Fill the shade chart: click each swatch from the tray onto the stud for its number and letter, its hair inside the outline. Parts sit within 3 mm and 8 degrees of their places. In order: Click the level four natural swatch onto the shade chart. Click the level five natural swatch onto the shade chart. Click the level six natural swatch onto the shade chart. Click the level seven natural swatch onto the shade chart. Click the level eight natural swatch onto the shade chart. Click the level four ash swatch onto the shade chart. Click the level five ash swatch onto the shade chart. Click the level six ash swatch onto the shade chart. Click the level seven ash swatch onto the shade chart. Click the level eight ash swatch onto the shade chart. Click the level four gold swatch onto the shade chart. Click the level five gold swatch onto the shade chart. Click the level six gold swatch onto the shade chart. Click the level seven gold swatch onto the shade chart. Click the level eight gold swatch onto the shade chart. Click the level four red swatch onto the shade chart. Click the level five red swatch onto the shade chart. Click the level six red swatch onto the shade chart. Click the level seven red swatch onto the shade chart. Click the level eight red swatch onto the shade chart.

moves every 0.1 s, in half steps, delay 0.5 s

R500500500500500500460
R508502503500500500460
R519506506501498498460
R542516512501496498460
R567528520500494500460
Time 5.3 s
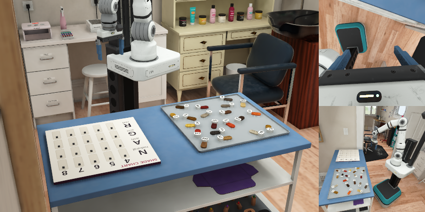C526 R447644675499600500426500432110e475537750

R590536528500490500460
R605540533500488500465
R613544529500488500500
R616546519501490498500
R618546514501490498500
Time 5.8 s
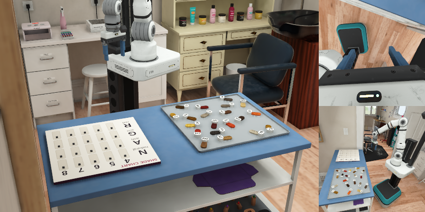C526 R453646676500600500428500431079e476537751

R622546513501488498500
R625546518499488497500
R624546526499488497500
R621546536501488498500
R620546546501488498500
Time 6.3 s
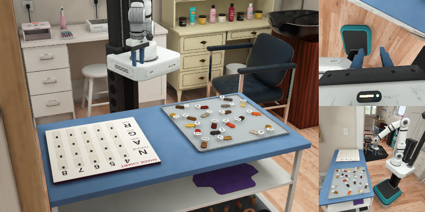C526 R478656682499600500434500425039e481536753

R608544550501490498500
R591538549501492498500
R567528539501492498500
R544520527
R522510516
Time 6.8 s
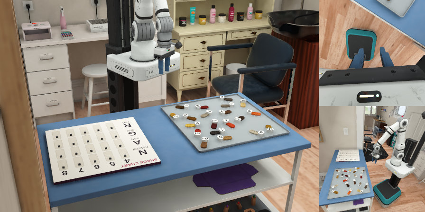C526 R513669689499600500443500418039e490538745

hold
hold
hold
B500500497
B500500490
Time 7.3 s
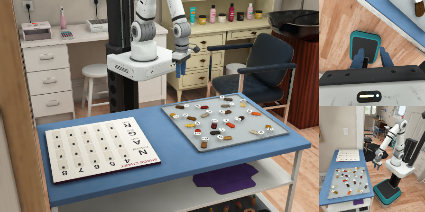C526 R531677698499600500449500414039e501541741

B500500477
B500500462
B500500447
R499500497 B500499435
B500499422
R498500499 B500498411
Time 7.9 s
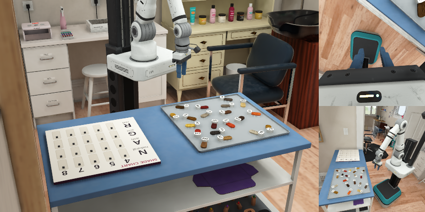C526 R532677699500600500448500414039e501541741

B500498401
B500497390
R498500499 B501495384
B499497380
B498497376
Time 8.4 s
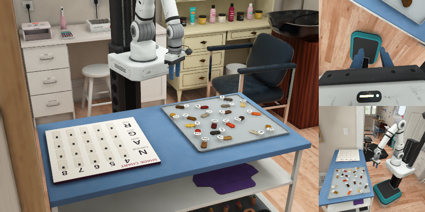C526 R521677692500600500438500422039e496541737

B500492383
B500491389
B496495393
B498490401
B501486417
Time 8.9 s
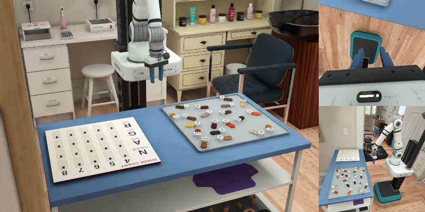C526 R498678682500600501420500441039e486541733

B500489424
B501488432
B502485449
B502486459
R504500501
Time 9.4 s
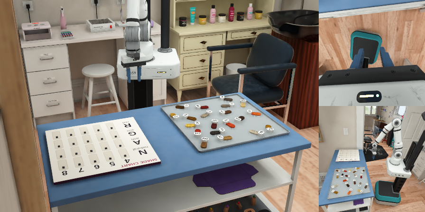C526 R470677680500600500406500467039e473541731

B507485487
R501500498 B514484504
R501500496 B524486529
R503500497500498500500 B532487554
R503502497 B539489577
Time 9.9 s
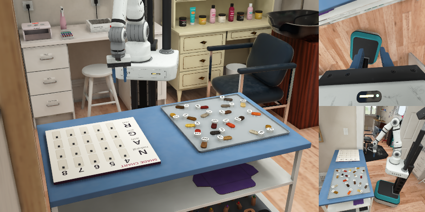C526 R455678681500600500402500482039e466541732

B545491595
B551494610
B553496619
R500500500 B554498624
B554502624
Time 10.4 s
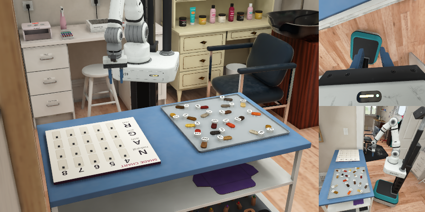C526 R452677674500600500401500484039e464541724

R504500499 B552505620
B545505609
R497498503 B538507591
B528510562
B515511535
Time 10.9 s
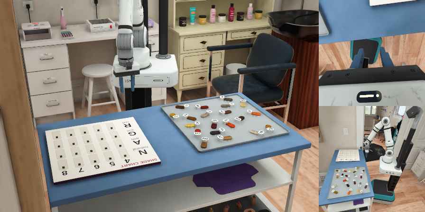C526 R469677649500600500406500465039e471541701

R495498503
R492498504
hold
hold
hold
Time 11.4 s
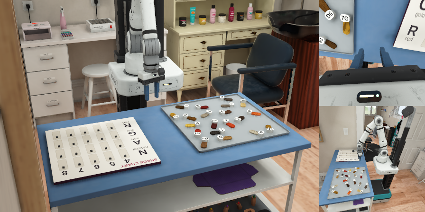C526 R498678630500600500419500441039e486541681

hold
hold
hold
R513502500500506500500 B500500500
R532504500500512500500
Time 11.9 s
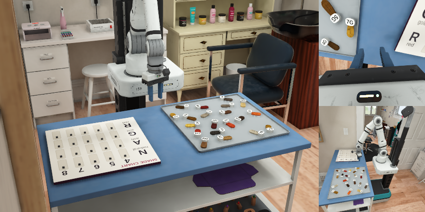C526 R500678630500600500421500439039e487541680

R562506497500522500500
R589508493500534500500
R612512493500544500500
R626516493500548500500
R635516494500550500500
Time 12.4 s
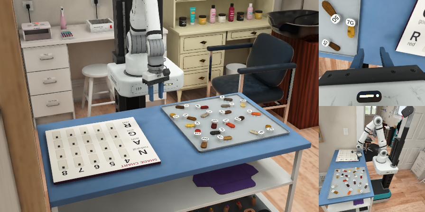C526 R500678630500600500420500440039e487541680

R637516495500552500500
R637516495501552498500
R635516492501552498500
R635514492501552498500
R637516493501552498500
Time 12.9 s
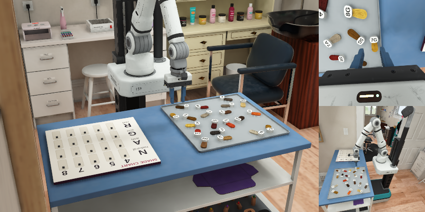C526 R527681628499600500404499471039e499544675

R637516495501552498500
R635518494501552498500
R624516495499548497500
R607514495498542499500
R577508496500530500500
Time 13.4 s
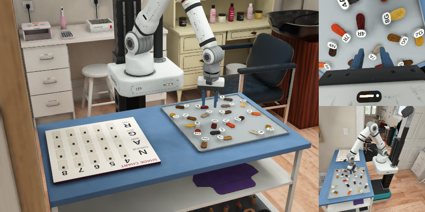C526 R559685626499600500401499513039e518554670

R547506497501518498500
R522502497
hold
R500500500
hold
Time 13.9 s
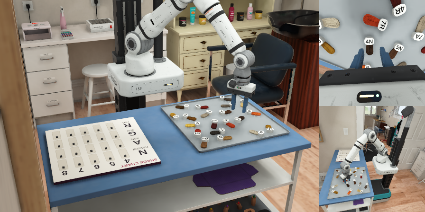C526 R591689625499600500415500553039e536567667

R498500499
R494500498
R487500496500502500500
R478504491
R470508488
R474514489
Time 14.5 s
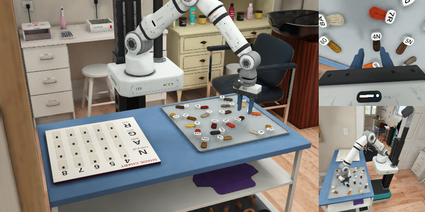C526 R598690624500600500420500560039e540570667

R481518494
R491524497
R496526499
R500522500
R502514501
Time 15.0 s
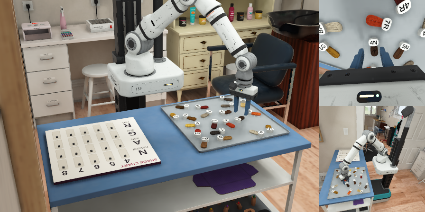C526 R593691622500600500420500560039e538570666

R502506501
R500502500
hold
R500500500500500500461
hold
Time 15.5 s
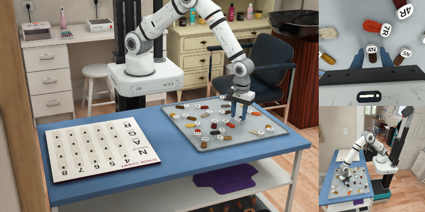C526 R591696621500600500420500560039e539572663

hold
hold
hold
hold
hold
hold
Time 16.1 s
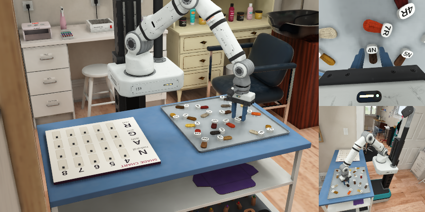C526 R591697621500600500420500560037e539572663

R497480501
R496462499
R487456494500498500500
R475464486500494500500
R451474469500488500500
R427478453500482500500
R405484437500478500500
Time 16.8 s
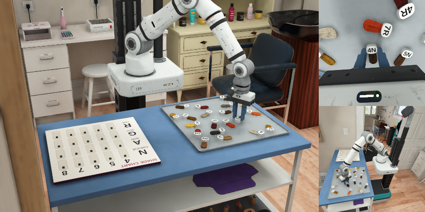C526 R591697621500600500420500560027e539572663

R394492431500474500500
R389496429500474500500
R387498427499474502500
R387500427499474502500
R389500428499472502500
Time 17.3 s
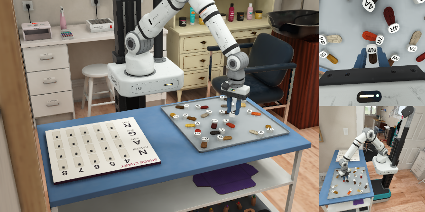C526 R584688617500600500417500555027e531565663

R389500428500472500500
R389500428500472500500
R389500429497474501500
R389500429497474501500
R389498428499472502500
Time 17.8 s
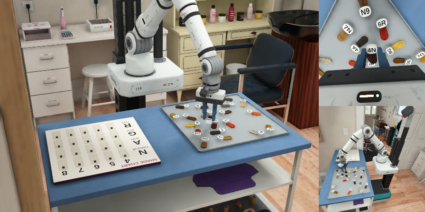C526 R556686599500600500406500535027e516563654

R388500425500472500500
R389500428500472500500
R389500428498474499500
R389502428497474501500
R391502428499474502500
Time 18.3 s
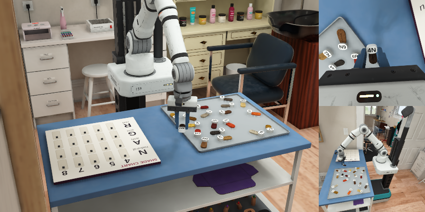C526 R524687579500600500400500509027e501564645

R399504435499476502500
R413502444498478499500
R437502460498484499500
R462500475499490502500
R483500488499496502500
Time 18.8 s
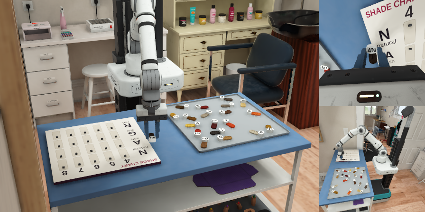C526 R494687561501600500401501484027e486572635

hold
hold
hold
hold
hold
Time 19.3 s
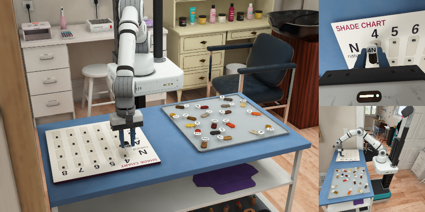C526 R474687548500600500405500468027e476580628

R492514504
R488526504
R488530504
R496522501
R499518502
R500516500
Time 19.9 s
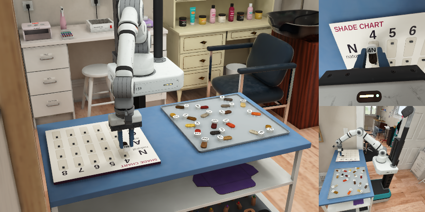C526 R474687548500600500405500468027e476580628

R500512500
hold
hold
R500508500
R500514500
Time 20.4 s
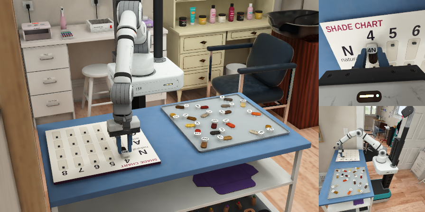C526 R472694549500600500405500468027e475583627

R500520500
R500524500
R500512500
R500498500
R500496500
R500494500
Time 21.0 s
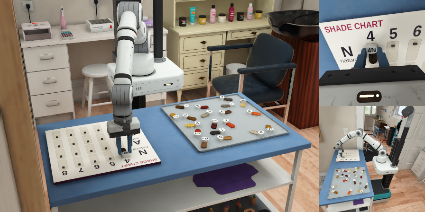C526 R472695549500600500405500468027e475584626

hold
hold
R500500500
hold
hold
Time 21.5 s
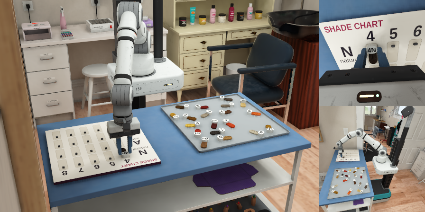C526 R472695549500600500405500468027e475584626

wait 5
R500500500500500500513
hold
hold
hold
R500494500
R500476500
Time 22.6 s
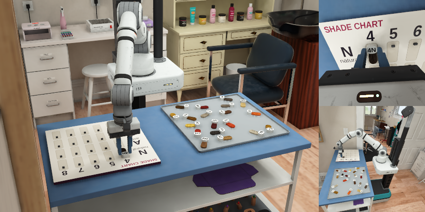C526 R472695549500600500405500468027e475584626

R503460503
R511466512500504500500
R524480523501508498500
R548492541501518498500
R568494561500526500500
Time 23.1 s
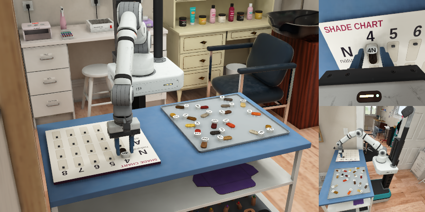C526 R472695549500600500405500468040e475584626

R586494577499532502500
R594496586500536500500
R599498590502540501500
R599500590502540501500
R599500590501538498500
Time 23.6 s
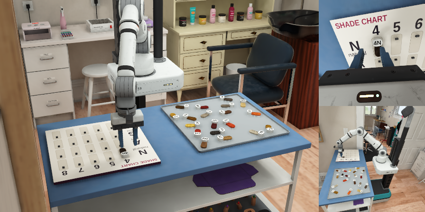C526 R477688553501600500403501474040e478577631

R599500590501538498500
R599498590501540498500
R599500588502540501500
R599500588502540501500
R599500590503538499500
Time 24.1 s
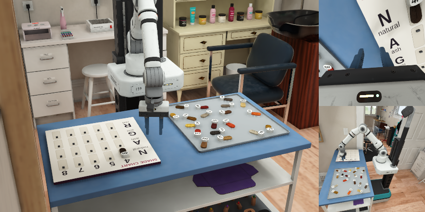C526 R502688574499600500400499506040e490565642

R599498590501538498500
R599500588500540500500
R599504588500540500500
R599506588501540498500
R599510588501538498500
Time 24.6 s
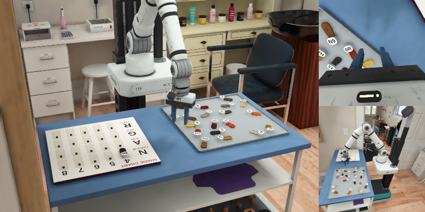C526 R528688596499600500408499540040e504558653

R598512587503538499500
R590516578503534499500
R575516565501530498500
R553512545500522500500
R533506528500514500500
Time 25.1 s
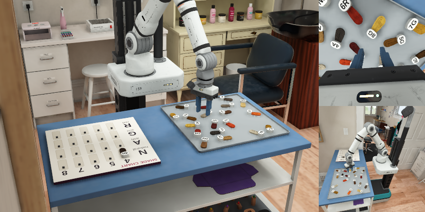C526 R554688619500600499428500569040e517556665

R515504513
hold
hold
hold
hold
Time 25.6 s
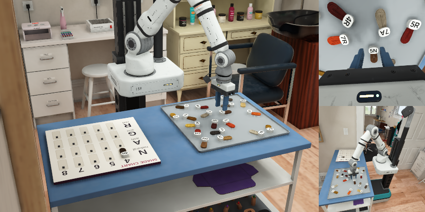C526 R574692637500600500449500586040e530559673

R494510498501498496500
R490520499504498495500
R490524499503498497500
R498522499
R500516500
R500512500
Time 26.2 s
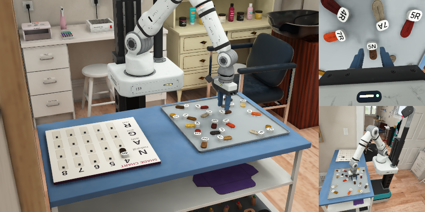C526 R577692639500600500452500588040e531559673

hold
hold
hold
R500500500500500500460
hold
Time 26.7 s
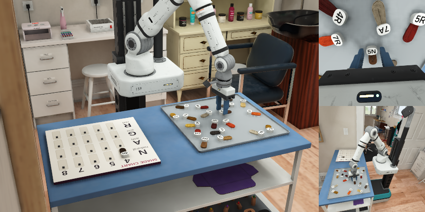C526 R576698639502600501451500587040e532562670

hold
hold
hold
hold
hold
hold
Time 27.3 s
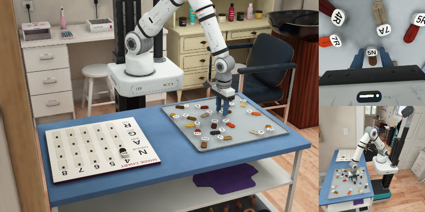C526 R575699639502600502451500587039e533562670

R500480500
R498462499
R490456492500496500500
R477466482500492500500
R454474462500484500500
R434478444500476500500
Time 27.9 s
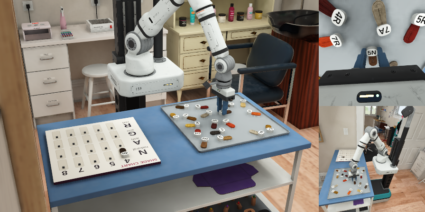C526 R575698639502600502451500587027e533562670

R414486427500470500500
R404492420499466502500
R399496416497466501500
R400498414497464501500
R400500414497464501500
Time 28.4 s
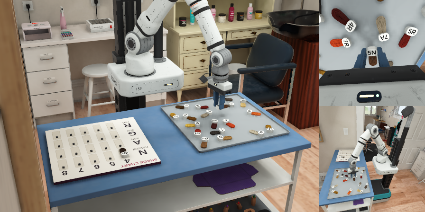C526 R569689633502600502444500583027e526557671

R400502414499464502500
R400500414499464502500
R398500414497464501500
R398500414497464501500
R400500414498464499500
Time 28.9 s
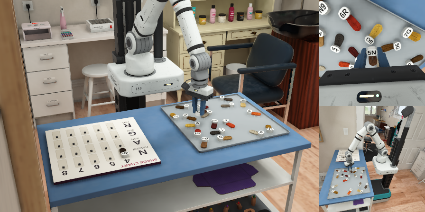C526 R544687613502600502421500562027e512555662

R401500412498464499500
R401500412499464502500
R401500412499466502500
R400500414497466501500
R400504414497464501500
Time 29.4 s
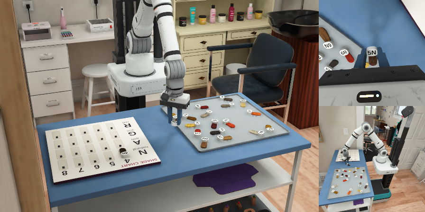C526 R517688591501600501406500534026e499559651

R400506414497464501500
R401510412498464499500
R402512415498464499500
R409514424497468501500
R423512434497472501500
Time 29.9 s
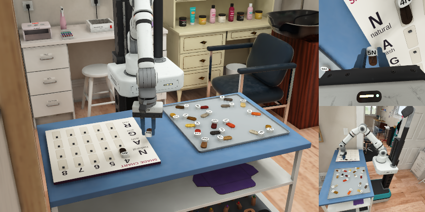C526 R491688569500600501400500503026e486566640

R444510452497480501500
R466508470500488500500
R485504487
hold
hold
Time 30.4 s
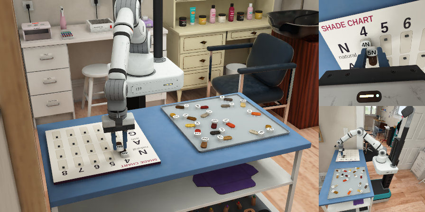C526 R466691548500600501404500473026e473581628

hold
R500508500
R500516500498498499500
R500520500
R500518500
R500512500
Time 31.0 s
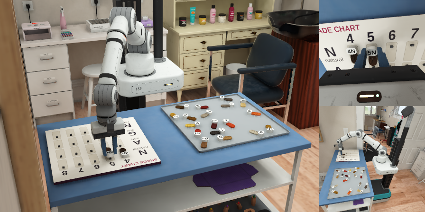C526 R459692543500600501406500465027e468588624

hold
hold
R503508499
R504506499
R503508499
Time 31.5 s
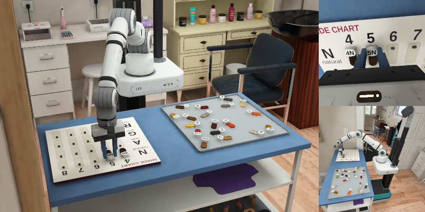C526 R459695543500600500407500464027e468590623

R501508498
hold
hold
R501510498
R501516498
R501522498
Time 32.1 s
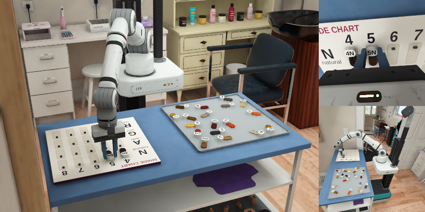C526 R459696543500600500407500464027e468590623

R501524498
R501510498
R501498498
R501494498
hold
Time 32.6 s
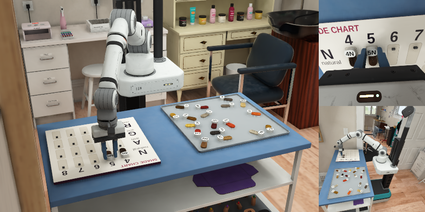C526 R459696543500600500407500464027e468590623

hold
R500500500500500500500
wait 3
R500500500500500500513
hold
hold
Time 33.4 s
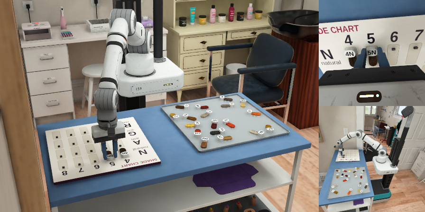C526 R459696543500600500407500464027e468590623

hold
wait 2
R500490500
R500470500
R504458501500498500500
R513466504500490500500
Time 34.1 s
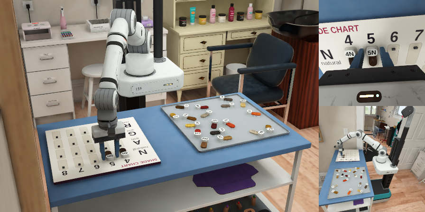C526 R459696543500600500407500464040e468590623

R530482512500478500500
R550490521500460500500
R568492529500444500500
R585494535500432500500
R594498540500426500500
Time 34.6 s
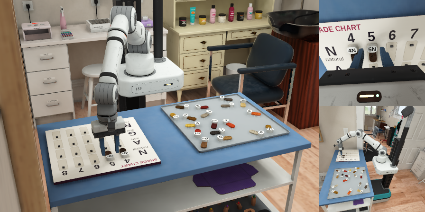C526 R460690543500600500407500463040e469587625

R596498540500422500500
R596498540501422498500
R596500540501422498500
R596500540500422500500
R596500540500420500500
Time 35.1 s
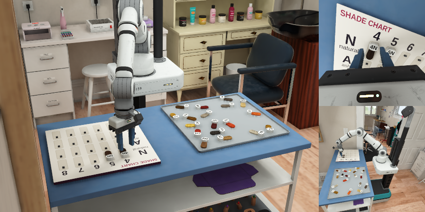C526 R476688549500600500432500426040e476580628

R596498540500422500500
R597498538501422498500
R596500540501422498500
R596504540501422498500
R596508540500422500500
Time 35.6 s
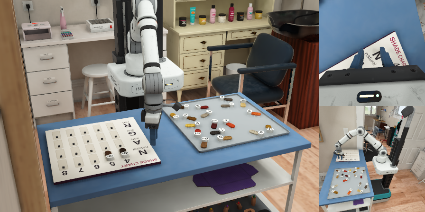C526 R501688559499600500496500400040e489574633

R596512540500422500500
R593516537501424498500
R584516534501432498500
R569514527499444497500
R548510520498462499500
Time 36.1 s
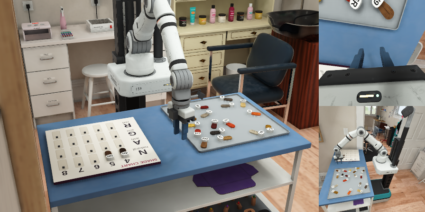C526 R527688569500600500562500422040e502572638

R528506511500478500500
R511504504500490500500
R502502501
hold
hold
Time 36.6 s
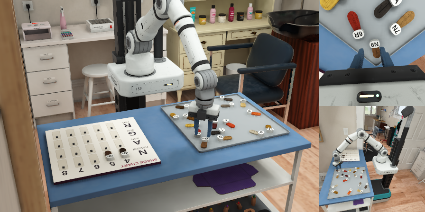C526 R548692577500600500595500470040e514574641

hold
R497510501500498500500
R495520503500496500500
R495524503
R497522501
R500518500
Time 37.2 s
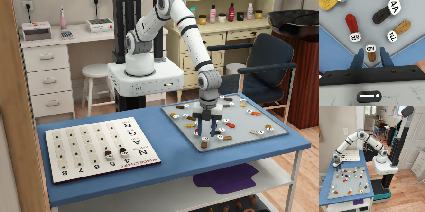C526 R551693578500600500597500477040e516574642

R500512500
R500506500
hold
hold
R500500500500500500460
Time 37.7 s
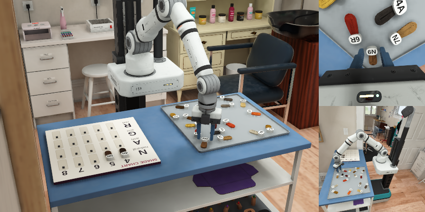C526 R550698579500600500598500479040e517576641

hold
hold
hold
hold
hold
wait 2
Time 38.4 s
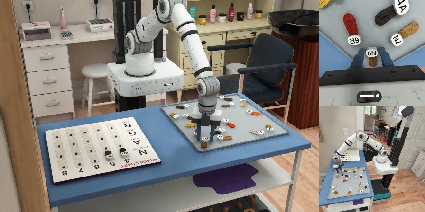C526 R550699578500600500598500479040e517577640

R500480500
R498462499
R489456496500508500500
R473464491500518500500
R449472481500534500500
R429478472500552500500
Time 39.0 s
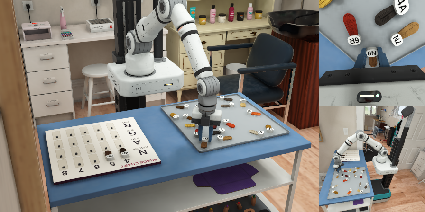C526 R550699578500600500598500479027e517577640

R407486463502566501500
R396492457502574501500
R390496455500578500500
R389498455500580500500
R389498455499580502500
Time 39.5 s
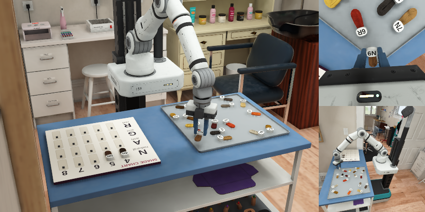C526 R542690576500600500592500462027e513572642

R389500455499578502500
R390500455499578502500
R390500455500578500500
R390500455500580500500
R390500455502580501500
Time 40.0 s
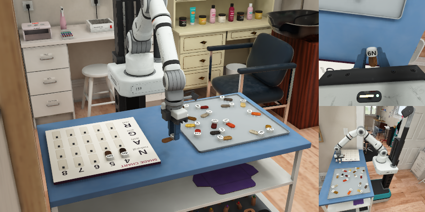C526 R515688565501600500547500412027e498572637

R390502455501578503500
R389504455499578502500
R389508455500580500500
R390510455500578500500
R402514459500570500500
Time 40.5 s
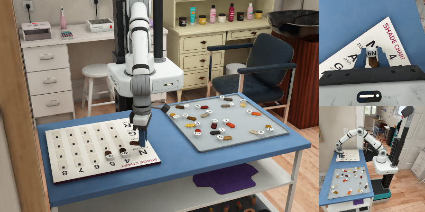C526 R489688555501600500485500401027e484576632

R415512465499560502500
R438510477499544502500
R463506486499528502500
R484502492500514500500
hold
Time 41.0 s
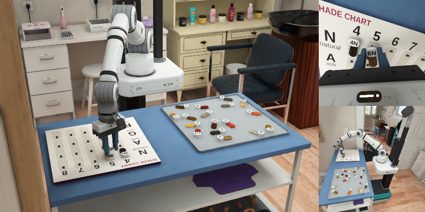C526 R460690544501600501424501435027e469586625

hold
hold
hold
hold
R500510500
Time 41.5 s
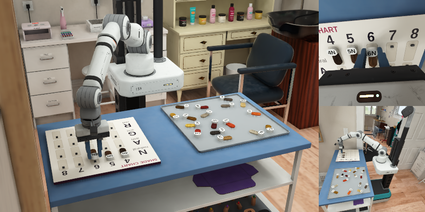C526 R446692538500600500406500465027e461595622

R499518502
R499522502
R500518500
R500512500
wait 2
R500508500
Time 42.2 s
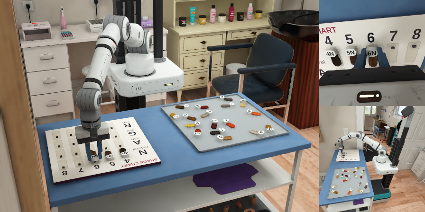C526 R446695538500600500406500465027e461596621

R500516500
R500522500
R500526500500500500500
R500512500
R500498500
R500494500
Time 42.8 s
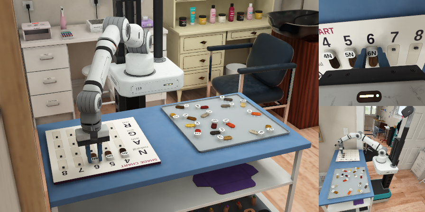C526 R446697538500600500406500465027e461597621

hold
hold
R499498502
hold
hold
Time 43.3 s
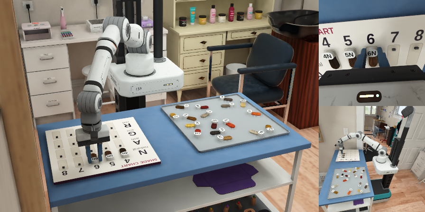C526 R446697538500600500406500465027e461597621

hold
R499498502500500500512
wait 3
R501492498
R501472498
R506460502500502500500
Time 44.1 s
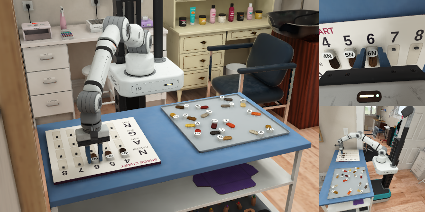C526 R446697538500600500406500465034e461597621

R516466508500506500500
R537480514500514500500
R566488524500526500500
R592490535500536500500
R612492543500542500500
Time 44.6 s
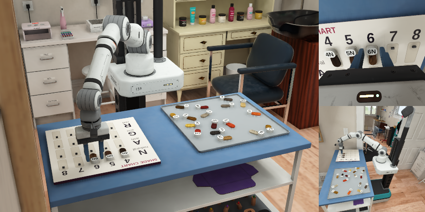C526 R446693538500600500406500465039e461596622

R623496549503548499500
R629498551503550499500
R629500551502550501500
R627500548500550500500
R627500548500550500500
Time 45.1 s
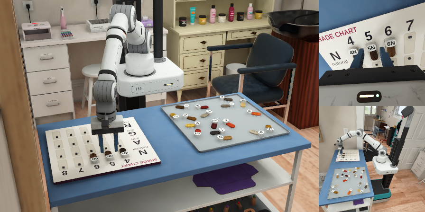C526 R462689544500600499401500486039e468586625

R627498548501550498500
R627498550501550498500
R627498550501550498500
R627500548502550501500
R627504548502550501500
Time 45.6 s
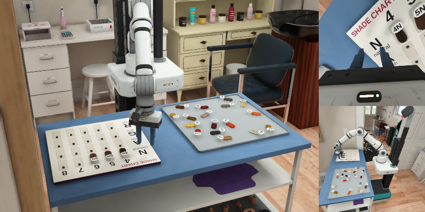C526 R491689555499600500403500525039e485576631

R627508548501550498500
R627512550501550498500
R622516547501548498500
R611518541500544500500
R590514534500536500500
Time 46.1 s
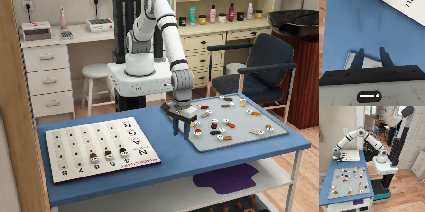C526 R525688567500600500424500565039e502572638

R563510525500524500500
R535506514501514498500
R515504505
hold
hold
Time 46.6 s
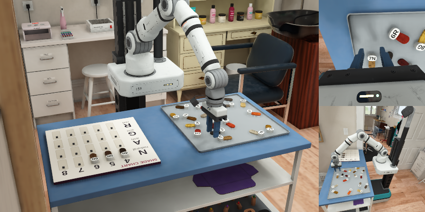C526 R559692579499600500461500592039e519576643

hold
R496508501
R493518502
R494524500
R498522499
R500516500
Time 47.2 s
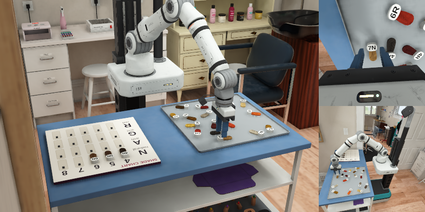C526 R566694582500600500469500595039e524578644

R500512500
hold
hold
hold
R499498502500500500461
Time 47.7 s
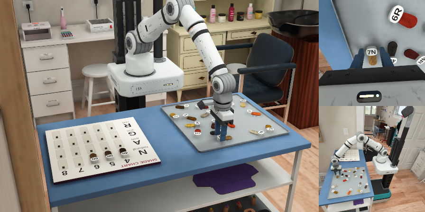C526 R565698582500600500469500595039e525580642

hold
R500500500
hold
hold
hold
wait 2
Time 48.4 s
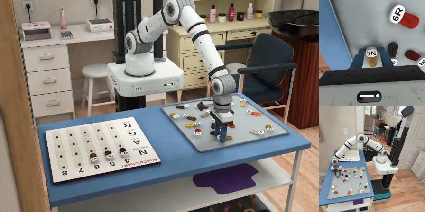C526 R565699582500600500469500595037e525581642

R500480500
R498462499500498500500
R487456496500494500500
R470464490500490500500
R444474479500482500500
R418478469500472500500
R393486460500462500500
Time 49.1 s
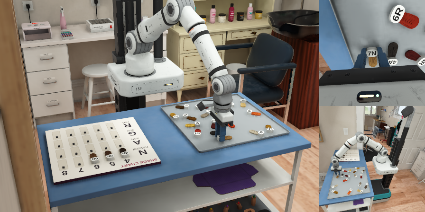C526 R565698582500600500469500595027e525580642

R378490453500458500500
R372496453500456500500
R373498452499456502500
R375500452497454501500
R375500452498454499500
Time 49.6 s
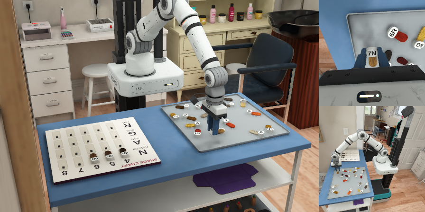C526 R554690578500600500456500590027e517574643

R373500452500456500500
R373500452499456502500
R373500452499454502500
R373498452499454502500
R373500452500456500500
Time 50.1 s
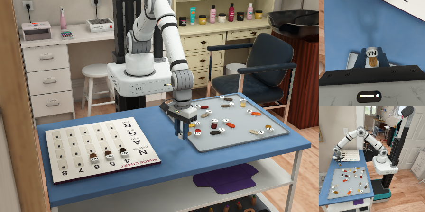C526 R522688566500600500425500566027e501572637

R375500452498456499500
R375502452498456499500
R373504452497454501500
R373510452499454502500
R375512452499456502500
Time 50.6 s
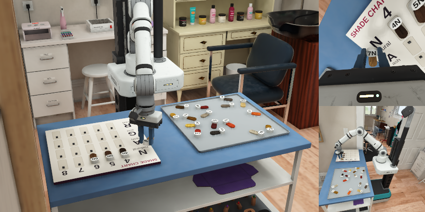C526 R492688555500600500406500535027e483577631

R386512456500460500500
R403512462498466499500
R431510473497474501500
R457506484497484501500
R480502491
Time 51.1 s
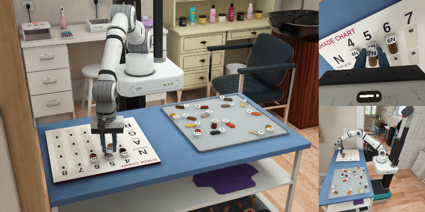C526 R459689543501600500400501496027e466588625

R492500497500498500500
R500500500
hold
hold
hold
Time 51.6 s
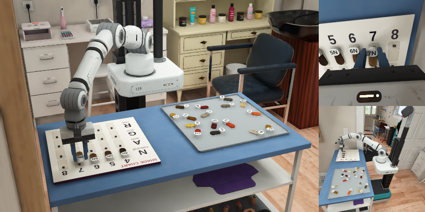C526 R433692534500600500406500465027e455603620

R500508500
R500516500
R500522500
R500518500
R500512500
R500508500
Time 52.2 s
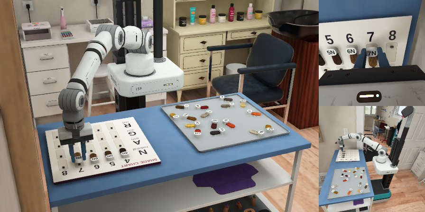C526 R433693534500600500406500465027e454604620

hold
hold
R500510500
R500516500
R500524500
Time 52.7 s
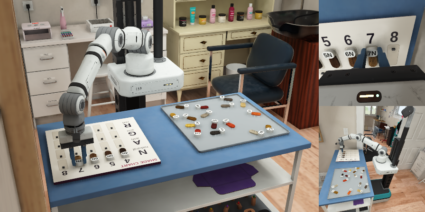C526 R433696534500600500406500465027e454607619

R500526500
R500512500
R500498500
R500494500
hold
hold
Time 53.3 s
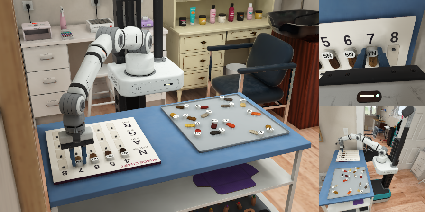C526 R433697534500600499406500465027e454607619

R500498500500500500500
hold
hold
hold
R500500500
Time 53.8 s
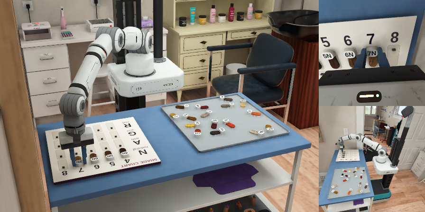C526 R433697534500600500406500465027e454606619

hold
hold
hold
R500500500500500500512
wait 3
R499494502
R499474502
R501458503
R511462510500496500500
R529476522500488500500
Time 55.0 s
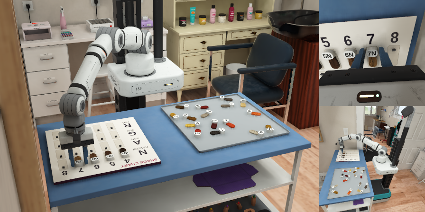C526 R433697534500600500406500465039e454607619

R553486543500478500500
R575488561500468500500
R594490578500460500500
R606494586498454499500
R612498590499452497500
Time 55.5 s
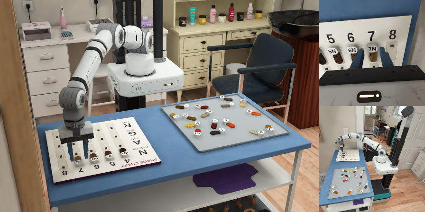C526 R433691534500600500407500464039e455602620

R611498591501452498500
R610500589501452498500
R612500590500452500500
R612500590500454500500
R612500590501452498500
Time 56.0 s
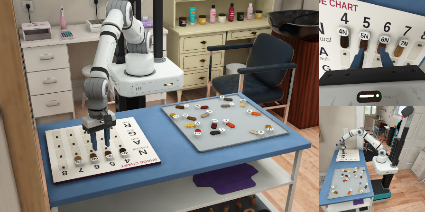C526 R454688550500600499422499438039e466580629

R610500589501452498500
R610500589503452499500
R612498590503454499500
R612498590501454498500
R610500589501452498500
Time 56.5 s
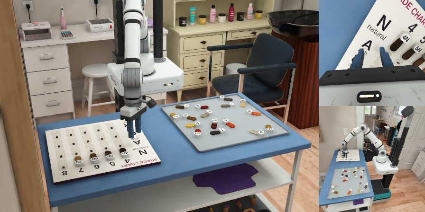C526 R483688572501600498455499411039e480564641

R610500589501452498500
R612500588501452498500
R612500588501452498500
R612500588503452499500
R612500588503454499500
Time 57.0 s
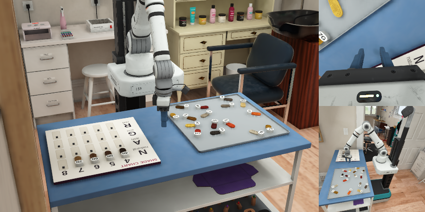C526 R512688595502600500496500400039e495556653

R612500588501454496500
R612498588501452496500
R612498588503452499500
R613500586503452499500
R614504588503452499500
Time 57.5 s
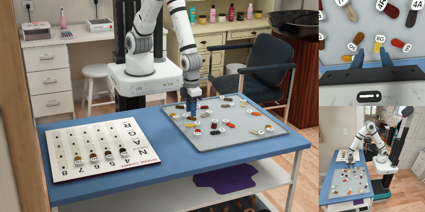C526 R541688618502600501538500408039e510553664

R614504588503452499500
R614508588503452499500
R611510583501454496500
R601512578501458498500
R587512567503464499500
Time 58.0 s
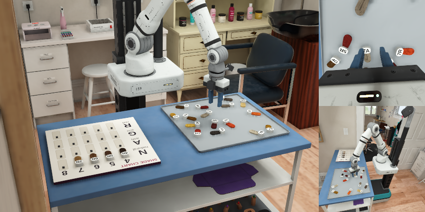C526 R570688640502600503573500432039e525555675

R563510546503476499500
R539506528503486499500
R517502512501494498500
hold
hold
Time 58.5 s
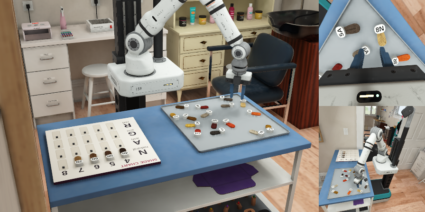C526 R596690660502600504593500464039e540561685

R501500498500500500500
hold
R500488500
R497444501500498500500
R496408501
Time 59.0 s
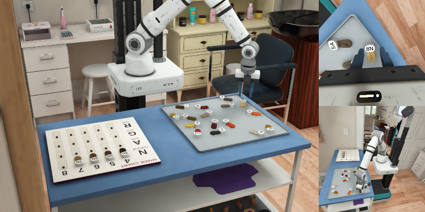C526 R607692669501600505598500480039e546565688

R493422502500496500500
R493464502500494500500
R496492501
R496498501500496500500
hold
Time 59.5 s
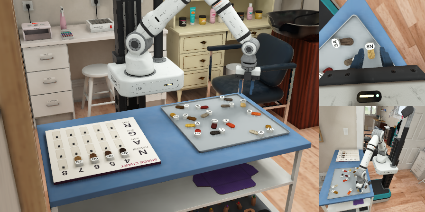C526 R607685669501600505598500481039e544563689

hold
R500500500
hold
R500500500500502500500
R500516500
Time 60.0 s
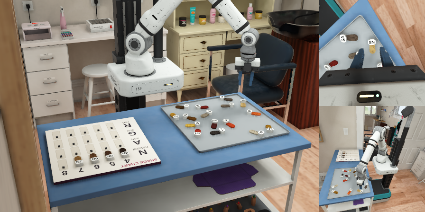C526 R606677669501600505599500484039e538557691

R501536498500502500500
R501572498500502500500
R501594498
R500570500500502500500
R500526500
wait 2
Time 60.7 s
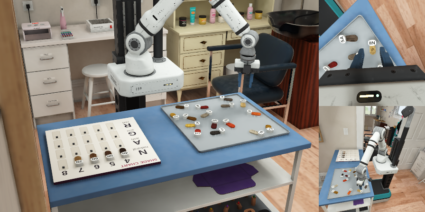C526 R606680669501600505599500483039e540559690

R502512501
R499522502
R499522504
R499516502
hold
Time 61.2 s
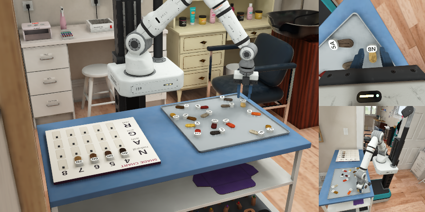C526 R606693669501600505598500482039e546565688

hold
R500500500
R500500500500500500461
hold
hold
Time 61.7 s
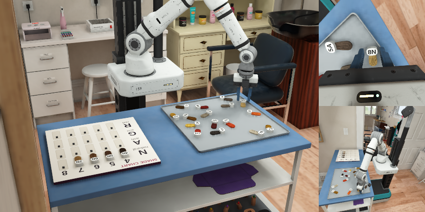C526 R606698670501600505598500482039e548567687

hold
hold
hold
hold
hold
R500480500
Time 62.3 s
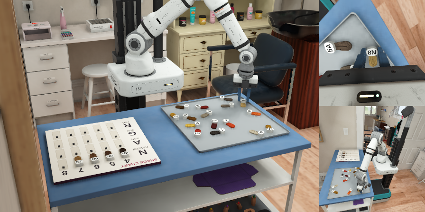C526 R606698670501600505598500482027e548568687

R498462499
R488458492500504500500
R475470481500510500500
R452478461502522501500
R426484444502530501500
R406488429499538502500
R394492419499542502500
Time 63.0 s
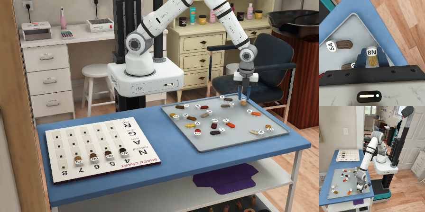C526 R606694670501600505598500482026e546565688

R389496415499544502500
R387498414499546502500
R389500415497546501500
R389502415497546501500
R390500413499544502500
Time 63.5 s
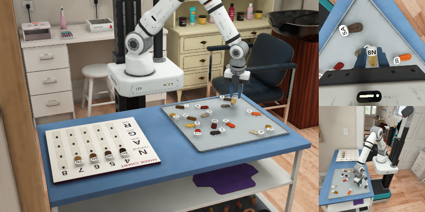C526 R591689659502600505593500462026e536558683

R390500413499544502500
R390500413499546502500
R390500413499546502500
R388500412499546502500
R390500411499546502500
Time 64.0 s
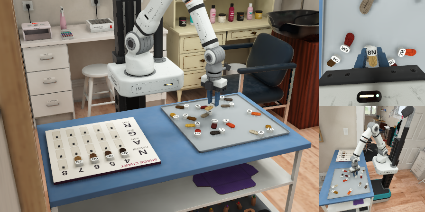C526 R565688639504600504573500432026e520553672

R390500411497546501500
R390500413499544502500
R388500412500544500500
R388500410500546500500
R388500410499546502500
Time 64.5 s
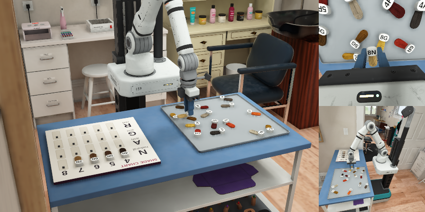C526 R533688615505600502536500407026e505553661

R388500410499546502500
R388500412499544502500
R388500412499544502500
R390500411499546502500
R390500411497546501500
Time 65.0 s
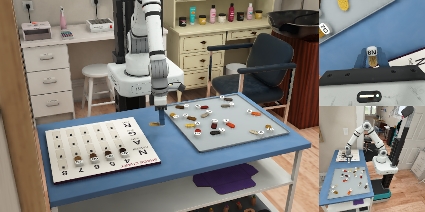C526 R504688593506600500496501400026e490557651

R388500410497546501500
R388500412499544502500
R388500412500544500500
R388504410500546500500
R388506410500546500500
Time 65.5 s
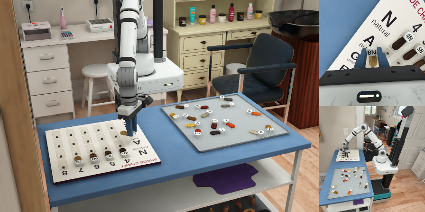C526 R475688571505600499457501410026e475565640

R392508414499544502500
R400510421497540501500
R413510431497534501500
R439508450497524501500
R462506468499516502500
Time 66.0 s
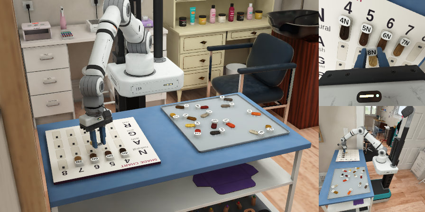C526 R448688551504600497427501431026e460582629

R484500486
R495500496500502500500
hold
hold
R502510501
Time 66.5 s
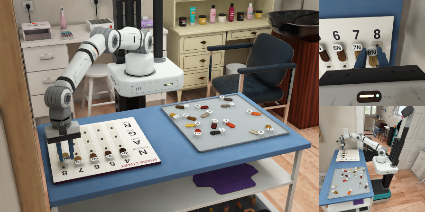C526 R421691531502600496407500463026e448610620

R502518501
R500522500
R500518500
R500510500
hold
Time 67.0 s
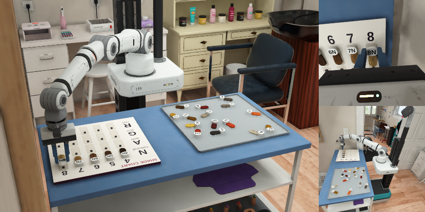C526 R419691529501600495406500466026e447615619

hold
R500508500
R500516500
R500524500
R500528500
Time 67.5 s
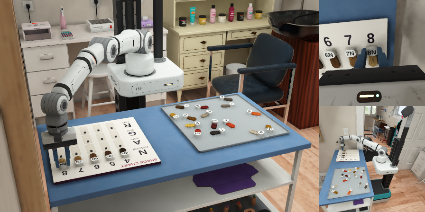C526 R419695529502600495406500466026e447617618

R500514500
R499498502
R499494502
hold
hold
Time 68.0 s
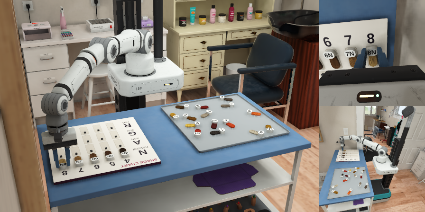C526 R419696529501600495406499466026e447618618

R499498502500500500500
hold
hold
hold
hold
hold
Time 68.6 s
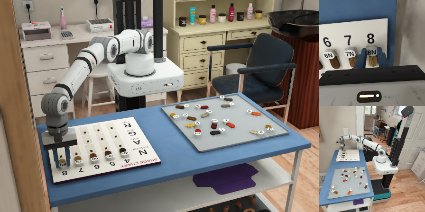C526 R420696529501600495406499466026e447617619

hold
hold
R500498500500500500513
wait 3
R500496500
R499476502
R503460503501500498500
R514464509501498498500
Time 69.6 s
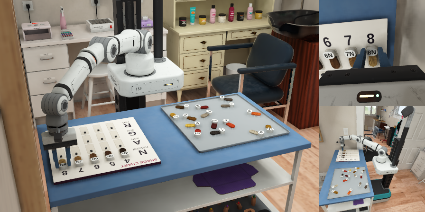C526 R419695529501600495406499466035e447617619

R529484514500492500500
R557492525502484501500
R582494540502476501500
R603494551500470500500
R614496557500468500500
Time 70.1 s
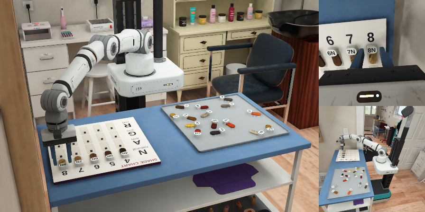C526 R419692529501600495406499466039e447614619

R620498559502466501500
R620500557502466501500
R618500556502466501500
R618498558502466501500
R620498559502466501500
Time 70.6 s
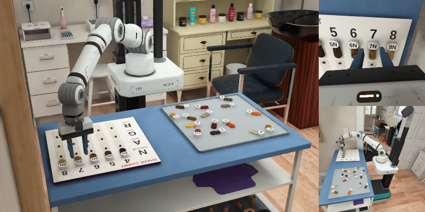C526 R436689536502600496413500451039e456595623

R620498559502466501500
R618500556502466501500
R618500556500466500500
R618500556500466500500
R618498558502464501500
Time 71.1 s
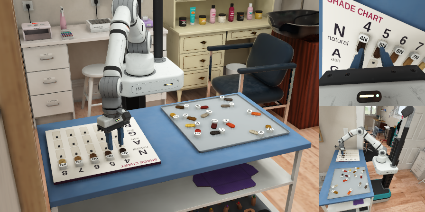C526 R467688551502600497432500427039e472578630

R618500556502464501500
R618500556502466501500
R618500556500466500500
R618500556500466500500
R618502556500466500500
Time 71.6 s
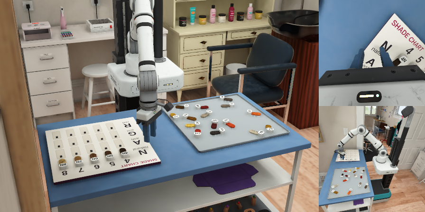C526 R498688565502600498457499410039e488569637

R618506556502466501500
R618512556502466501500
R616516555501466498500
R606518550501470498500
R589518542500474500500
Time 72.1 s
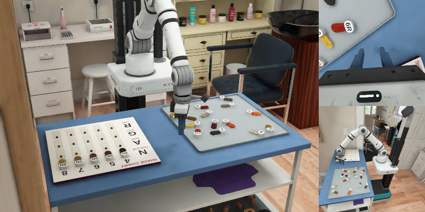C526 R529688579501600499487499401039e504566644

R562514529500482500500
R539510517500488500500
R516504508
hold
hold
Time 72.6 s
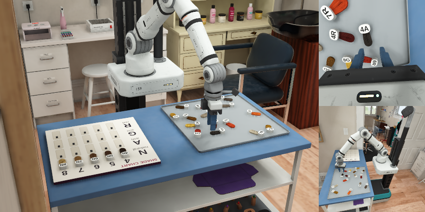C526 R560692593500600500517500401039e521569650

hold
R502516501
R504528501
R502530501
R500518500
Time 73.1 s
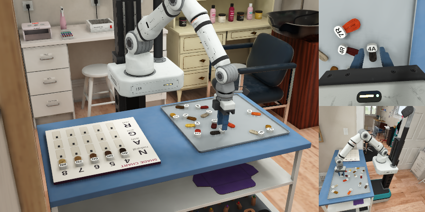C526 R569694597500600500527500404039e526572651

R500508500
hold
hold
R500500500500500500461
hold
hold
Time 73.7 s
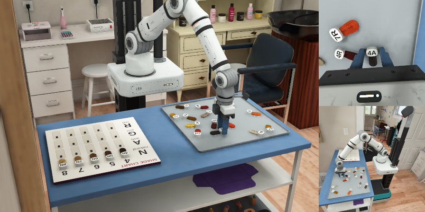C526 R570699597500600500526500404039e528575649

hold
hold
hold
hold
hold
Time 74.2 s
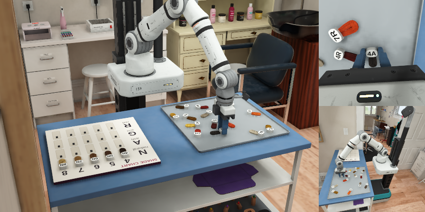C526 R570700597500600500526500404031e528575649

R499480502
R497462501
R486454498500504500500
R472462491500512500500
R445472482500522500500
R418478473500534500500
R395484467500544500500
R382490463500548500500
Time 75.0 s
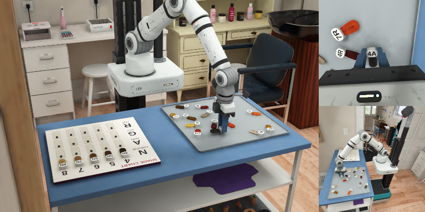C526 R570697597500600500526500404027e527573651

R376496461500550500500
R375498459502552501500
R377500459501552503500
R377500459499552502500
R376500461499552502500
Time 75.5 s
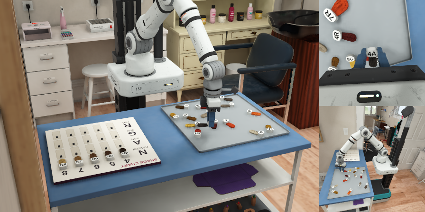C526 R553689592500600500503500400027e517566650

R376500461499552502500
R377502459499550502500
R377506459500550500500
R377508459500552500500
R378512460499552502500
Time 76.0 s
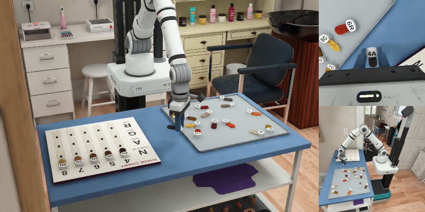C526 R521688582500600500458500409027e500564645

R390512464499546502500
R404512470500538500500
R431510479500528500500
R458508486499518502500
R481504494499508502500
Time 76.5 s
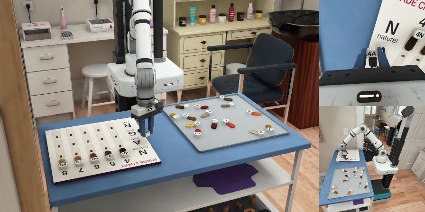C526 R492689573501600500425501434027e483566640

hold
R500498500500500500500
hold
R502500501
R500508500
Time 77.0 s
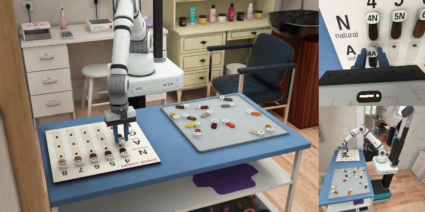C526 R468692565501600500407501463027e472571635

R500518500
R500522500
R500520500
R500512500
hold
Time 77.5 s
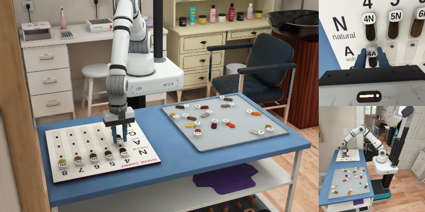C526 R466692565500600500406500466027e472572635

hold
R500506500
R500512500
R500518500
R500520500
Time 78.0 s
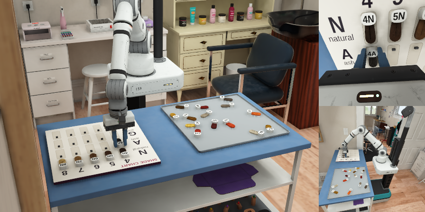C526 R466697565500600500406500465027e472574633

R500508500
R500498500
R499496502
hold
hold
R500498500
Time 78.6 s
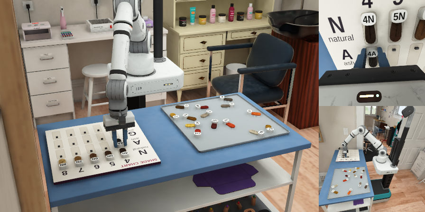C526 R466697565500600500406500465027e472574633

hold
hold
hold
R500498500500500500512
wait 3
R499500502
hold
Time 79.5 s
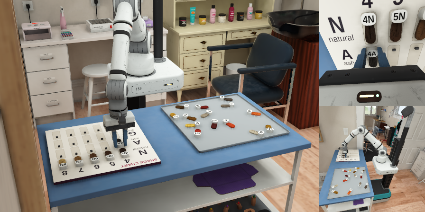C526 R466697565500600500406500465027e472574633

R499492502
R500472500
R503460503500502500500
R513466513500506500500
R528480530500514500500
R550486552500526500500
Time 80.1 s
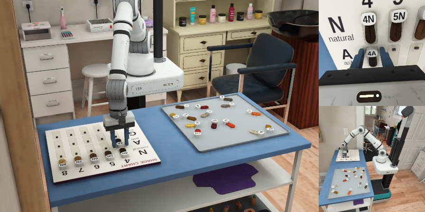C526 R466697565500600500406500465039e472574633

R570488574500538500500
R588492590500546500500
R598496600502550501500
R601498603502550501500
R599500602501552498500
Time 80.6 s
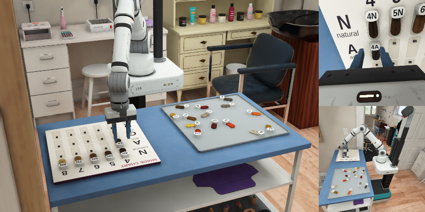C526 R469690567500600500405500470039e473569637

R599500602501552498500
R599500602503552499500
R601500603502552501500
R599500602500552500500
R599500602501552498500
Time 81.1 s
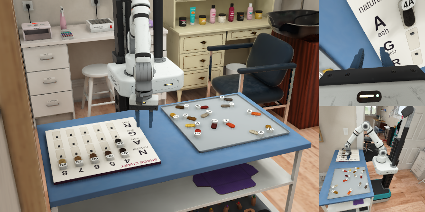C526 R492688590499600500400499509039e485557650

R599500602501552498500
R601500601503552499500
R601500601503550499500
R601500601501550498500
R600500600501552498500
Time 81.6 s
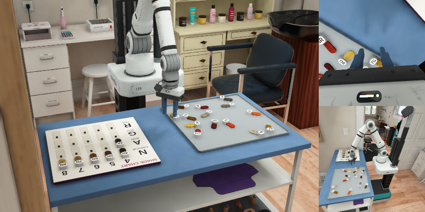C526 R515688613499600500413499549039e499550663

R601504601501552498500
R601508601503552499500
R603514602503552499500
R599518596502550501500
R591520589500544500500
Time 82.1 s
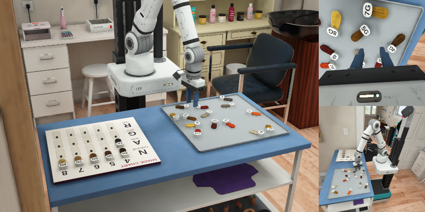C526 R544688642500600499447500585039e512548676

R575518573501536498500
R553514551501526498500
R531508527503516499500
R515504511
hold
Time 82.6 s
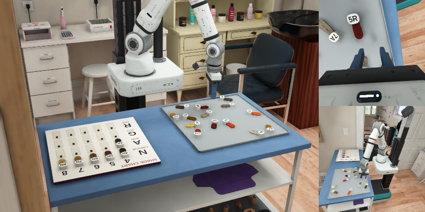C526 R570691667499600500491500600039e527551688

hold
hold
R498508499
R497518501
R497520501
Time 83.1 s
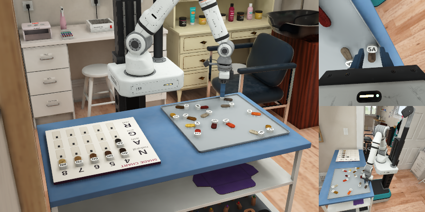C526 R582694679500600500512500599039e536555694

R500516500
R500508500
hold
hold
R498500499500500500461
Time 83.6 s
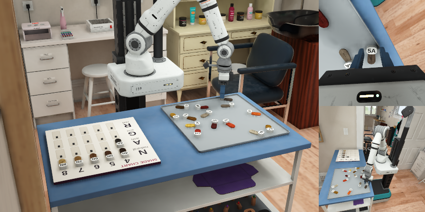C526 R581696679500600500512500599039e537556693

hold
R500500500
hold
hold
hold
hold
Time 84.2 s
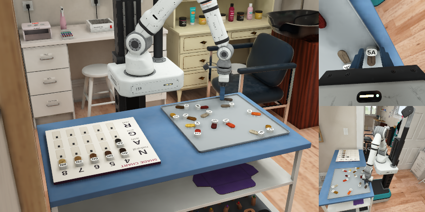C526 R581698679500600500511500599039e538557693

hold
R500480500
R498462499
R488460492498496499500
R475470479500488500500
R456478456500478500500
R433482436500468500500
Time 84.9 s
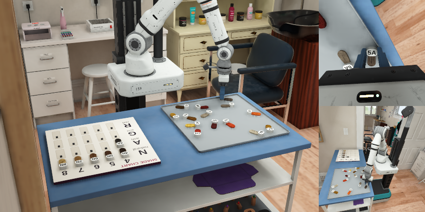C526 R581698679500600500511500599027e538557693

R413488419500458500500
R404494409500454500500
R399498403499452502500
R400498402497450501500
R397500403497450501500
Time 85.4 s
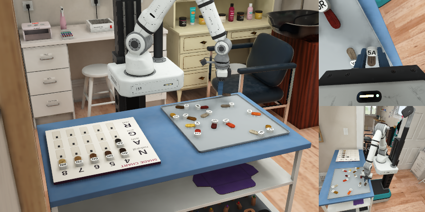C526 R577690675500600500503500600027e530552692

R397500403498450499500
R397500403500450500500
R398500401499450502500
R400500402497450501500
R400500402497450501500
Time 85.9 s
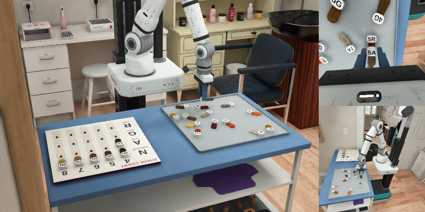C526 R552688652500600501463500593027e516548681

R397500403497450501500
R398500401499450502500
R399500399499450502500
R399500399499450502500
R398500401497450501500
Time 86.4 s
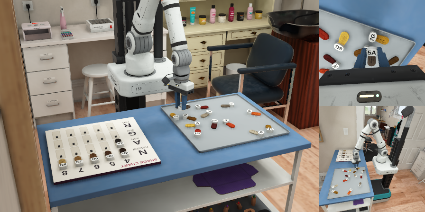C526 R525688627501600500427500568027e502548668

R398500401497450501500
R399502399497450501500
R399504399500450500500
R399506399500450500500
R398508401497450501500
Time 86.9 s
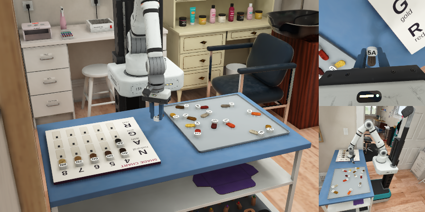C526 R498688602500600501404500530027e488553656

R407510410497454501500
R420510423497462501500
R445508444499472502500
R465506465499482502500
R485504482
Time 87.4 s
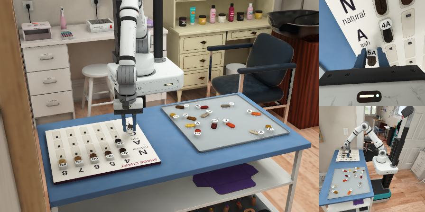C526 R472689577501600501401501485027e475563643

hold
hold
hold
R502508501
R500516500
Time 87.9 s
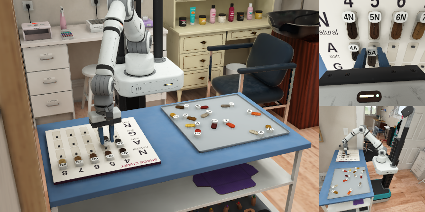C526 R454691561500600501410500457027e465575633

R500522500
R500518500
R500510500
hold
R500502500
hold
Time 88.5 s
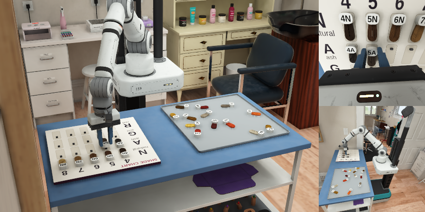C526 R453692560500600500410500456027e465576632

hold
R500508500
R500512500
R501518498
R501520498
R501510498
R501498498
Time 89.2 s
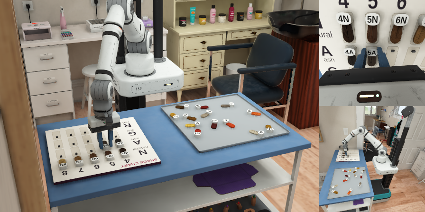C526 R453695560500600500410500456027e465577632

R501496498
R501494498
hold
hold
R500500500500500500500
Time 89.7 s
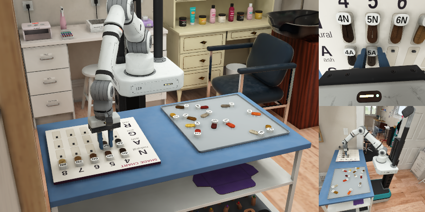C526 R453696560499600500410499456027e465578631

hold
hold
hold
R500500500500500500500
hold
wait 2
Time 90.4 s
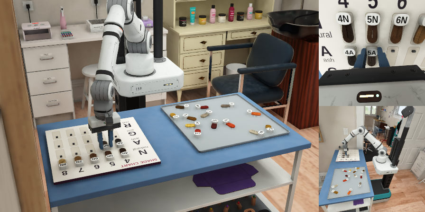C526 R453696560499600500410499456027e465577631

R500500500500500500512
hold
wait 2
R500494500501500498500
R500476500501498496500
R502460501
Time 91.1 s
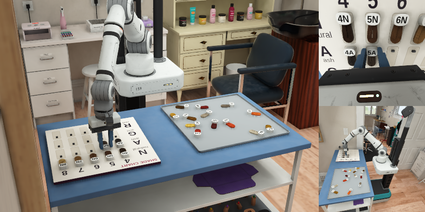C526 R453696560498600500410498456027e465577632

R512464508498496499500
R527480521500494500500
R550492540500488500500
R572494555500480500500
R594496571500476500500
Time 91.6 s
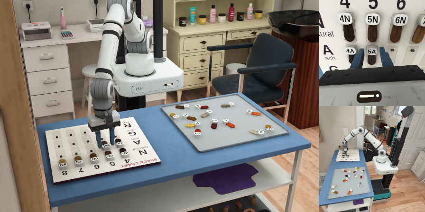C526 R453694560500600500410500455039e465576632

R605496579500472500500
R608498582500472500500
R608498582500472500500
R609500585503472499500
R610500583503472499500
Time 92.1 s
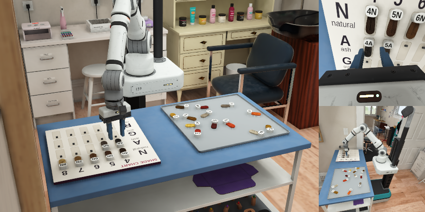C526 R465688569500600500416500446039e470568638

R608500582501472498500
R608500582500472500500
R608500582500472500500
R610500583501472498500
R610500583503472499500
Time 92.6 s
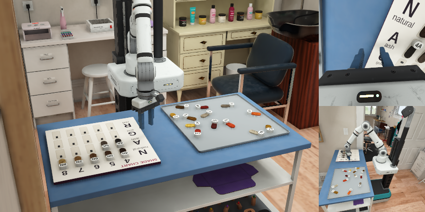C526 R494688590500600500432500426039e485558648

R608500582503472499500
R608500580501470498500
R608500580501470498500
R610498581500472500500
R610500581500472500500
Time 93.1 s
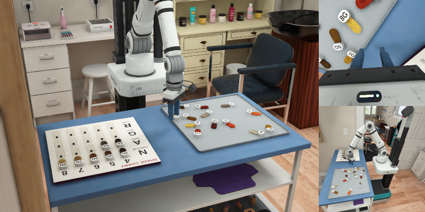C526 R522688610500600499453499412039e499553659

R610504581503472499500
R610508581503472499500
R612512581501472498500
R611516579501472498500
R600518573501474498500
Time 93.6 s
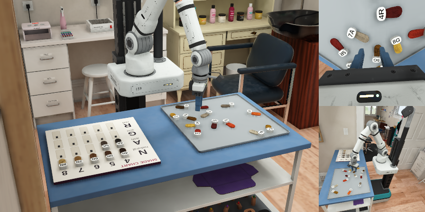C526 R551688631499600499477499403039e514552670

R583520561503478499500
R560516543503486499500
R538510525501492498500
R518504510
R506500502500498500500
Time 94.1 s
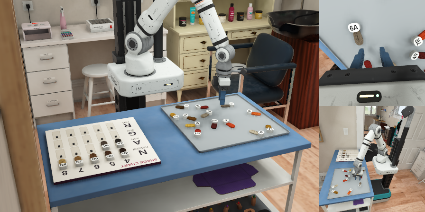C526 R579691652500600499502499400039e530556679

hold
hold
R502514501500502500500
R503528499
R503530499
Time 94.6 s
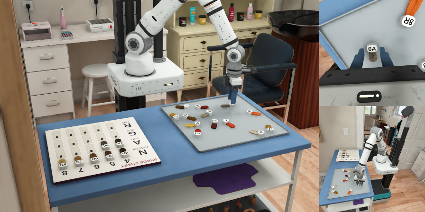C526 R590694660500600500512500401039e539560684

R502518501
R499508502
hold
hold
R500498500500500500461
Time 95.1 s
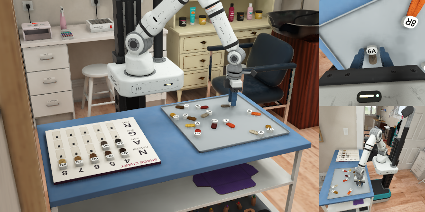C526 R590697660500600500512500401039e541562683

R500498500
hold
hold
hold
hold
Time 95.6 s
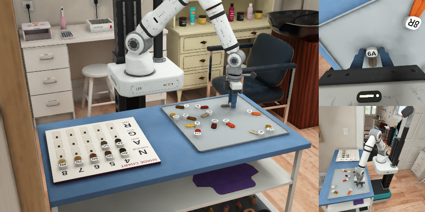C526 R590700660500600500512500401039e542564682

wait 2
R500482500
R498462499
R488456492501504498500
R474464483500508500500
R451472465500512500500
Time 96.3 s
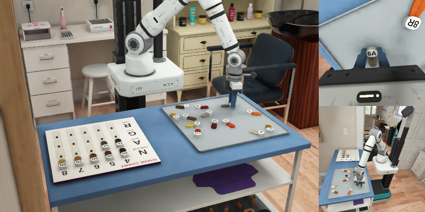C526 R591699660500600500512500401027e542564682

R427478448500518500500
R406484433500524500500
R394492425499526502500
R390496424499528502500
R389498423499528502500
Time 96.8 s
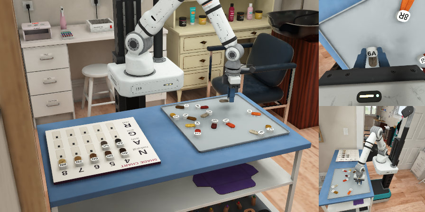C526 R587691657500600500508500400027e537559683

R389500421499528502500
R389500421499528502500
R389500421500530500500
R389500421500530500500
R389500421499528502500
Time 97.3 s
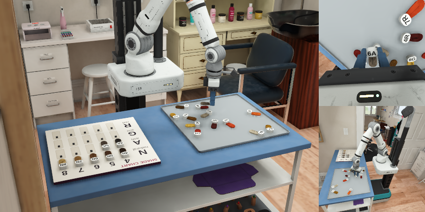C526 R561688640501600500486500401027e522553676

R390500419499528502500
R389500421497528501500
R390500419497528501500
R390500419499528502500
R390500419499528502500
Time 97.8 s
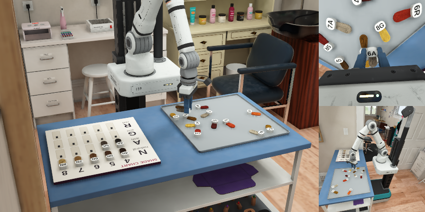C526 R532688620501600501461501408027e507551665

R388500419499528502500
R388500419499530502500
R388500419499530502500
R390502419499528502500
R390502419499528502500
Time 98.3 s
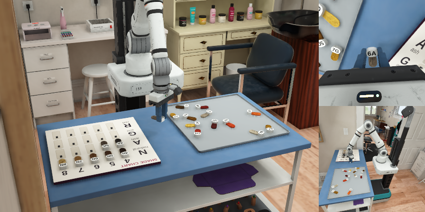C526 R506688602501600500441501419027e492554656

R390504419500528500500
R388508419500528500500
R392512420497528501500
R402514427497526501500
R415514438499522502500
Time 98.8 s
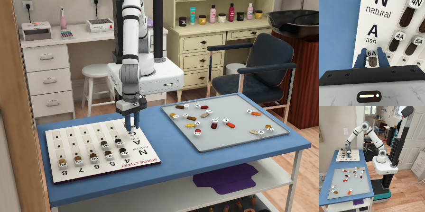C526 R474688580500600500421500439027e478561645

R439510455500516500500
R461506470500510500500
R483502488
hold
R500500500
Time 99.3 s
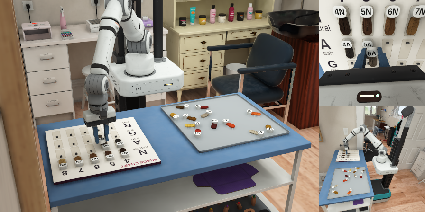C526 R447691561500600500408500460027e463574634

hold
R500502500
R500510500
R500516500
R500520500
R500518500
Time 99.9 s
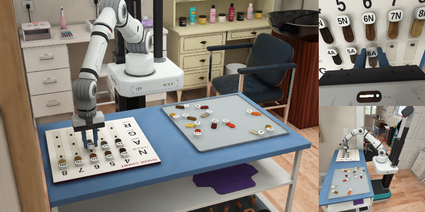C526 R439692556500600500406500465027e458581631

R500512500
hold
hold
R502506501
hold
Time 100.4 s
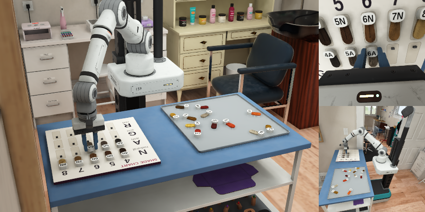C526 R439696556500600500406501465027e458582630

R500506500
R498502499
hold
hold
R500508500
R500514500
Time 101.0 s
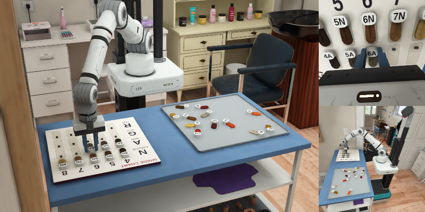C526 R440697556500600500406500465027e458583629

R500520500
R500522500500498500500
R500510500
R498498499
R498496499
hold
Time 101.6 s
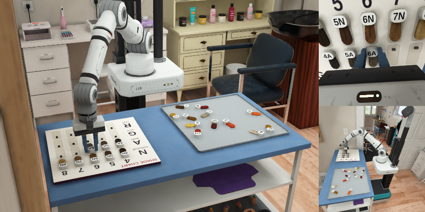C526 R440697556500600500406500465027e458583629

R498494499500500500500
hold
hold
R500498500
hold
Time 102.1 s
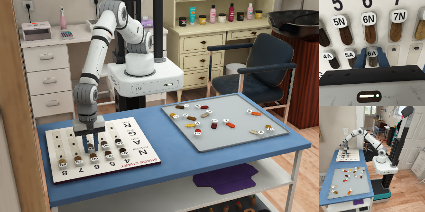C526 R440697556500600500406500465027e458583629

hold
hold
R500500500
hold
hold
hold
R500500500500500500512
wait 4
R499486502
R500464500
R507458504500496500500
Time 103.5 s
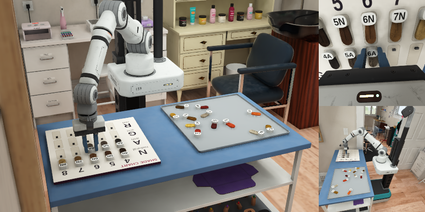C526 R440697556500600500406500465030e458583629

R519468513500490500500
R541484530500480500500
R564488549500468500500
R590490566500458500500
R605494577500450500500
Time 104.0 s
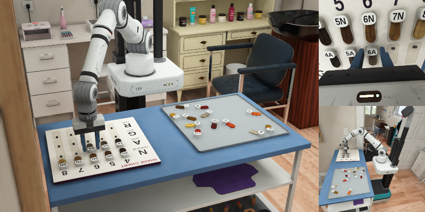C526 R440695556500600500406500465039e458581630

R614498582500446500500
R615498584500444500500
R615498584500444500500
R615500584501444498500
R614500582503446499500
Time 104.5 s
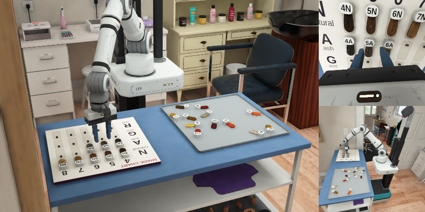C526 R450689563500600500414500449039e465571636

R614500582503446499500
R616500583500444500500
R616500583500444500500
R616500583501444498500
R614500582501444498500
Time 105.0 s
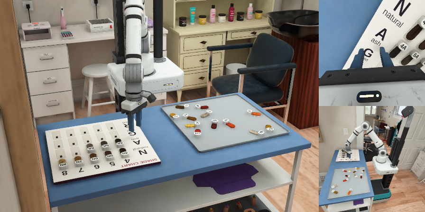C526 R483688585500600499452499412039e481559647

R614502582501446498500
R616504583503446499500
R617510581503444499500
R617516581501444498500
R610518576501448498500
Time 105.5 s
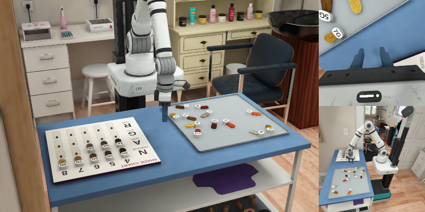C526 R513688606499600500500500400039e496553658

R597518570501454498500
R575516552501464498500
R552514534501476498500
R528508516501488498500
hold
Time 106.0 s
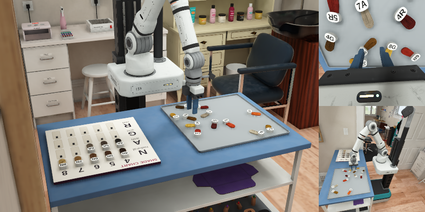C526 R543690627500600500548500412039e513552667

R502500501
hold
hold
R502508501500502500500
R504522501500506500500
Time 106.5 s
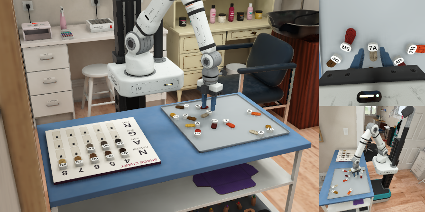C526 R560694639500600500571500430039e524555672

R504528499
R503522499
R500512500
hold
hold
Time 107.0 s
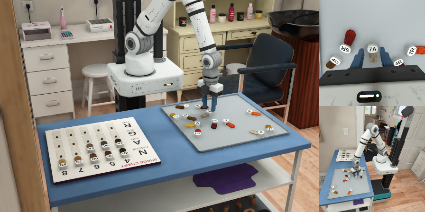C526 R561695639501600500570499429039e524556672

R500500500500500500461
hold
hold
hold
hold
hold
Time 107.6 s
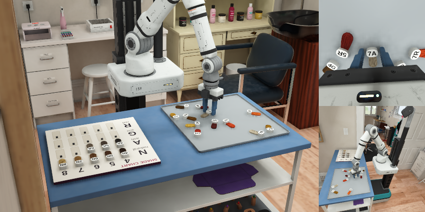C526 R561699639501600500569500428039e527559670

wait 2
R500480500
R498462499
R487456494500506500500
R472464484499512502500
R447472463502522501500
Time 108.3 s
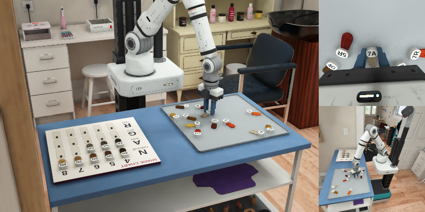C526 R561699639501600500569500428027e527559669

R425478448500532500500
R402486434500542500500
R390492426499548502500
R383496421499550502500
R383498421499550502500
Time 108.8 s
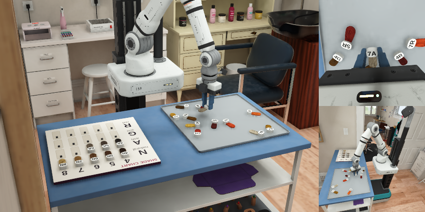C526 R557691637500600500565500424027e521554672

R383500421499550502500
R383500419499550502500
R383500419499550502500
R383500419499550502500
R383500419499550502500
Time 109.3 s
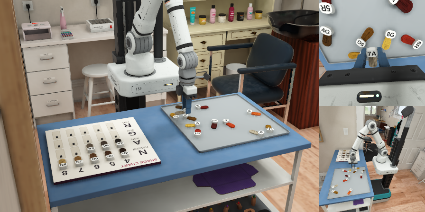C526 R534688621501600500535500406027e507551665

R383500419499550502500
R382500417499550502500
R382500419499550502500
R383500419500550500500
R383500419500550500500
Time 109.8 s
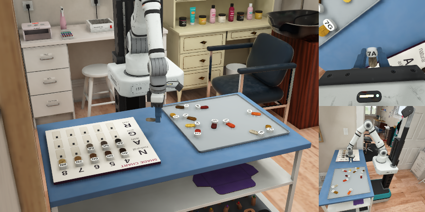C526 R500688599500600500486500401027e491554655

R383504419499550502500
R383506419499550502500
R384510417497550501500
R383512419497550501500
R394514427499546502500
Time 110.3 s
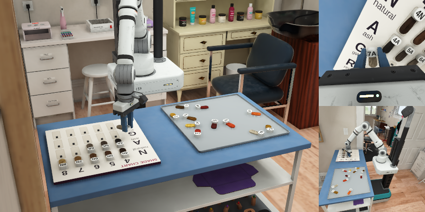C526 R472688581501600501448501414027e475561645

R409512436499538502500
R437510456500526500500
R461508472498516499500
R483504488497508501500
R495502496499504502500
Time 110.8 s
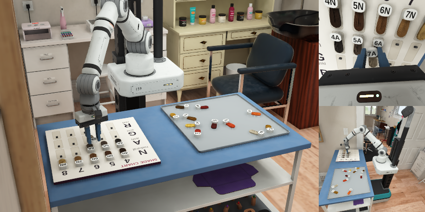C526 R439690559500600500414500449027e459575634

R501498498
hold
R500500500
R500508500
R500518500
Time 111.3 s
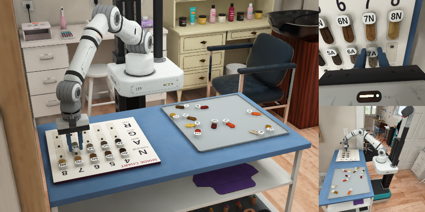C526 R426693551500600500406500465027e451587628

R500522500
R500520500
hold
hold
R501506503
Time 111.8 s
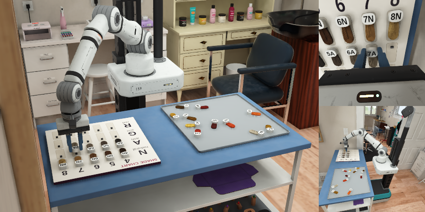C526 R426694551500600500406500466027e451588628

hold
hold
R500504500
hold
hold
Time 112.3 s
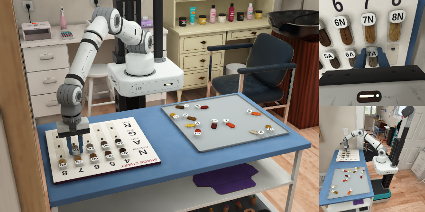C526 R426696551500600500406500466027e451589627

R500508500
R500514500
R500520500
R500524500
R500512500
R500498500
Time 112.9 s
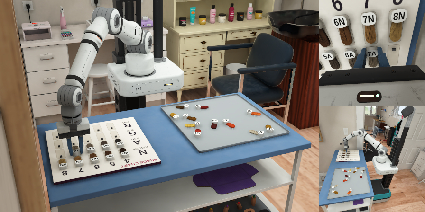C526 R427697551500600500406500466027e451589627

R500494500
hold
hold
R500498500500500500500
hold
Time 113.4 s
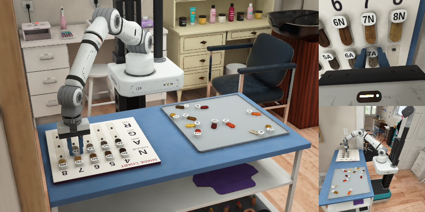C526 R426697551500600500406500466027e451590627

hold
hold
R500500500
hold
hold
hold
R500500500500500500512
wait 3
R500494500
R500476500
R504458501501498498500
R515462505
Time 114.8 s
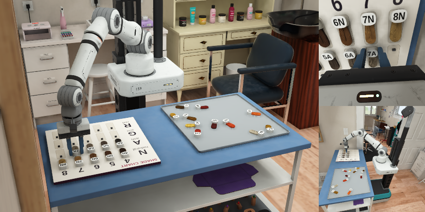C526 R426697551500600500406499466034e451589627

R533476509500496500500
R564486517500494500500
R591488524500492500500
R615492529500490500500
R628496532500488500500
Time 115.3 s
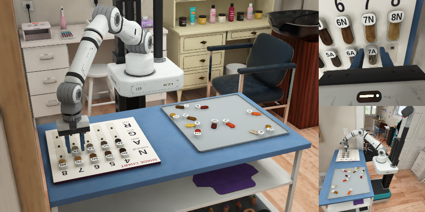C526 R426694551500600500406500466039e451587628

R635498532500488500500
R635498532500488500500
R634500534502488501500
R634500534503486499500
R635500532501486498500
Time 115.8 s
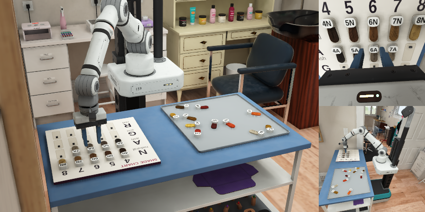C526 R445689555500600500408500460039e461578632

R635500532501488498500
R634500534500488500500
R634498534500488500500
R633498531501486498500
R633500531501486498500
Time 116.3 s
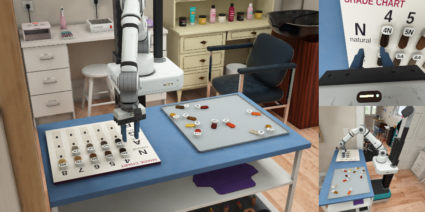C526 R480688563499600500414499450039e479570636

R633500531501488498500
R635498532501488498500
R635498532500488500500
R635500532500488500500
R635502532501486498500
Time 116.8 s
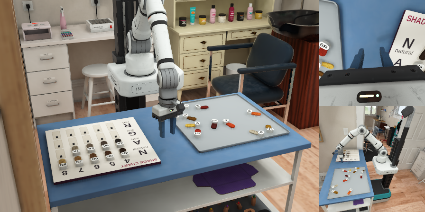C526 R515688571499600500420499440039e497569640

R634500534501486498500
R634504534501488498500
R635508532500488500500
R633514531500488500500
R631516531501488498500
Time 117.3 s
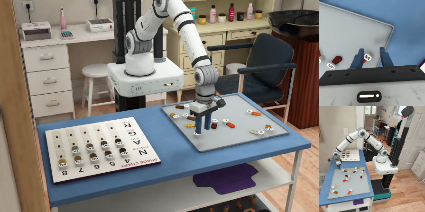C526 R550688578499600500427499432039e515572644

R621518529501488498500
R602518523499490497500
R571516515498492499500
R543510510
R520504504501498498500
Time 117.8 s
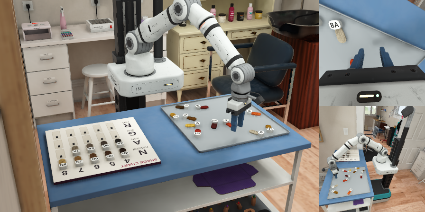C526 R585690586499600500435500424039e534582647

hold
hold
hold
R498510499500506500500
R496518499500510500500
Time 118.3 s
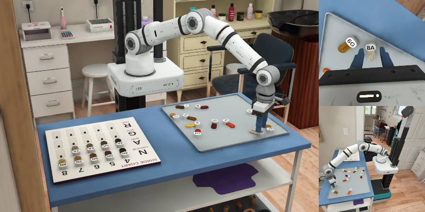C526 R607694591499600500441499419039e546596649

R498520499
R500516500
R500508500
hold
hold
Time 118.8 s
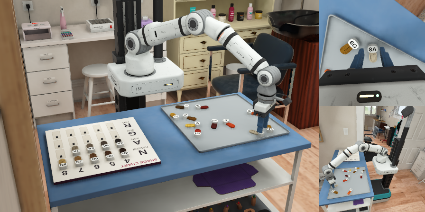C526 R609695592500600500441500420039e546597649

R500498500500500500461
hold
R500500500
hold
hold
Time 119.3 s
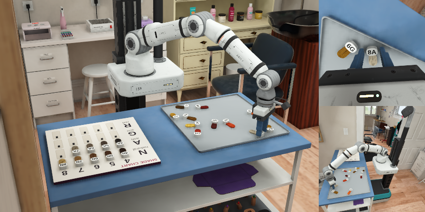C526 R609698591500600500438500421039e547599649

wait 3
R500480500
R497462501
R486458498
R468470494500502500500
R440478484500506500500
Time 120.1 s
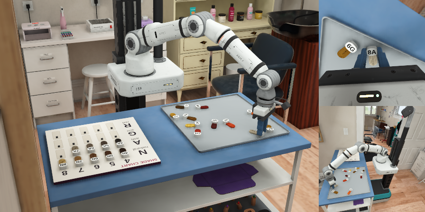C526 R609698591500600500438500421026e547599649

R410482479500508500500
R385486472500510500500
R372490468499510502500
R365496468501510503500
R365498468501512503500
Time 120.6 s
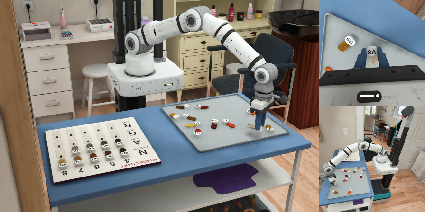C526 R605691590500600500437500422026e544593649

R365500468500512500500
R365500468500510500500
R365500468499510502500
R368498467499512502500
R367500469499512502500
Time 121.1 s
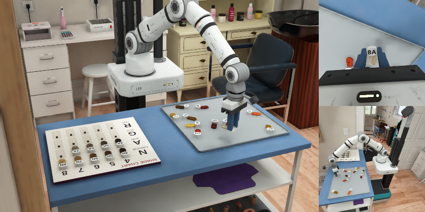C526 R574688583500600500431500428026e529579646

R365498468500512500500
R365500468500510500500
R366500466500510500500
R368500467499510502500
R368498467499512502500
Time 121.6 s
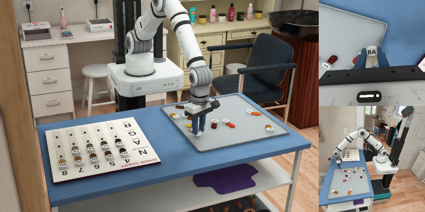C526 R539688575500600500424500435026e511571642

R365498468499512502500
R365500468500512500500
R365500468500510500500
R368500467499510502500
R368500467499510502500
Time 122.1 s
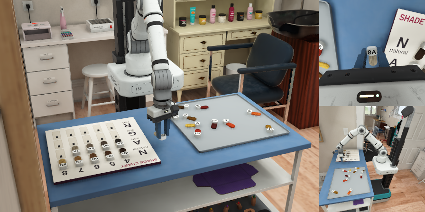C526 R504688567500600500418500443026e493569638

R368500467499512502500
R366502466500512500500
R366502466500510500500
R366506466499510502500
R368508467499510502500
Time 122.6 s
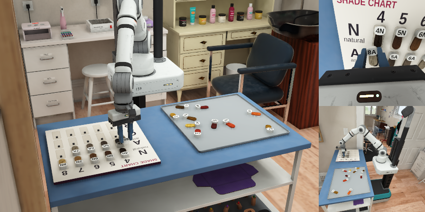C526 R469688559500600500413500451026e475572634

R379510471499510502500
R397508474500508500500
R426506482497506501500
R456504487497504501500
R480502496
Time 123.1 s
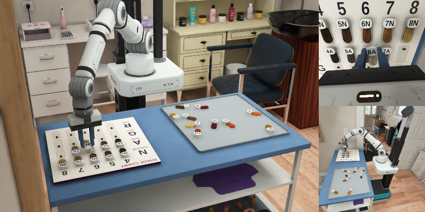C526 R434689551500600501408500460026e457582630

hold
R500500500
R500498500
R500500500
R500508500
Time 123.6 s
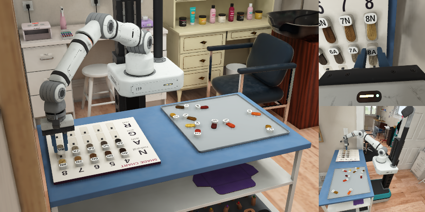C526 R413691546500600500406500465026e445595627

R500516500
R500522500
R500520500
hold
hold
R501506503
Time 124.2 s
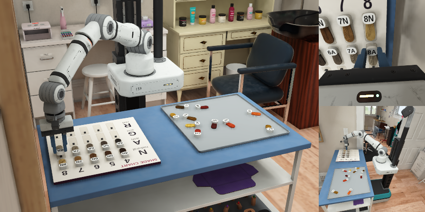C526 R413692546500600500406500465026e445596626

hold
hold
R501502498
hold
hold
hold
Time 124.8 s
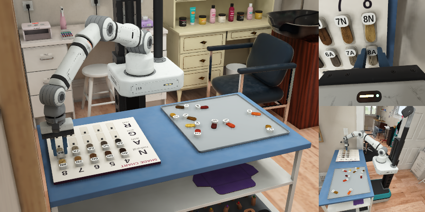C526 R413694546500600500406500465027e444597626

R500508500
R501516498
R501522498
R501526498
R501512498
R501498498
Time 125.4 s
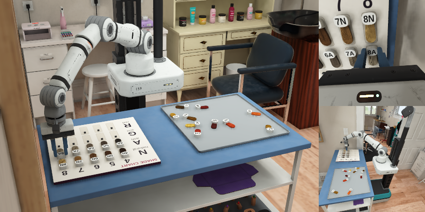C526 R413695546500600500406500465027e444597626

R501494498
hold
hold
R500498500
hold
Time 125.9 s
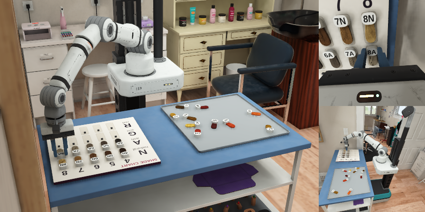C526 R413696546500600500406500465027e444598625

hold
hold
R500498500500500500513
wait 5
R500492500
R500472500
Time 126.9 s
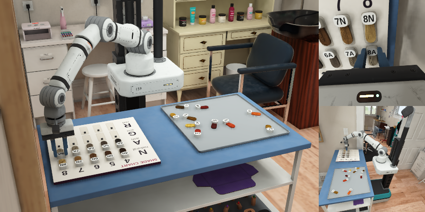C526 R413696546500600500406500465029e444598626

R506460502
R515470511500498500500
R529484526500492500500
R548492545500486500500
R570492563500482500500
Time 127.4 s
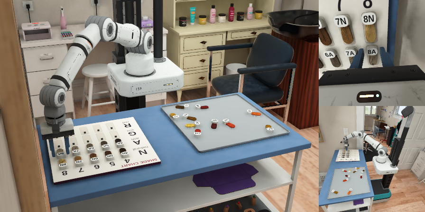C526 R413695546500600500406500465040e444597626

R586496579500480500500
R593498588500478500500
R596498591502476501500
R599498590503474499500
R599500590501474498500
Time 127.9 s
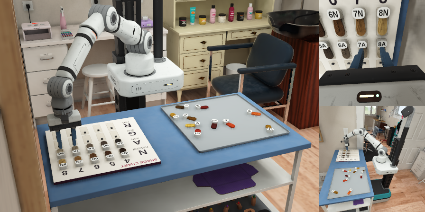C526 R421689553500600500409500459040e448587630

R597500589501476498500
R596500591502476501500
R597500589502476501500
R597500589500476500500
R595500588501476498500
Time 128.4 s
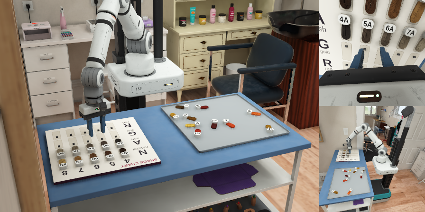C526 R446688575500600500420500441040e460567641

R595500588501476498500
R596500586503474499500
R597500589502474501500
R597500589500476500500
R597500589501476498500
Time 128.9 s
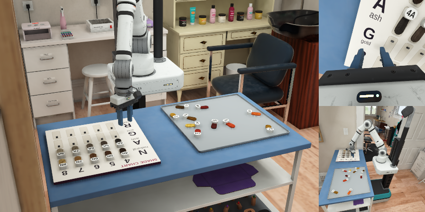C526 R471688597499600499434499425040e474555652

R596500586501476498500
R596504586503476499500
R598508587503476499500
R598514587501474498500
R594518584501476498500
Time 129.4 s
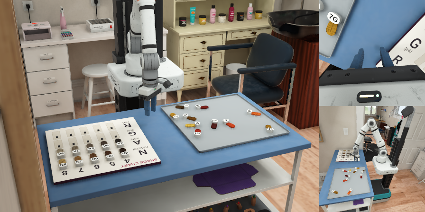C526 R497688620499600499453499412040e487548663

R585520574501478498500
R571516559501482498500
R549512542503488499500
R530510525503494499500
R514506509
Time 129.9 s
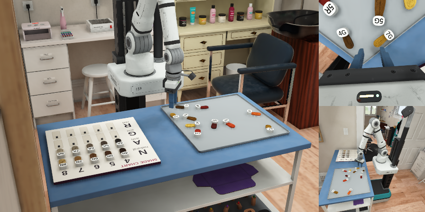C526 R522690642500600499474499404040e501546673

hold
R500498500500500500500
hold
hold
R503514499
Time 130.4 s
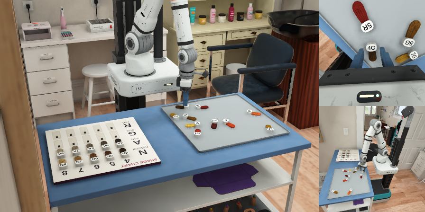C526 R536694654500600500485500401040e512547678

R505528497500498500500
R504528499
R503518499
hold
hold
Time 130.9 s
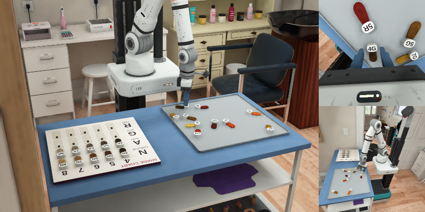C526 R536694654500600500485500401040e513548678

R500500500
R500500500500500500461
hold
R500500500
hold
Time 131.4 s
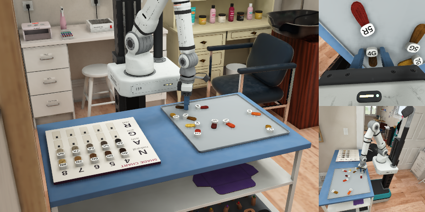C526 R536699654500600500486500401040e517551674

hold
hold
hold
hold
R500480500
R498462499
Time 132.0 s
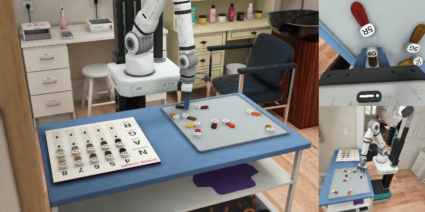C526 R536699654500600500486500401027e517551674

R488456492500504500500
R476466477500510500500
R454474453500520500500
R433480434500528500500
R414484417500536500500
R403490405499540502500
R396496400499542502500
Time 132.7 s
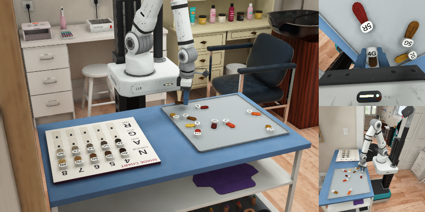C526 R536693654500600500485500401027e512547678

R395500398499542502500
R395500398499542502500
R397500398499544502500
R397502398499544502500
R395506398499542502500
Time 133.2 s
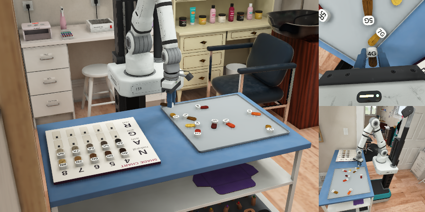C526 R518688636501600501460501408027e498545673

R395510396499542502500
R397514398499542502500
R406514408497540501500
R419514420497534501500
R441510443499524502500
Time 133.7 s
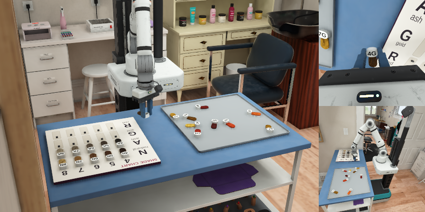C526 R490688610501600501429501430027e484550660

R464508463499514502500
R485504482
hold
R500500500500502500500
hold
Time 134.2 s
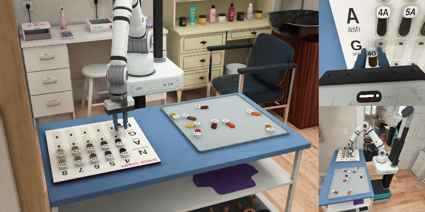C526 R463691585501600500408501461027e471560646

hold
R499510502
R499518502
R500522500
R501518498
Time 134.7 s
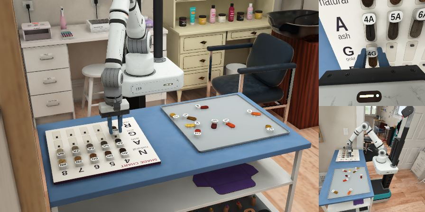C526 R460692582500600500406500465027e469563643

R500510500
R500508500
hold
hold
R501506503
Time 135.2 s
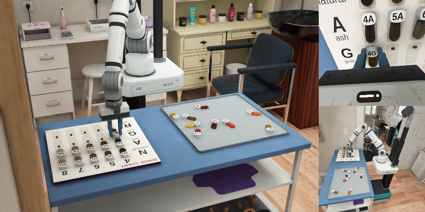C526 R460696582500600500406500465027e468565642

R501506503500498500500
hold
R500502500
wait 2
R500506500
R500510500
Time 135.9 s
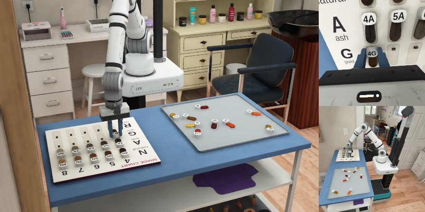C526 R460696582500600500406500465027e468565641

R500514500
R500516500
R500508500
R500498500
R500496500
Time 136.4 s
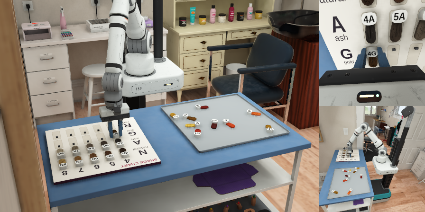C526 R460697582500600500407500464027e468565641

hold
hold
R500500500
hold
hold
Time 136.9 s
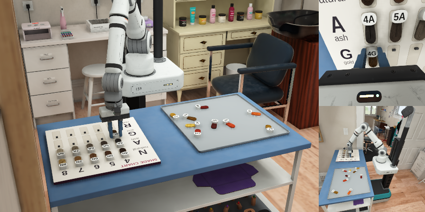C526 R460697582500600500407500464027e468565641

hold
R500500500499500502512
hold
hold
hold
R499490502
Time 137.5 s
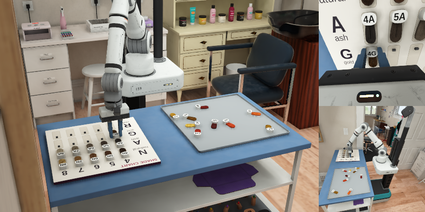C526 R460697582501600500407501464027e468565641

R499472502
R503460503500504500500
R512466508500512500500
R526478517500524500500
R545486530500542500500
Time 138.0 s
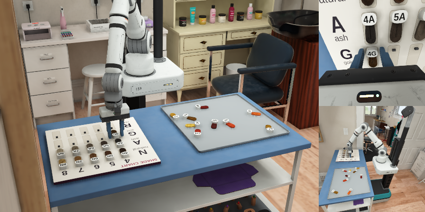C526 R460697582500600500407500464039e468565641

R562490542500560500500
R577494553500572500500
R584496557503580499500
R587498561503584499500
R587500561501584498500
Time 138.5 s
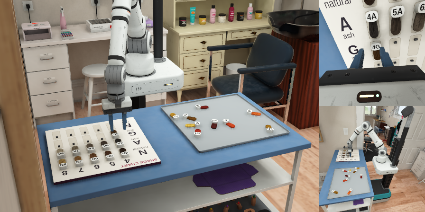C526 R464689584500600500403500476039e470561646

R587500561500584500500
R586500558500584500500
R586500558500584500500
R586500560501584498500
R587504561501584498500
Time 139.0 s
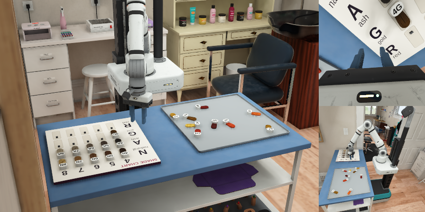C526 R482688597500600500406500535039e480554653

R588508559501584498500
R588514559501584498500
R582518557503582499500
R575520552502574501500
R562518542500560500500
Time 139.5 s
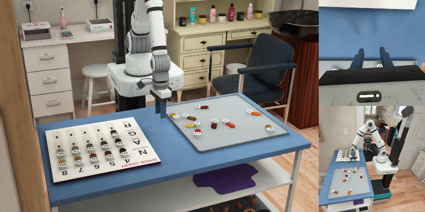C526 R505688612499600500455500589039e492550661

R543512529500542500500
R524508516501526498500
hold
hold
R500500500
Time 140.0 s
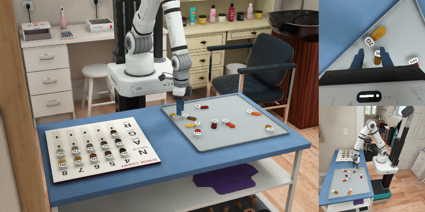C526 R529693627499600500530500595039e505551665

hold
R500504500
R498518499500496500500
R496526501500494500500
R498524499
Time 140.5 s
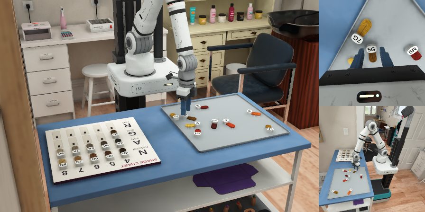C526 R533694630500600500545500589039e509552666

R500514500
R500506500
hold
hold
R500500500500500500461
hold
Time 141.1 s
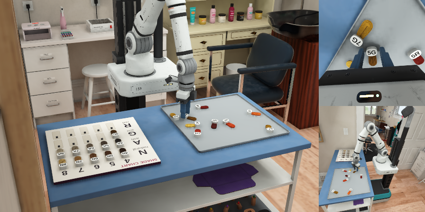C526 R533698630500600500543500590039e511554663

hold
hold
hold
hold
hold
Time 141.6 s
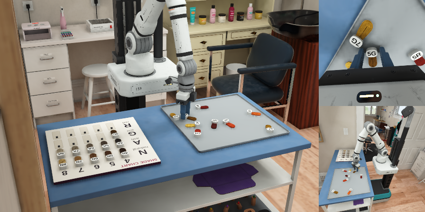C526 R533699630500600500543500590035e512555662

hold
R500480500
R498462499
R489456494500492500500
R477464488500482500500
R455474470500464500500
R432480457500446500500
R413486446500430500500
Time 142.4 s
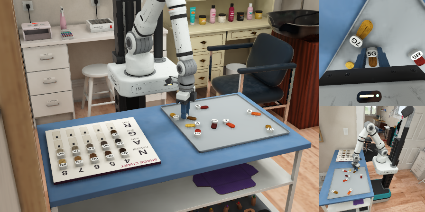C526 R533698630500600500543500590027e511554663

R402490438500422500500
R399494435499418502500
R397498434497418501500
R397500434498418499500
R395500434500416500500
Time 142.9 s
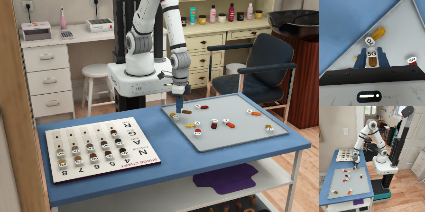C526 R524689625500600500520500598027e502550666

R395500434499416502500
R397502434499416502500
R397504434497416501500
R397506434497416501500
R395508434497418501500
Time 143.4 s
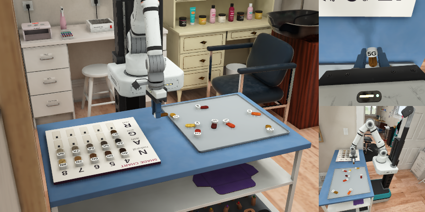C526 R498688609501600500451500587027e488551659

R399512435499418502500
R408514440499426502500
R420514448499436502500
R443510462500454500500
R463508477500470500500
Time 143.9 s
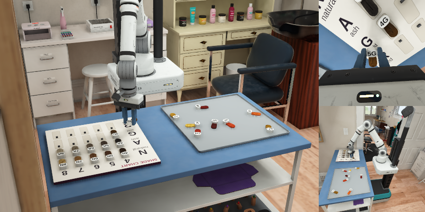C526 R471689592501600500405501530027e474556650

R485504489
R494500498497494501500
R500498500
R500498500500500500500
hold
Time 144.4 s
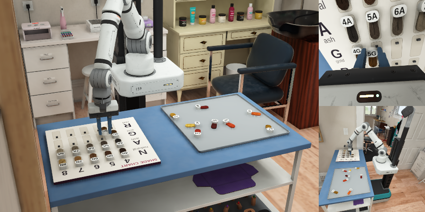C526 R449692579500600501404500471027e463565642

hold
R502508501
R502518501
R500522500
R500520500
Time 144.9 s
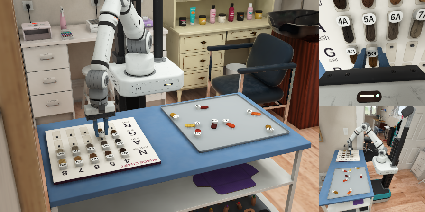C526 R447692577500600500407500464027e462566641

R499512502
hold
hold
hold
R500506500
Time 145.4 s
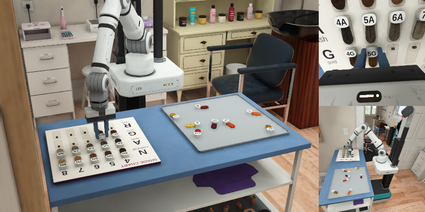C526 R447695577500600500406500465027e461568640

R500512500
R501516498
R501518498
R501508498
R501498498
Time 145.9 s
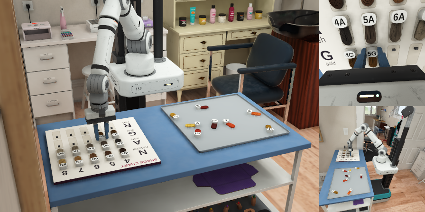C526 R447697577500600500406500465027e461569639

R501496498
hold
hold
R501496498500500500512
hold
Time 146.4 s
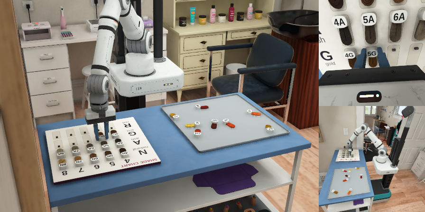C526 R447697577500600500406500465027e461569639

hold
hold
hold
hold
R499488502
R499470502
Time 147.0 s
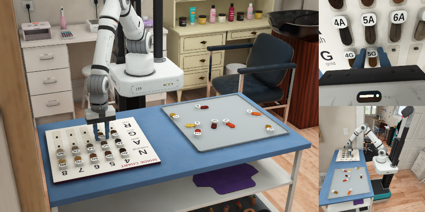C526 R447697577500600500406500465036e461569639

R508462503
R522472503
R547482505500504500500
R577488511500506500500
R604490516500508500500
R627494519500508500500
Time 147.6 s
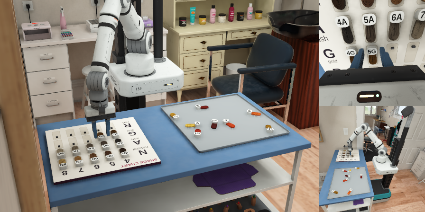C526 R447693577500600500406500465039e462567641

R635498519500510500500
R639498521501510498500
R639500521501510498500
R639500521501510498500
R639500519501510498500
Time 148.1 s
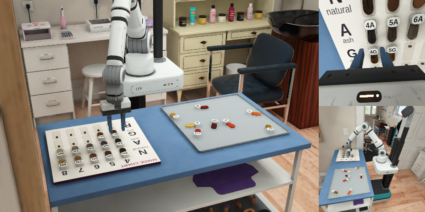C526 R462689579500600500405500468039e470562644

R639498519501510498500
R639500519500512500500
R639500519500512500500
R639500519501510498500
R637500518501510498500
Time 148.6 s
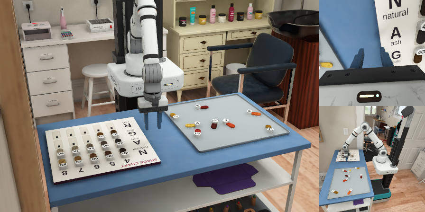C526 R501688584500600500403500478039e488560646

R637500518501510498500
R639500519501510498500
R639500519501510498500
R639498519500510500500
R639502519500510500500
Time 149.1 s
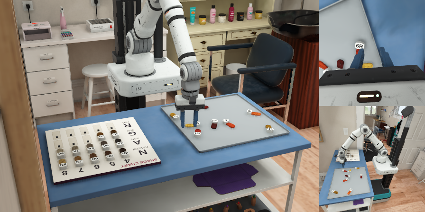C526 R534688588499600500401499486039e507563649

R639506519501510498500
R637510518501510498500
R637514518501510498500
R631518518498508499500
R619520516498508499500
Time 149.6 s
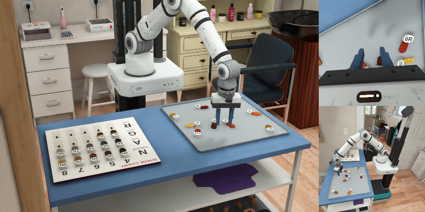C526 R570688592499600500400499496039e525571651

R593518512501506498500
R563514508501504498500
R533508502
hold
R502500501
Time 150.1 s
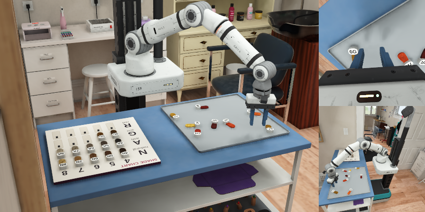C526 R608692597499600500400499505039e544589652

hold
hold
R496506499500502500500
R495512496
R494518498
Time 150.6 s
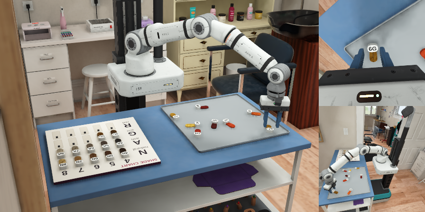C526 R620694599500600500400500508039e552602653

R498520499
R499518502
R500514500
hold
hold
hold
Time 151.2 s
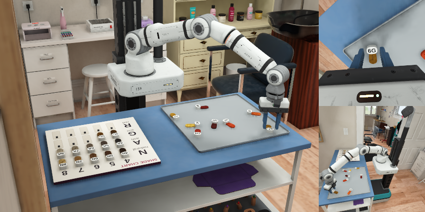C526 R619696598500600500400500509039e552602653

R500498500500500500461
hold
R500500500
hold
hold
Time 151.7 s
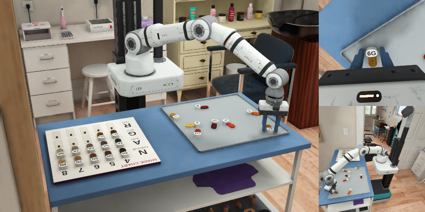C526 R619699598500600500400500509039e552604652

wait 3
R500482500
R497462501
R485454499
R467462498500498500500
R438472490500496500500
R410478485500494500500
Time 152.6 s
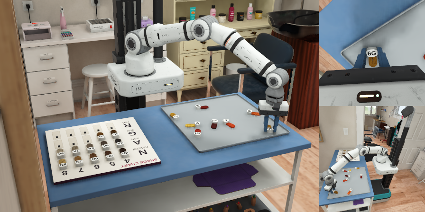C526 R619699598500600500400500509027e552604652

R382484482500492500500
R369488482500490500500
R363494480500490500500
R361498479499490502500
R361500479501492503500
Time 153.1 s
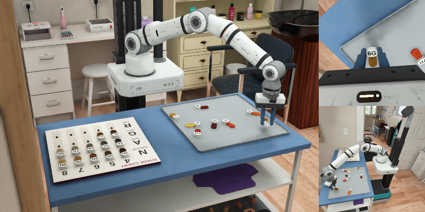C526 R613691597500600500400500508027e548593653

R361500479501492503500
R361500479500490500500
R363498480500490500500
R363498480499490502500
R363500480499492502500
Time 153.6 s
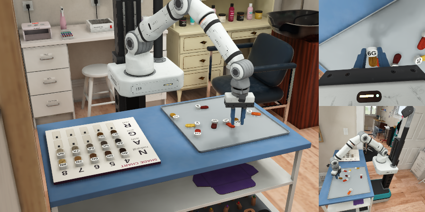C526 R580688593501600500400501499027e530575651

R361500479499492502500
R362498478500490500500
R363500480500490500500
R363500480499490502500
R363500480499492502500
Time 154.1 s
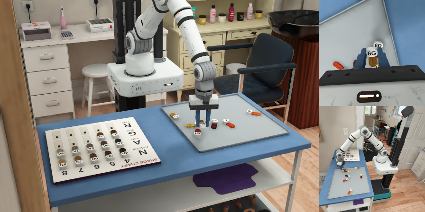C526 R544688588501600500400501491027e512565649

R364500478499492502500
R362500478499490502500
R362500478499490502500
R363502480500490500500
R363504480500490500500
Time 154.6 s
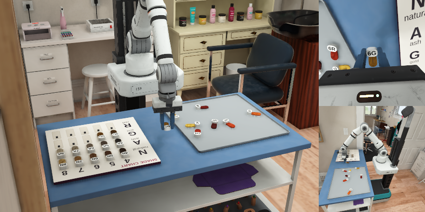C526 R512688584501600500401501483027e493561646

R362508478499490502500
R366510479499492502500
R378512481499492502500
R394512482499494502500
R424510488499494502500
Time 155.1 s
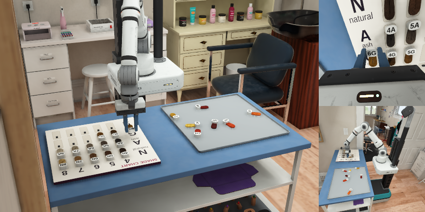C526 R473689578501600500403501474027e475562643

R452508493
R478502495
hold
hold
hold
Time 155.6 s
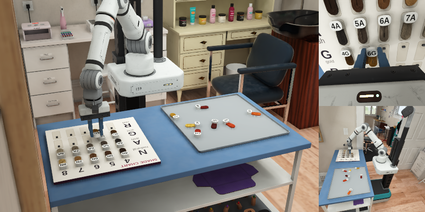C526 R440691574500600500406500466027e458569640

R500508500
R499518502
R499522502
R500518500
R502512501
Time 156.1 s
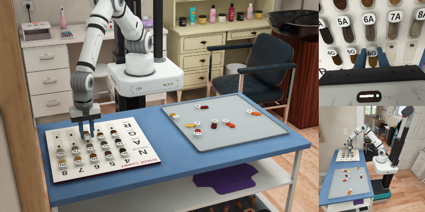C526 R433692573500600500406500465027e455571639

hold
hold
hold
R500506500
R500512500
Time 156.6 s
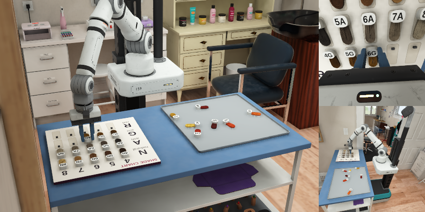C526 R433695573500600500406500465027e454572638

R500518500
R500520500
R500508500
R500498500
R500496500
hold
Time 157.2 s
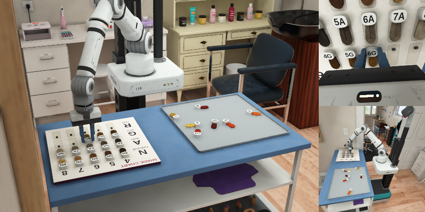C526 R433696573500600500406500465027e454573637

hold
R500496500501500498512
hold
hold
hold
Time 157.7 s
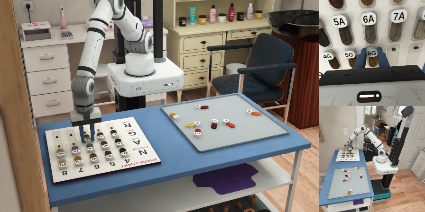C526 R433697573499600500406499465027e454573638

hold
R500500500
R500488500
R502470501
R507462504
R519470513
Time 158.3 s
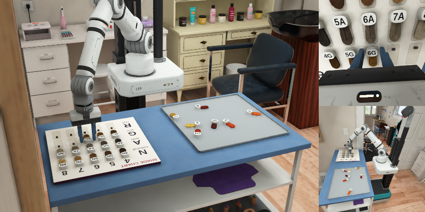C526 R433696573500600500406500465039e454573638

R540484526
R567488541
R592492558
R610494570500498500500
R618496575
R620498576
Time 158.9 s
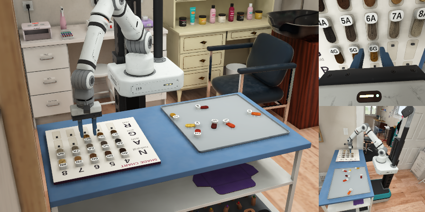C526 R435690574500600500406500465039e456569641

R622500578
R622500578
R622502576
R620506576500498500500
R620510576
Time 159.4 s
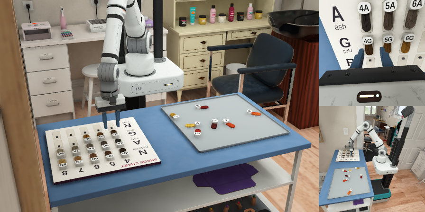C526 R459688588500600500407500464039e468558649

R622514576503498499500
R615518572
R603520564
R580516550
R556512533
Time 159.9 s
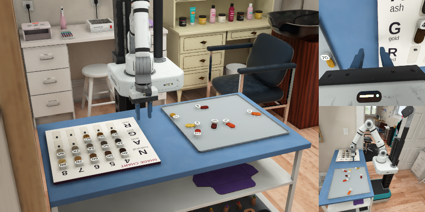C526 R491689607499600499407499464039e485551658

R530508518
R513504506
hold
hold
hold
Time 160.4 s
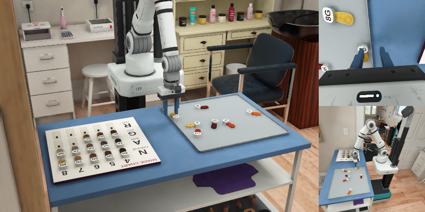C526 R517693623499600500407499463039e501551663

R501506498500502500500
R501514496500504500500
R501516496
R501512498
R498510499
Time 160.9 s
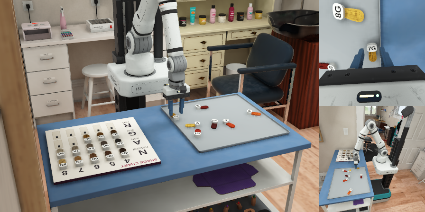C526 R522694627500600500407500463039e503551664

R500510500
hold
R500502500
hold
R500500500500500500461
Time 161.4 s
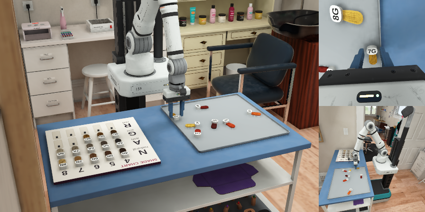C526 R523697626500600500406500465039e504553661

R500500500
hold
hold
hold
hold
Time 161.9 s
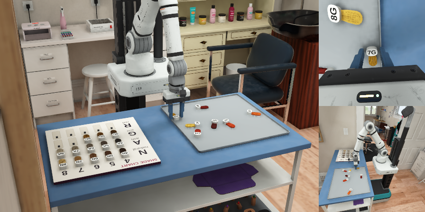C526 R523698626500600500406500465039e505554660

hold
hold
hold
hold
R500480500
R498462499
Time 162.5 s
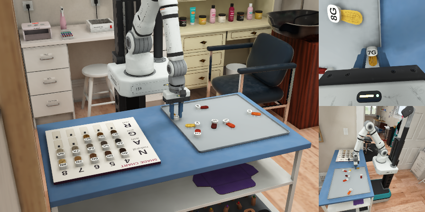C526 R523698626500600500406500465027e505554660

R487458494
R472468484
R446478467
R420484455
R397488441
R386492431
R378496428
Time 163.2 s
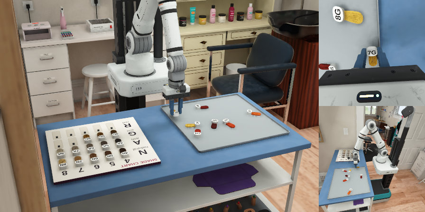C526 R522693626500600500406500465027e502551664

R377500428
R377500428
R378500428
R378500428
R377500428
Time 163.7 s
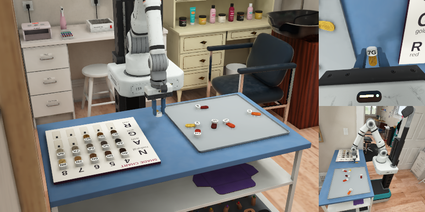C526 R500688613501600501406501465027e489550661

R375502427
R377504428497500501500
R377508428
R379510426
R389510434
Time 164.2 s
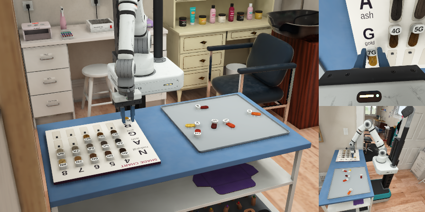C526 R468688595500600501406501465027e473555652

R405510443
R432508458
R456506473
R481502487
hold
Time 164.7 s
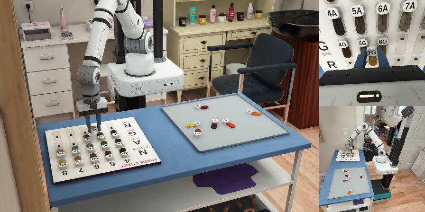C526 R436689577500600500406500465027e456566643

hold
hold
R500510500
R500518500
R500522500
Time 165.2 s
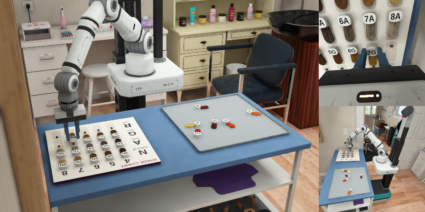C526 R420691568500600500406500465027e448576638

R500518500
R500512500
hold
hold
R501506503
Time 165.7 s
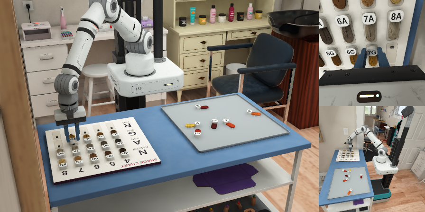C526 R420694568500600500406500465027e448577637

hold
hold
R500502500
hold
hold
R500508500
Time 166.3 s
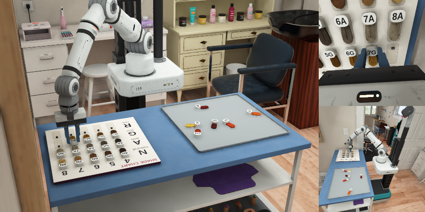C526 R420695568500600500406500465027e448577636

R500514500
R500518500
R500522500
R500510500
R500498500
R500496500
hold
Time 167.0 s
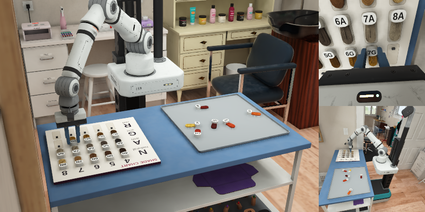C526 R420696568500600500406499465027e448578636

hold
R500496500501500498513
hold
hold
R501498503500500500500
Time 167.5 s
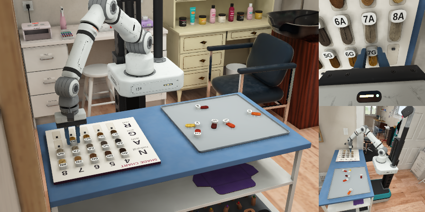C526 R420696568500600500406500465027e448578636

hold
R500500500
R500490500
R500472500
R508464503500498500500
R519472506500494500500
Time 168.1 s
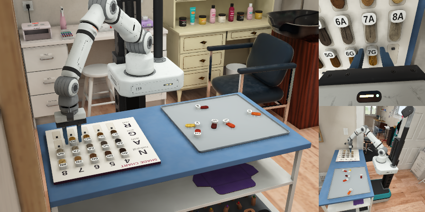C526 R420695568500600500406500465040e447578636

R545486517500486500500
R573492526500478500500
R601492538500470500500
R620494544500462500500
R630498547500458500500
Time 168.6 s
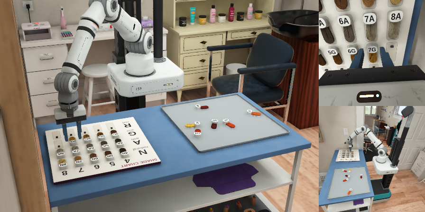C526 R421691568500600500407500464040e448575638

R633500550500458500500
R631500550500458500500
R632500548501458498500
R634500548503460499500
R634500548503460499500
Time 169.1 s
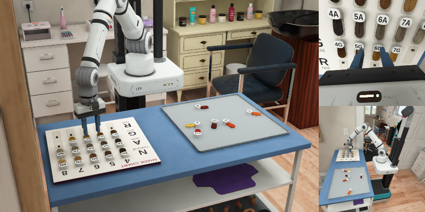C526 R438688574500600500414500448040e459566642

R632498548501458498500
R632498548501458498500
R632502548500458500500
R634506548500458500500
R634510546501458498500
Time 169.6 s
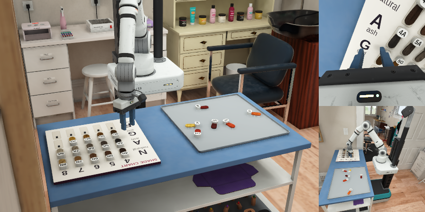C526 R472688586500600500440499420040e477558648

R632514546501460498500
R627518544501462498500
R613520540501464498500
R589518531501472498500
R561514520501482498500
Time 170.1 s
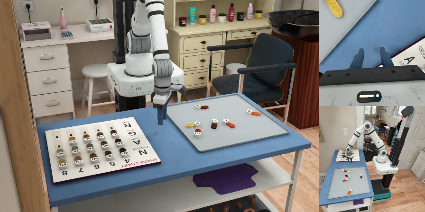C526 R510689599499600500477500403040e495555654

R534508511501490498500
hold
hold
hold
hold
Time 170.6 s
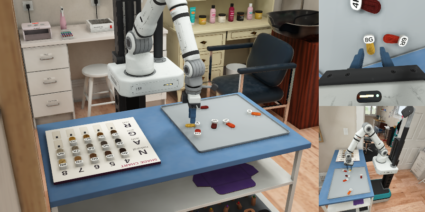C526 R541693610499600500509500400040e512558657

R501514498500504500500
R503526499500506500500
R503528499500506500500
R501518498
hold
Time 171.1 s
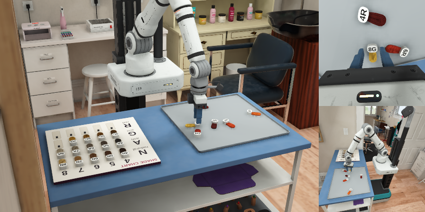C526 R545694611500600500514500401040e515560657

R500502500
R500500500500500500461
hold
hold
hold
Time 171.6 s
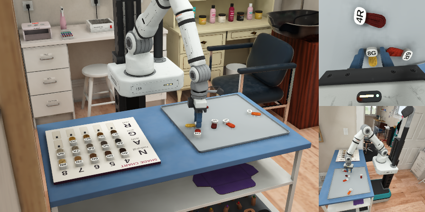C526 R545699611500600500510500401040e516562655

hold
hold
hold
hold
R499480502
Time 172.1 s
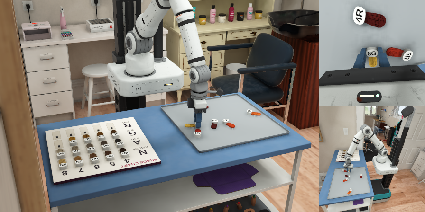C526 R545699611500600500510500401028e516563654

R497462501
R487456496500504500500
R470464490500508500500
R442472479500516500500
R413478469500524500500
R389486461500530500500
R376492455500534500500
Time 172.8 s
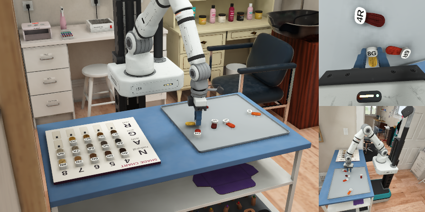C526 R545696611500600500510500401027e515560656

R370496453499536502500
R366498454499536502500
R366500454499536502500
R366500452501536503500
R368500452501536503500
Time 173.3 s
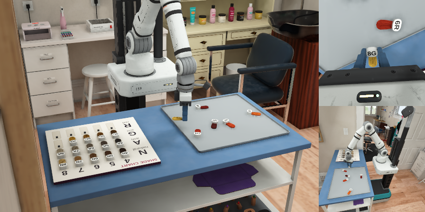C526 R528689605501600500494500400027e504556657

R368500452499538502500
R366500452499538502500
R367500450500536500500
R367500450500536500500
R366502452499536502500
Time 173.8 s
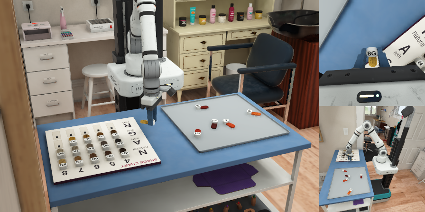C526 R493688593501600500462500407027e486556651

R366502452499536502500
R369504450499536502500
R367510450499536502500
R368512452499536502500
R380514456500532500500
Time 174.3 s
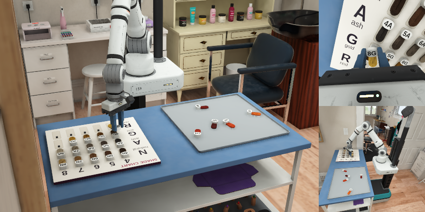C526 R462688583501600500437501422027e468561645

R399512462500528500500
R427510474499520502500
R455508483499514502500
R480504491
hold
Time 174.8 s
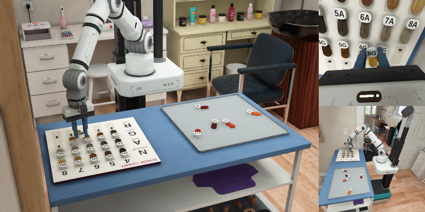C526 R428690571500600500415500447027e450573639

hold
hold
hold
R500508500
R499518502
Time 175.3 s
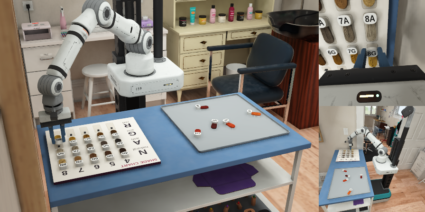C526 R407692564500600500407500464027e441583635

R499522502
R500518500
R500510500
R500506500
hold
hold
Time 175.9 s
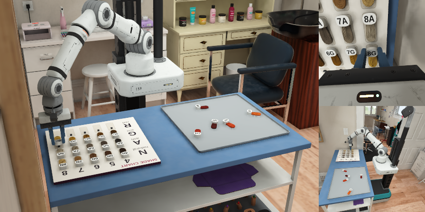C526 R407694564500600500407500464027e441584634

R500508500
R500514500
R500520500
R500522500500500500500
R500512500
R500498500
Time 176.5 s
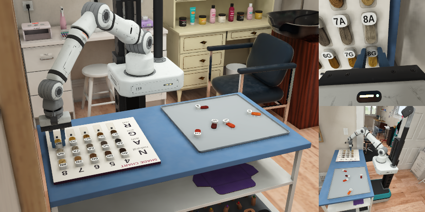C526 R407697564500600500407500464027e441586634

R500496500
R500494500
hold
hold
R500500500
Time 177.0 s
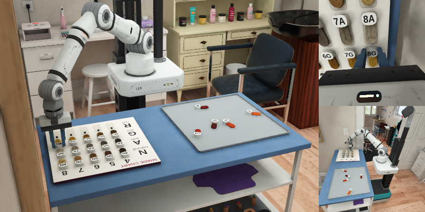C526 R407697564500600500407500464027e440586634

hold
hold
hold
R500500500500500500512
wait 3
R499492502
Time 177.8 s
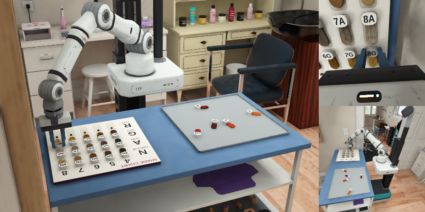C526 R407697564500600500407500464027e441586634

R500472500
R506458502500498500500
R517464506500492500500
R535478514500482500500
R564486523500470500500
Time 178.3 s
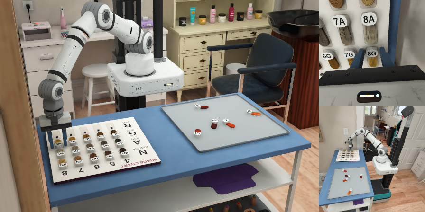C526 R407697564500600500407500464039e441586634

R591490532500458500500
R613492541500450500500
R622496545500444500500
R626498546500440500500
R626500546501440498500
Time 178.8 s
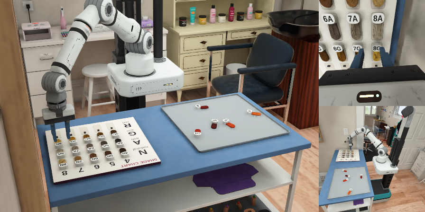C526 R412690565500600500410500456039e443580636

R626500546501442498500
R626500546501442498500
R626500546500440500500
R624500545500440500500
R625498543500442500500
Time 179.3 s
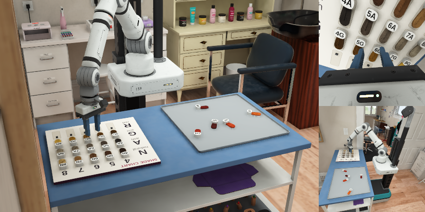C526 R442688576499600499441499419039e458567642

R625498543501442498500
R627500544501442498500
R626500546501442498500
R626500546500442500500
R624500545500440500500
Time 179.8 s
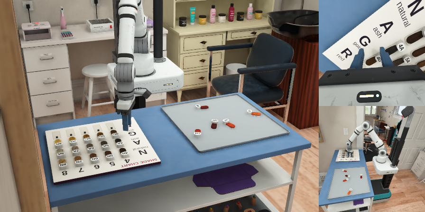C526 R472688586499600499485499401039e475559647

R625500543501440498500
R625500543503442499500
R627504544503442499500
R627510542501442498500
R627514542501442498500
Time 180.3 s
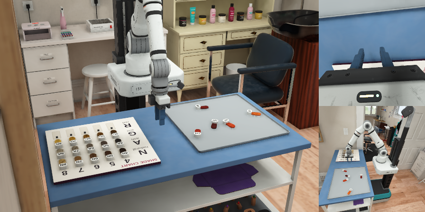C526 R504688597499600499536500407039e492555653

R621516542501442498500
R610518538501448498500
R591518530501458498500
R563514519501472498500
R537510510501484498500
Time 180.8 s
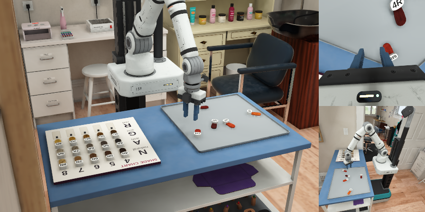C526 R540690609500600500582500443039e509557658

R513504504
hold
R500500500500500500500
hold
hold
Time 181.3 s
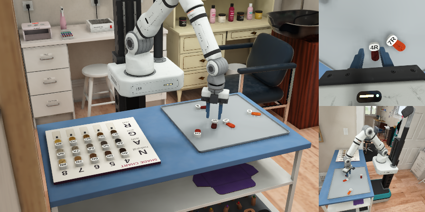C526 R564694617500600500597500477039e524562661

R499514502
R499526502
R502528501
R502518501
R500508500
hold
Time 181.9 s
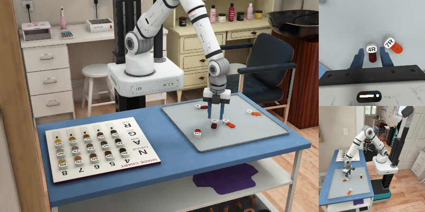C526 R565694617500600500598500478039e525563661

hold
R500500500500500500461
hold
hold
hold
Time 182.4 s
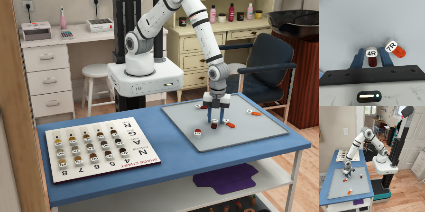C526 R565699617500600500598500478039e527566659

hold
hold
hold
hold
R499480502
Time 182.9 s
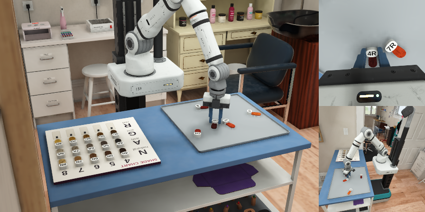C526 R565700617500600500598500478028e527566659

R497462501500502500500
R487456500500508500500
R472462495500518500500
R446472491500536500500
R422478487500552500500
R400484484500566500500
R389490480499574502500
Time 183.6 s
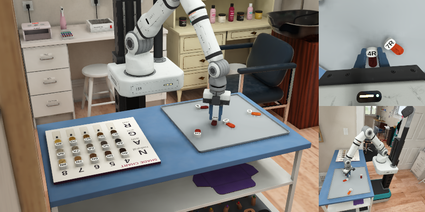C526 R565695617500600500597500477027e525564660

R382496480501578503500
R380498479499578502500
R380500479499578502500
R380500479499578502500
R382500480500578500500
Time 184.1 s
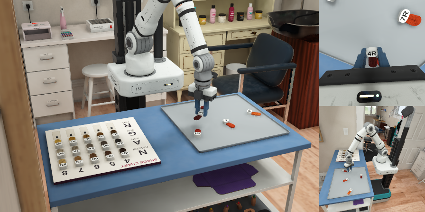C526 R549689615501600500583499445027e515556662

R382500480500578500500
R380500479501578503500
R380500479501580503500
R382502480501580503500
R382506480499578502500
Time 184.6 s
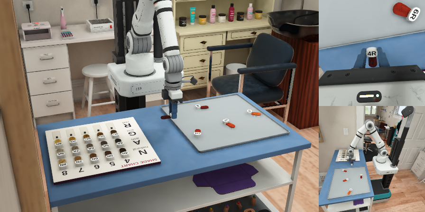C526 R515688609500600500521500402027e499552660

R381510477499578502500
R383512478499578502500
R393514479499570502500
R407514482500560500500
R433510486500544500500
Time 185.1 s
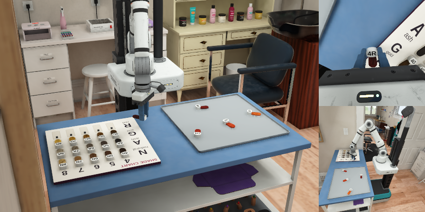C526 R485688605501600500452500412027e483552657

R458508493502528501500
R482504496501512503500
R494500498499504502500
hold
hold
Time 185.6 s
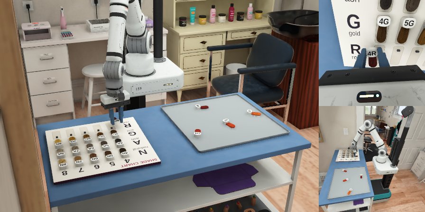C526 R457692600501600500410501456027e468555653

R502508501
R499518502
R499522502
R500518500
R500510500
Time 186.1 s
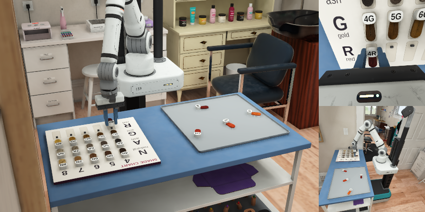C526 R454692600500600500407500464027e465556652

hold
hold
R500500500
hold
R500504500
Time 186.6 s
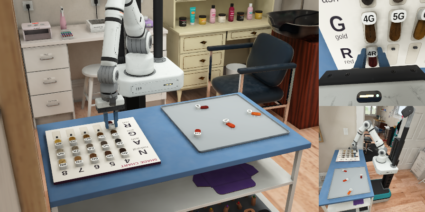C526 R454696600500600500407500464027e465558649

R500508500
R500512500
R500514500
R500506500
R500498500
hold
R500496500
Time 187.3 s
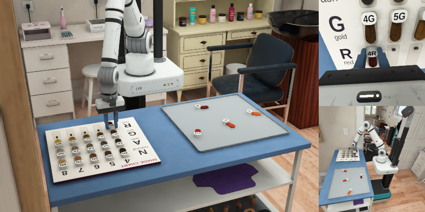C526 R454697600500600500407500464027e464559649

hold
hold
R500500500
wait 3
R500500500500500500512
hold
hold
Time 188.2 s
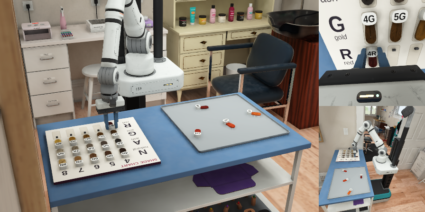C526 R454697600500600500407500464027e464559649

hold
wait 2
R499492502
R499472502
R503458503500502500500
R514464509500508500500
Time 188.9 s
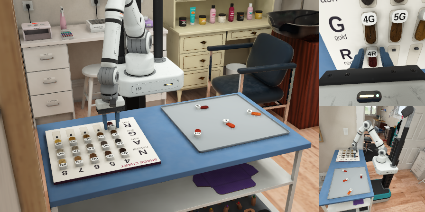C526 R454697600500600500407500464039e464559649

R534478520500516500500
R559486532500528500500
R584490547500542500500
R601494559500552500500
R609496566501556498500
R615498567501558498500
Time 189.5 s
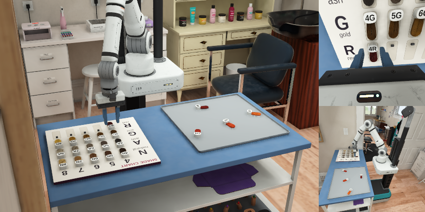C526 R454691600500600500406500465039e466555653

R615498567501560498500
R615500567500560500500
R615500567503560499500
R615500567503558499500
R615502566501558498500
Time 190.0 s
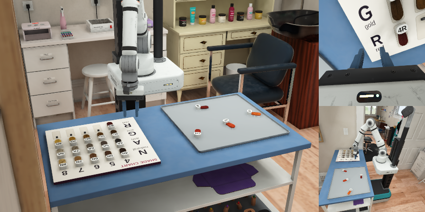C526 R477688612500600499400500503039e478549661

R617504566501560498500
R617508566501560498500
R615514566501558498500
R611518564501556498500
R601520557501552498500
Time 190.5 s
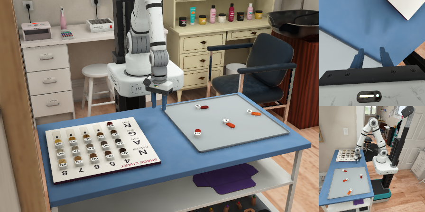C526 R507688629499600500415499553039e493546669

R584518547501542498500
R559514532501530498500
R536508518501518498500
R515504507
R504502501
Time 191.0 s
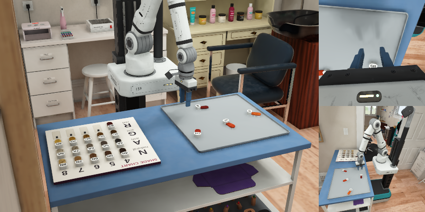C526 R536691646499600500453500588039e510547676

hold
hold
R497506501500500500500
R496514501
R496520501
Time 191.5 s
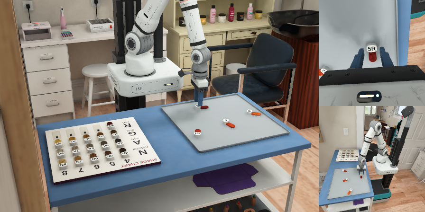C526 R550694653500600500476500597039e519550679

R498520499
R498516499
R500512500
hold
R500502500
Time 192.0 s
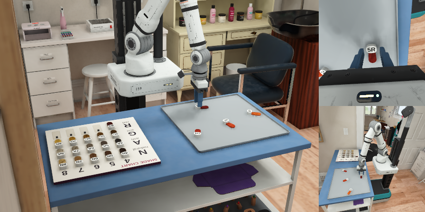C526 R550695654500600500476500597039e520551678

hold
R500500500500500500461
hold
hold
hold
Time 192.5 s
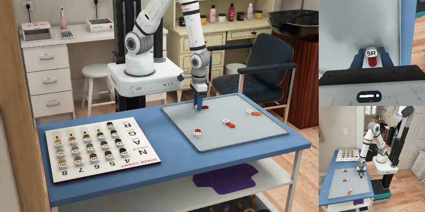C526 R549699653500600500476500597039e523553675

hold
hold
hold
hold
R500480500
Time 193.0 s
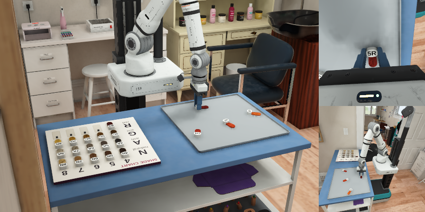C526 R549699653500600500476500597027e523553675

R498462499
R487456496500496500500
R473464487500488500500
R449472470500476500500
R425478458500466500500
R404486445500458500500
R392492437499452502500
R388496431499448502500
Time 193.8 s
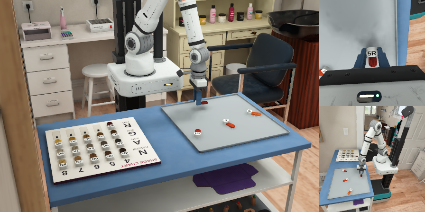C526 R548692653500600500474500596027e518550679

R383498434499446502500
R382500438499448502500
R381500440497448501500
R383500438497448501500
R385500434499446502500
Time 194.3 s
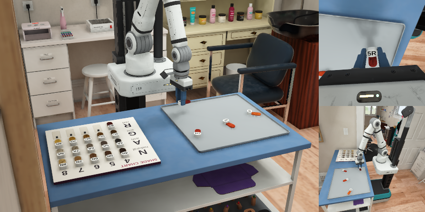C526 R525688640501600500442500582027e504546676

R383500434499446502500
R383502434499448502500
R383504434499448502500
R385506433499448502500
R383508432499448502500
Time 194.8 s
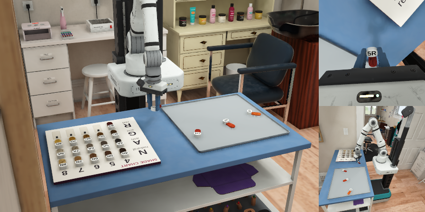C526 R495688624501600500411501546027e488546668

R385512434497448501500
R394514440497452501500
R409514449499458502500
R435512462499470502500
R459508476500482500500
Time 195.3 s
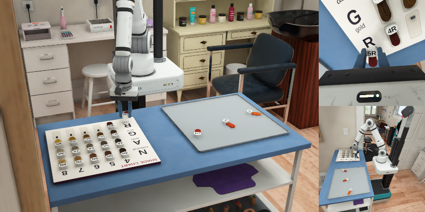C526 R465689608501600500400501501027e473550659

R481504487500492500500
hold
R500500500
hold
hold
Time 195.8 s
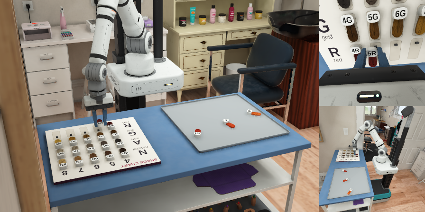C526 R442692596500600500406500466027e459558651

hold
R500508500
R500518500
R500522500
R500520500
hold
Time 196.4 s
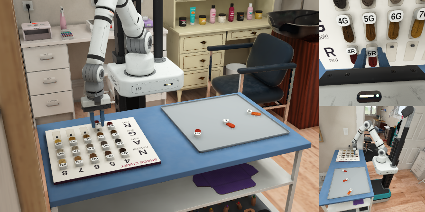C526 R440692595500600500407500464027e458560650

hold
R500502500
hold
R500502500
R500506500
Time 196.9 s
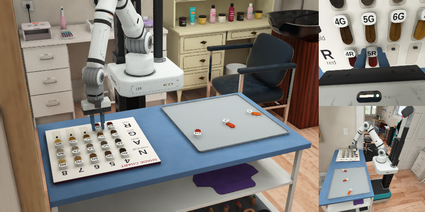C526 R440696595500600500407500464027e457562647

R500510500
R500514500500498500500
R500516500
R500508500500500500500
R500498500
R500496500
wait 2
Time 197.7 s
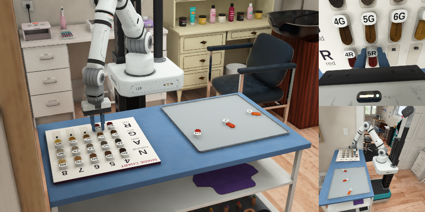C526 R440697595500600500407500464027e457562647

R500500500500500500500
hold
hold
hold
R500500500500500500512
hold
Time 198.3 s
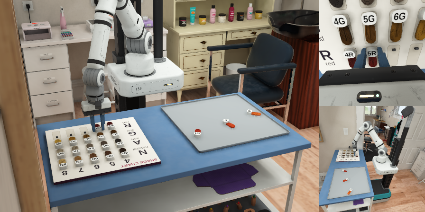C526 R440697595500600500407500464027e457562647

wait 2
R499492502
R499472502
R506460500
R519466500500502500500
R540480499500506500500
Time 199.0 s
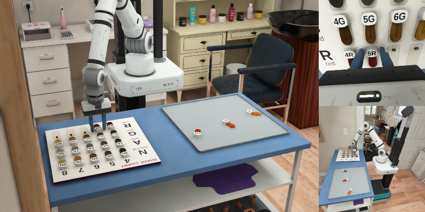C526 R440697595500600500407500464039e457562647

R571488496500510500500
R601490495500514500500
R626492495502518501500
R637496495503520499500
R641498494501520498500
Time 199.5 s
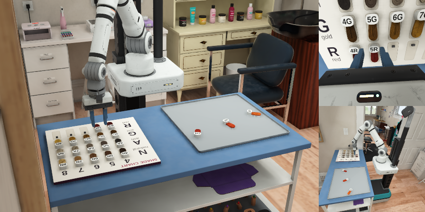C526 R443690595500600500406500465039e459558651

R641500494499518497500
R641500494500518500500
R641500494500520500500
R642504492501520498500
R641510494501520498500
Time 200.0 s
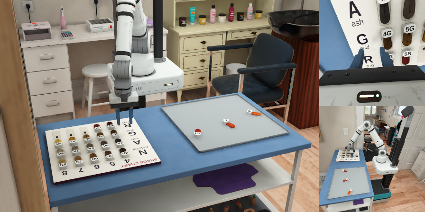C526 R472688593500600500402500479039e473556651

R642514492501520498500
R637518493499520497500
R624520495499518497500
R601518495501514498500
R571514496501508498500
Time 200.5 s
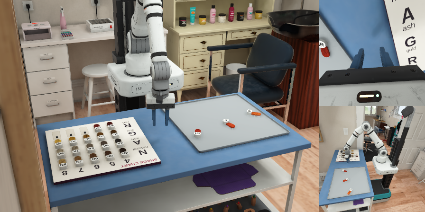C526 R509689591499600500400499496039e492558650

R541510497501506498500
hold
R504500499
hold
hold
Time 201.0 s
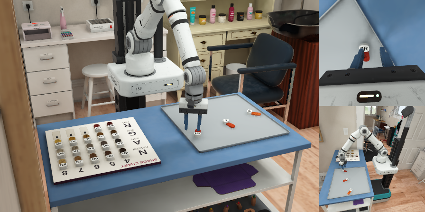C526 R540693589500600500401499511039e510566647

R499514497
R497526495
R499528497
R500518500
R499508502
hold
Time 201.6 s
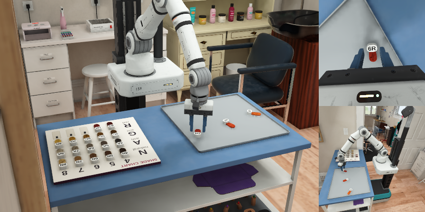C526 R543694589500600500401500513039e513568646

hold
R500500500500500500461
hold
hold
hold
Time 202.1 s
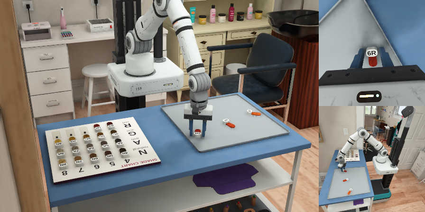C526 R543699589500600500401500513039e514571644

hold
hold
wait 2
R500480500
R497462501
R485456501500498500500
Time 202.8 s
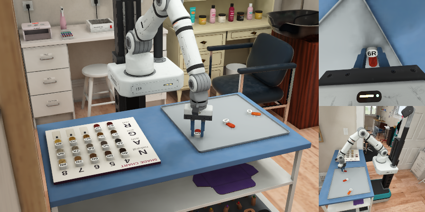C526 R543699588500600500401500513027e514571644

R468464502500496500500
R439472499500492500500
R410476500500490500500
R382484501500486500500
R367492500499484502500
R361496500499484502500
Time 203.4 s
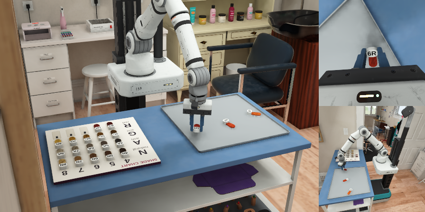C526 R541693589500600500401500512027e512567646

R361498500499484502500
R360500502499484502500
R361500500499482502500
R361500500500482500500
R359500500500484500500
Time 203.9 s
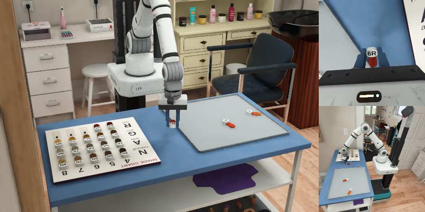C526 R514688589500600500400500501027e498560649

R359502500499484502500
R361506500499484502500
R361510498501484503500
R361512498501484503500
R374512498499484502500
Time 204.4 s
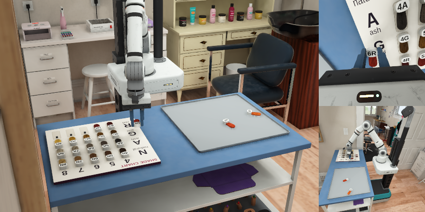C526 R478688590501600500401501485027e480557649

R391512500499486502500
R420510499499490502500
R452510499
R479504499500498500500
hold
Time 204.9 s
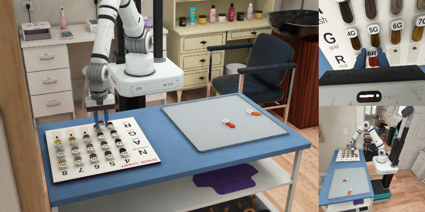C526 R442690590500600500404501471027e461560649

hold
hold
hold
R500510500
R500518500
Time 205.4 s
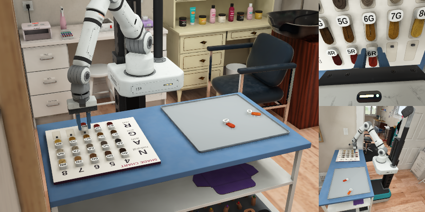C526 R427692590500600500406500465027e451563648

R500522500
R500518500
R500512500
hold
hold
R500506500
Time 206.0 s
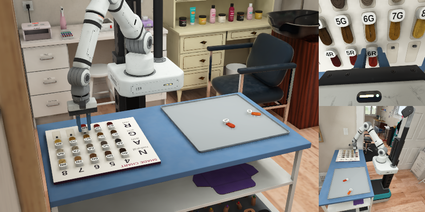C526 R427694590500600500406500465027e451565647

R500512500
R500516500
R500518500
R500508500
R500498500
R500496500
hold
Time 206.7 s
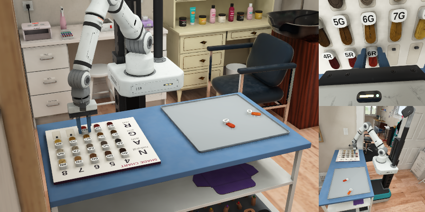C526 R427697590500600500406500465027e450566645

hold
R500500500
hold
hold
hold
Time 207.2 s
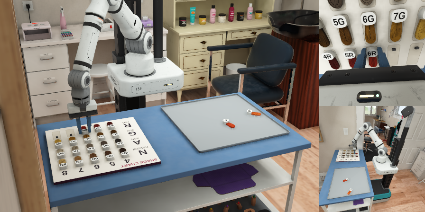C526 R427697590500600500406500465027e450566646

R500500500500500500512
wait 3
R499492502
R500472500
R506460502500496500500
R516464503500490500500
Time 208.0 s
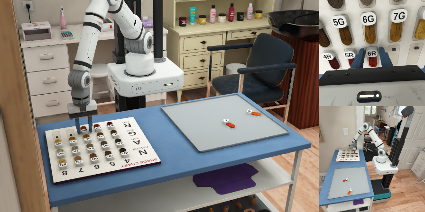C526 R427697590500600500406500466037e450566645

R535478508500478500500
R561486512500460500500
R585490518500444500500
R604494522500432500500
R615496523500424500500
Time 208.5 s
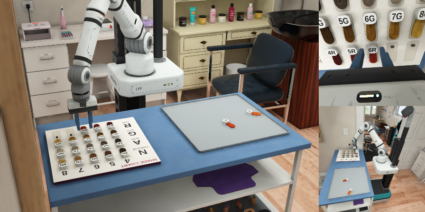C526 R428691591500600500407500464039e451563648

R620498525500422500500
R620500525500422500500
R618500524501422498500
R619500523501422498500
R619500523501422498500
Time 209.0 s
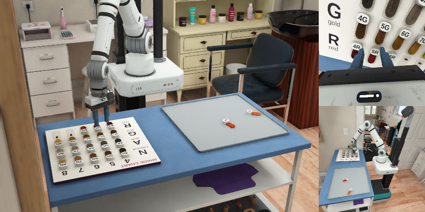C526 R445689594500600500427500432039e461558651

R620500525501422498500
R618500524501422498500
R619500523499422497500
R619498523499422497500
R621498523501422498500
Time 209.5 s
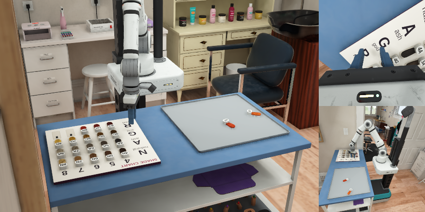C526 R476688599499600500489500401039e477554654

R621500523501422498500
R620500521501422498500
R619500523501422498500
R619500523501422498500
R621504523501422498500
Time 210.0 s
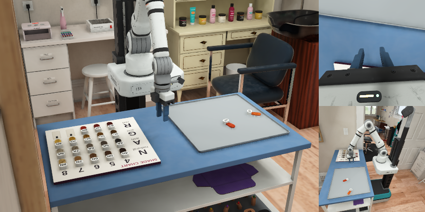C526 R510688606500600500562500421039e493553657

R621510523501422498500
R621514521501422498500
R615518521501424498500
R603520519499432497500
R585518516499444497500
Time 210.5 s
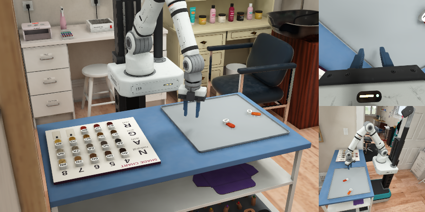C526 R538688611500600500596500474039e509555660

R559514511501462498500
R534508505500478500500
R514504502
R504500501501498498500
R500500500501500498500
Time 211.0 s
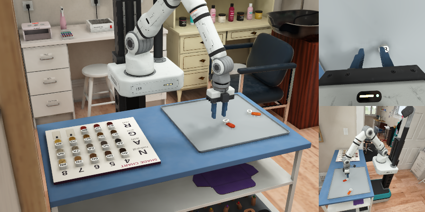C526 R570693617500600500589500545039e526563661

hold
hold
R497514501
R497526501
R497528501
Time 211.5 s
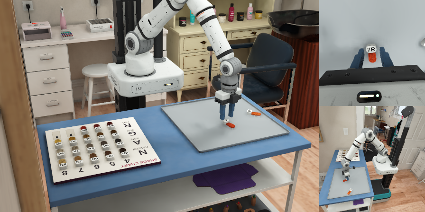C526 R577694618500600500582500557039e531567662

R499518502
R499508502
hold
R500500500
R500500500500500500461
hold
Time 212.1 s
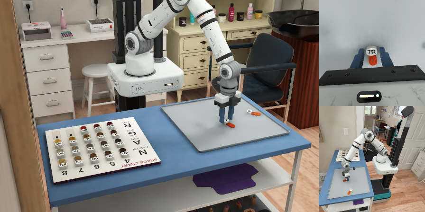C526 R577698618500600500582500557039e532568660

hold
hold
hold
hold
hold
hold
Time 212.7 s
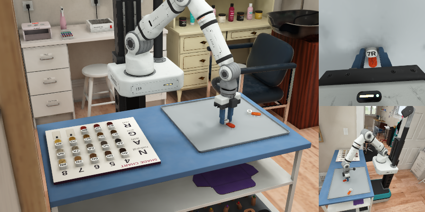C526 R577700618500600500582500557029e533569660

R500480500
R498462499
R486456498500506500500
R468464496500518500500
R441470489500536500500
R415476482500550500500
R390484476502564501500
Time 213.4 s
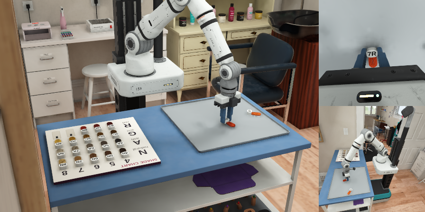C526 R577697618500600500582500557027e532569660

R376492474501574503500
R372496472499578502500
R370498474499580502500
R370500474499580502500
R370500472501578503500
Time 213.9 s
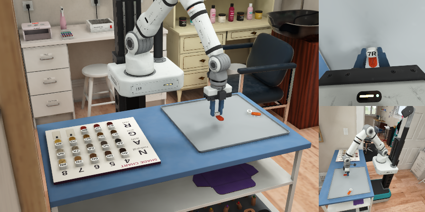C526 R563689615501600500595499532027e523561662

R370500472501578503500
R368500471499578502500
R368500471499578502500
R370500472499578502500
R370500472499580502500
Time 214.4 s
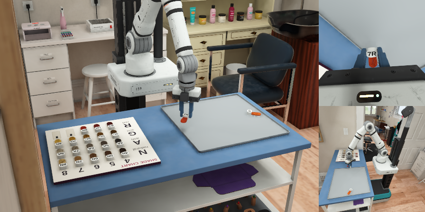C526 R529688609501600500593499463027e506555659

R370500472499580502500
R370500472502578501500
R368500471502578501500
R369500469499578502500
R369500469499578502500
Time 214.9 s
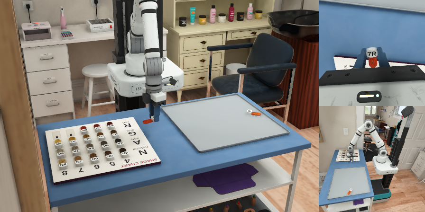C526 R495688602501600500547500412027e489553656

R370502472501578503500
R369506469501580503500
R369510469499580502500
R371512470499578502500
R382514474500570500500
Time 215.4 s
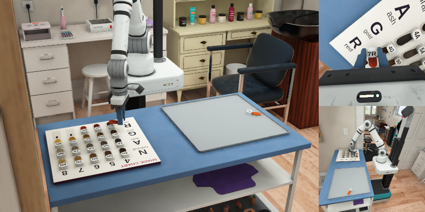C526 R465688596501600500485500401027e471555653

R398514477500560500500
R427512484499544502500
R455508489499526502500
R480504496499512502500
R494500498500504500500
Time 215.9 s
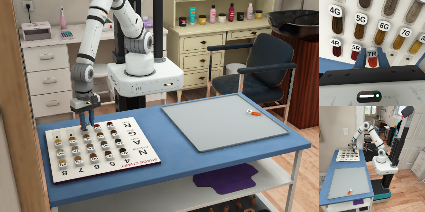C526 R428690588500600500420500440027e454562648

hold
hold
R500510500
R500518500
R500522500
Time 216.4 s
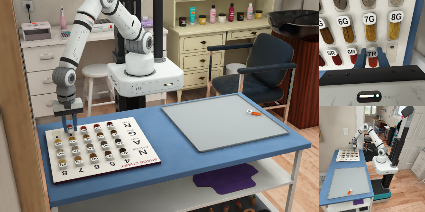C526 R414693586500600500406500465027e444568646

R500518500
R502512501
hold
hold
R500506500
R500512500
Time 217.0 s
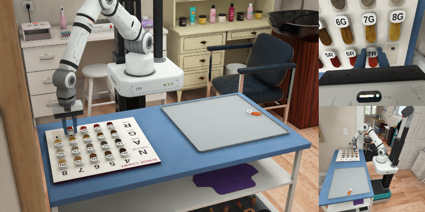C526 R414695586500600500406500465027e444570644

R500516500
R500518500
R502508501
R502498501
R502496501
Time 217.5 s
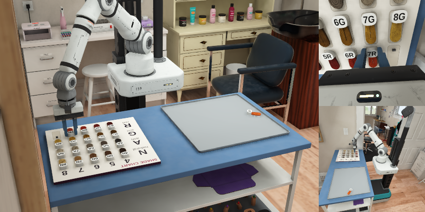C526 R414697586500600500406500465027e444571644

hold
hold
R500498500500500500500
hold
hold
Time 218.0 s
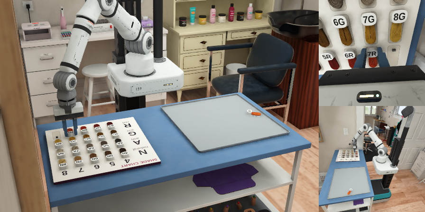C526 R414697586499600500406499465027e444571644

hold
R500500500500500500512
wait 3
R502492501
R502472501
R506458502501502498500
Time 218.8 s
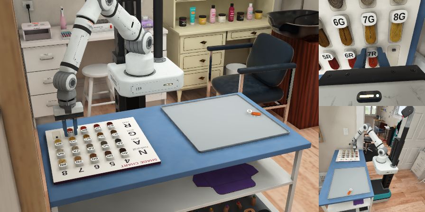C526 R414697586499600500406499465032e444571644

R517464506501506498500
R538478513500512500500
R567486520500520500500
R596488530500530500500
R616492536500538500500
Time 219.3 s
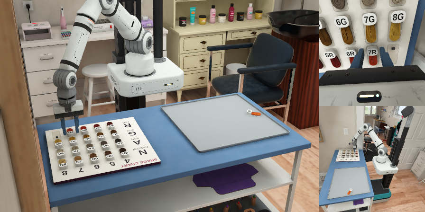C526 R414694586500600500406499465039e444569645

R628496538502542501500
R632498540503544499500
R632500540501544498500
R632500541501544498500
R632500541500542500500
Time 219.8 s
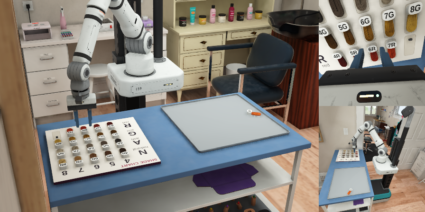C526 R427689589500600500402500479039e452562649

R632500540500542500500
R632500540501544498500
R632500540501544498500
R632500540501544498500
R632500540501544498500
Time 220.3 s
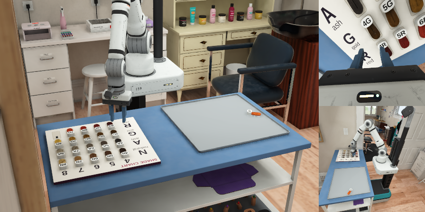C526 R461688599500600500401500517039e470554654

R632498540501544498500
R634498540501542498500
R635500538501542498500
R635500538501544498500
R633500538501544498500
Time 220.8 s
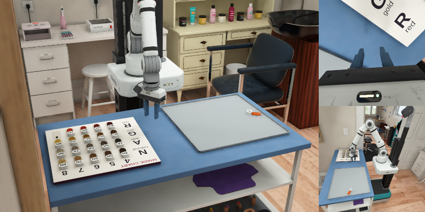C526 R496688609499600500415499553039e487551659

R635500538501544498500
R635500538501544498500
R635500538501544498500
R635502538501544498500
R635504538501542498500
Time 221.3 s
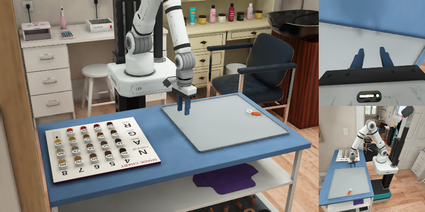C526 R534688619499600500445500584039e505551664

R635508538501542498500
R635514538500544500500
R631518537500542500500
R620520533501538498500
R599518526501532498500
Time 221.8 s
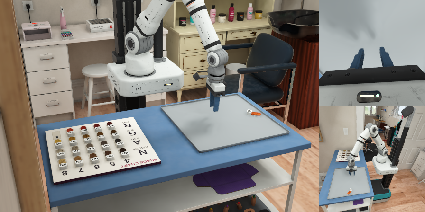C526 R568688629500600500481500598039e523556669

R568514518501522498500
R539510511501512498500
R516504503
hold
hold
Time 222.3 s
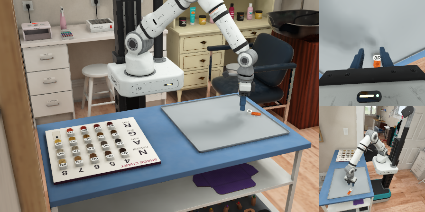C526 R600692639499600500517501598039e541567673

hold
R497506501500498500500
R496514501500496500500
R496520501
R498520499
R500518500
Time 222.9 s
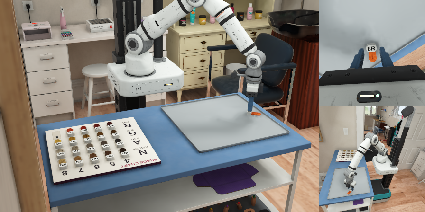C526 R608694640500600500525500597039e547572674

R500512500
R500506500
hold
R500500500500500500461
hold
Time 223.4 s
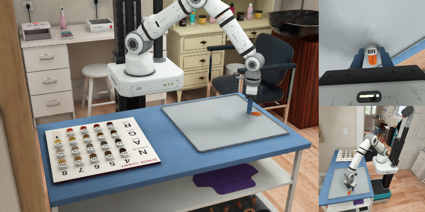C526 R607698641500600500523500597039e548574674

hold
hold
hold
hold
hold
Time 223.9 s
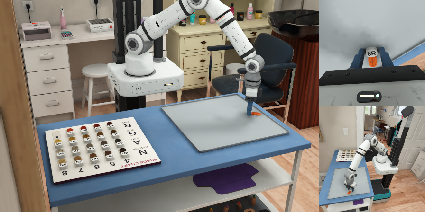C526 R607699641500600500523500597039e548575673

hold
R500480500
R498462499
R486454498500496500500
R469462492500490500500
R441472482500482500500
R414478474500474500500
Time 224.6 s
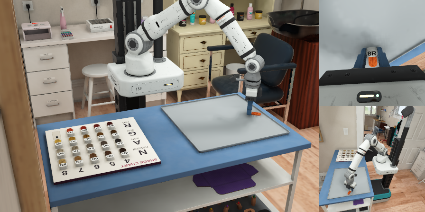C526 R607699641500600500523500597027e548575673

R389484467500468500500
R375490463499462502500
R368496460499460502500
R368498460499460502500
R368500460500460500500
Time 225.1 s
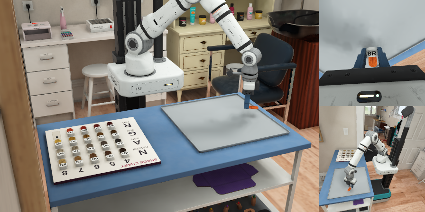C526 R601690639500600500517500599027e542567674

R368500460500460500500
R368500460499460502500
R368500460499460502500
R368500460499460502500
R368500459499460502500
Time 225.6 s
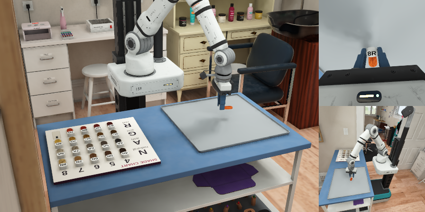C526 R569688630500600500484500599027e525557670

R368500459499460502500
R368500460499460502500
R368500459499460502500
R368500459499460502500
R368500459500458500500
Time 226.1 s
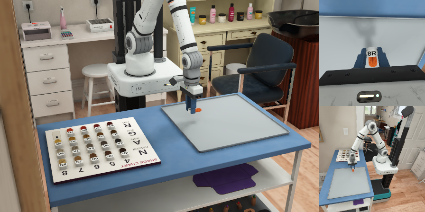C526 R535688620501600500450500587027e507552665

R368500459500458500500
R368500459499460502500
R369500457499460502500
R367500456499460502500
R367498456499460502500
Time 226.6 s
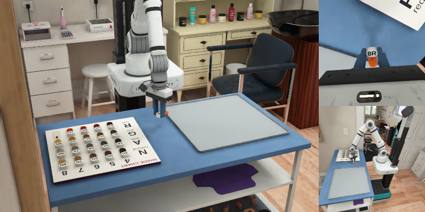C526 R504688611500600500425500566027e490551660

R366500458499460502500
R367500456499460502500
R367502456499460502500
R367504456499460502500
R367510456497460501500
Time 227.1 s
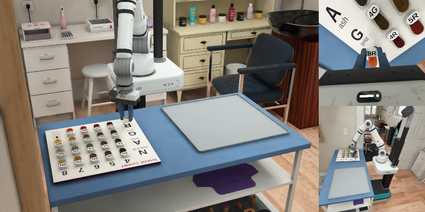C526 R470688601501600501406501535027e472553655

R369512457497460501500
R380514460499464502500
R396512465499468502500
R426512476500478500500
R454508485500486500500
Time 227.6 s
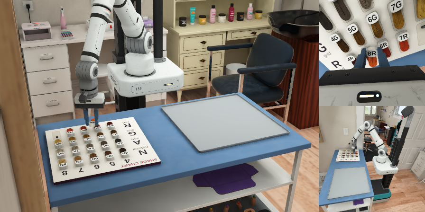C526 R432688590500600500400500496027e454561649

R479504493
hold
hold
hold
R500508500
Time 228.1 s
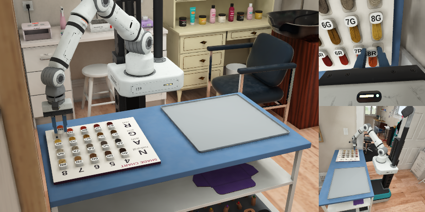C526 R405691582500600500405500468027e439573644

R500518500
R500522500
R500520500
hold
R500504500
hold
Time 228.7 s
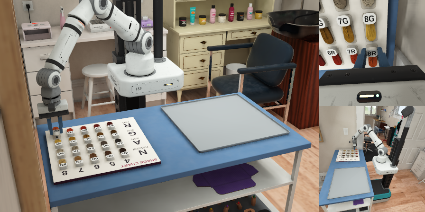C526 R401693581500600500406500465027e438575643

hold
R500506500
R502512501
R502518501500498500500
R502520501
R502510501
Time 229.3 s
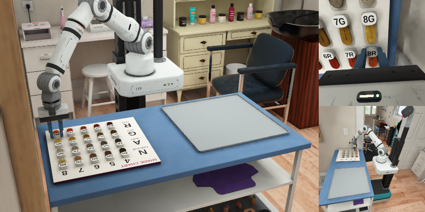C526 R401697581500600500406500465027e437577642

R502498501
R502496501
hold
hold
R500498500500500500500
hold
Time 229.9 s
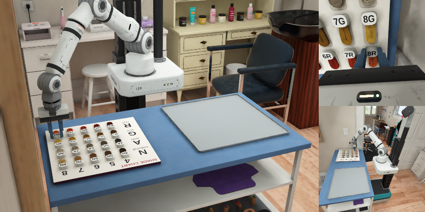C526 R401697581499600500407499464027e437577642

hold
hold
R500498500500500500512
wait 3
R502494501
R502474501501500498500
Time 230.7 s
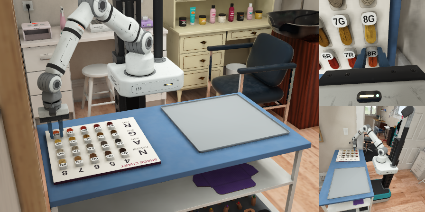C526 R401697581499600500407499464027e437577642

R503442503501500498540
R505402510500500500540
R513384523500500500540
R524396542500500500540
R532430555500500500540
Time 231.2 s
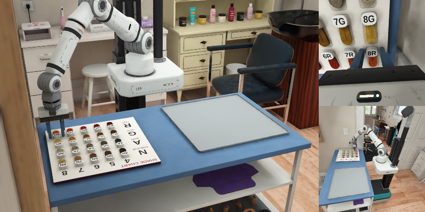C526 R401696581499600500407499464039e437576642

R539462568500500500540
R541484573501500498534
R537496567
R530500554
R521500539
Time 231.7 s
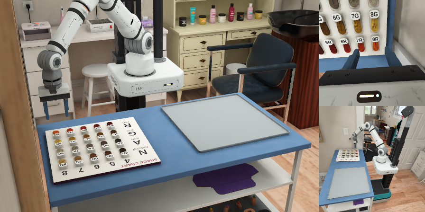C526 R404674586500600500406500465068e443563653

R513500523
hold
hold
hold
hold
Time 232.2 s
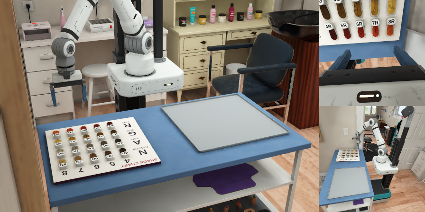C526 R413669602500600499406500465110e450551665

hold
hold
hold
hold
hold
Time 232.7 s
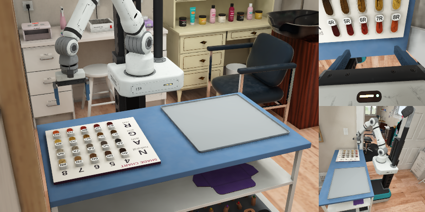C526 R415669605500600500406500465110e451550667

hold
hold
hold
hold
hold
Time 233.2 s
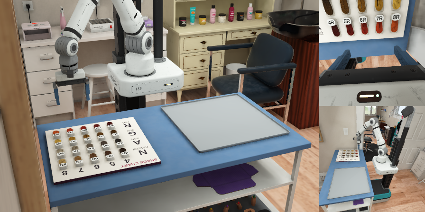C526 R415669605500600500407500465110e451550667

done
